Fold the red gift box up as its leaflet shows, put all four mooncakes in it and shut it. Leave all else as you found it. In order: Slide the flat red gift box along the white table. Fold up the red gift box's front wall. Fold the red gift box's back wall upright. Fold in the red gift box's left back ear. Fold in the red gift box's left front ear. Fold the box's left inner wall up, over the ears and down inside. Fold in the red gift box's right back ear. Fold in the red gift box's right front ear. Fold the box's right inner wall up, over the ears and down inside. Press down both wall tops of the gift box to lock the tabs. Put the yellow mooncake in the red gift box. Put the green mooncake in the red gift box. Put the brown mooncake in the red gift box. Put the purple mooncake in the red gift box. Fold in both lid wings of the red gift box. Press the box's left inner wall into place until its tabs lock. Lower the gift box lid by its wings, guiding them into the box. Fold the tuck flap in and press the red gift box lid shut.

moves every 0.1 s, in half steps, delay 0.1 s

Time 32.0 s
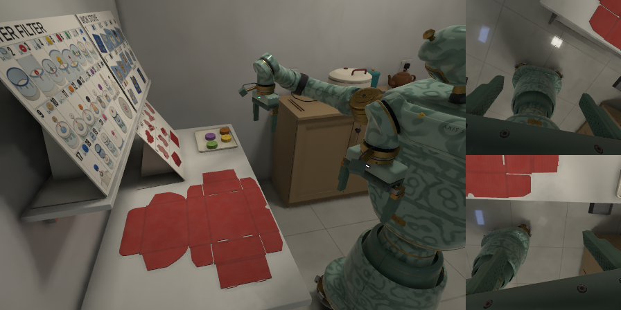C532 R527602469499600501456499590110e571578518 L572602358500600500456500590110e612547297

hold
R503494501 L503494501e506488500
R503482501e502486499 L503484501e513466508
R503468501e502474499 L503468501e519444513
R504454501499500503500e502462499 L504454501e522434516
R504444501e499456496 L504444501499500503500e525430517
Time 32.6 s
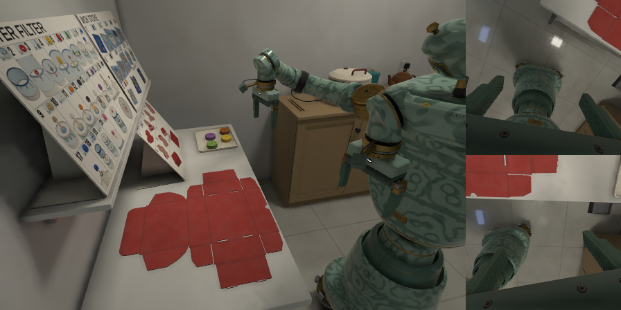C532 R527598469499600501456499590110e571575517 L572597359500600500456500590110e614540299

R502440499e499450496 L502442499e523432518
R499444498e499448496 L500444500e519438515
R499452498e501452496 L500452500e514446512
R500456500e501456497 L502456499e512450511
R500454500e501454497 L500454500e512450511
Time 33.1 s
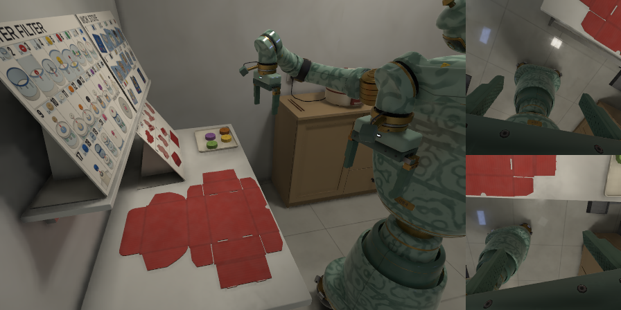C532 R527584469499600500456499590110e571563517 L573583359499600500456500590110e619523303

R500450500e501450497 L500452500e513448513
R500454500e502450499 L500456500e512452511
R500460500500500500500e504454499 L500460500502500499500e509458510
R502464499e502458499 L502466499e507462508
R499468498e504460499 L499468498e504464507
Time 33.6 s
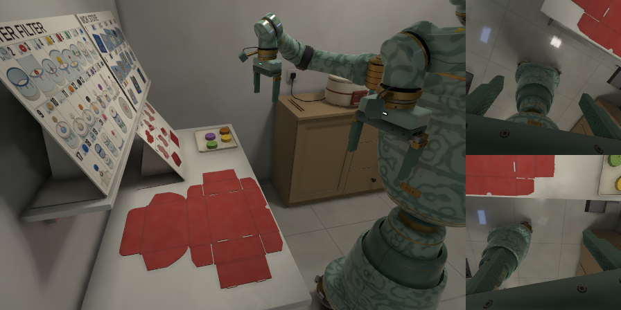C532 R527573469499600500456499590110e572550516 L572572359499600500456499590110e622511306

R499478498500500500500e504464501 L499478498500500500500e502470506
Re503478501
R500500500 L500500500
hold
hold
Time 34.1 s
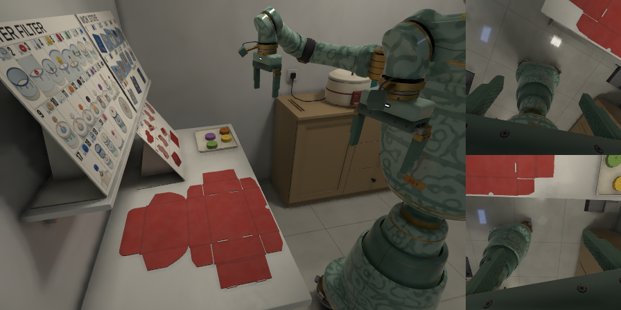C532 R527570469499600500456499590110e573544516 L572569358500600500456499590110e623505307

hold
B500499500
B501494499
B504485498
B506476497
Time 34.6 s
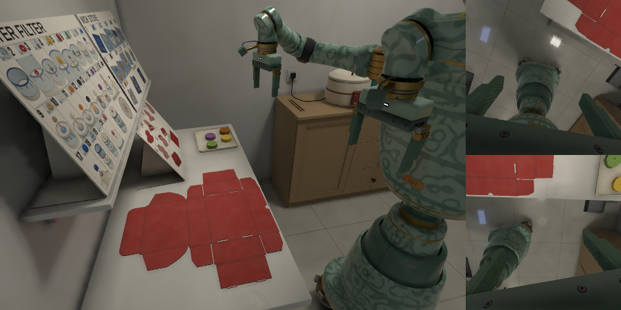C532 R526569469499600500456499590110e572544517 L572568359499600501456499590110e622505308

B508467496
B510459494
B511453493
B513447493
B514443492
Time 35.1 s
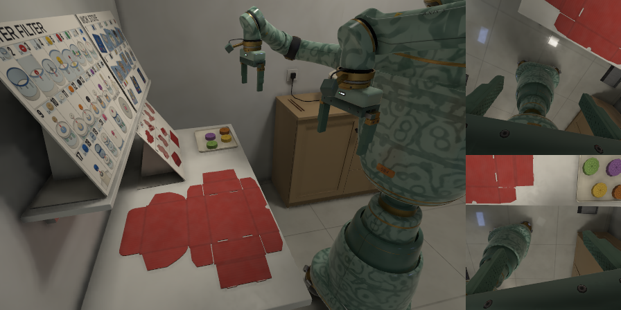C532 R514569489499600500458499591110e562544533 L557568378499600501458499591110e609505323

B514440492
B514440492
B514441492
B513444492
B512448493
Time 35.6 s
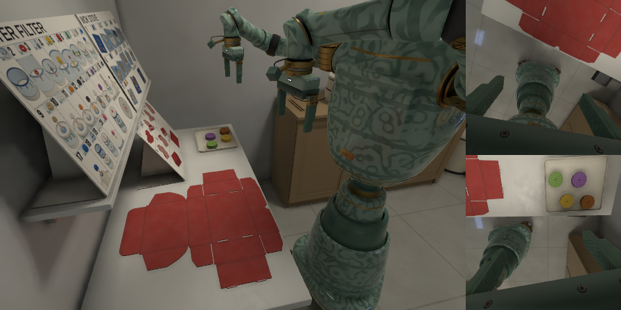C532 R496569518499600500461499592110e546544560 L536568406499600500461499592110e586505349

B511454494
B510460495
R503498497502500499500 B508469496
R503496497 L503500497500500500500 B505478497
B503487498
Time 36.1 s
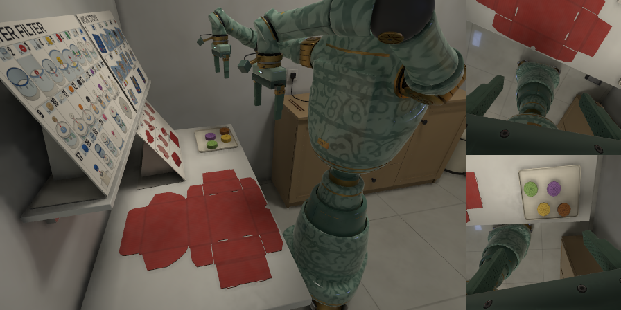C532 R484570538500600501462499593110e534544581 L522569425500600500462500593110e571505368

hold
hold
hold
hold
hold
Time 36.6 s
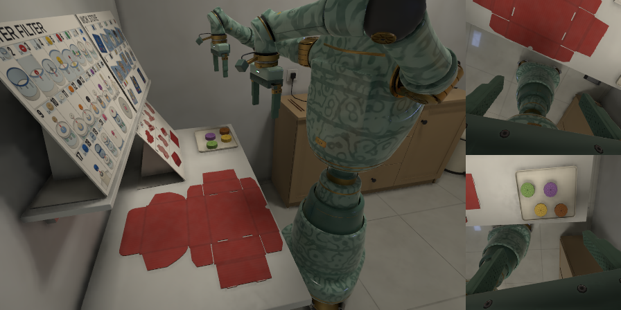C532 R484569540499600501463499593110e533544584 L521569426500600500462500593110e568505371

hold
hold
R489532459498502507486 L482534464497502509486
R475568422496506514473 L460568429495506518473
R466586402495506516500 L450586409494506521500
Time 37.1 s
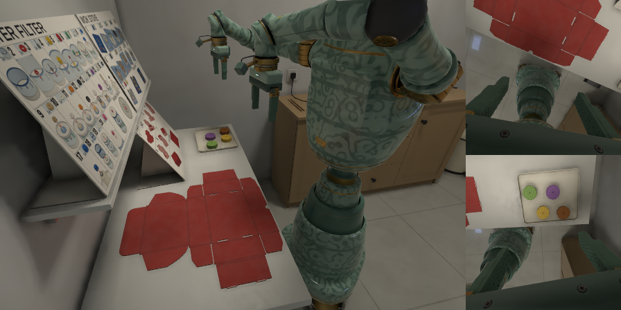C532 R482574535496600500464499593085e532544583 L519573422495600499463500593084e568506370

R465582400493506517486 L450586409494506521486
R469582403494506519500 L453584412493506523500
R471582404492506520486 L453584412493506523486
R470584402492506520500 L452584410493506523500
R468584401494506519487 L450584411493506523487
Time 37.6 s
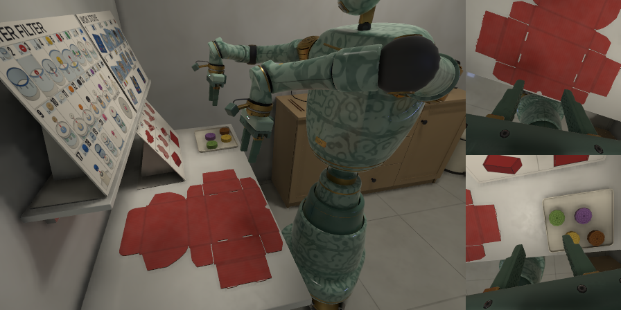C532 R473595510481598496469498595055e522555573 L506595399477597494469498595055e570524356

R468582401494506519500 L450582411493506523500
R469582403494506519486 L452582410493506523486
R469582403492506520500 L452582410493506525500
R469582403492506520486 L452584410493506525486
R469582403494506519500 L452582410493508523500
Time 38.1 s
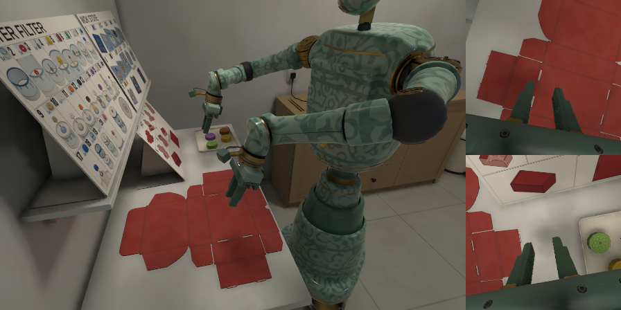C532 R465617485466594493475498597016e514571556 L492617375458590490474498597015e575543347

R469582403494506519486 L452582410493508523486
R470582402494506519500 L452582410493506523500e502562506
R472578406494506519500 L453580414493504523500e495560516
R476568419 L461566426495504516500
R482552439 L471550442
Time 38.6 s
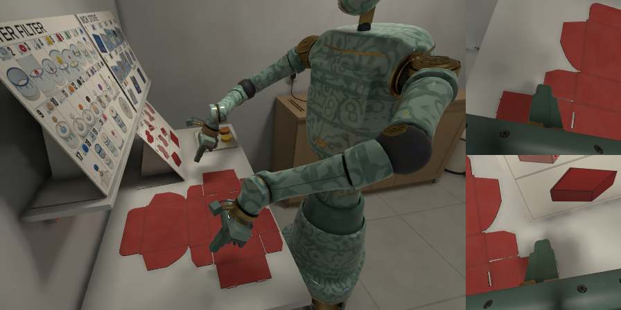C532 R457638460453588491480500598000e513586533 L480638353442580488479500598000e576560348

R491530467 L484528465
R496510489499500503500
hold
hold
R499526503 L493522492
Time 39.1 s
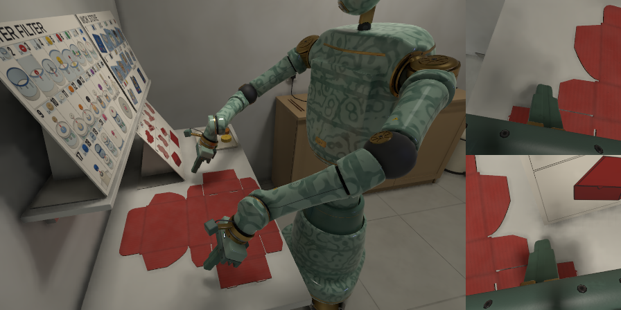C532 R455644454451587490480500598000e514589523 L477643347440579488480500598000e574565352

R495552504 L487540487
R495548504 L491538490
R499526503 L496522495
R503514501 L502514499
R503512501 L502514499
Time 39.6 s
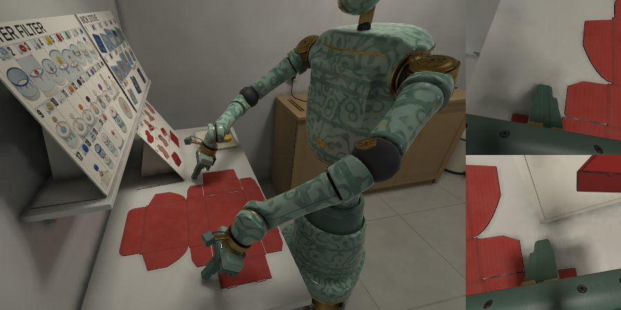C532 R454653454451587490480500598000e515591522 L475650345440579488480500598000e571571356

R500508500 L500508500
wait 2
L500500500
hold
L500504500
L500508500
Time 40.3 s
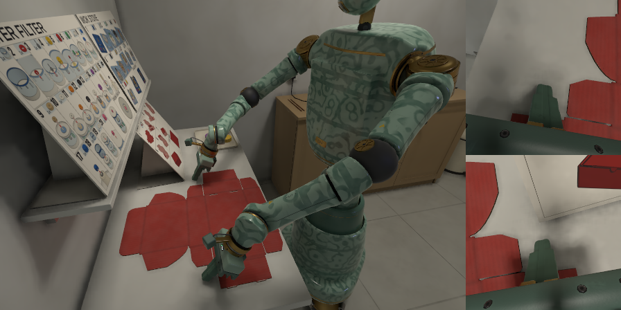C532 R454654455451587490480500598000e516592521 L475652345440579488480500598000e571572358

hold
hold
R516500503 L514506504
R532500507 L528502508
R543498509 L542500512
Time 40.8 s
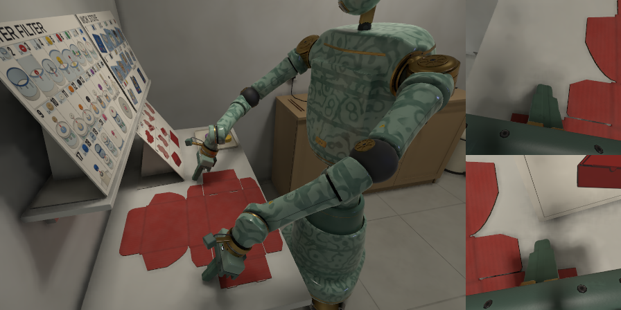C532 R455654455451587490480500598000e516592522 L476652345439578488480500598000e571572357

R545498510 L549498514e532482462
R550498511 L553498514e536484463
R550500511 L552498512
R552498511e511506526 L554500512
R554498510e510506524 L556500511
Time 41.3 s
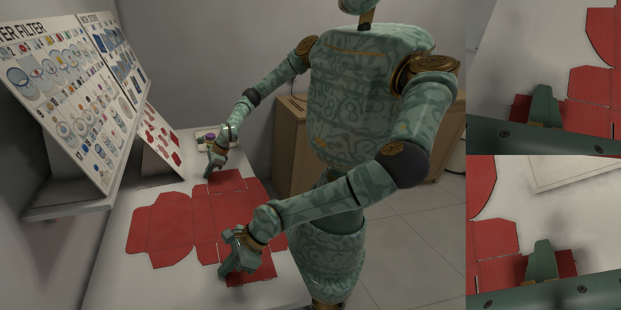C532 R466654457451587490480500598000e519595529 L487652348440579487480500598000e580569348

R552498511e511508522 L554500510
R549502509e512510519 L549498509
R532500507 L532498507
hold
hold
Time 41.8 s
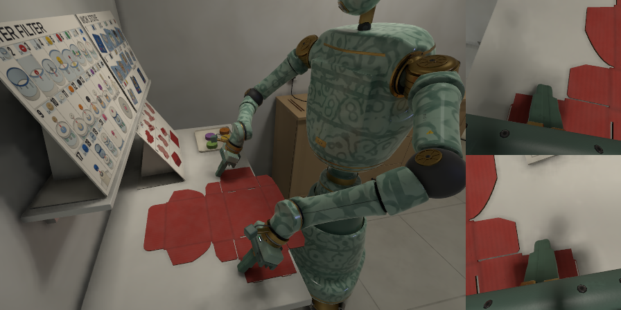C532 R479654459451587490480500598000e522597535 L499652350440579487480500598000e591569341

hold
hold
hold
L501498502
hold
hold
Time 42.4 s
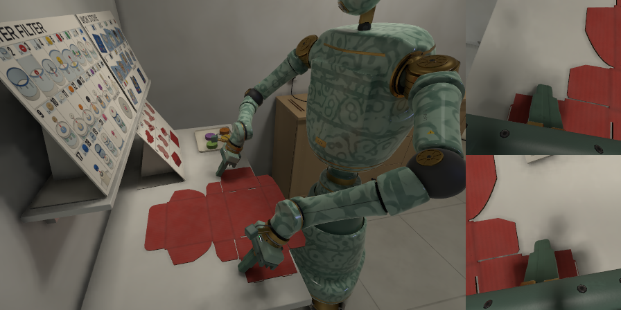C532 R479654459451587490480500598000e522597535 L499652350440579488480500598000e591569341

hold
R498470501498508492500 L504468511496510499510
R496446501496516482510 L511444526488520495524
R503456501494528468509 L532452546479536492500
R511482503493538454500 L553478567473550488517
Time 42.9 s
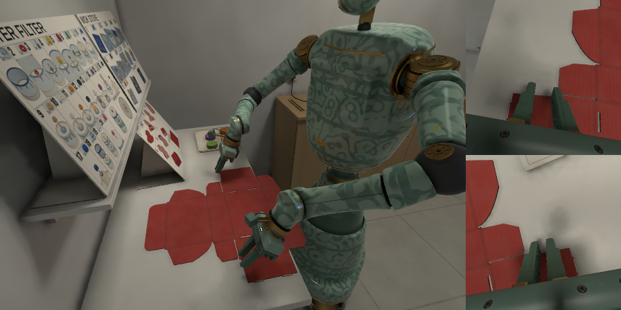C532 R478647460458590492488503599010e520596534 L501645354440579489490506599024e592565340

R518496503492544448505 L563492576470558485500e504472492
R518496503492546448510 L561494579468560485517e496470495
R518494503492546448500 L564494580466560486500
R518494503492544448505 L566496580466558486518
R517490501490544449500 L563494578466558486500
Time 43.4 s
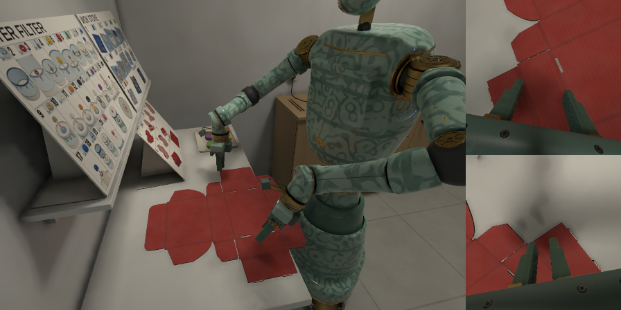C532 R482646460500600493531507595023e517593528 L517642373446584494541532586072e594558337

R518492498492544448505 L563494578467558483517
R516490499492546448500 L565494578467558483500
R516488497490546449506 L565494578467560483517e464500520
R514488498490544449500 L565494576466560486500e454502527
R514488498490544449505 L561494573468556487500e444498535
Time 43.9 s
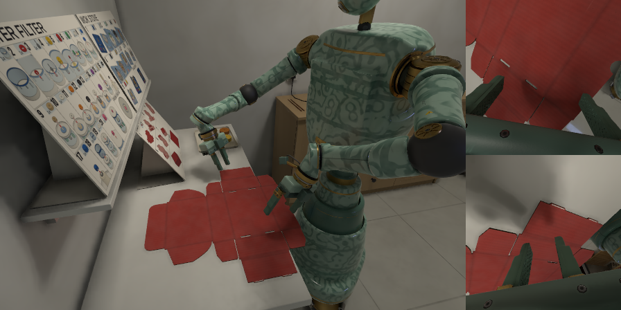C532 R487643460538589476567491574034e515590526 L533641393455589494580543541110e587556340

R513486496490544449500 L538496545480534492500e460496526
R511486494492546448505 L514498518492512496500e481498512
R511486494492546448500 Le496500501
R509486495490544449505
R505484496490544449500
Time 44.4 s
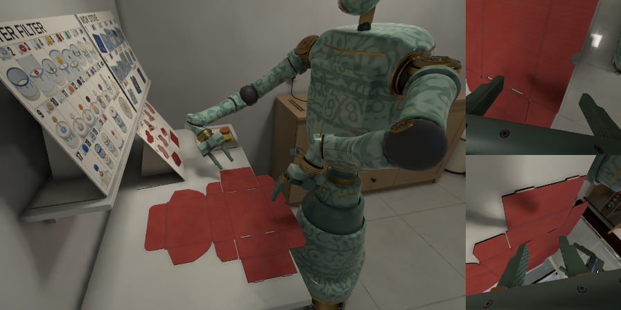C532 R490640458559562449580461545049e515591526 L539641401458590492589543518110e579556345

R505484496490544449506
R503484497490546449500
R503484497490546449505
R501484497490544449500
R499486498490542451500
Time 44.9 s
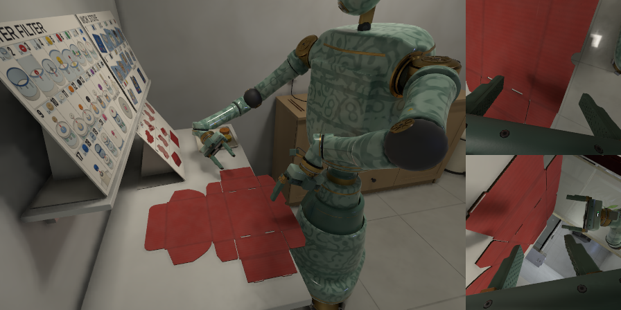C532 R490636457553529420567428518060e521597533 L539641401458591492589542518110e579556345

R499492498494526468500
hold
hold
hold
hold
hold
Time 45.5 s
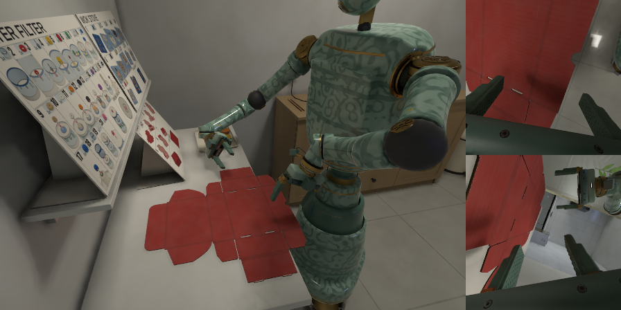C532 R490635457544517412555417511060e526601537 L539641401458591492589543518110e579556345

R503498501
R503498501500502500500
hold
hold
hold
L500530500e510536499
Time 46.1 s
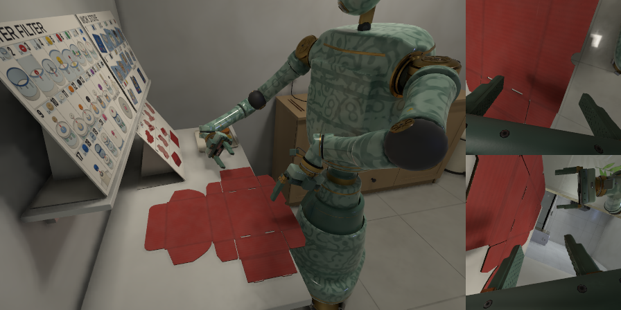C532 R490635457543517412555417511060e526601538 L539641401458591492589543518110e579556345

L498560501500502500500e514562504
L498576501
L498570501
L501550502
L501526502
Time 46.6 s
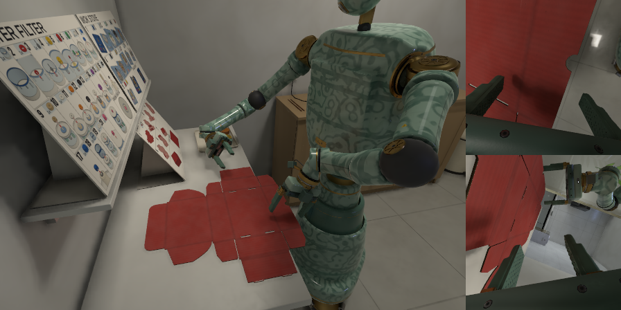C532 R491635457544518412555417511060e526601538 L539653401459591492589542518110e581567347

L501514502
L500512500500500500481
L493504498
L487496498499500498481
L480492496
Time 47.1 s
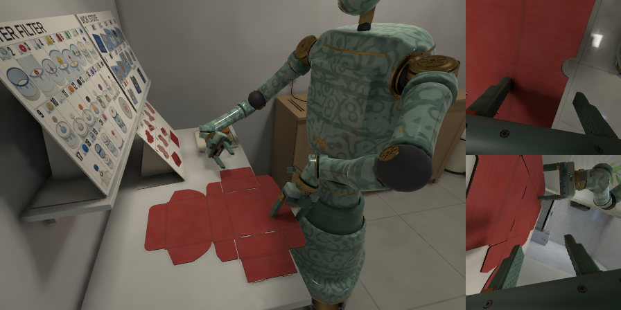C532 R491635457544517412555417511060e526601538 L538659401458590492589543517091e581570348

L484494497501500497481
L480492496501500491500
L484492495505500482480
L482488495505500471500
L485496492507500458480
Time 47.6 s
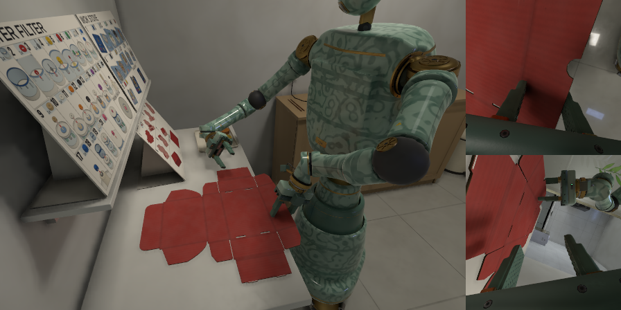C532 R491635457544517412555417511060e526601538 L533655401462592493591538517043e577565349

L483496493510500446500
L487502492511498437490
L489506493511498431490
L494510494511498429490
L498516494511498429490
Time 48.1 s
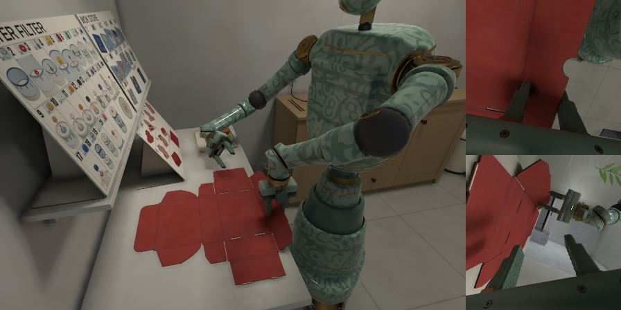C532 R491635457543517412556418511060e526601538 L529650400504600501598496519037e567554356

L499522496511498431500e458574583
L497502499500500500500e500500500
L506508498495500525490
R501498497 L513506500499500515490
L508506499501500497490
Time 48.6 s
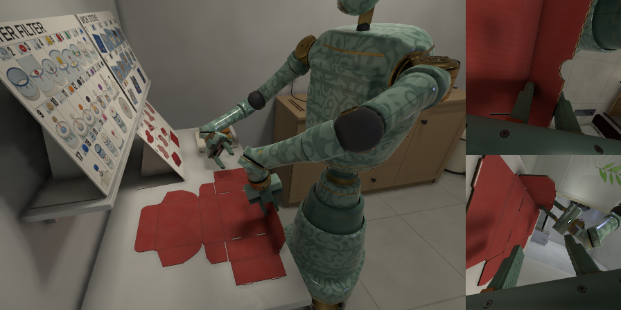C532 R490635457544517412555417511060e526601538 L526648399526596505595473518028e562556361

L504506501501500496490
L504504501501500496490
L506502500501500496492
L506502500501500497494
L503500501
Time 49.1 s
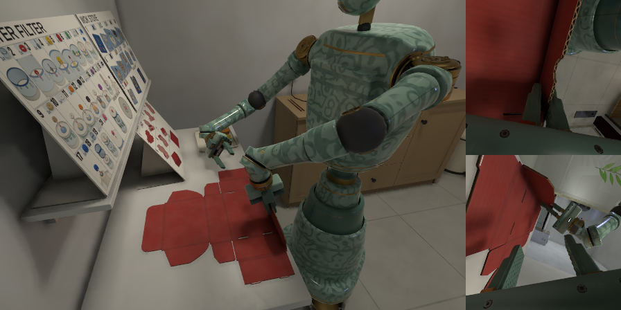C532 R490635457544517412555417511060e526601538 L527648399526596505595473518008e562556361

hold
L504504499499502498504
L508514498
L509518495501502496497
L507514496502500487495
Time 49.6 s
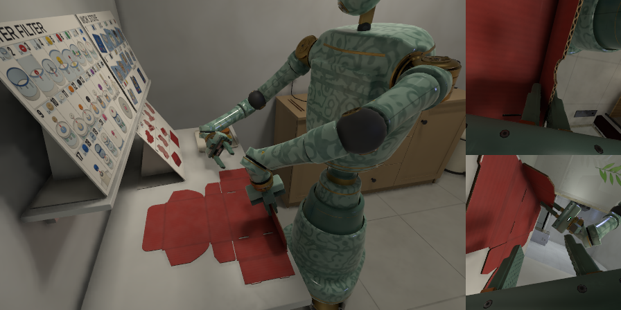C532 R491635457544517412555417511060e526601538 L527649399527596505595473518010e562557361

L503510497502500480500
L502510499505500475500
L501510497503500472500e484542541
L499510498504500467500e484554554
L499510498505500465500e482562567
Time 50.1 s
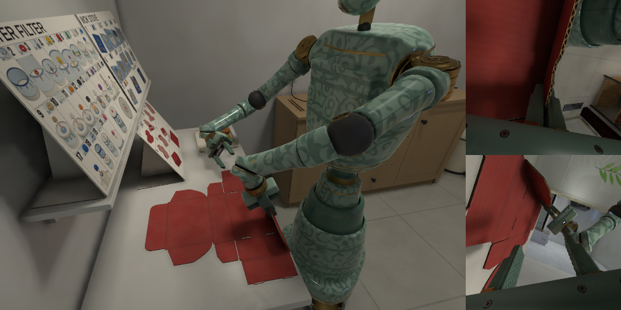C532 R491635457544517412555417511060e526601538 L527650399540591508590459517003e559562367

L497510499505500465500e480566588
L498508501504500473500e483556585
L501506502502500487500
hold
hold
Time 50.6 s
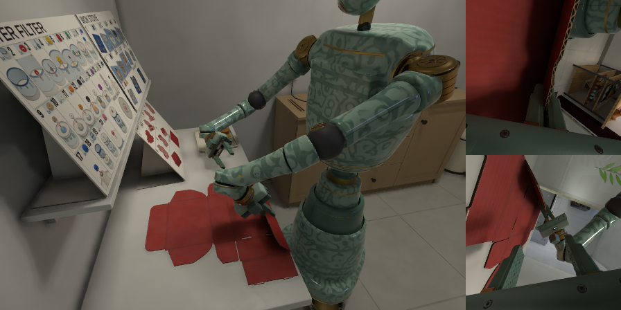C532 R490635457544517412555417511060e526601538 L527651398564575512574434513003e555575385

hold
L518506505496500508500
L535506510495500516500e532480405
L544504511497498522495
L549504514496498527500
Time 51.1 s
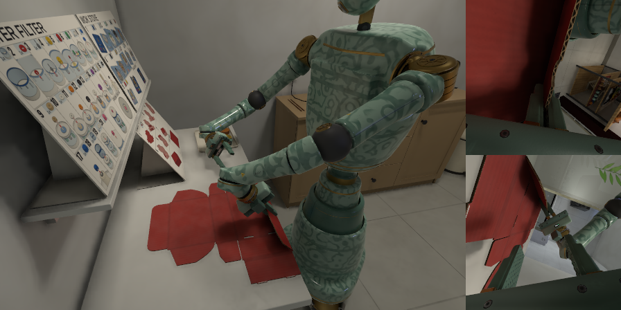C532 R490635457544517412555417511060e526601538 L529651399562578511577437515003e558573376

L556502516495498531500
L546508512495498537500
L525514507493500544500
L509522503491500551500
L501522502491500557500
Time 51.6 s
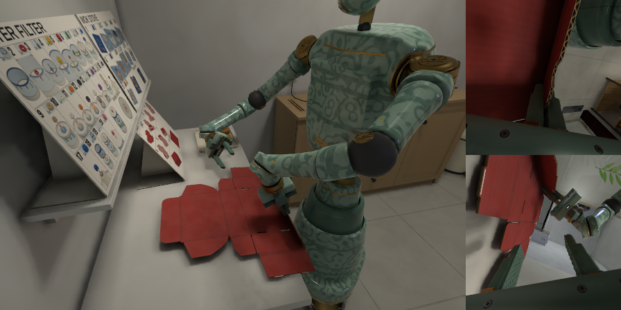C532 R491635457544517412555417511060e526601538 L540652402533594505592467519003e570568356

L498522501492500559500
L496522501491502557500
L496514501496502539500
L497506503
L496502501501500504500
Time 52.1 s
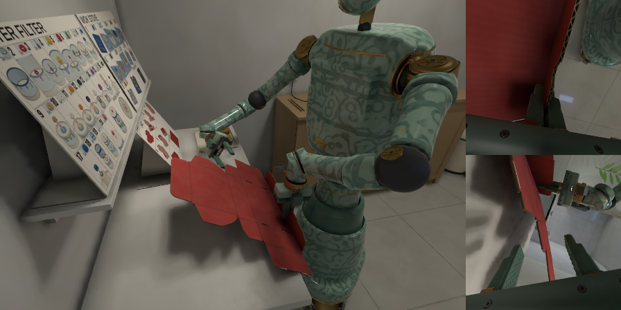C532 R491635457544517412555417511060e526601538 L539658402486599496597514519003e581572348

hold
hold
R513502456509486501500
R523504415518474503496
R525502402518474503500
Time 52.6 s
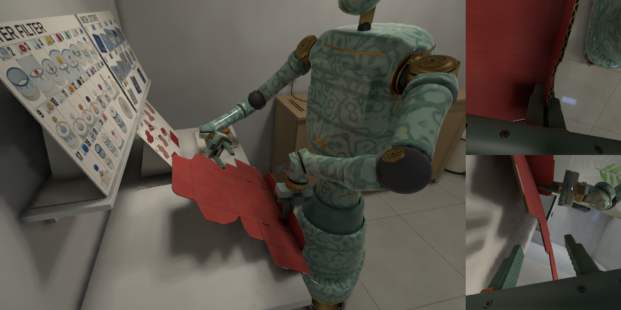C532 R491635457544518412555417511060e525601535 L539658402485599496597516520003e581572348

R522502413513482502494
R518500425507490502500
R513500437503496501475
R508500460501500502500
hold
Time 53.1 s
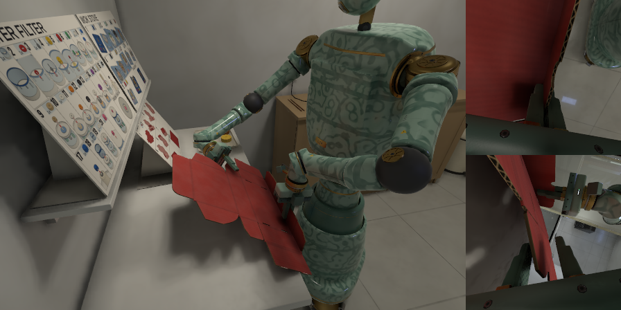C532 R496636434558527424554417512036e520597514 L539658402485599496597516520003e581572348

hold
R499500503500502500475
R500500500
R500500500500500500500
hold
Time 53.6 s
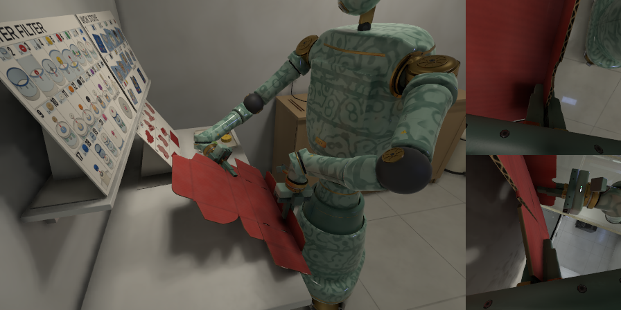C532 R497636431557528423555417511003e520597514 L539658402485599496597516520003e581572348

hold
hold
L499494498503502501512
L503486495502502499535
L507470496501500497500
L512454498502500493532
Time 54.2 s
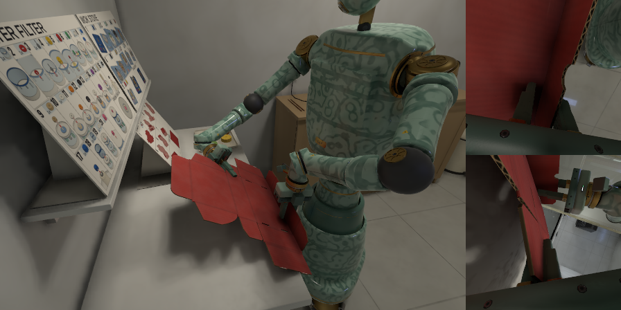C532 R497636430557528423555417511003e520597514 L539657402484599497597516519024e582571348

R503500501499498504500 L520434498503500489500
R497504499497500511500 L523420493505496488490
R496508499497500522500 L515414476513476496500
R491510499495500529500 L504420454524454503482
R491514499492500534500 L492434437530444503500
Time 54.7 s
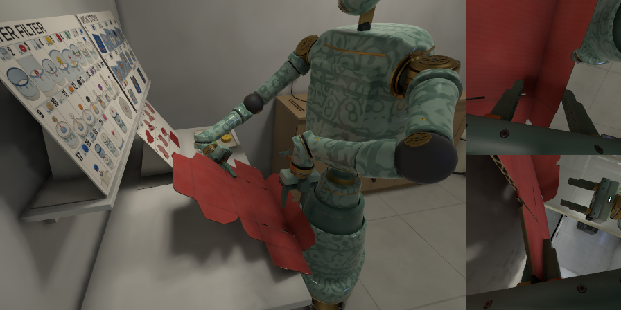C532 R496637430555531423561422512003e520597515 L543640399490600501596509526058e586560342

R491516499493500536500 L482452426532442500483
R494520500492502540500 L471472417534440495500
R498522501491502545500 L464488409535442491484
R503522501490500547500 L460496404536442488500
R504522501490500545500 L456500405536442488491
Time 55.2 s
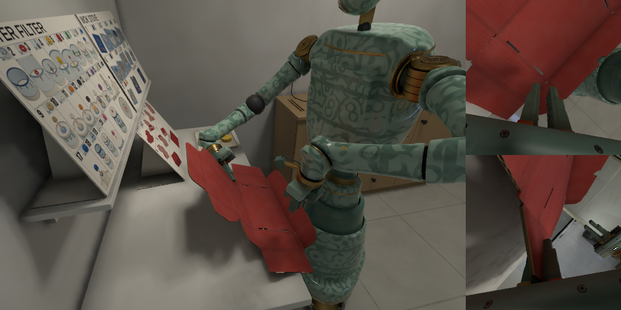C532 R495641430543542421583446517003e523600521 L538628380485596524570493571009e607554333

R509518501490500547500 L449508414536444486500
R511516503491502549500 L439520427535446484500
R514514504489502550500 L425538449536450480500
R514514504490500545500 L417554464535454478500
R509508501493500530500 L421554477529460480500
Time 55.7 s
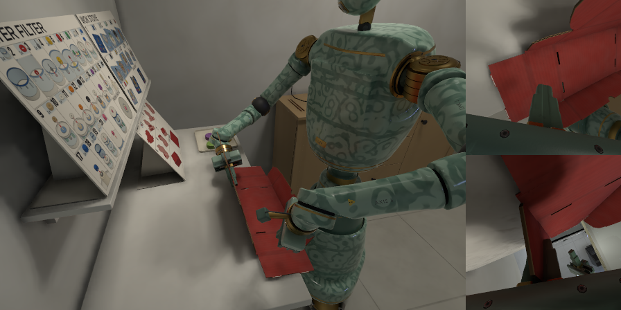C532 R497645430526549417597482519003e531607530 L526631360481588544530462588000e602559334

L433546482524466484500
R502500499499500503500 L440538484520470485500
L460528492513480489500
hold
L499504503
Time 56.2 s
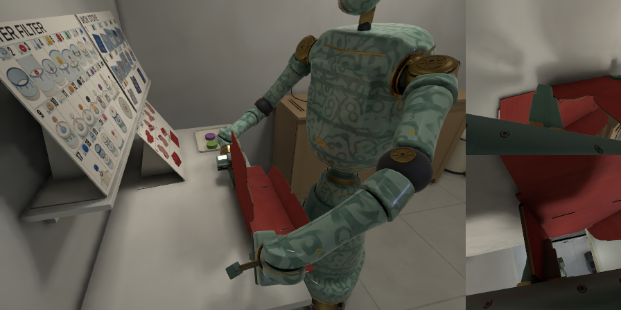C532 R498647431517550415598499520003e534609533 L507643354477577560494438578000e580572349

hold
hold
L496508520e509514501
L491518543499502504500e517526501
L498522553498502507500e531526492
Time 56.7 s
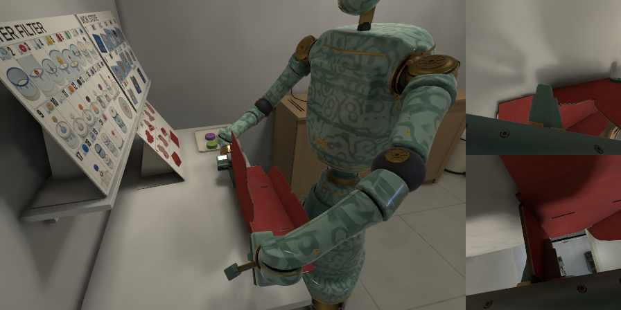C532 R498647431517550415598499520003e534609533 L506644355477577559494438578000e580574350

L509518548495500510500e546516479
L528512535491498511500
R500498500 L543508528487498513500
L548506533481496512500
L544506538478496509500
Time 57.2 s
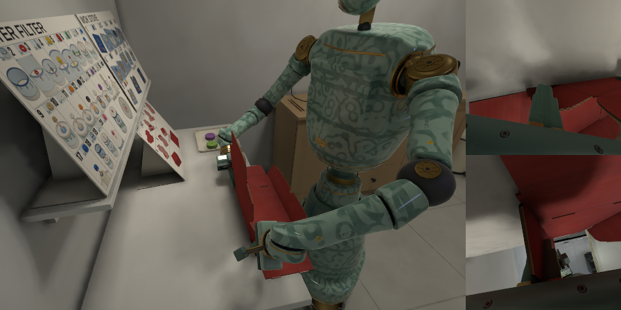C532 R498647431517551416598500520003e534608533 L510648365470579554498443582000e593576343

L538508546474496504500
L530508553472494499500
L520506555471492495500
L508500552469490495500
L495498550468490498500e452486514
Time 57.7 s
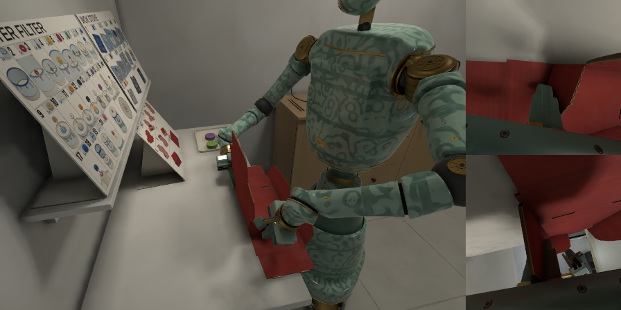C532 R498647431518550415598499520003e534608533 L518649376465588531494464593000e600570338

L482498548470490499500
L470498543470490499500
L464500539471490501500
L477476526477492499500
L499446511485494494500
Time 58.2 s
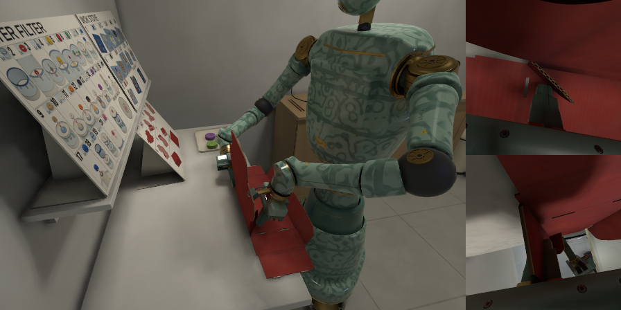C532 R498647431517550415598499520003e534608533 L514649387465593506486488598000e586570345

L527424498492496488500
L549418490498498482500
L575438480503500478500
L599470468506500473500
L615490459505500471500
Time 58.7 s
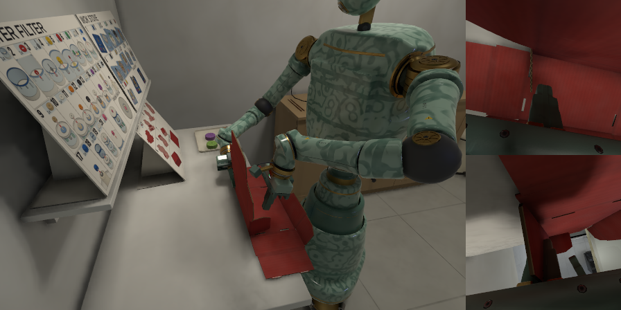C532 R498647431517550415598499520003e534609533 L522632388475597497482499598000e586560341

L617496458505500469500
L614504461504500473500
L607512465503500478500
L588534472
L565558479501500496500
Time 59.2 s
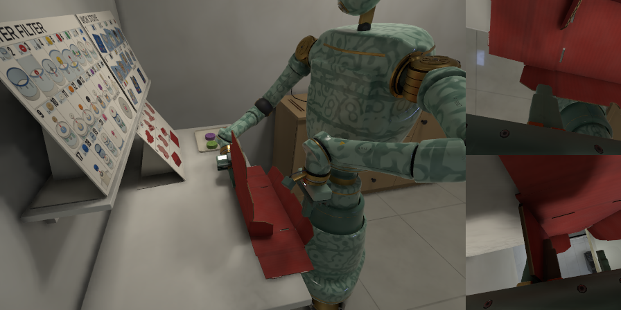C532 R498647431517550415598500520003e534609533 L550632378496600501481499598000e605556333

L538580488499500504500
L517592494499500509500e508536506
L491566497499500509500
L464522493
L451492491501500497500
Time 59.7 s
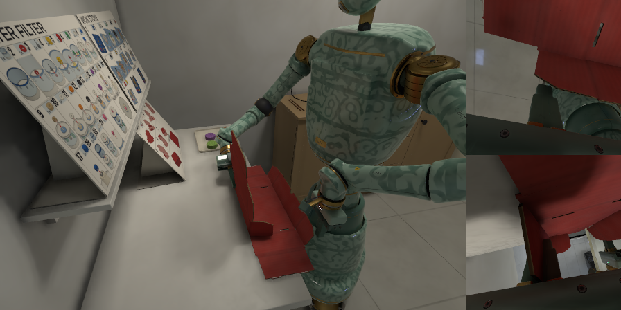C532 R498647431517550415598499520003e534608533 L558651375494600500481499598000e611563333

L450484489501500491500
L449484493501500489500
L449484498501500491500
L447486507
L451492516
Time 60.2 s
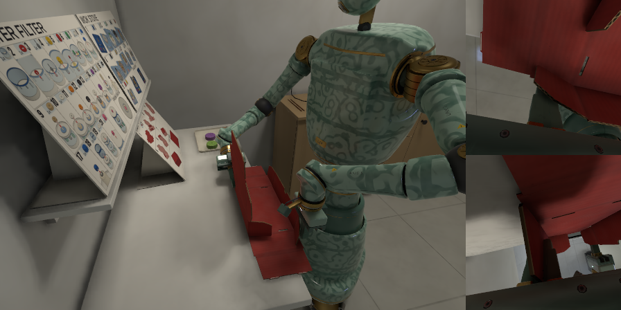C532 R498647431517550415598500519003e534609533 L545648373499600501481498598000e600562336

L456496527
L461498534
L469498541
L480500549
L494502552
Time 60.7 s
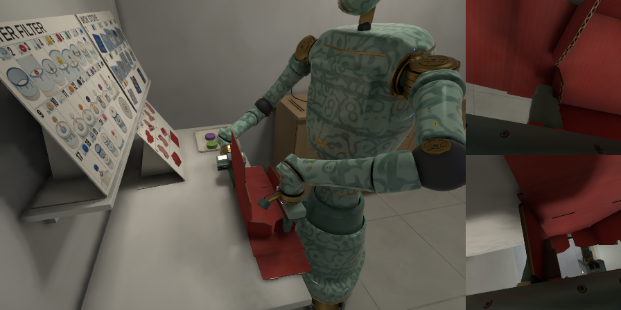C532 R498647431517550415598500519003e534609533 L534647380500600502481498598000e589563341

L505504555
L519504551
L527506546
L523504532
hold
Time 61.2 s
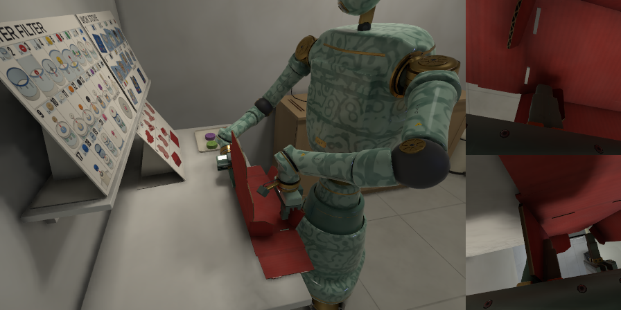C532 R498647431517550415598499520003e534608533 L536648393500600501481499598000e583566345

L503500503
hold
hold
hold
L495454491
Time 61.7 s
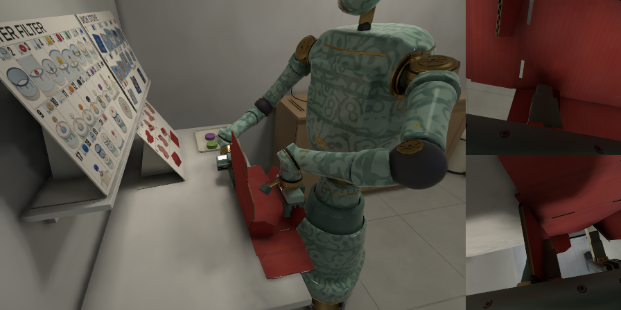C532 R498647431517550415598499520003e534608533 L538648395500600502481498598000e583566345

L494412481
L497408465504500501500
L507436449513498502500
L518472425522498503500
L529502409528500503500
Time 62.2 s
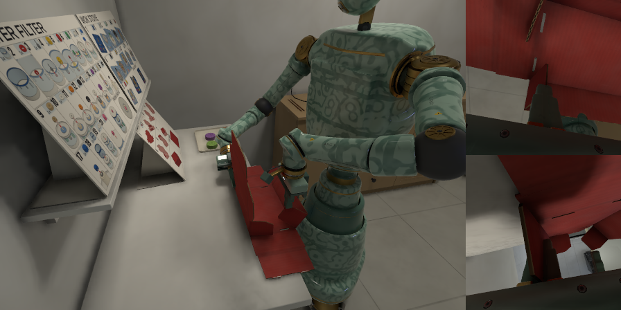C532 R498647431517550415598499520003e534608533 L537632389499600506481494598000e590557339

L534516398531500505500
L532520397532500507500
L527530401532500507500
L522544407532500507500
L518552408530500507500
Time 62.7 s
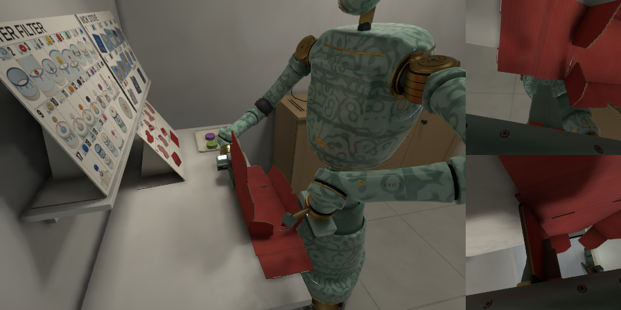C532 R498647431517550415598500520003e534608533 L545636363494594533481466592000e615558332

L516556413529500505500
L512562439525500505500
L505568469518500505500
L497566499511500503500e466540517
L494558519507502502500
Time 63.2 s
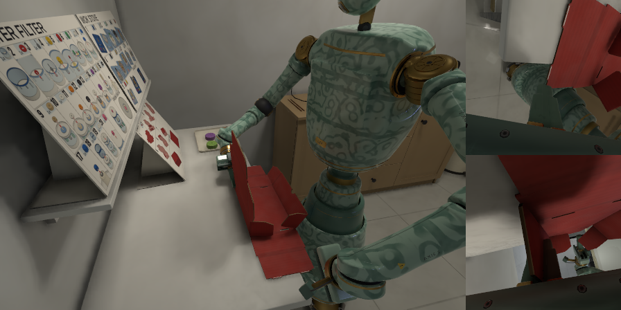C532 R498647431517550415598499520003e534608533 L548651345489583555483444581000e613569334

L491540539
L490520545
L493506532
L497500516
hold
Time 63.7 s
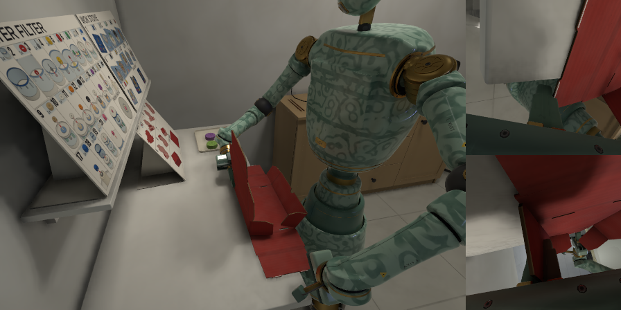C532 R497647431517550415598500520003e534608533 L546661352489581557484441580000e609574337

hold
L495476510
L490454509
L480438511499500503500
L475436512499500504500
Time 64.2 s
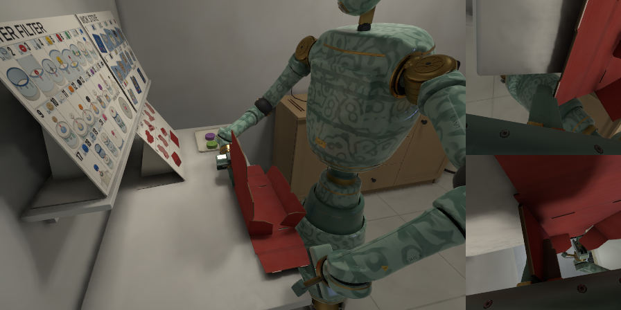C532 R497647432517550415598500519003e534608533 L545655352489581557484442580000e611571336

L469436514500500506500
L466438517500500506510
L465442528500494506508
L469448540499486503525e504472492
L476458548496466495500
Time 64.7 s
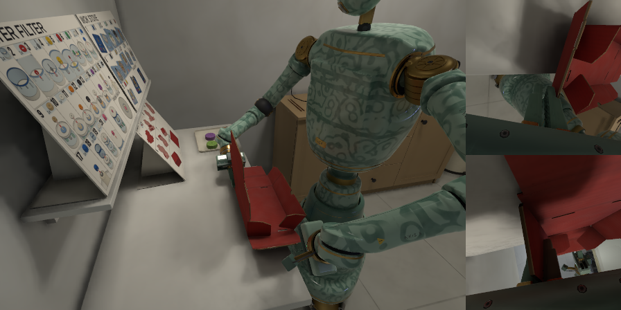C532 R497647431517550415598499519003e534609533 L538639357483581556485442580005e612565333

L483470558496446489540
L497482556494434489529
L511486547493432492534
L522488548494434496500
L525488551496436495520
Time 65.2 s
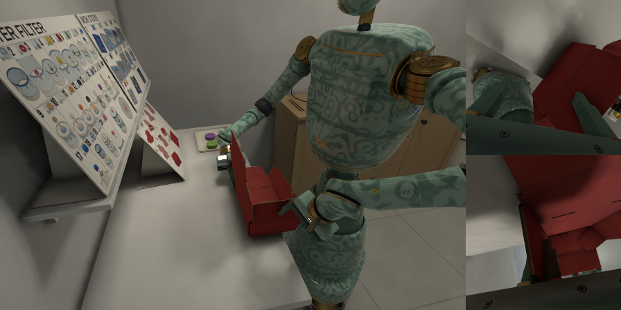C532 R498647431517549415598500520003e534609533 L537634370466586538443449564091e619558331

L524490553497438497500
L521494552497438497500
L513500553499444498500
L504506551500450500500
L497516549500460500500
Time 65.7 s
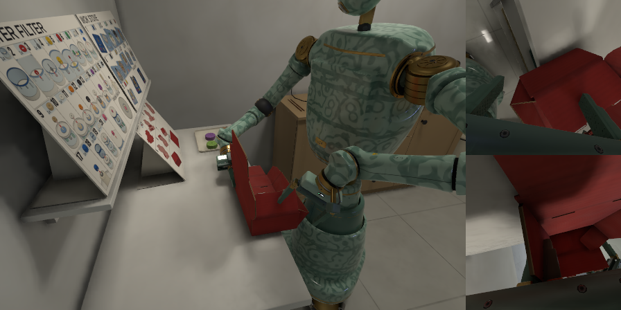C532 R498647431518549415598499520003e534609533 L542633383454588514416452526110e620559331

L494524546500472500478e448536515
L488520533500484500500
L481510519498494501464
L478508509498500494500
L479510507498504486500
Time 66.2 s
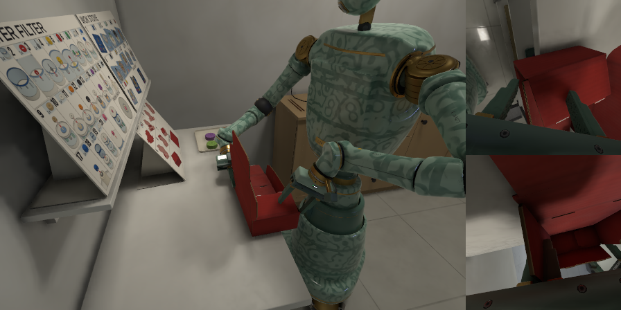C532 R498647431518550415598500520003e534608533 L539636392452588506413452510069e610567334

L485520501495512470500
L492532496490524457505
L497542490487534454500
L502542487489544459519
L504532480491552471500
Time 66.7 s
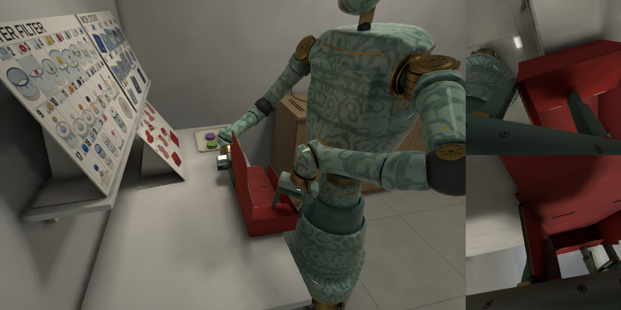C532 R498647431517550415598500519003e534609533 L536643392481598505407480530088e595565338

L504516473493556485497
L493506473491560497500
L482500476487562504494
L471498482484564509500
L467498483483566512494
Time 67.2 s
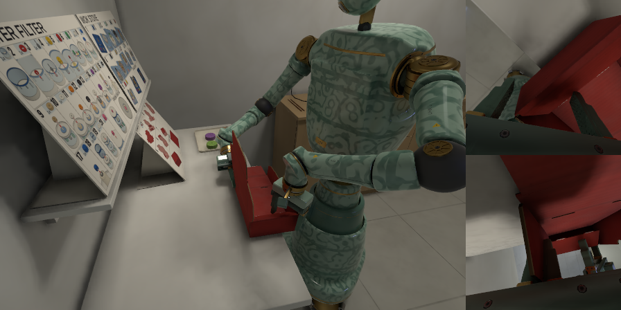C532 R498647431517550415598500519003e534609533 L534645386490599503434491575082e591564340

L466498486483566514500
L466498486484564516490
L465502488482544529500e508506498
L461504491482520548488
L463510495486506559500
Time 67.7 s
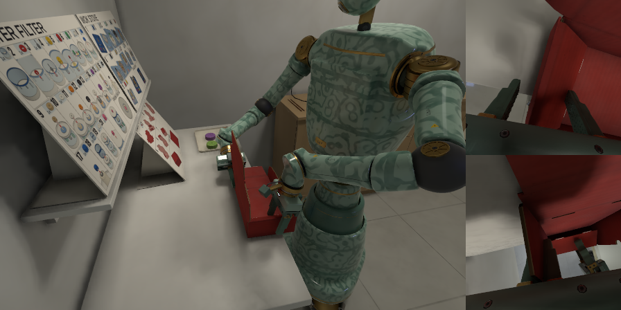C532 R498647431516550415598500518003e534609533 L525645383471596496480498598055e590565340

L465512495489502563476
L477510495491500545500
L492504496496498520478
L499500496500498506500
L499500496
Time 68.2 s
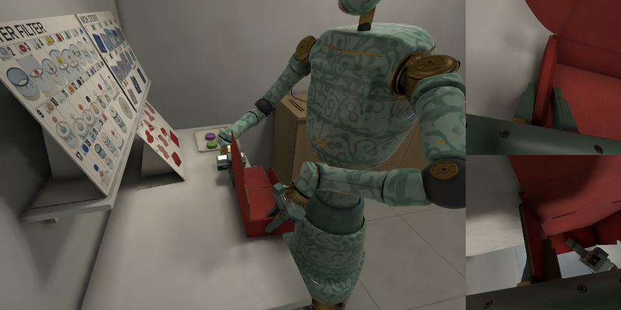C532 R498647431516550415598500518003e534609533 L519647382440579490482499598023e598574340

hold
hold
hold
R499498498500496500527
R493498504501496502500
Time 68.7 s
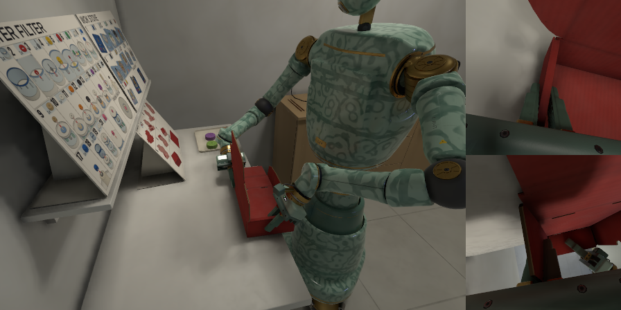C532 R498647431516550415598500518004e534609533 L519647381439579490482498598013e599574339

R483494544504496505500 L500502500497498499495
R477490585507496508500
R474486609508494512500
R475486605509490514494
R477488579508482525500
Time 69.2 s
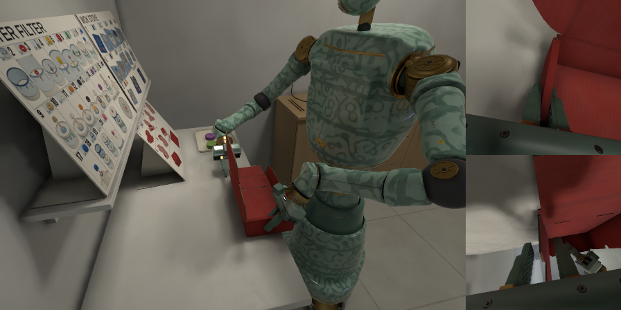C532 R492645448516555418597506522030e533605543 L519647381440579489482500598009e599574340

R484492547505474536487
R487494525504466545500
R488494516504462551493
R488492514505462553500
R487494513505462553491
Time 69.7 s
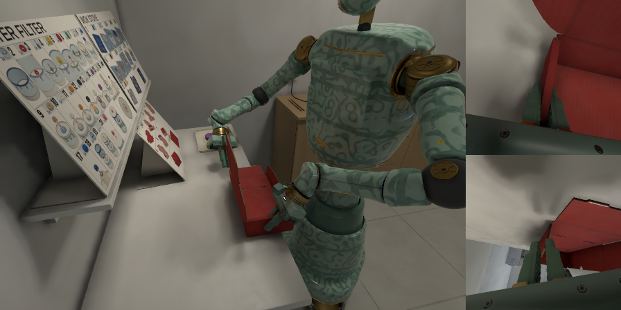C532 R488643458515565425579537548010e531600550 L519647381440579489481500598009e599574340

R487494513504460551500
R489494510502460552500
R491498505504460551500
R494504496503460549500
R494508489505458547500
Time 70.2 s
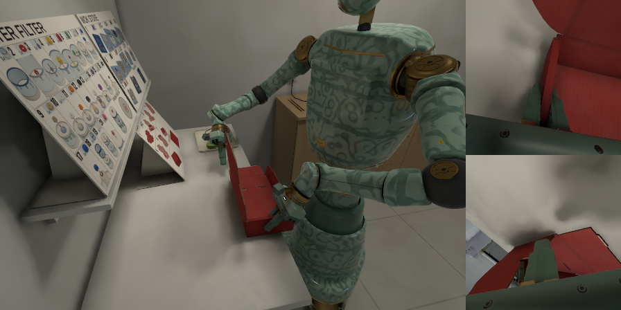C532 R485642461509572431538561569000e530599551 L519647381440579489481500598009e599574340

R496510487505458549500e501512479
R496510487505458549500
R498510486504460545500
R497506490503474528500
hold
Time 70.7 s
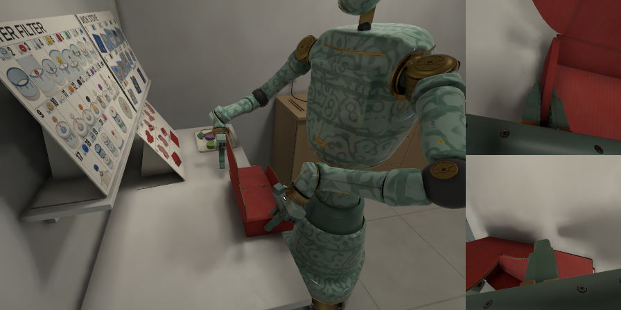C532 R484645457502578437478562576000e531601547 L519647381440579489481500598009e599574340

hold
hold
R509510476501502504500
R519522456500504506500
R532524456501504508500
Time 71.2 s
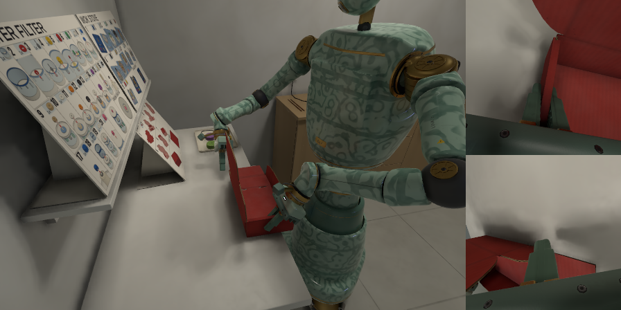C532 R484645456501578437476561576000e531602545 L519647381440579489481500598009e599574340

R539518472504504511500
R548512485507502515500
R552506492510504518500
R555508487516504518500
R552510479521506514500
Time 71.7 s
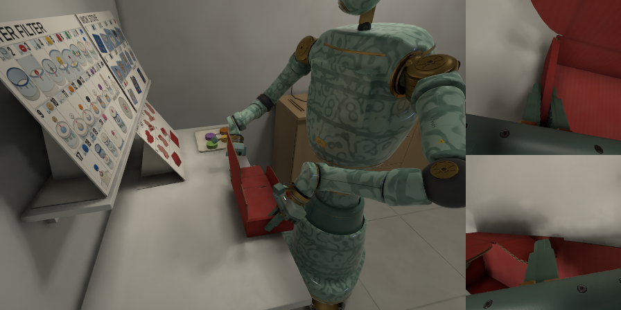C532 R494649449490580441472555579000e536607544 L519647381440579489481500598009e599574340

R549512469526508510500
R538508462528508508500
R528500457532510507500
R519498456532510507500
R507498451530510509500
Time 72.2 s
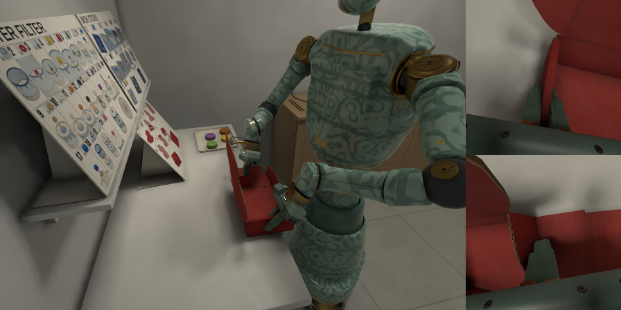C532 R505650441478590461473532591000e538612531 L519647381440579489481500598009e599574340

R496500449530510509500
R486500450529510512500
R481492456525510513500
R494464475518506505500
R516436497513504496500
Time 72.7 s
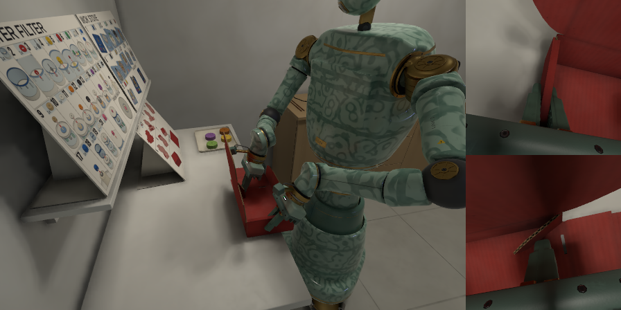C532 R503649428466593490481504598000e538610505 L519647381440579489481500598009e599574340

R537420517508502487500
R550424530505500484500
R552450538505500482500e558522479
R551480540503500484500e490504526
R550496545505500484500e423480567
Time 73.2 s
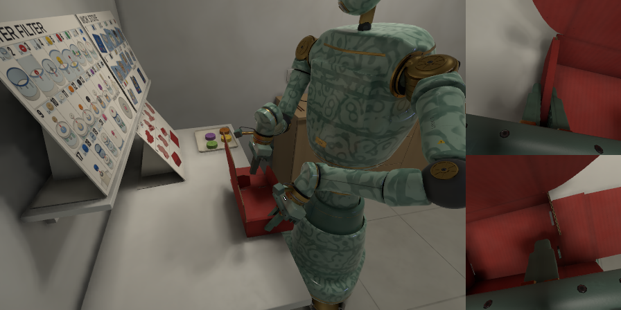C532 R514633434478597495482501598000e548613496 L519647381440579489481500598009e598574340

R561502558506498479500e397460584
R578500571507500475500e402448586
R589504579508500472500e420448585
R589514579507500475500e446458574
R575532564505500484500e480482561
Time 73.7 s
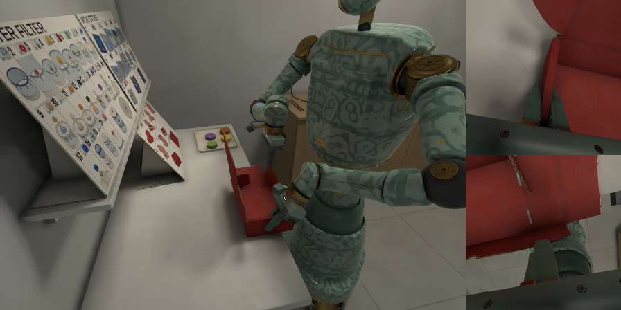C532 R532633449494600498482501598000e527604515 L519647381440579489481500598009e599574340

R557556547502500493500e512510549
R536576526501500502500e545536540
R515590514498500507500
R493572504498500507500
R470532497499500504500
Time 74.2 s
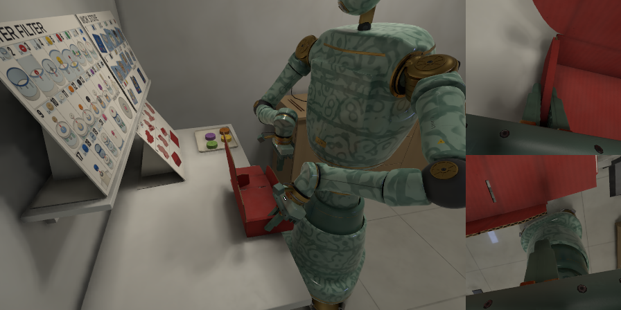C532 R542648458495600499482500598000e533608528 L519647381440579489481500598009e599574340

R453496490500500500500
R450484489500500494500
R452482488501500489500
R451484486501500491500
R453486477501500496500
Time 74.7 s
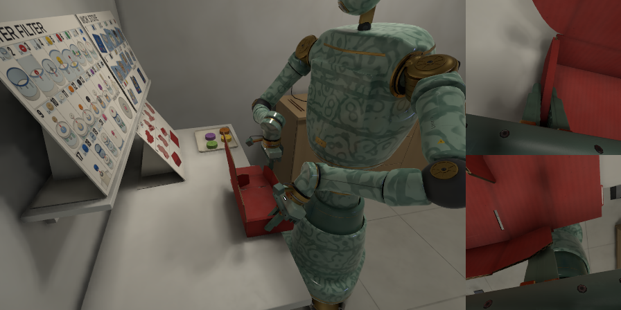C532 R531650455499600500482500598000e531607527 L519647381440579489481499598009e599574340

R459490469
R464494461e493496460
R473498456500500500500e500500454
R484498451
R497500446
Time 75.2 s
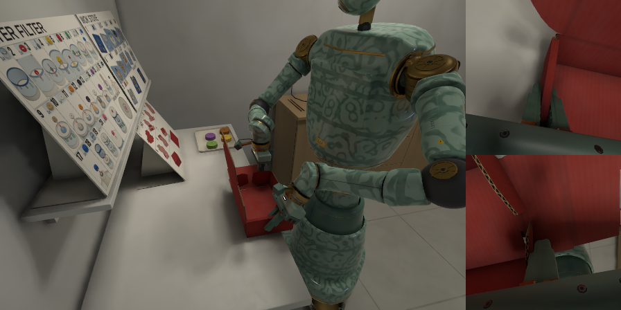C532 R522648447500600500482500598000e527604518 L519647381440579488480499598009e598574340

R511502448
R522502451
R533504458
R541506466
R536506476
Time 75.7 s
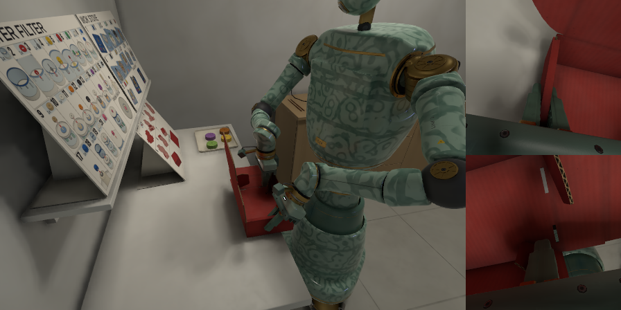C532 R526649434500600500482500598000e529604506 L519647381440579489481500598009e599574340

R519502488
hold
hold
R494454508
R487412519
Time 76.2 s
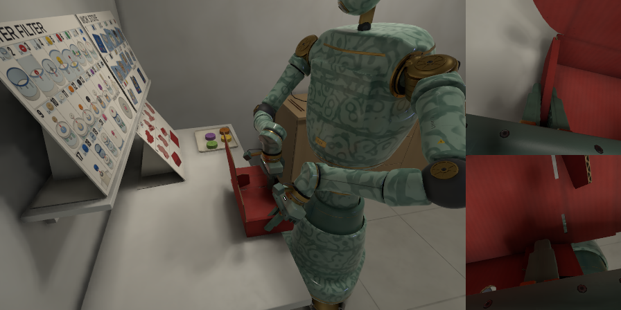C532 R529649432500600500482500598000e531605503 L519647381440579489482500598009e599574340

R485410537493500498500e452466534
R488436554488500495500e470486564
R490474579480500496500e502518604
R489502596473500494500e537538639
R492518606468500493500e563542656
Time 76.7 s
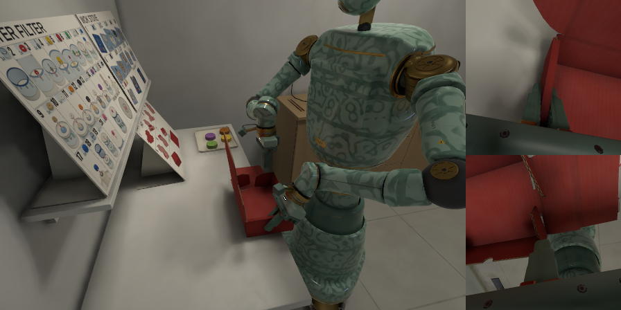C532 R526633445502599488482512598000e523601516 L519647381440579489482499598009e599574340

R490520606468500493500e578528657
R489532602468500493500
R485544597469502495500
R482552594469502495500
R480556586472500497500e589476599
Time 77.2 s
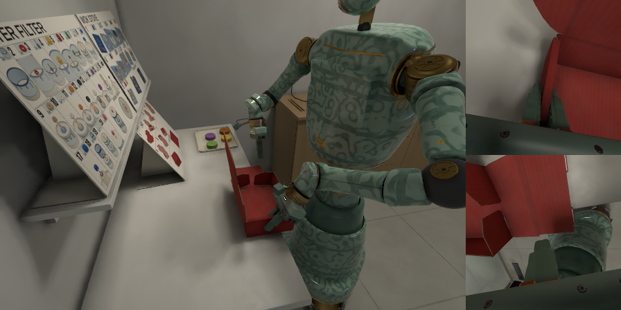C532 R523642471508591460484541590000e544606555 L519647381440579489481500598009e599574340

R484562562476500497500e575490556
R490568533481502500500
R496566501487502500500
R500558481492500501500
R506538460
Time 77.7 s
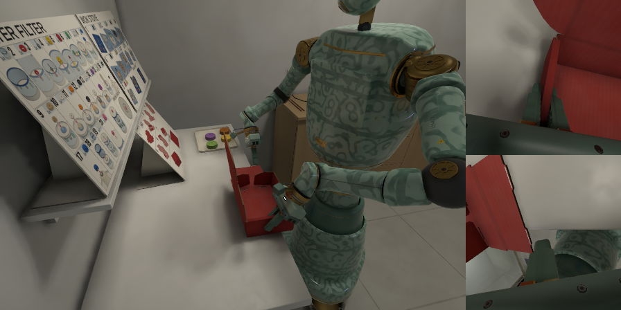C532 R520658481510582444486557581000e561605568 L519647381440579489481500598009e599574340

R506516454
R503484465500500500500
R498456482
R491440486499500503500e477494501
R484436482e473494496
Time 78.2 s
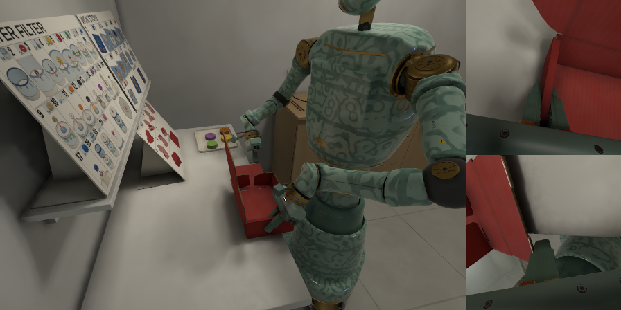C532 R520656474510582444485557581000e560609562 L519647380440579488481500598009e599574340

R479438475497500505500
R476438470498500507510 L500502506503502501500
R478442463499500511508
R477448455500500513534
R478458444504500518500
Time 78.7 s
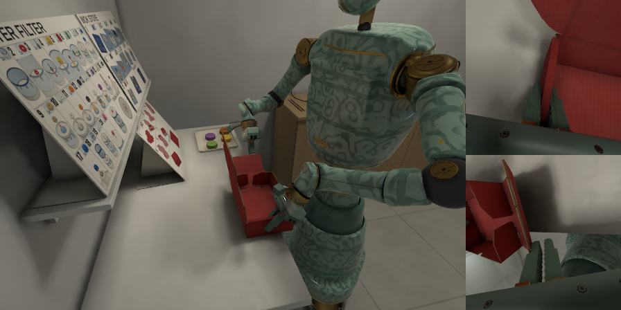C532 R515641467504582443482557580006e552608560 L519647381440579488480500598009e599574340

R478468440507500521540
R485476435518502522529e461518418
R490482436529506518527e453514402
R496482442535510518500e446504393
R502480447537510517512e448494391
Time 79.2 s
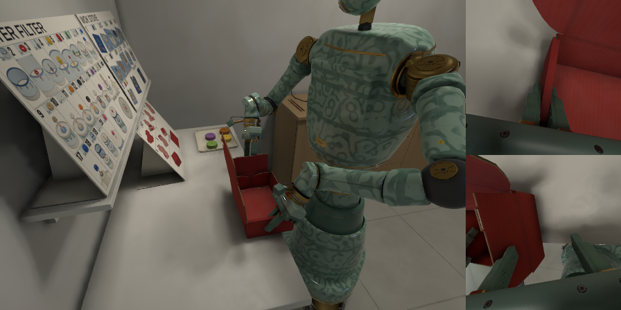C532 R511633452490589456475541588078e541610543 L519647381440579487479500598009e598574340

R506492454539510517500
R505510458540512514500
R504530467535510512500
R503542476528508508492
R503550484518506505500
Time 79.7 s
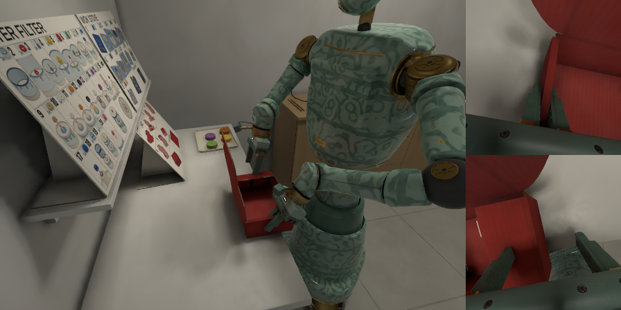C532 R512634442475596486480509597090e532608516 L519647381440579488480499598009e599574340

R500552487510504505485
R496548489501502516500
R486542490494500533488
R479536492491500549500
R473528496490500554476
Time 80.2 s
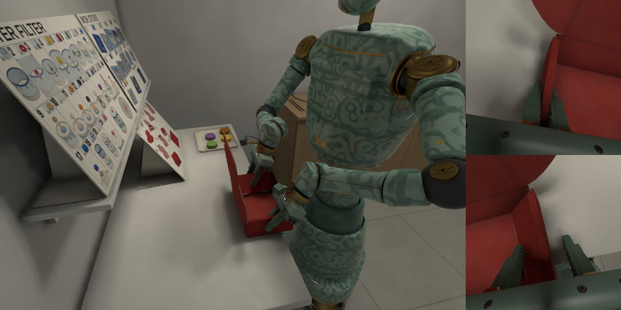C532 R510646437458590492482500598055e535610512 L519647381440579488480500598009e598574340

R481516500493500536500
R491506505497500516477
Re494494506
R496504508
R499504503
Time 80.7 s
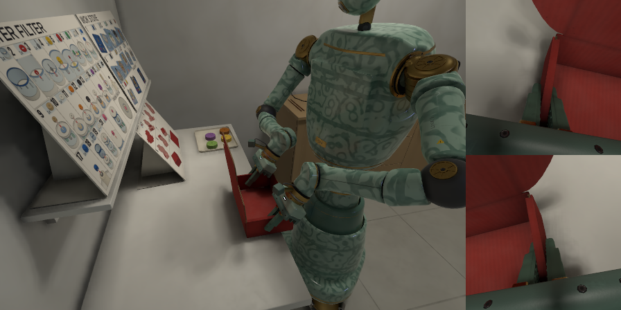C532 R508648438439578488482501598010e535610515 L519647381440579488480500598009e598574340

hold
R499504503501500497497
hold
hold
R476504518499498498500 L486500521502500499500
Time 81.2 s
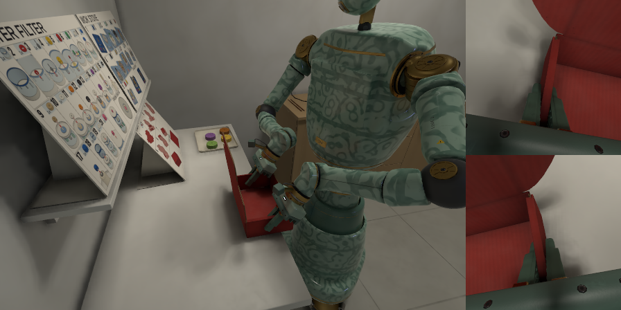C532 R508648438439578489482500598009e534610515 L519647381440579488480500598009e598574340

R455504536499494498500 L469500540502496499500
R440504547499494498500 L458502553502494499500e445518532
R441504546499494498500 L458502553503494501500e447516536
R443504544499494498500 L460502551503494501500
R445504543499494498500 L460502551503494501500
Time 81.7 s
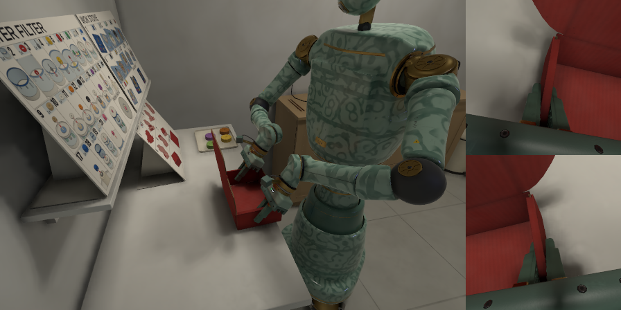C532 R496648447440579485475500597009e528605525 L511647391441579484474500597009e588577346

R443504544499494498500e474468548 L460502553503496501500
R443504544499494498500e476466548 L460502553501496502500
R443504544499494498500e481466546 L460502553501494502500
R443504544499494498500e486468542 L458502553503494501500
R443504544500494500500e490470539 L458502553503494501500
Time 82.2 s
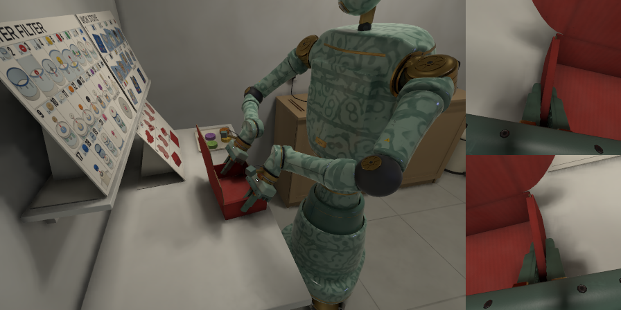C532 R482648457441579481468500595009e522596538 L501647403442579480467500594009e576582358

R443506544500494500500e491472537 L458502553503496501500
R443506544499494498500 L460502553501496502500
R447506543497496499504 L462502552501496502504
R465510528 L476506535503498501500
R485512511500500500500 L490510514
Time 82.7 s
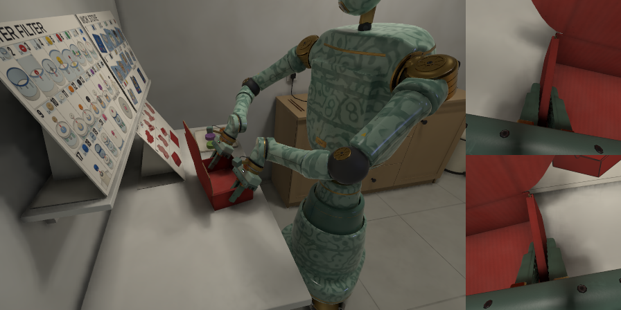C532 R469648467443579477462500593013e519588548 L492647415443579477462500592012e567585373

R500510500 L500510500
R504512499 L502512499
R503514501500502500497 L500512500498500501497e497500505
R503518501 L498514501
R503516501500500500500 L500512500500500500500
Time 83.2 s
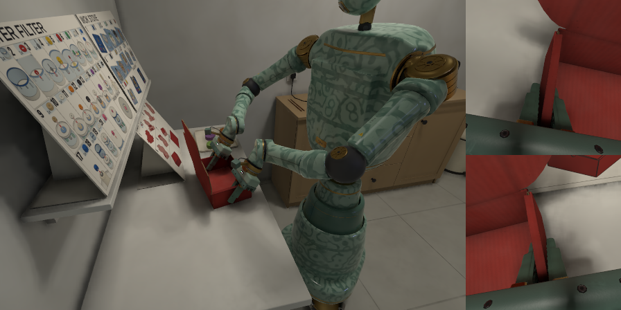C532 R467651469443579477462500593012e519589548 L490650417443579477462499593011e566586375

R503518501500500500494 L500512500500500500495
hold
hold
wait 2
L500512500
R502518499498502501510 L500512500501500502510
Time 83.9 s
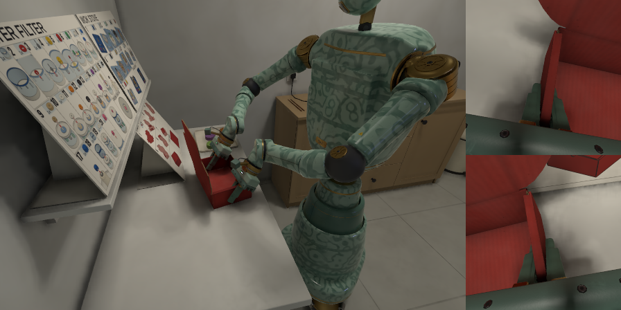C532 R467651469443579477462499593009e519589548 L490650417444579477462499592010e565586375

R502518499498502501503
hold
L499512498
R501514502506500506505 L499512496490500501500
R497514505518500511500 L500512494477500495500
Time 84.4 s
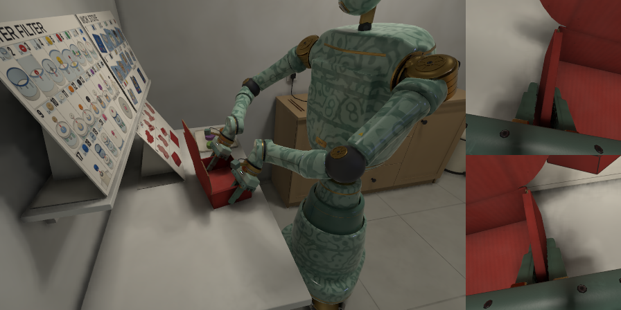C532 R467651469444580477462500593012e519589547 L490650417444580478462498592020e566586375

R497516505519500513508 L500512494477500495500
L499514496485500499500
R501516497504502507503 L497514499492498502504
R501518497 L497516499
R501518497499502504500
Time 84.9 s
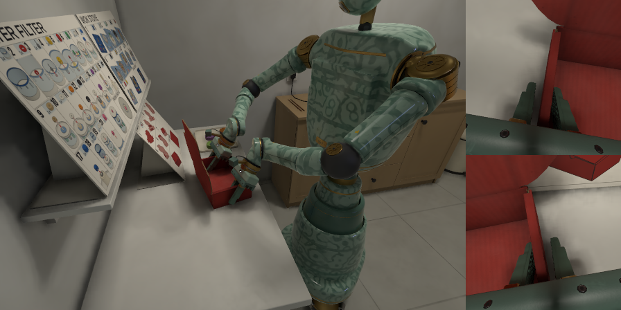C532 R467651470441579486462488592023e519590545 L491650416447580470463510592024e564586378

hold
hold
hold
hold
hold
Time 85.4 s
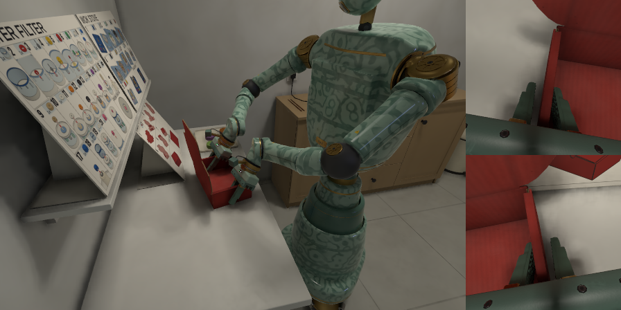C532 R467651470441580485462489592023e519590545 L491650416448580470463510592024e564586379

R502498493487502500503 L497498503509498508503
R506474492477502495506 L496474508520498510505e508488468
R517430501487502485500e488460533 L505430509521498500500e500464462
R533394517503500476515e476436529 L518394509513502483503e491444465
R541402548512502471500 L520396502510514480500e495442459
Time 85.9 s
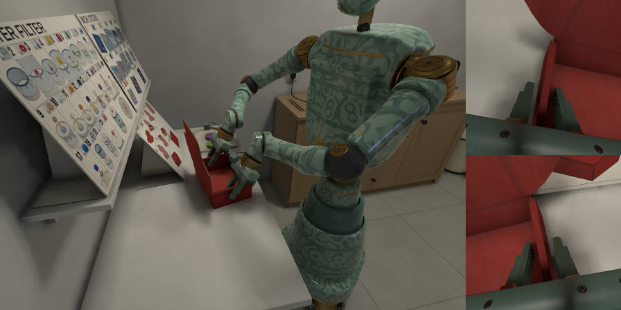C532 R469642470449583479462500593043e518586549 L492641417448583480462498593032e565583373

R540436579512506471525 L511418490508530487500
R539470614510510472500 L503442476506546498500
R537494635508516474503 L498456467504560507504
R533514647507528483500 L498466463506566513500
R527526647505542490500 L498468461507566515503
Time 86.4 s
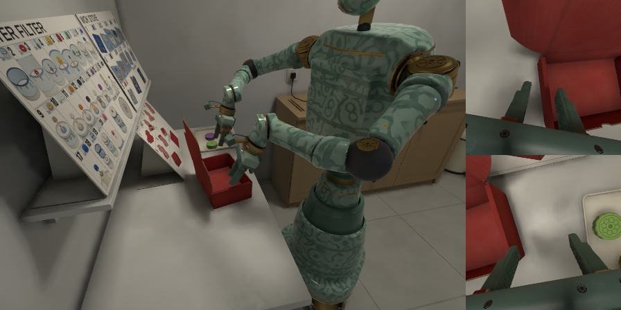C532 R479631495468594490471501596072e520571566 L493623413449586504498495600036e569572359

R522532646503550495500 L498468463506566513500
R518534646501548497500 L498468463506566513500
R518538633500532500500 L500468462506566513500
R519536611 L502468460507566515504
R513522565 L502468460507566515500
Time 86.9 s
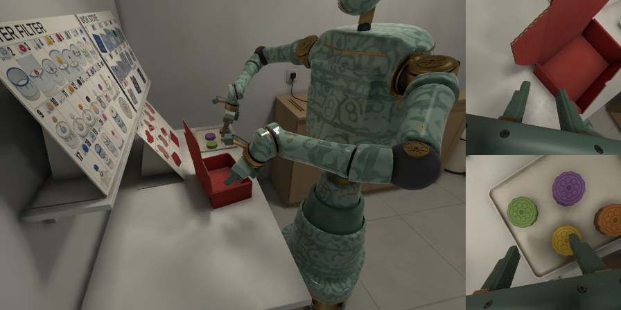C532 R484640532469595502506501600072e536559585 L493615403452579539555493583043e582568346

R506508525 L503470459506566513500
L504468461506566513500
L505470465506562513500
L504480480505540509500
L503492495501516504503
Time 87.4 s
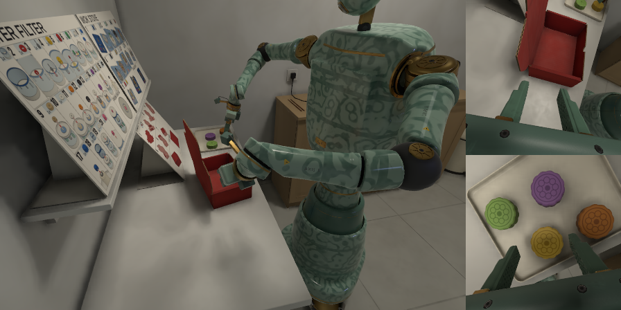C532 R485642537469595502506500600072e540556588 L494607393471572563590498544043e582568346

L502498499
hold
L502500499500500500500
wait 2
L500500500
R500502500500500500497
R499522503
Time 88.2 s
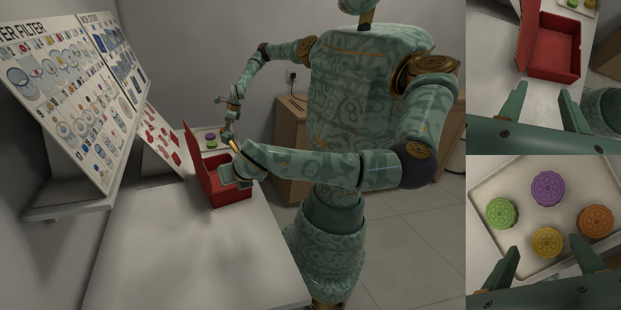C532 R485642537469595502506500600072e540556588 L494606393474571566593499537046e581568347

R497540505
R497544505500500500497
R501538502
R503522501
hold
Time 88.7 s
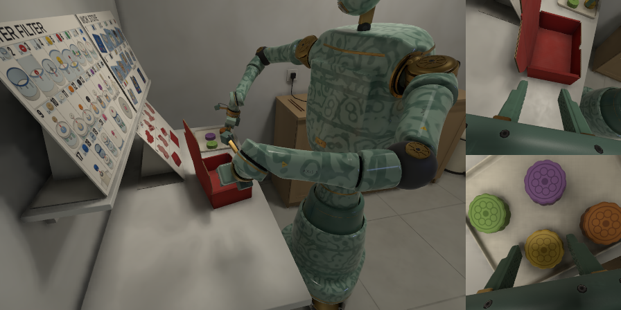C532 R485651538469595502506500600066e538560586 L494606393474571566593499537046e581568347

hold
R500498500500500500497
hold
R500500500500500500497
hold
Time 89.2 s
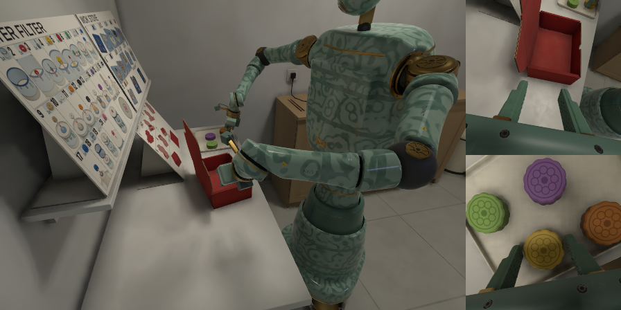C532 R485651538469595502506500600060e538560586 L494606393474571566593499537046e581568347

R502500499500500500497
hold
R500498500500500500497
hold
R500498500500500500497
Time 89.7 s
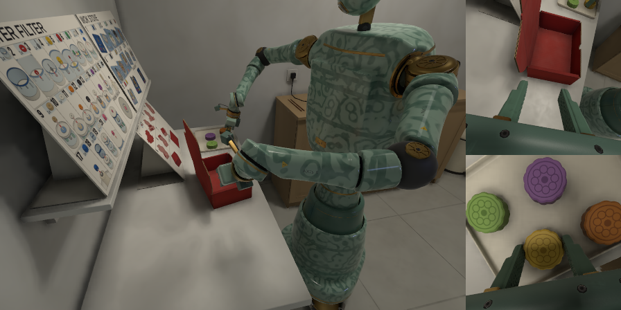C532 R485652538469595502506500600055e538560586 L494606393474571566593499537046e581568347

hold
hold
R503500501500500500497
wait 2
R500498500
R500494500
R500468500
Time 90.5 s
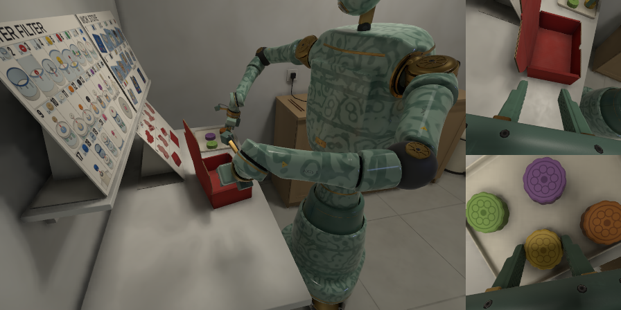C532 R485651538469595502506500600053e538560586 L494606393474571566593499537046e581568347

R500440494
R495434464
R489448428500498500500
R483458396500484500500
R484464379500468500500e443538449
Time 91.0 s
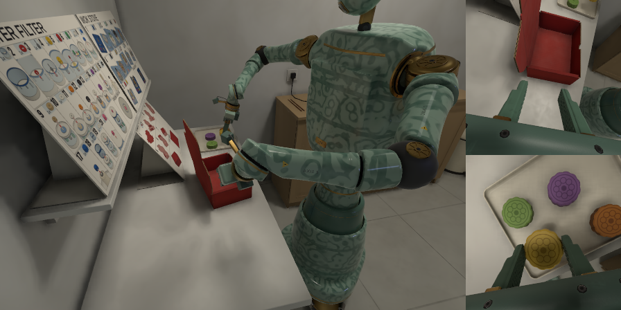C532 R483639528469595501505500600053e537559585 L494606393474571566593499538046e581568347

R487466368500458500500
R488468365500456500500
R494476363500462500500
R497484362500470500500
R502492363500480500500
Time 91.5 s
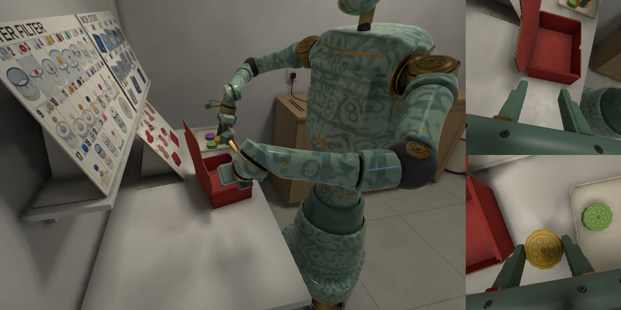C532 R480632497471595492473500596053e522569569 L494606393474571566593499537046e581568347

R504494362498484501500
R506496363499486503500
R506496362499486503500
R506496362498486501500
R506496362498486501500
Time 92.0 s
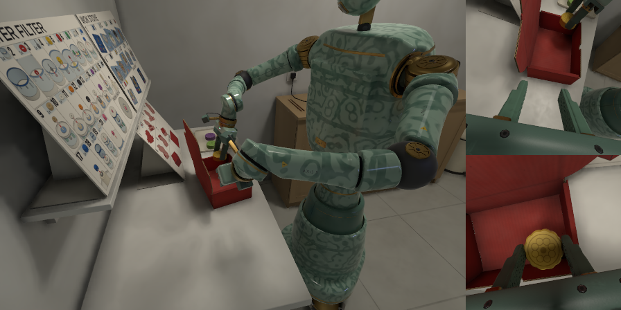C532 R481631457472595487457500590053e510578539 L494606393474571566593499538046e581568347

R504498368500486500500
R502508382500488500500
R494534424498492501500
R488562468
R485580494
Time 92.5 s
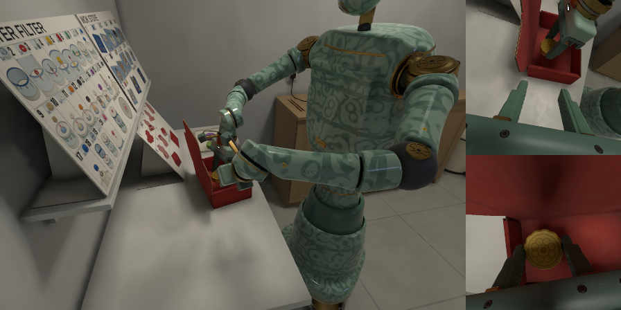C532 R481633430474595485448500586053e509580509 L494607392474571566593499538046e581568347

R490584501
R496570501
R499546503
R499522504
R499508504
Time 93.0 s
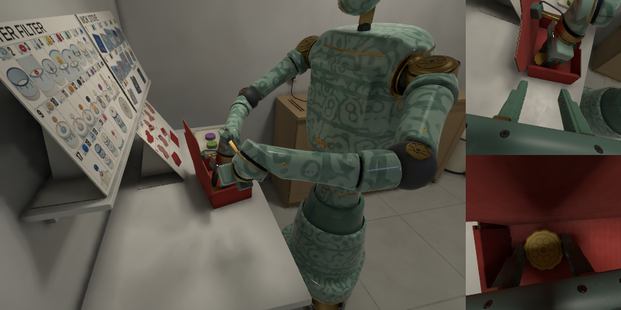C532 R479652429474595484448500585053e514587505 L494606392474571566593499538046e581568347

hold
R501500502
R501500502501500502512
hold
hold
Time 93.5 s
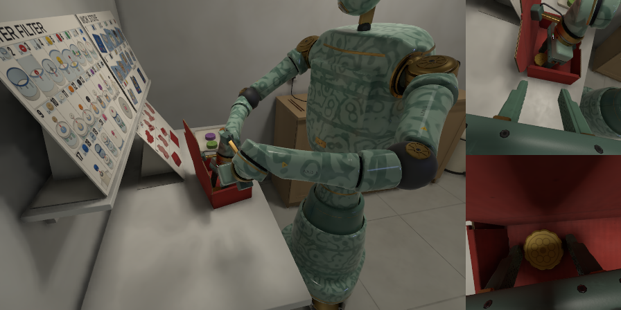C532 R479652429473595484448499585065e514588506 L494606392474571566593499538046e581568347

hold
R502490499
R504450501e485478511
R506408506e473460521
R508396525500504500500
R509408548499508498503
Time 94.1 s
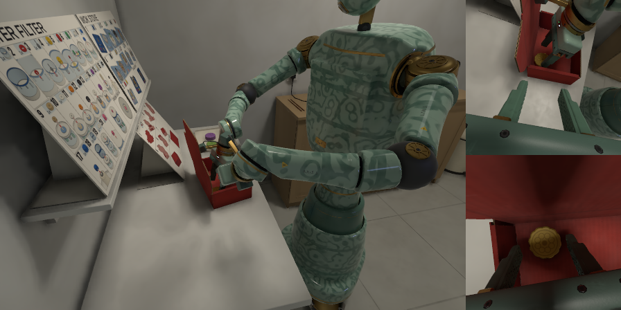C532 R480640430473595484448500586065e512584508 L494606392474571566593499537046e581568347

R497444587499516498500
R482480619502524499500
R475500636502528499500
R475504638502530499503
R476504640501530497500
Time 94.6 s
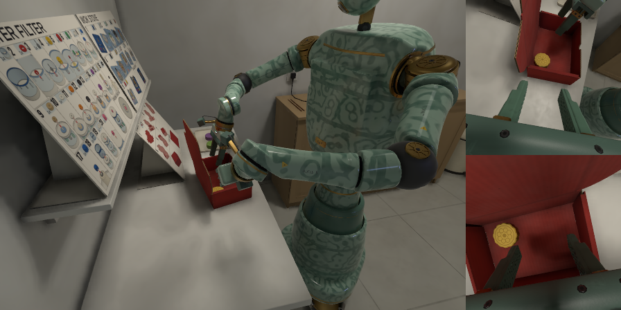C532 R477630456470595488465500594071e508578530 L494606393474571566593499537046e581568347

R476502640501528497500
R476502640502528499500
R476504634502532499500
R481510609502542499500
R489516581502554499500
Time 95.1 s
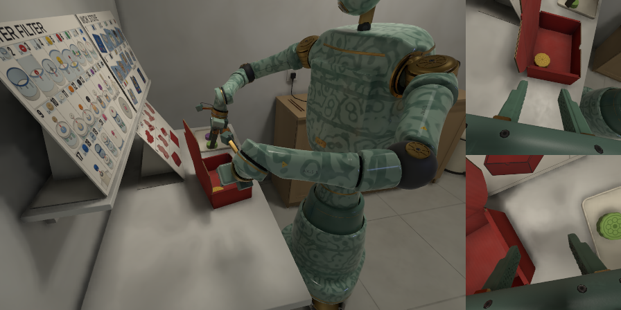C532 R471631488469595496488500599071e515573557 L494606393474571566593499537046e581568347

R493522563502562499500
R494522559502566499500
R493524557500564500500
R494524561500560500500
R496528577500538500500
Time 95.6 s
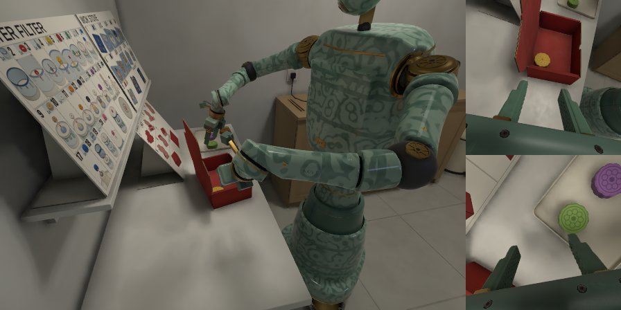C532 R468637507472595514546500589071e518573562 L494606393474571566593499537046e581568347

R497530587
R499520561
R501506523
hold
hold
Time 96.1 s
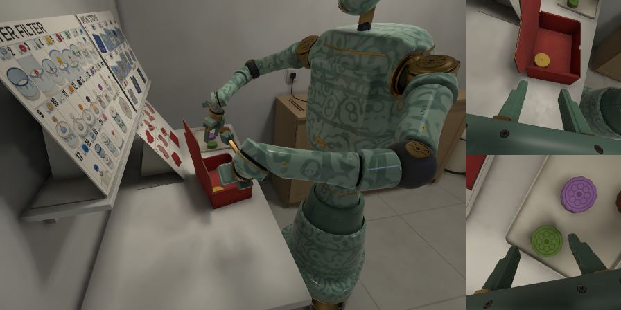C532 R468642521474595517555500583071e523572569 L494606393474571566593499538046e581568347

hold
hold
R500520506500500500497
R497540511
R499548509
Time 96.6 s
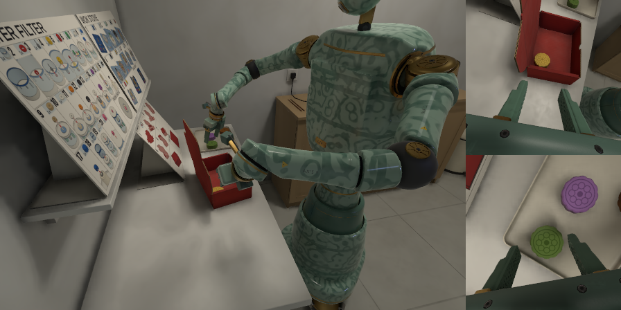C532 R468643522474595517555500583069e523572569 L494606393474571566593499537046e581568347

R501538502
R502522499
hold
hold
R501500502500500500497
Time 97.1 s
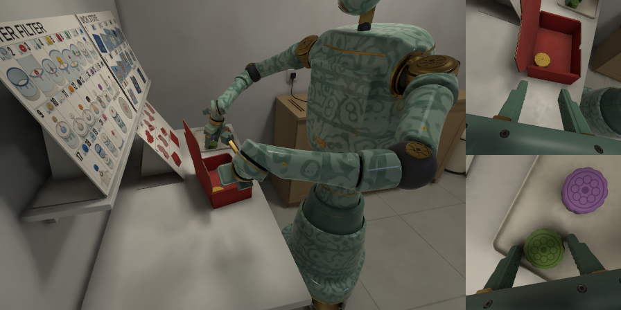C532 R467651523474595517555500583068e524575567 L494606393474571566593499537046e581568347

hold
R500498500500500500497
R502498499
R502498499500500500497
hold
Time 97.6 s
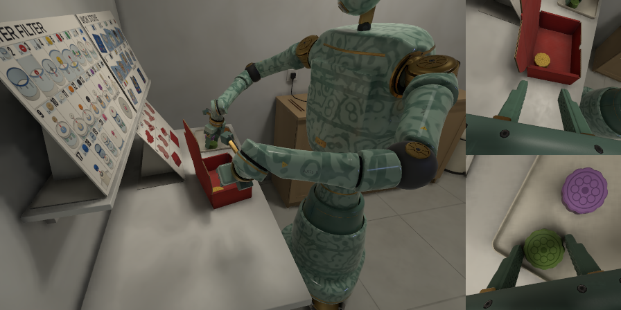C532 R467652523474595517555500583059e524575567 L494606393474571566593499537046e581568347

R500500500500500500497
hold
R500498500500500500497
hold
hold
R502500499500500500497
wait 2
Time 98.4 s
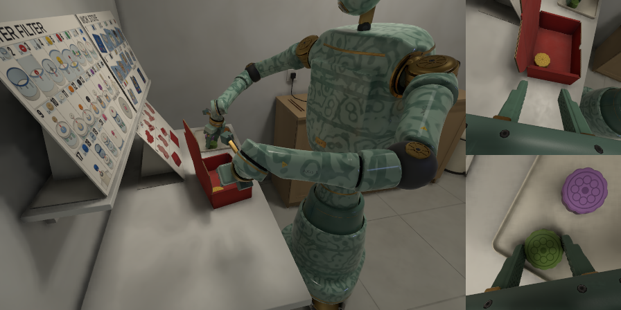C532 R467652523475595517555500583053e523575567 L494606393474571566593499537046e581568347

R500498500
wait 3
R500498500
hold
hold
R500466500
R501436496
R503432465e483476493
R504446429500496500500
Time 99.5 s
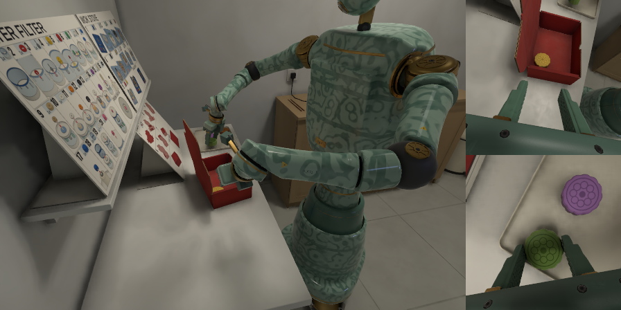C532 R467645522474595517555500583053e523573568 L494606393474571566593499537046e581568347

R505460418500476500500
R507470424500456500500
R508472434501440502500
R509474436501434502500
R510476434500434500500
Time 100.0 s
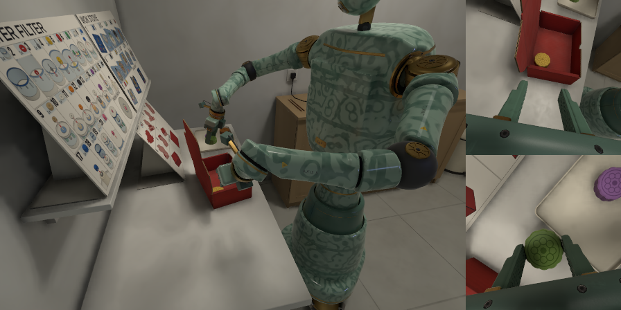C532 R469635504471595510531500595053e518572562 L494607393474571566593499537046e581568347

R510478427500436500500
R512484401498444501500
R512490376498454501500
R513494359500460500500
R511494358500460500500
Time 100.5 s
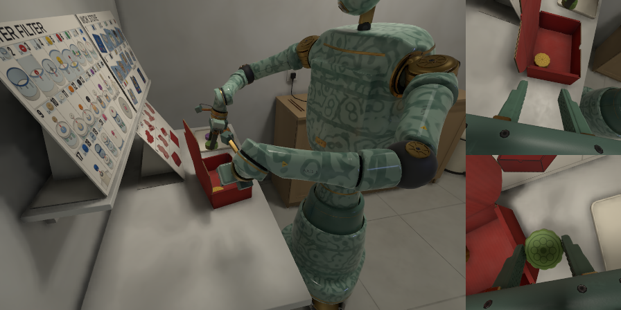C532 R471631484469595494482500598053e513575552 L494606393474571566593499538046e581568347

R512496362498460501500
R512502374498464501500
R500532416498478501500
R488562464498492501500
R487582494
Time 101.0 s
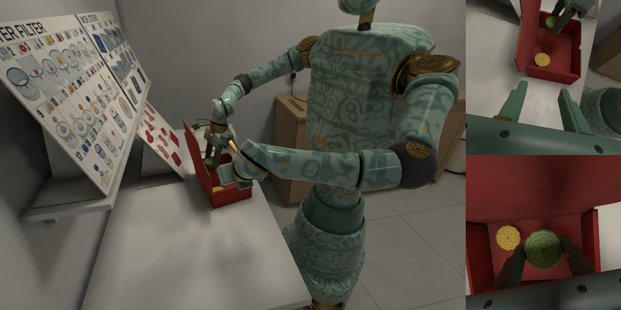C532 R473631449474595485450500586053e509579526 L494606393474571566593499537046e581568347

R492584501
R496570501
R499546503
R501522504
R501508504
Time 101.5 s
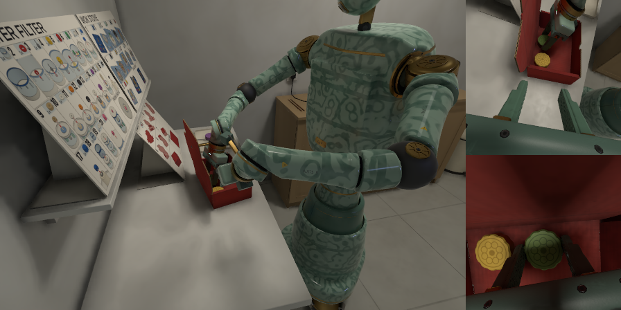C532 R471651446474595484448500585053e513587521 L494607392474571566593499538046e581568347

hold
hold
R501498502500500500512
hold
hold
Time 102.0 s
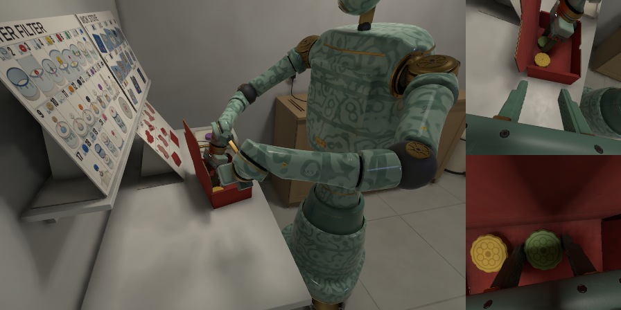C532 R471652447474595484448500586065e513588521 L494606392474571566593499538046e581568347

hold
R501492502e494490502
R503452503e485476511
R506410506e478462522
R515394520500502500500
R522406543502504499503
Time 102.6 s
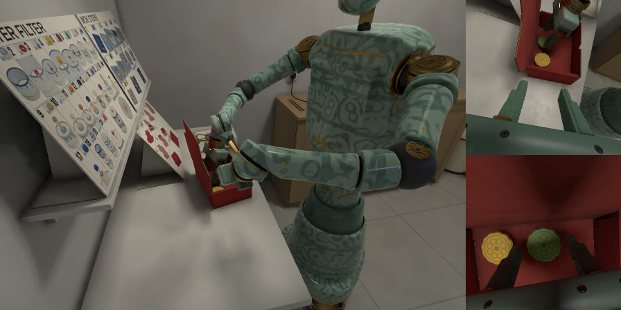C532 R472643447474595484448500586065e510583524 L494607393474571566593499537046e581568347

R525444582502510499500
R522480615502516499500
R522500632500518500500
R523504636499520498504
R523504636501520497500
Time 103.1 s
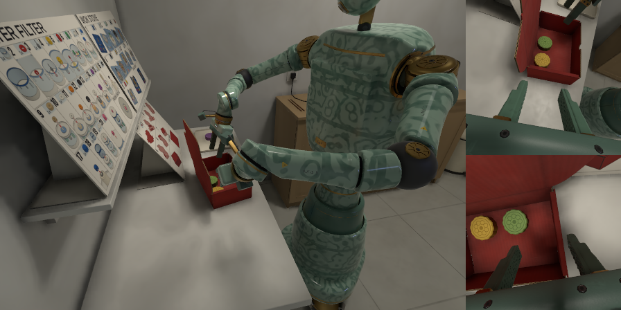C532 R477630469471595486457500590068e512576547 L494606393474571566593499537046e581568347

R521502636502520499500
R517506635502522499500
R511512637501524497500
R505516637499526498500
R500518635500526500500
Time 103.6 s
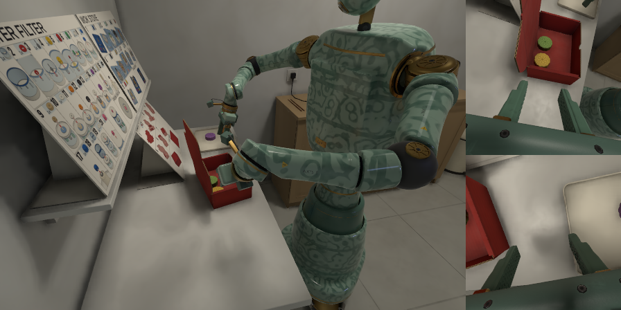C532 R482632505470595492475500597072e526567574 L494606393474571566593499537046e581568347

R498518635502528499500
R498518635502528499500
R499518633500528500500
R498520631500524500500
R499524620500516500500
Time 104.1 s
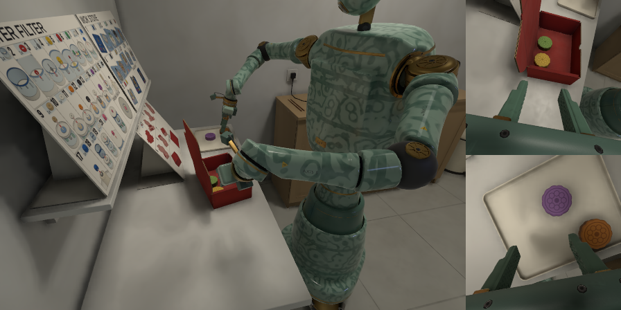C532 R481637540469595500500500600072e541553589 L494606393474571566593499537046e581568347

R501528601
R501518563
hold
R501500502
R501500497
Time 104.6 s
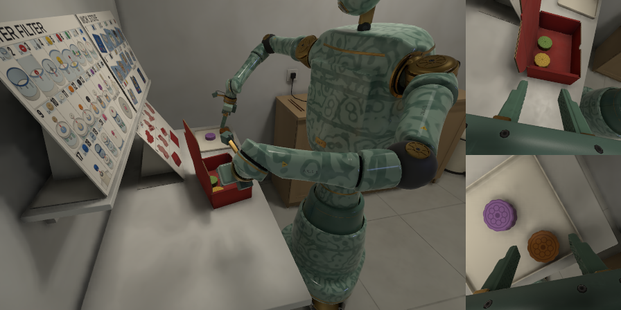C532 R481642561469595501506501600072e547546592 L494606393474571566593499538046e581568347

R501504497500500500497
R503520495
R504538492500500500497
R504544492
R503538497
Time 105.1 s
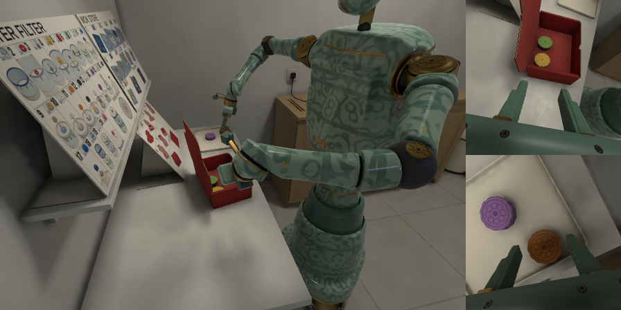C532 R482646560469595501506501600066e545549591 L494606393474571566593499537046e581568347

R502522499
hold
hold
R502498499500500500497
hold
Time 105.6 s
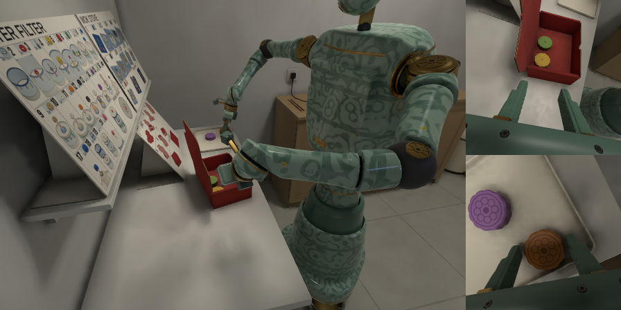C532 R482651559469595502506500600066e544552590 L494606393474571566593499537046e581568347

R500500500500500500497
hold
R500500500500500500497
hold
R502498499500500500497
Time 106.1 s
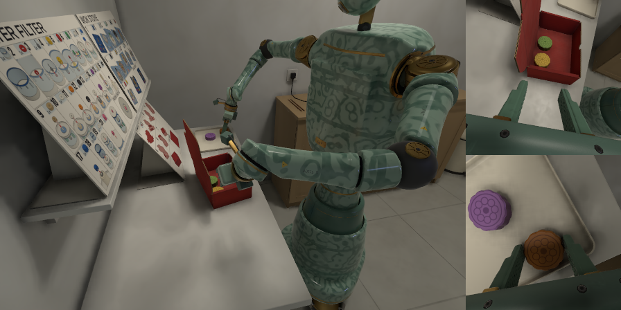C532 R482651559469595502506500600057e544552590 L494606393474571566593499537046e581568347

hold
hold
R500498500500500500497
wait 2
R500468500
R501440496
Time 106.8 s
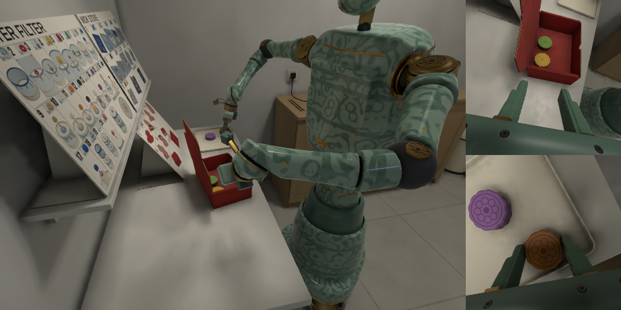C532 R482651559470595502506500600054e544552590 L494606393474571566593499537046e581568347

R500434466
R499448431500498500500
R498462398500490500500
R499472380500482500500
R502478371500476500500
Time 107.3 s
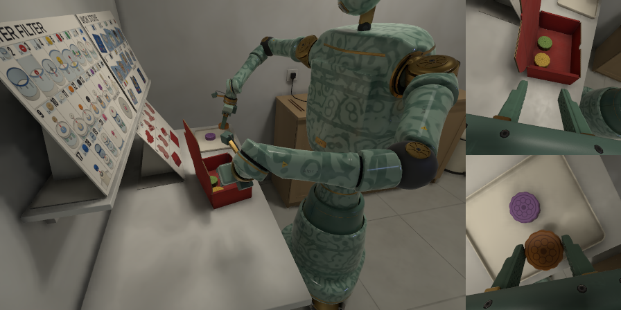C532 R482639550469595501505500600054e543550590 L494606393474571566593499538046e581568347

R503480367500472500500e447554458
R502480365500472500500e438552446
R502478363500472500500
R504482364500472500500
R507484365498474501500
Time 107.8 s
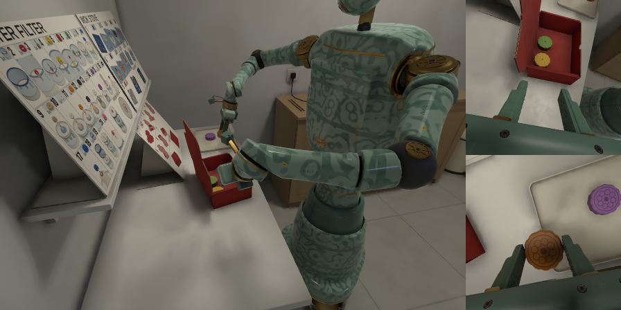C532 R482633512470595494481500598054e529564578 L494607393474571566593499537046e581568347

R514490367498478501500
R518494368500482500500
R519494365501484502500
R521494365498484501500
R522496367498484501500
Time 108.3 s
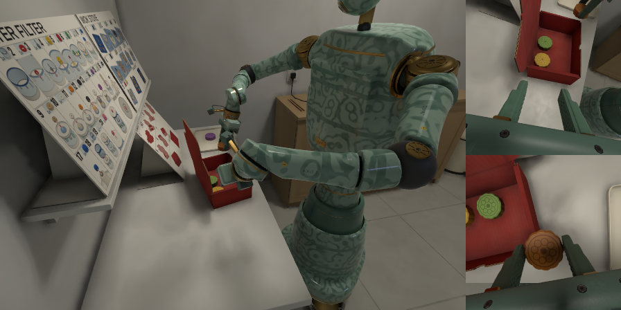C532 R484631480472595489463500593054e515576554 L494606393474571566593499538046e581568347

R523498371500484500500
R520498374500484500500
R518508387498486501500
R511534429
R507564475
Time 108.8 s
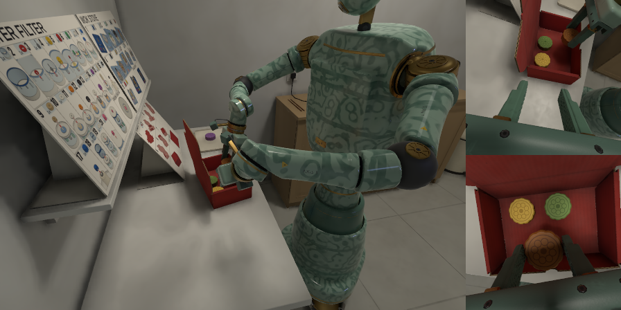C532 R490631443474595485450500586054e509581524 L494607392474571566593499538046e581568347

R502582499
R499582504
R501566504
R501546504
R499522504
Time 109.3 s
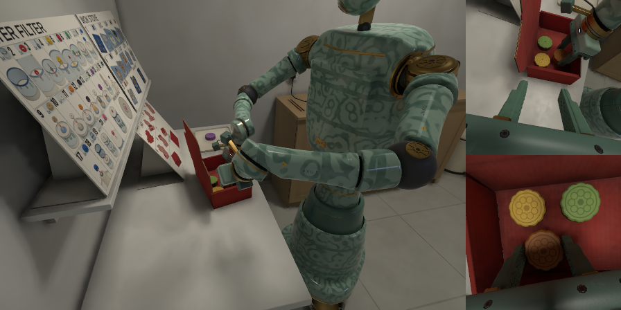C532 R491649439474595484449500586054e514590520 L494607392474571566593499537046e581568347

R499508504
hold
hold
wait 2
R501500502500500500511
hold
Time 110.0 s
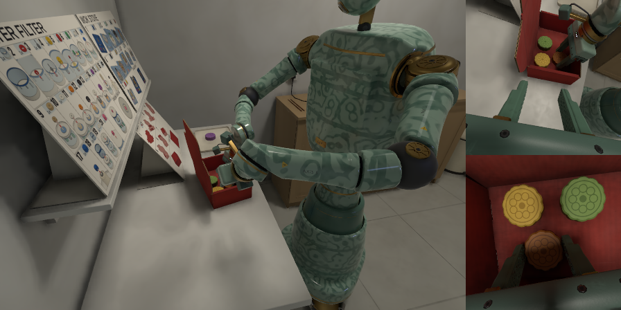C532 R491652440474595484449500586054e515591520 L494606392474571566593499537046e581568347

hold
R502498499
R500470500
R500422500e476462504
R496394514
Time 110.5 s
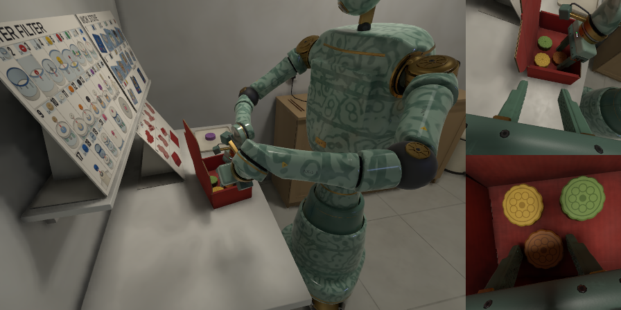C532 R491650440474595484449500586065e515590520 L494607393474571566593499537046e581568347

R488400535502504499500
R477432571502508499503
R463468607502514499500
R456492630500518500500
R455502639500518500500
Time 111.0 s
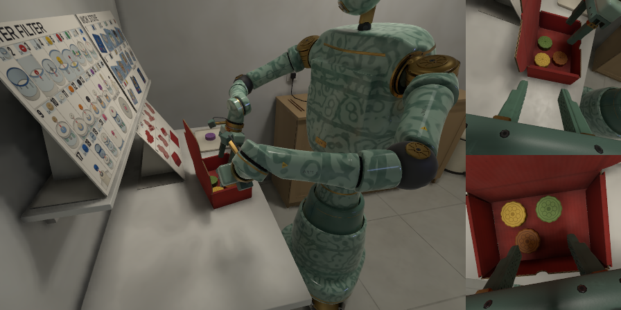C532 R486630453472595486454500589068e510580533 L494607392474571566593499537046e581568347

R455502639500518500504
R454502637502518499500
R456506636502520499500
R459512639500526500500
R466518641500532500500
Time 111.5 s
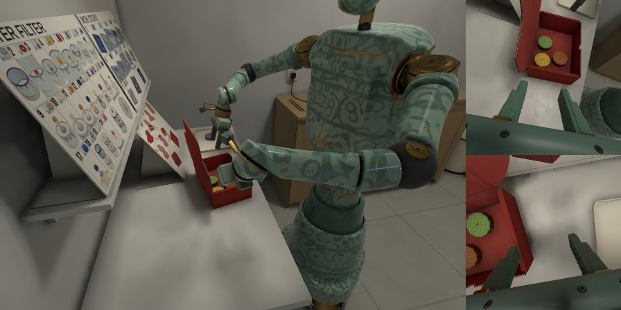C532 R474631489470595490469500595072e518573561 L494606392474571566593499538046e581568347

R470520640500536500500
R470524642500536500500
R470524642500538500500
R474526635502530499500
R480532620
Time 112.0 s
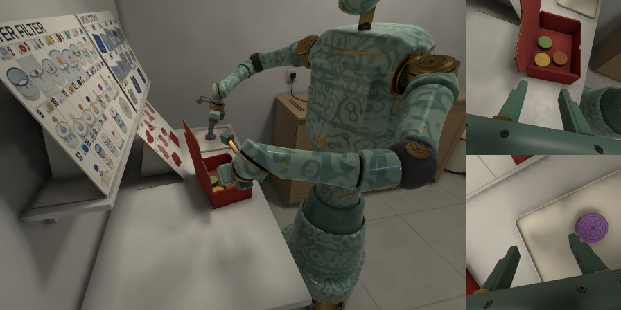C532 R465637526469595499500501600072e530565578 L494606393474571566593499538046e581568347

R486528587500504500500
R495514542
hold
hold
hold
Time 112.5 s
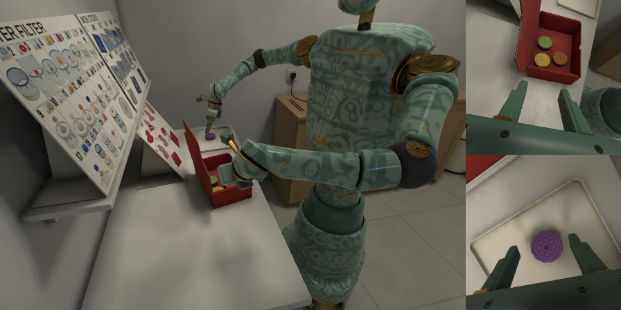C532 R462642545469595501507501600072e534562582 L494606393474571566593499538046e581568347

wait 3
R502500499
R502500499
hold
hold
R504520501500500500497
R509540501
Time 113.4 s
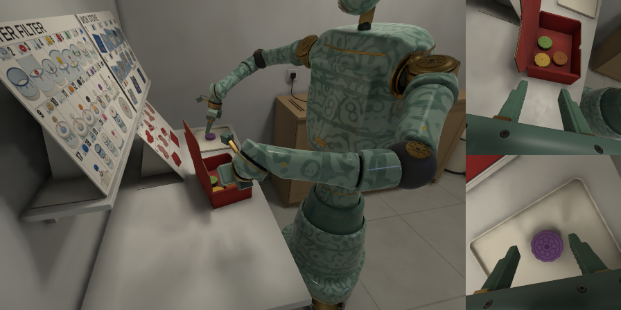C532 R463642544469595502506500600072e534562582 L494606393474571566593499537046e581568347

R507548502500500500497
R503538501
R502522499
hold
hold
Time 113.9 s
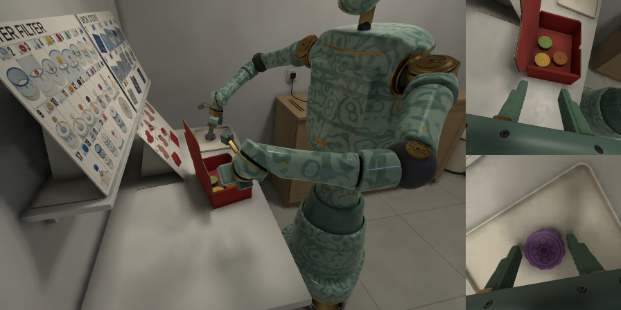C532 R464652545470595502506500600066e533566581 L494606393474571566593499537046e581568347

R501498502500500500497
hold
R500498500500500500497
hold
R502498499501500502497
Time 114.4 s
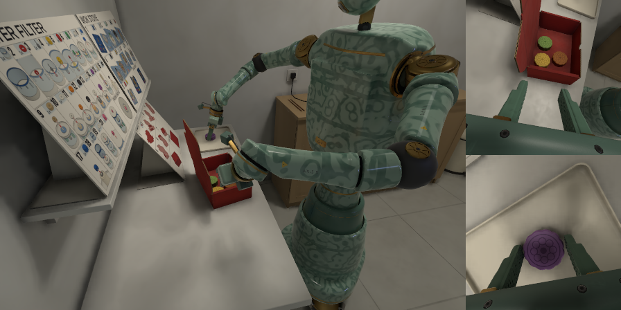C532 R464652545470595502506500600060e533566581 L494606393474571566593499538046e581568347

hold
R500500500500500500497
R500500500
R500500500500500500497
hold
hold
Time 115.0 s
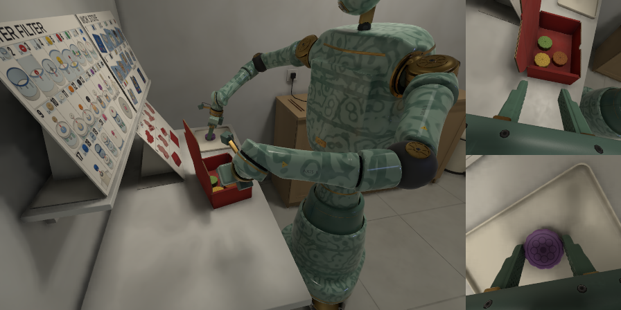C532 R464651545469595502506500600054e533566581 L494606393474571566593499537046e581568347

hold
R500470500500500500497
R501440496
R505432469
R513446435500498500500
R517462402500490500500
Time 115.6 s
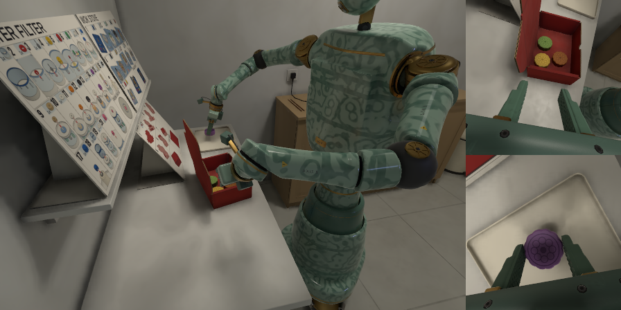C532 R464642542469595502507500600053e534563582 L494606393474571566593499537046e581568347

R519470384500480500500e466518467
R523472375500470500500
R526474372500466500500
R527476369500466500500
R527478369500466500500
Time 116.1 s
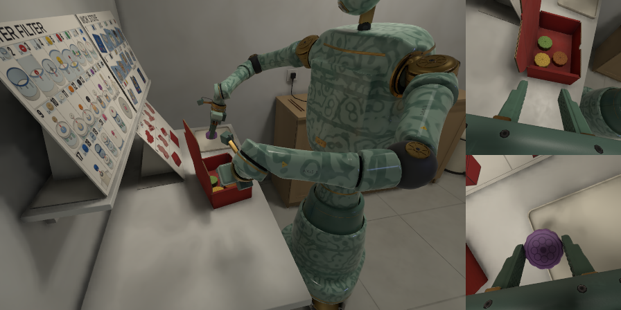C532 R469634513469595496487500599053e526568574 L494606393474571566593499537046e581568347

R530482371500468500500
R534488371499472498500
R536492373499474498500
R538494372498474501500
R537500381498476501500
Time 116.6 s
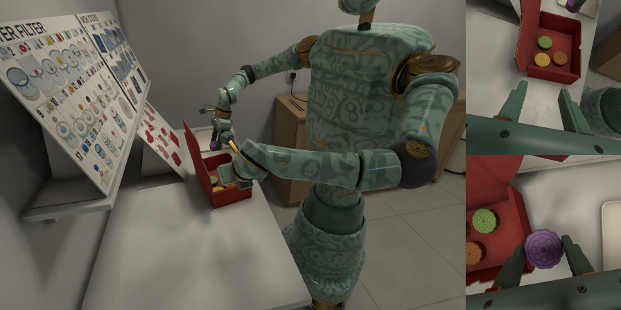C532 R477631479472595488461500592053e515576554 L494606393474571566593499537046e581568347

R532510397498480501500
R519536437500488500500
R507562477
R502578499
R501580504
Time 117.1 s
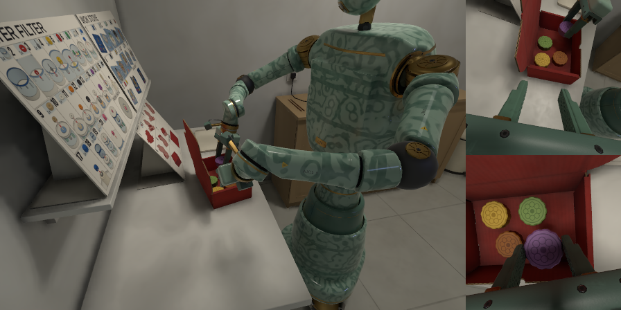C532 R483638457474595485448500586053e512583537 L494607392474571566593499537046e581568347

R501564504
R501544502
R501522502
hold
hold
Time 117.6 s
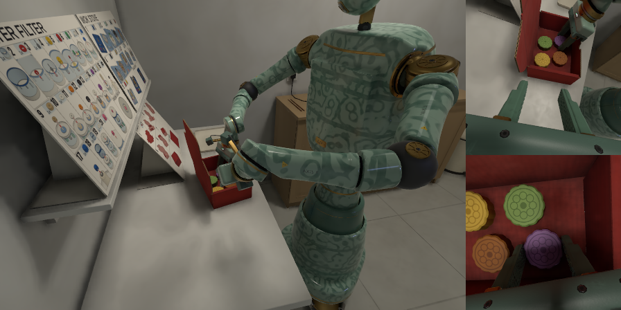C532 R483652457474595484448500586053e516589535 L494606392474571566593499538046e581568347

hold
hold
R501500502500500500511 L459500509
R501492502 L421500515
R499452503e483476507 L435500515
R497408503e475456514 L475500506498498501500
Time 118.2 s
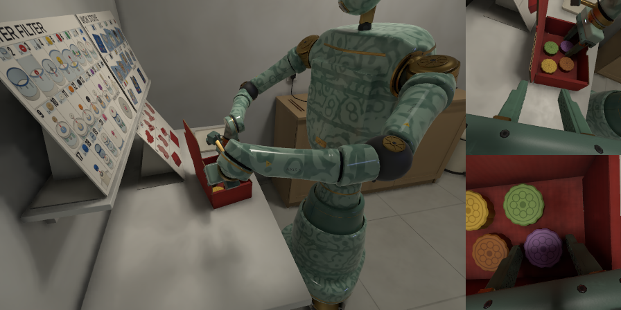C532 R483651458474595484448500586064e516589536 L484607394475570566593499537046e573567353

R496388506497492503500
R489396512494482502497
R473426526489464504500 L501500502
R457450537481448506500
R453464543477440507497
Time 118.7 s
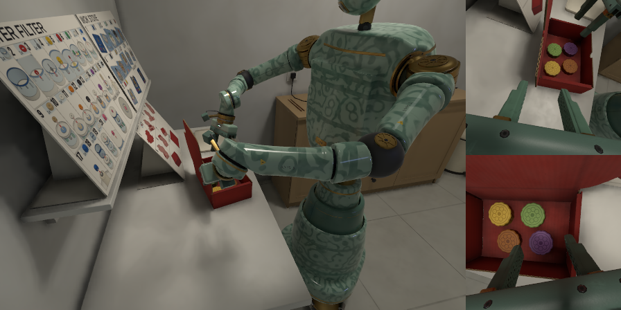C532 R480629460475594477437503578061e512578543 L483607395474571566593499538046e571567355

R453464545477438507500
R453464545477440507497
R454464546477440507500
R456466546478438509497
R457464548478438509500
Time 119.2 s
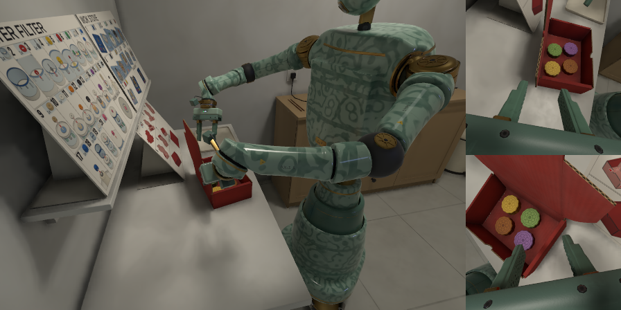C532 R467619473493584447404509527052e516574558 L483607395474571565592499538046e571567355

R459464547478438509497
R459464547478438509500
R459466547479438507497
R457468541479444507500
R453480496487464506500
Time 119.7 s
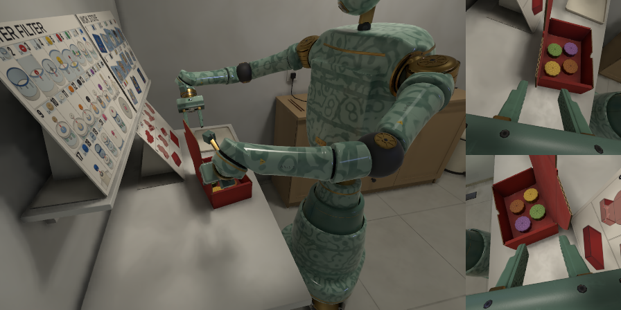C532 R456610486522573435404503471046e512572552 L483607395474571565592499538046e571567355

R449492447
R464498442503496501500
R484500470
hold
hold
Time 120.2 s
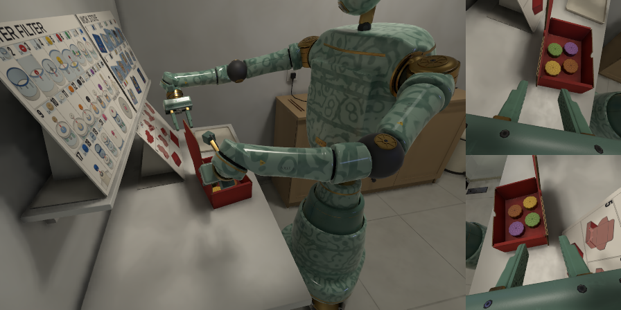C532 R447608479529570435408500460046e503564527 L483607394474571565592499538046e571567355

hold
hold
hold
L502500499
hold
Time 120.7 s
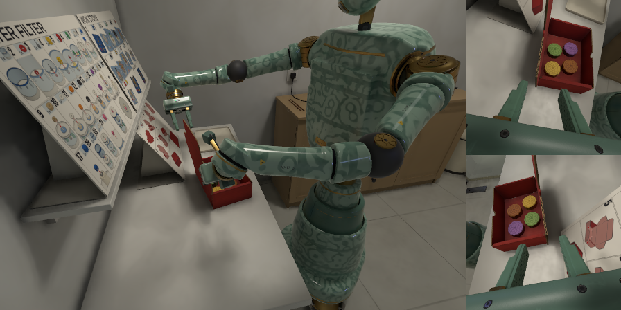C532 R447608479528571435408500461046e503564527 L483607395474571565593499538046e571567355

hold
R510518484500500500497 L491516518500500500497
R517536469500500500494 L482536535
R519546462 L477546545
R518542465500502500469 L479544540500500500466
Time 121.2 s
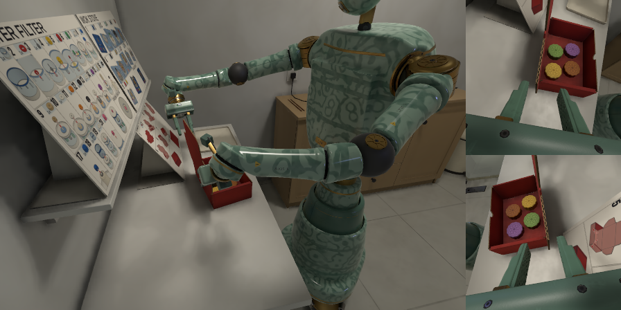C532 R449613475528571435408500461040e504567527 L481612399474571566593499538043e568569358

R516526478500508500500 L492526526500494500500
R515508495500518500497 L504510513498484501495
R518498505499532503500 L516500510499466503500
R525498507497546503500 L521498512499452504500
R529500505497556503500e553522617 L524498515500444506500
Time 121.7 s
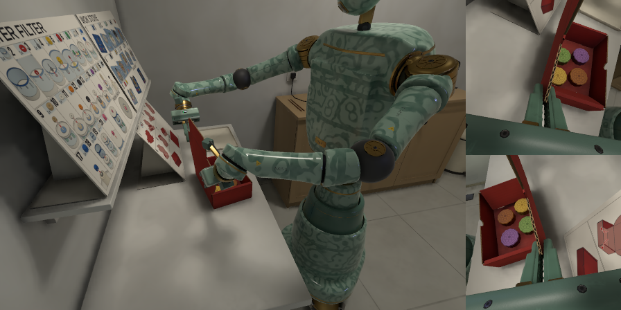C532 R453618471516571432403499477005e508575537 L480617405463571560585500553005e570573359

R529500505496562501500 L525498517500440506497
R530500501494564502500 L523498524502438506500
R529502499495564504500 L521498525502436506505e518528498
R528502495494566502500 L515498527502436506500e507554521
R527504491494568500500 L508498525504432505500
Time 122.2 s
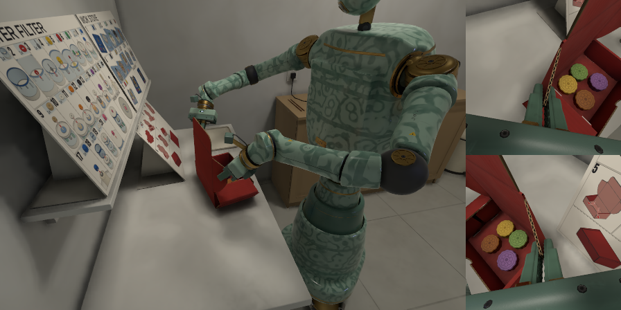C532 R460619472474569433405496532005e521577562 L486617409434569530545503589006e581573349

R525502486494568500497 L502498525504430507500
R522502482492568502500 L500498525502428508500
R517502482492570502500 L499500523502428508495
R517502482490570501500e519586429 L497500524502428508500
R512502486492558501500 L498500520502440506500
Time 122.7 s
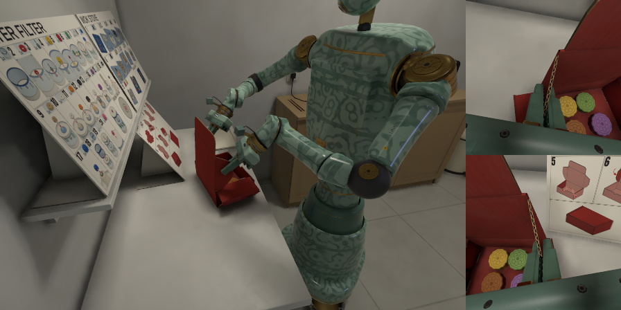C532 R466619468437564457442497582003e526587561 L487617416425565488484501599003e576590365

R506500492494530500500 L498500513502468506500
R501500496
hold
hold
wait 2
R511510503491500518500 L512510505494500519500e512508492
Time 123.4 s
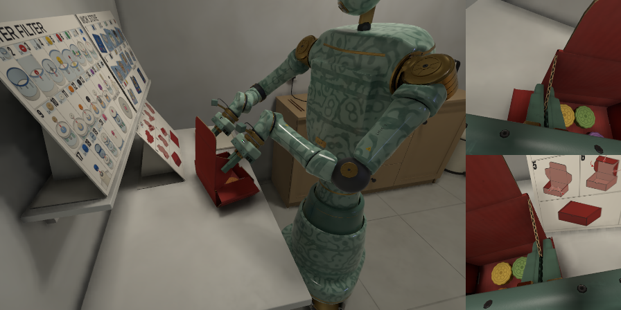C532 R467619467428562469460499592003e529597552 L487618418427563472464500593002e573596378

R520520510485500537500 L524520509485500538500
R528528514481500546500 L529528512482500548500
R523530513481502544500e566530527 L529532512483500545500
R520536510481502546500e565534513 L526542510482502548500
R520546510484500541500 L526552508483504544500
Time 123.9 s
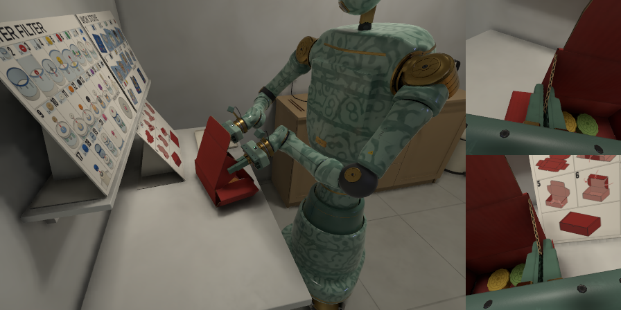C532 R472622469412529462460500592003e541602559 L491620420412529464462501593003e578601378

R517542507489500525500 L521546508490504528500
R493500498504500492500e488492502 L491500499505500490500e494494496
Le491488492
R491500497505498490500 L489496497
hold
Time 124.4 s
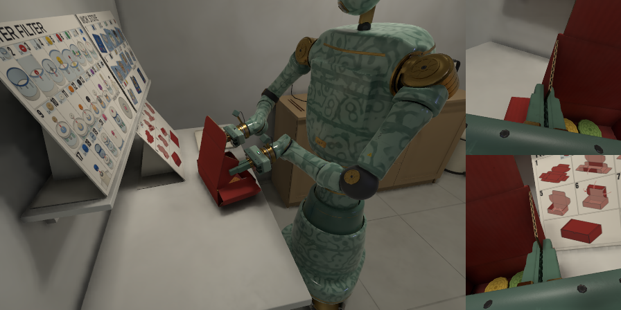C532 R473623469410518461460499592002e545604559 L492621420409520463463501593002e580603378

hold
R500504500
R497504499501500496500 L497500499501500496500
R492498496506500487500 L491496497505500488500
R487494494510500478500 L485492492510500478500
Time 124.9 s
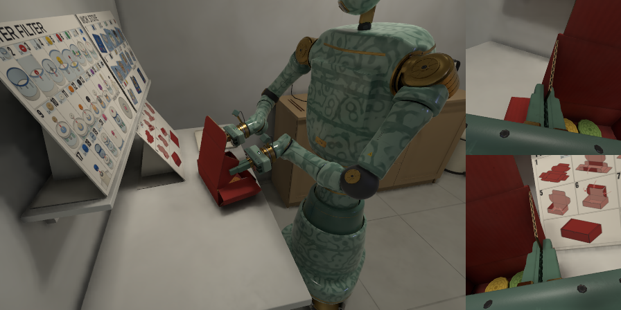C532 R473622470410520461460499592002e545604559 L492621420410522463463501593002e580603379

R483492493512498473500 L480490492512500473500
R482494491512498473500 L480490490512500473500
R482494491512498473500 L480492492512500473500e480480496
R484494490512498473500 L482492491512500473514
L488494495
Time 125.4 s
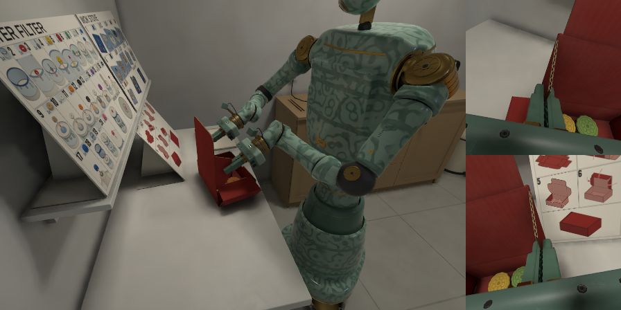C532 R468619468418545465460498591002e536600556 L488619418418547467463500593003e577599378

R497502497502500493500 L496498499503500495500
hold
L507494502500500500508
L533476512
L559466521503500495524
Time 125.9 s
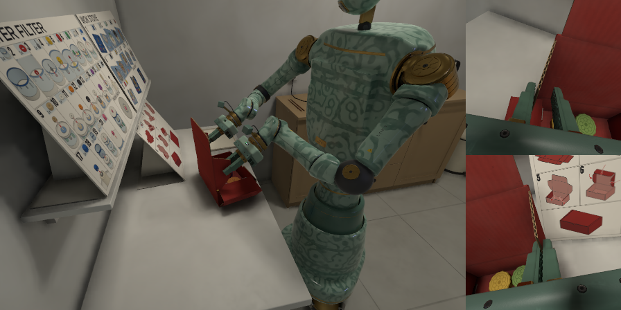C532 R468619467420549465459499591002e534599555 L488618418420551468463500593025e575598378

L557488513508498480500e518524515
L538520500515496462531e506516519
L522544489520494445500e497510524
L518554484526494437532e491506530
L518556484525494435500e485500530
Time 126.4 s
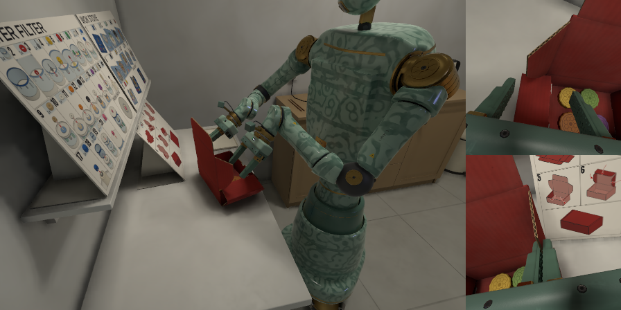C532 R468619467420549465459499591002e533599555 L498620419440576475461499592094e578603381

L517550486525496441500
L510528492515498463500
L506510498
hold
hold
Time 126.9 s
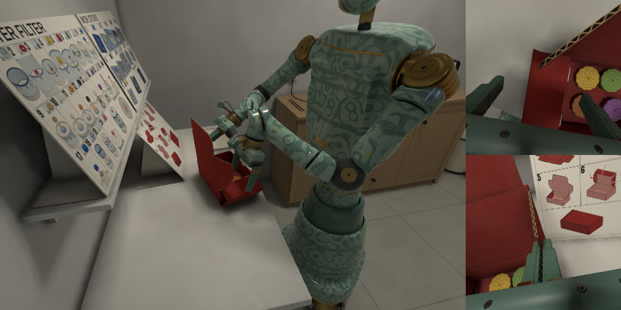C532 R468619467420549465459499591002e533599555 L501628417470594487459500591110e575602387

hold
hold
L498500501
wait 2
L497506499
L493538498500498500500
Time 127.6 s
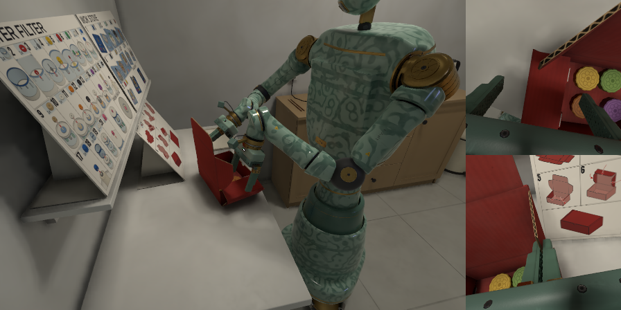C532 R468619467420549465459499591002e533599555 L501629417470594486459500591110e575602387

L488572495500494500500
L487586494
L485580494501496502500
L488566495
L489550497
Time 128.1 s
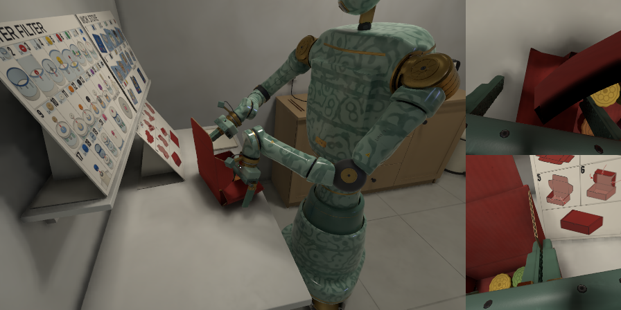C532 R468619467420549465459499591002e533599555 L498646416470594485455500589110e576604387

L491528505
L492510513500500500500
L491500518
L494494515503502501500
L508472510519508506500
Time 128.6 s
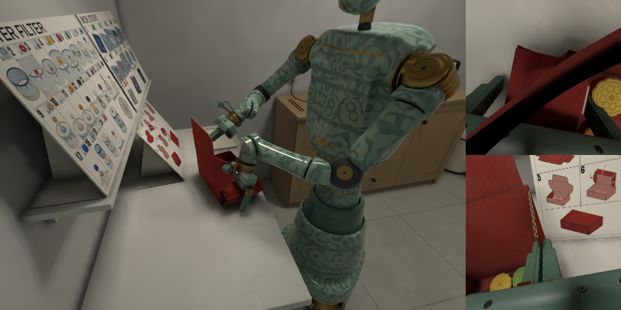C532 R468619467420549465459499591002e533599555 L495651418470594485455500589110e575603390

L520448504538512513500
L523442501552516517500
L520450504554518516490
L510466511542514514500
L499480517528510510477
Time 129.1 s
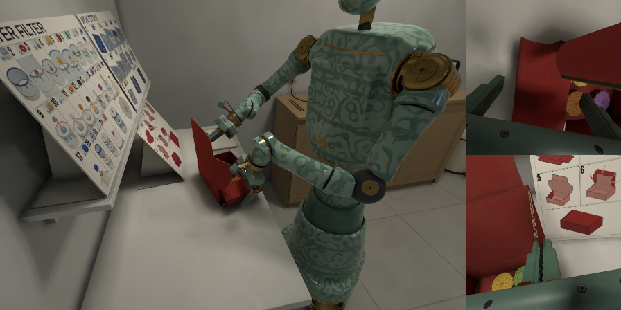C532 R468619467420549465459499591002e533599555 L499640419459588523468463587110e585606378

L494494521517506507500
L492500521509502503468
L494504519
L494506515500500500490
L495506512
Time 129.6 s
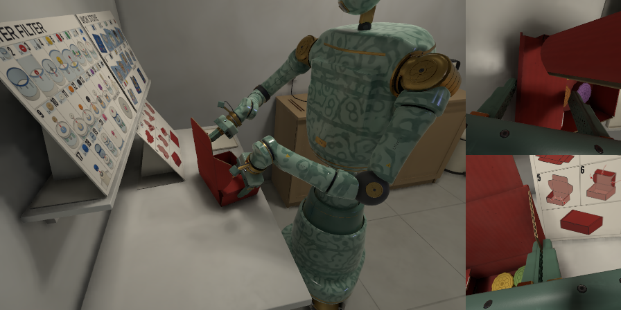C532 R468619467420549465459498591002e533599555 L498639424457584534473452584067e588607378

L497506511497500499500
L498504507
hold
hold
L497504499501502502488
L497508497497502503484
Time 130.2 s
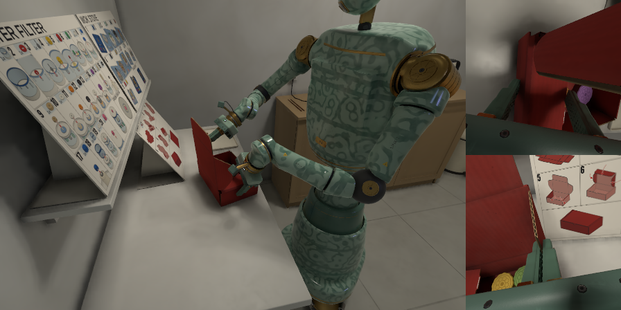C532 R468619467420549465459498591002e533599555 L497640426457585532472454584066e586607379

L497512497485498501500
L496512499472492497497
L497514499462488493500
L497514497460486494500
L496514495460484498497e471494535
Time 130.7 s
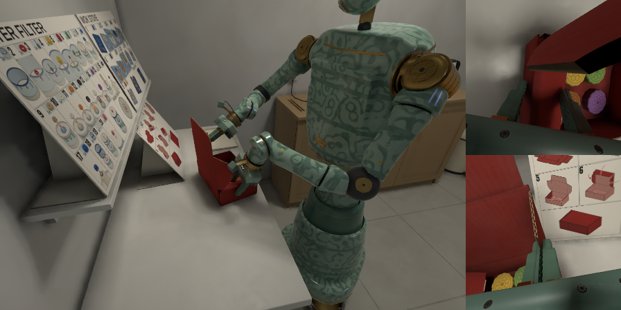C532 R467619467420549466460498592002e534599555 L496643425458589519469466589048e583607383

L494512494459484505495
L491512490464488512500
L490512489471492516497
L491512486477494520500
L491512486482496523483
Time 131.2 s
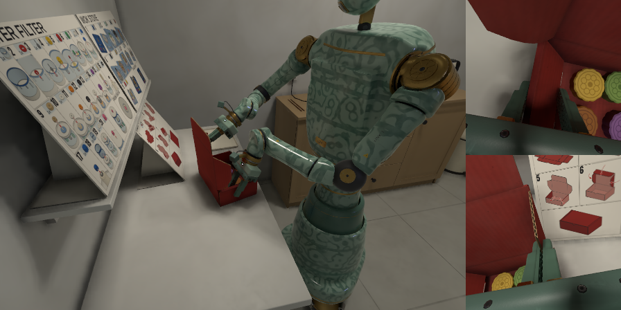C532 R467619467420549465460498591002e533599555 L494646423454587481458497591040e579607391

L496508487490498516500
L499504492498500507490
L503502491500500500490
L503502495500500500493
L503500495
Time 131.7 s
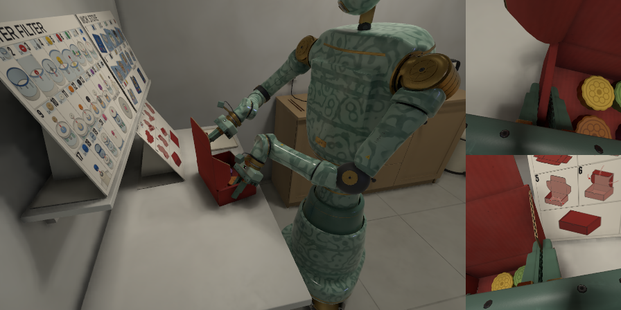C532 R467619468420549466460498592002e534599555 L494648420445579473456500590014e581608389

hold
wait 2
L500506500
L500510500500500500504
L500516500
L500520500
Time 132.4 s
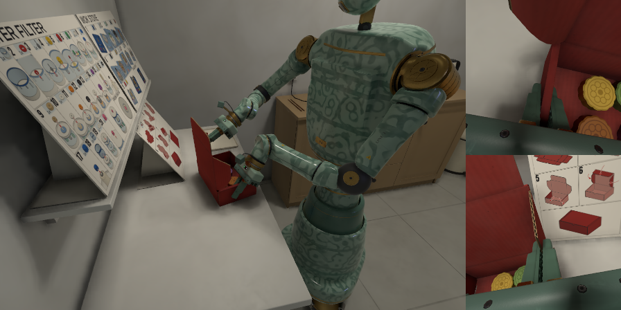C532 R467619467420549466460498592002e534599555 L494648420445579474456500590013e581608389

L500514500
L500518500500500500496
L500518500500500500493
hold
hold
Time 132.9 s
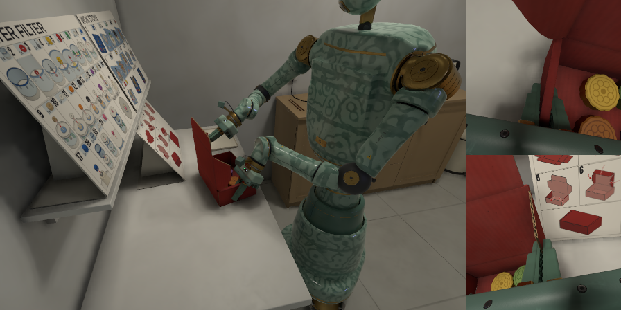C532 R468619467420549466460498592002e533599555 L494650419445580474457499590010e582608389

hold
L499518503498500501496
hold
hold
L499518503501500502510
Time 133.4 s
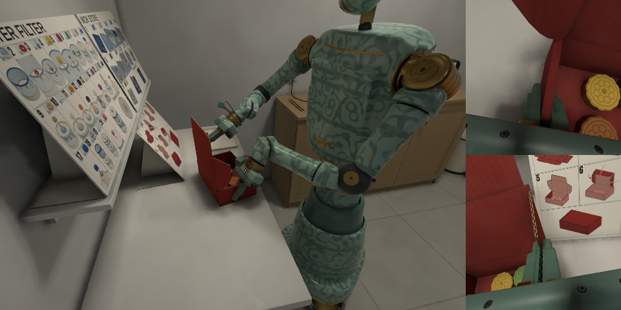C532 R468619467420549466460498592002e534599555 L494650419445580474457500590009e581608389

L499518503501498502503
hold
hold
L499514498489500499505e492496507
L501514496477500495500
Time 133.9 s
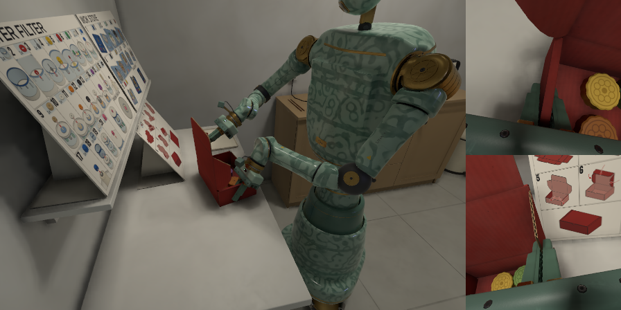C532 R468619467420549466460498592002e534599555 L494651420446580475457499590012e581608389

L501514496477498493503
hold
L498516501492498502503
hold
hold
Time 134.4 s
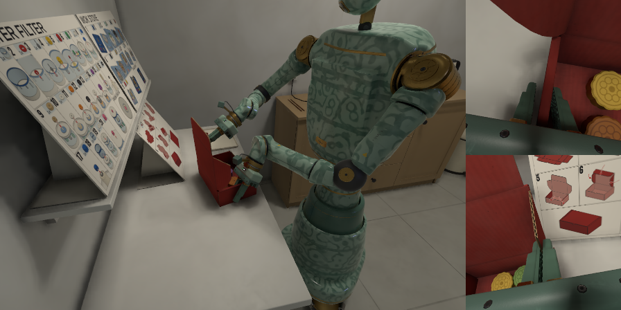C532 R468619467420549466460498592002e534599555 L495651419450580467458511590023e579607392

hold
L497498503508496510503
L496474508519496513506
L509436510519496500500e506500487
L525404513514500485503e495496504
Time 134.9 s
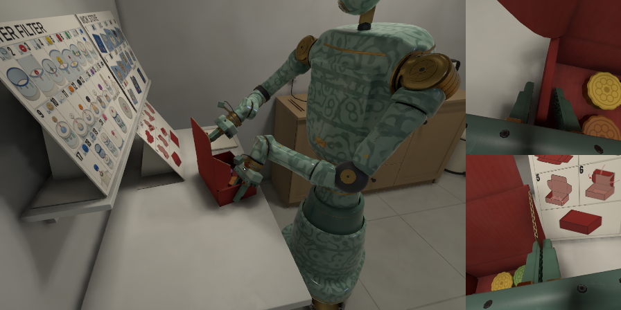C532 R468619467420549466460498591002e534599555 L494650419448580471457505590029e581608390

L530400509511510482500
L527410500508520487504
L520430483503536501500
L514444470499548515505
L511454463499556523500
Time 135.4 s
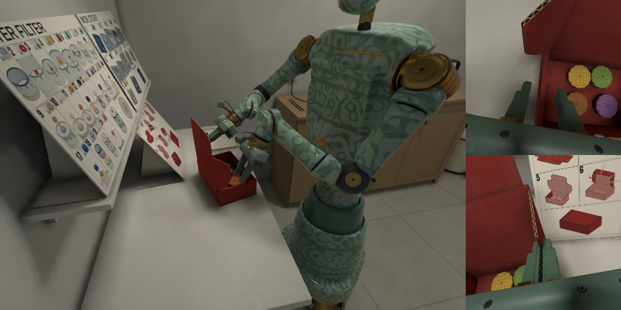C532 R467619467420549465459498591002e533599555 L501627420452587487470498595036e581607387

L511454463501558523504
L512454467501558523500
L509452470499554523500
L488446477499536515500
L468444487500516506500
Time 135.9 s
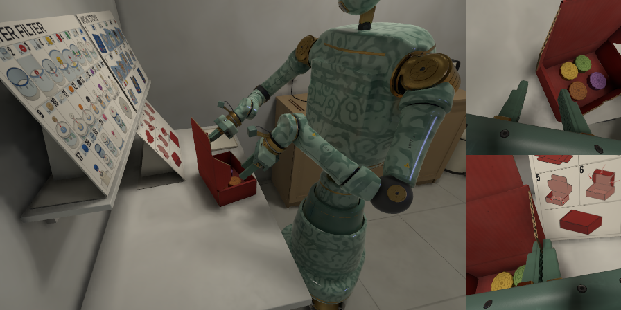C532 R468619467420549466460498591002e533599555 L504615412436575515520497598045e593600362

L472462497
L487484500
hold
hold
L482520504500504500497
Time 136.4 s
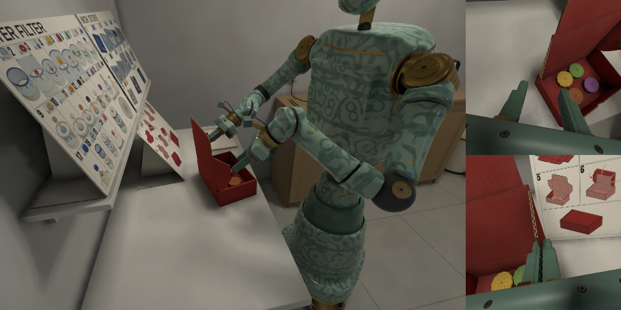C532 R468619467420549465459499591002e533599555 L499607410435573520527498596045e589596360

L465540507500508500495
L456550508500510500500
L458546507501510502482
L474528504501504502500
R498502501501500497510 L490510501500496500485
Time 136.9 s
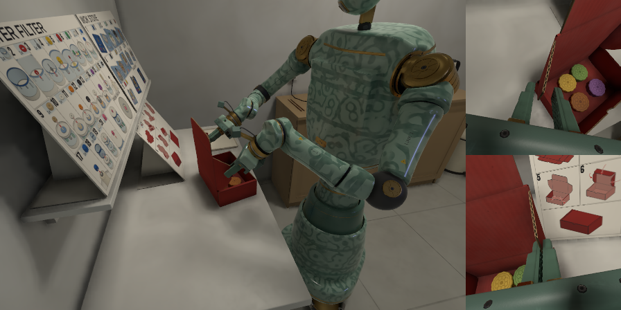C532 R468619467420549465459498591002e533599555 L491616411436573524533498594022e587598364

R500502500501500497507 L501500502500492500500
R500500500501500497500 L502500506501488502500
R504498505506496485500 L504502513497470505500
R509496508510494472500 L507502521494450508500
R511498509510494472500 L509502527495438512497
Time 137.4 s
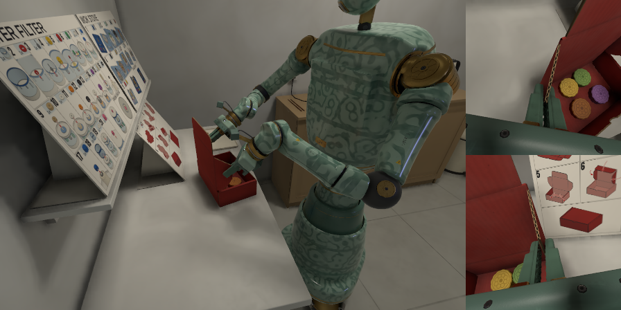C532 R468619467423554466458498591008e532598555 L490617413433572517522498597004e586600368

R511500507506496481492 L507502529496434514500
R508500506503498495500 L505502528499432515500
R506500504497498503500 L504502526498436513500
R505500503 L504502518499458511500
Le496502520
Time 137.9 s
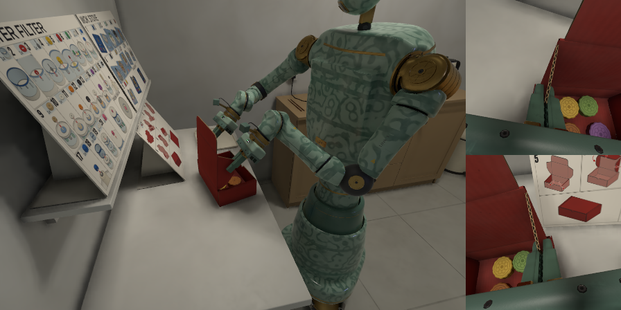C532 R470620469431564466456499590003e530595556 L491618419429565474465501594002e584611394

hold
L501500497
hold
R503498501
R503498501
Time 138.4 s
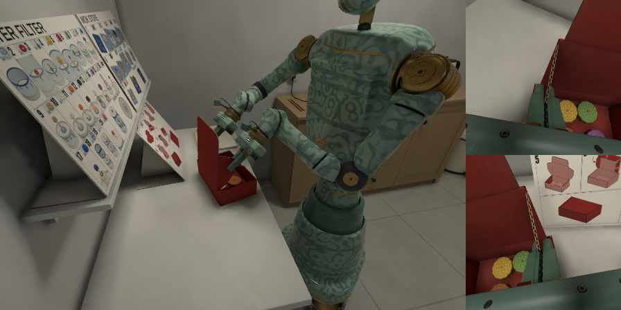C532 R470620469430563466455499589003e530595556 L492618420430564469459500591002e584612397

R501496502
hold
hold
R503498501
hold
R506502504495502504500 L504504501495498510500
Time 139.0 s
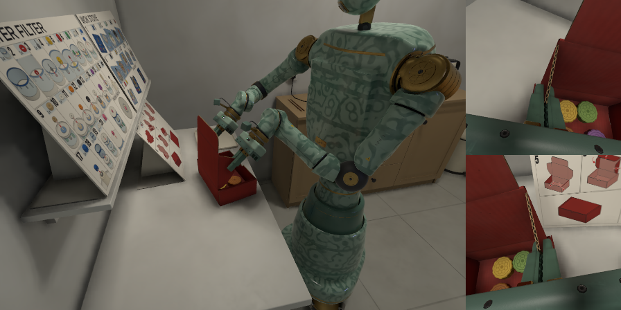C532 R470620470430563466455499589003e530595556 L492618420430564469460500592002e584611397

R513510508487502517500 L514510504488498523500
R520516510481502527500e547516533 L521516508483498533500
R523516512481502531500e552518530 L524518509480500536500
R521518512481502531500e554522523 L521522508481500538500
R518522511481502531500 L519526506483498537500
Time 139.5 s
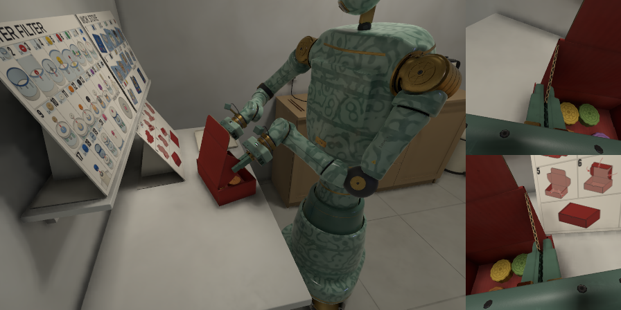C532 R474623471419542460455499590003e539598562 L495621422418544463459501591002e589613392

R516524510481502531500 L519528506482498535500
R516524510481500531500 L517526507482498535500
R513520508485500526500 L514522504485500530500
R510510505 L509514501
hold
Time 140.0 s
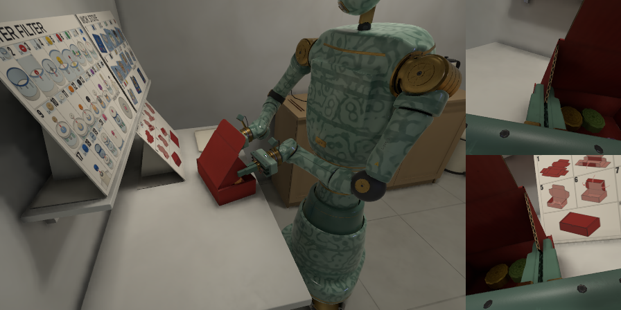C532 R477629473411512456455498590003e553606562 L499627424410514460459502591002e594615390

hold
hold
R500500500497498497514 L501502497
hold
R503500501499500496500
hold
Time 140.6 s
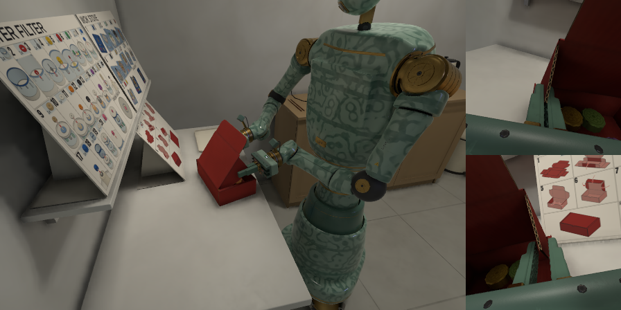C532 R477628473411512456455499589017e554607562 L499627424410513459459502591002e595616390

R523498512499500498505
R561492533500500500500e533480542
R571482544509496495500e522458562
R547470535525486486500
R515462520538476475504
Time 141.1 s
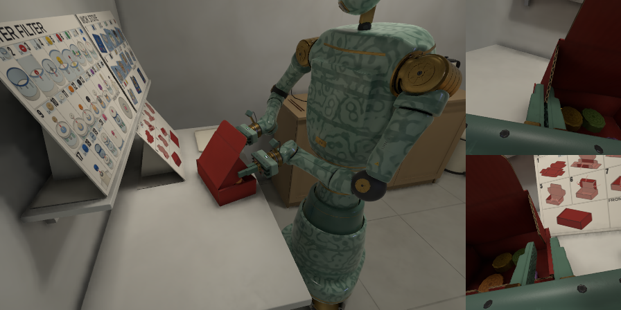C532 R488626480413518455454497589022e558602570 L499627424410513459459503591002e595615390

R500458513547470470500
R495456512548466468500
R494456515550466467500
R495456516548466468503
R495456518548468468500
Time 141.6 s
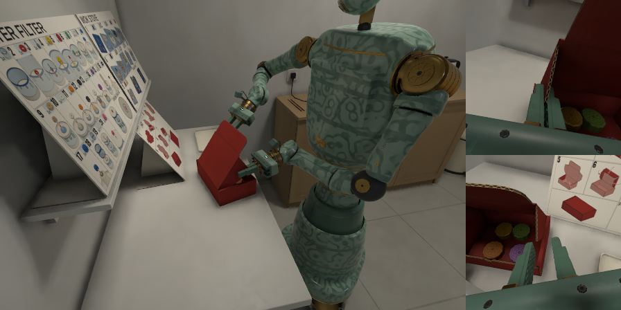C532 R488615484436558451430480568029e540577581 L499627424410513459459503591002e595616390

R497454516548466468500
R499452504548460472500
R504450486543454476500
R508450466537446484500
R511450448534440489500
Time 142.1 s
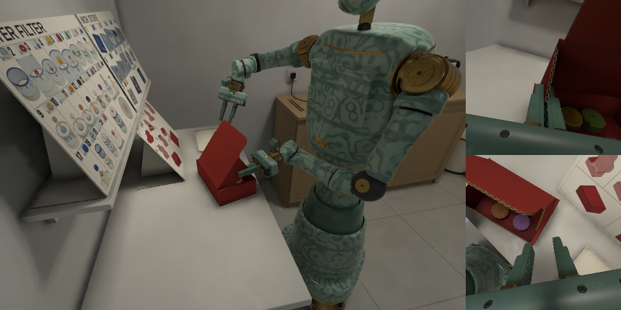C532 R487603485468588464407479531029e526566575 L499627424410513459459503591002e595616390

R511450444532438490500
R511456436529442491500
R510472419523448493500
R510488402517454493500
R511498391512458492500
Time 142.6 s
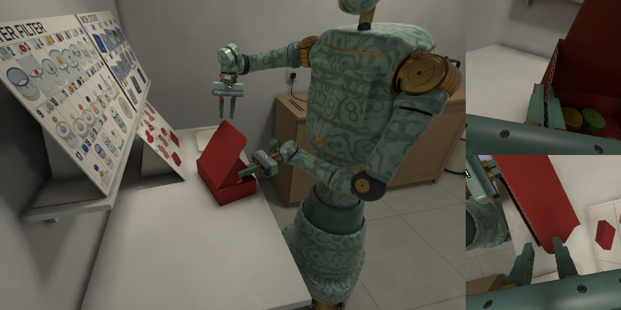C532 R490594470490597476403485481029e509562551 L499627424410513459459503591002e595616390

R511502404508466493500
R507502445503482497500
R501502485500494500500
R499500503
hold
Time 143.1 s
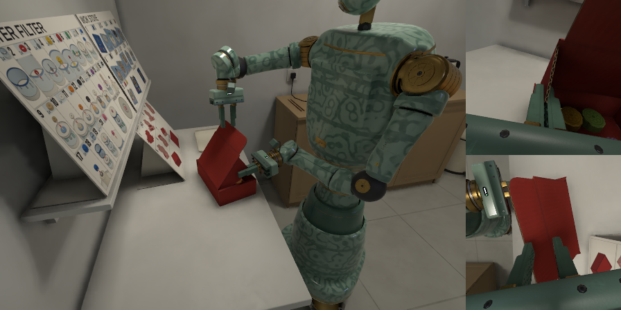C532 R492594452500598482410492457029e503561530 L499627424410513459459503591002e595616390

hold
hold
R499500498
hold
R499500498
R499500498
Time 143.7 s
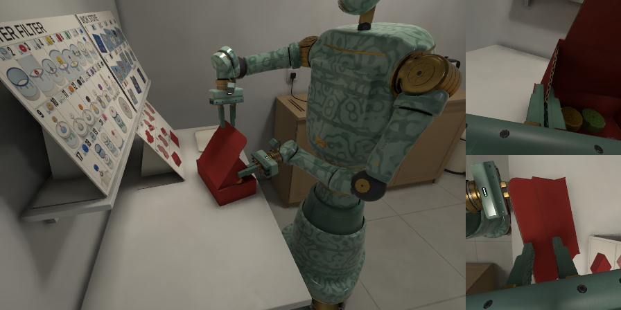C532 R491594452500598482410492458029e503561530 L499627424410513459459503591002e595616390

hold
R500502500500500500503
R499518498
R499540496500496500507
R509552501499496503500e512544505
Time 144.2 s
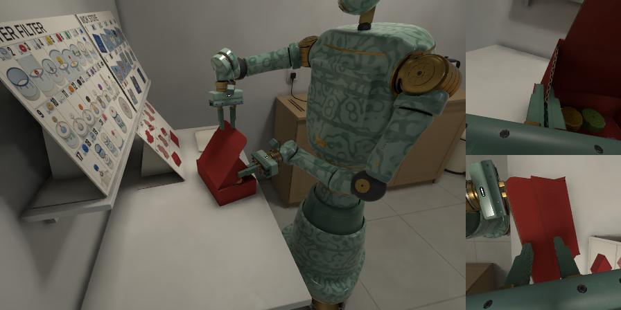C532 R491597451500598482410492457039e503562530 L499627424410513459459503591002e595616390

R520552508499498503510e516546516
R518552509500500500500
R508550506503500495514
R496550501503500497500
R491550497499500504500
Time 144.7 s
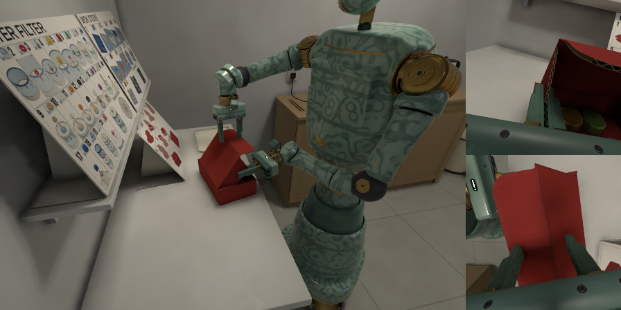C532 R494609452501598482410493456062e506572531 L499628424409512460459502591002e595615390

R484546495496500508500
R481540494496500508497
R483530493497500509500
R487520494495500510494
R492510494495500510500
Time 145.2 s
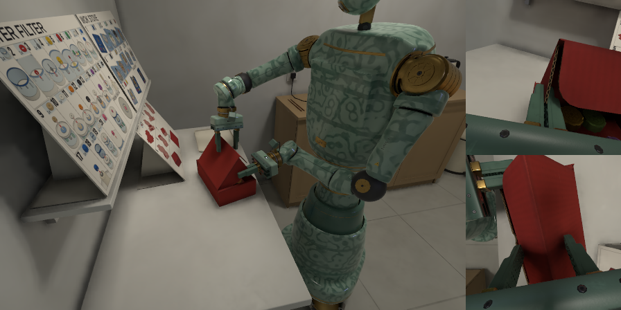C532 R489619451495598480411487456055e509578531 L499628423410513459459502591002e595615390

R497510497495500510500
R497506497496500508500
hold
hold
R500502500 L501498502501500502512
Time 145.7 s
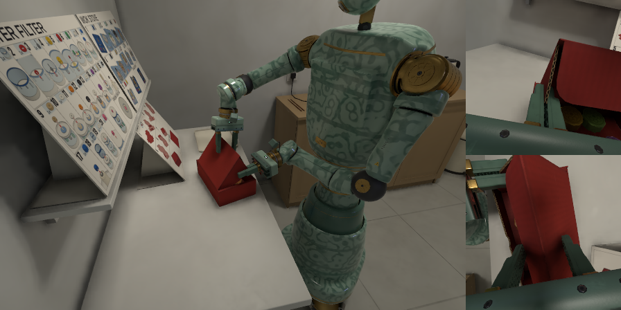C532 R489620450490597477412480457054e510580532 L499628423410514459458502591002e595616390

hold
hold
hold
L503500501
L532502515e516508503
R500502500498500501494 L571502530500498500511e539518509
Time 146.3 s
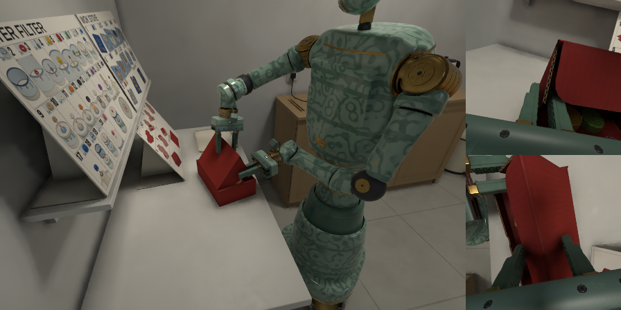C532 R489620450490597477412480457054e510581532 L499627424410513459458502591014e595616390

R504514501492500513500 L588500511504510499500e556510465
R509528503484500528496 L586494479504528494521
R514536504482500535500 L573492445506542485500
R515536506481500533497 L559492430506546479500e549420333
R515536506485500524500 L537492446505534482500
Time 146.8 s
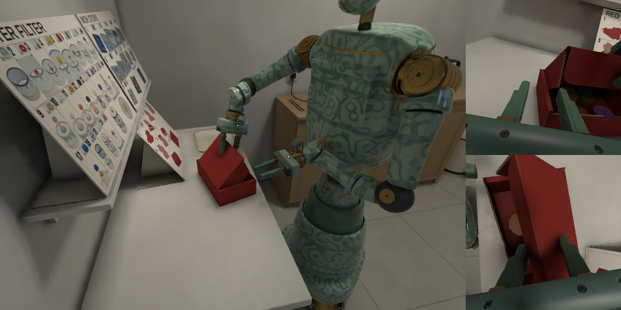C532 R490624451475591468417463459047e515587538 L519627422405519475474501597040e608614374

R517536507490500514504 L515496476501516491500
R518534509502500493500
R516528510516500472513
R518520509527502453500 L499498498
R522510510532500443500
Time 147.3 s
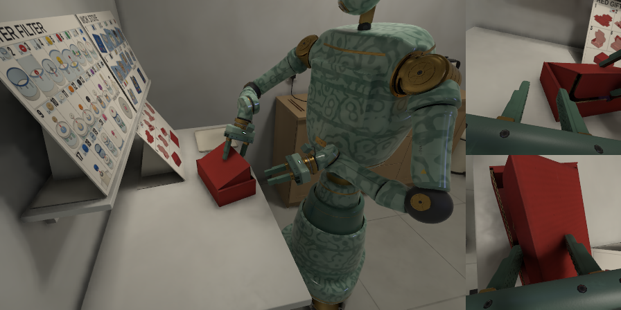C532 R494632453471589466418458460064e520592543 L523626416404527490490500599040e612604358

R522512510530500448503
R517520507521500460500
R512524505512500477500
R505520503
R503516501
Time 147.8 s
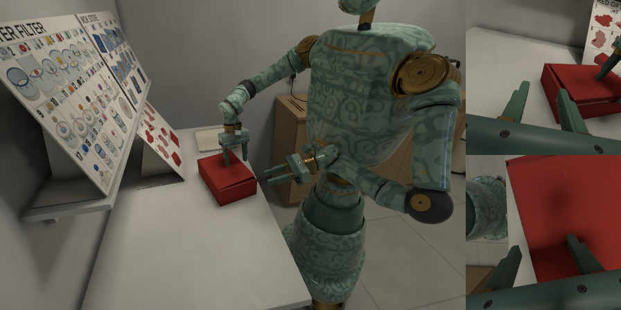C532 R498636455507599485410499456067e513587532 L523626415404527490489500599040e612604358

R503516501
hold
R503508501
hold
hold
R503472503e494492500
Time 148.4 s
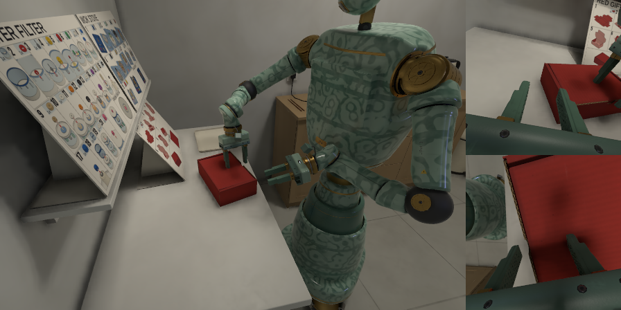C532 R499638455506599485410499456067e514588532 L523626415404527490489500599040e612604358

R503438510501500496503
R503420537
R509424566
R510426583
R511432580
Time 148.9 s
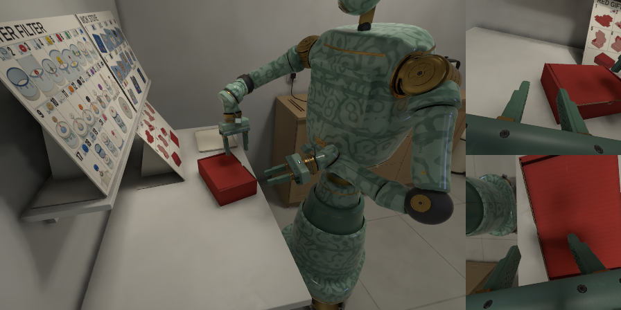C532 R500625462508599485410500456070e512581540 L523626415404527490490500599040e612604358

R508456550
R502482520
hold
hold
R502498499
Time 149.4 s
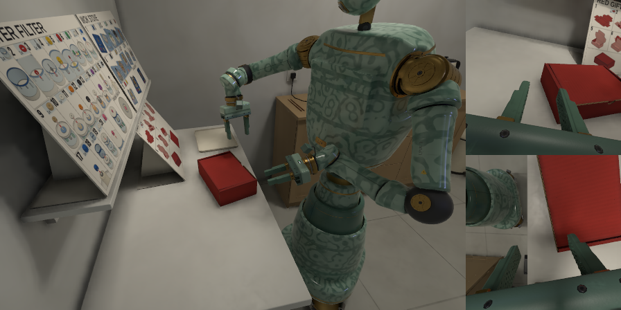C532 R501616473508599485410500456070e512574550 L523626415404527490489500599040e612604358

hold
hold
hold
hold
hold
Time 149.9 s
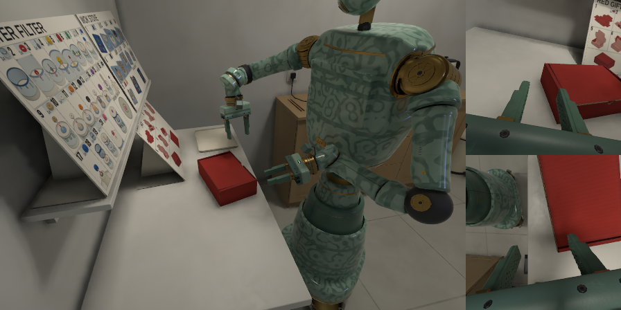C532 R501616473508599485410501456070e512573550 L523626415404527490489500599040e612604358

hold
hold
hold
hold
hold
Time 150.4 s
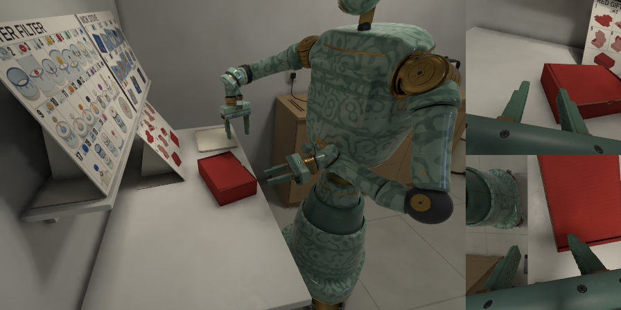C532 R501615473508599485410501456070e512573550 L523626415404527490489500599040e612604358

done
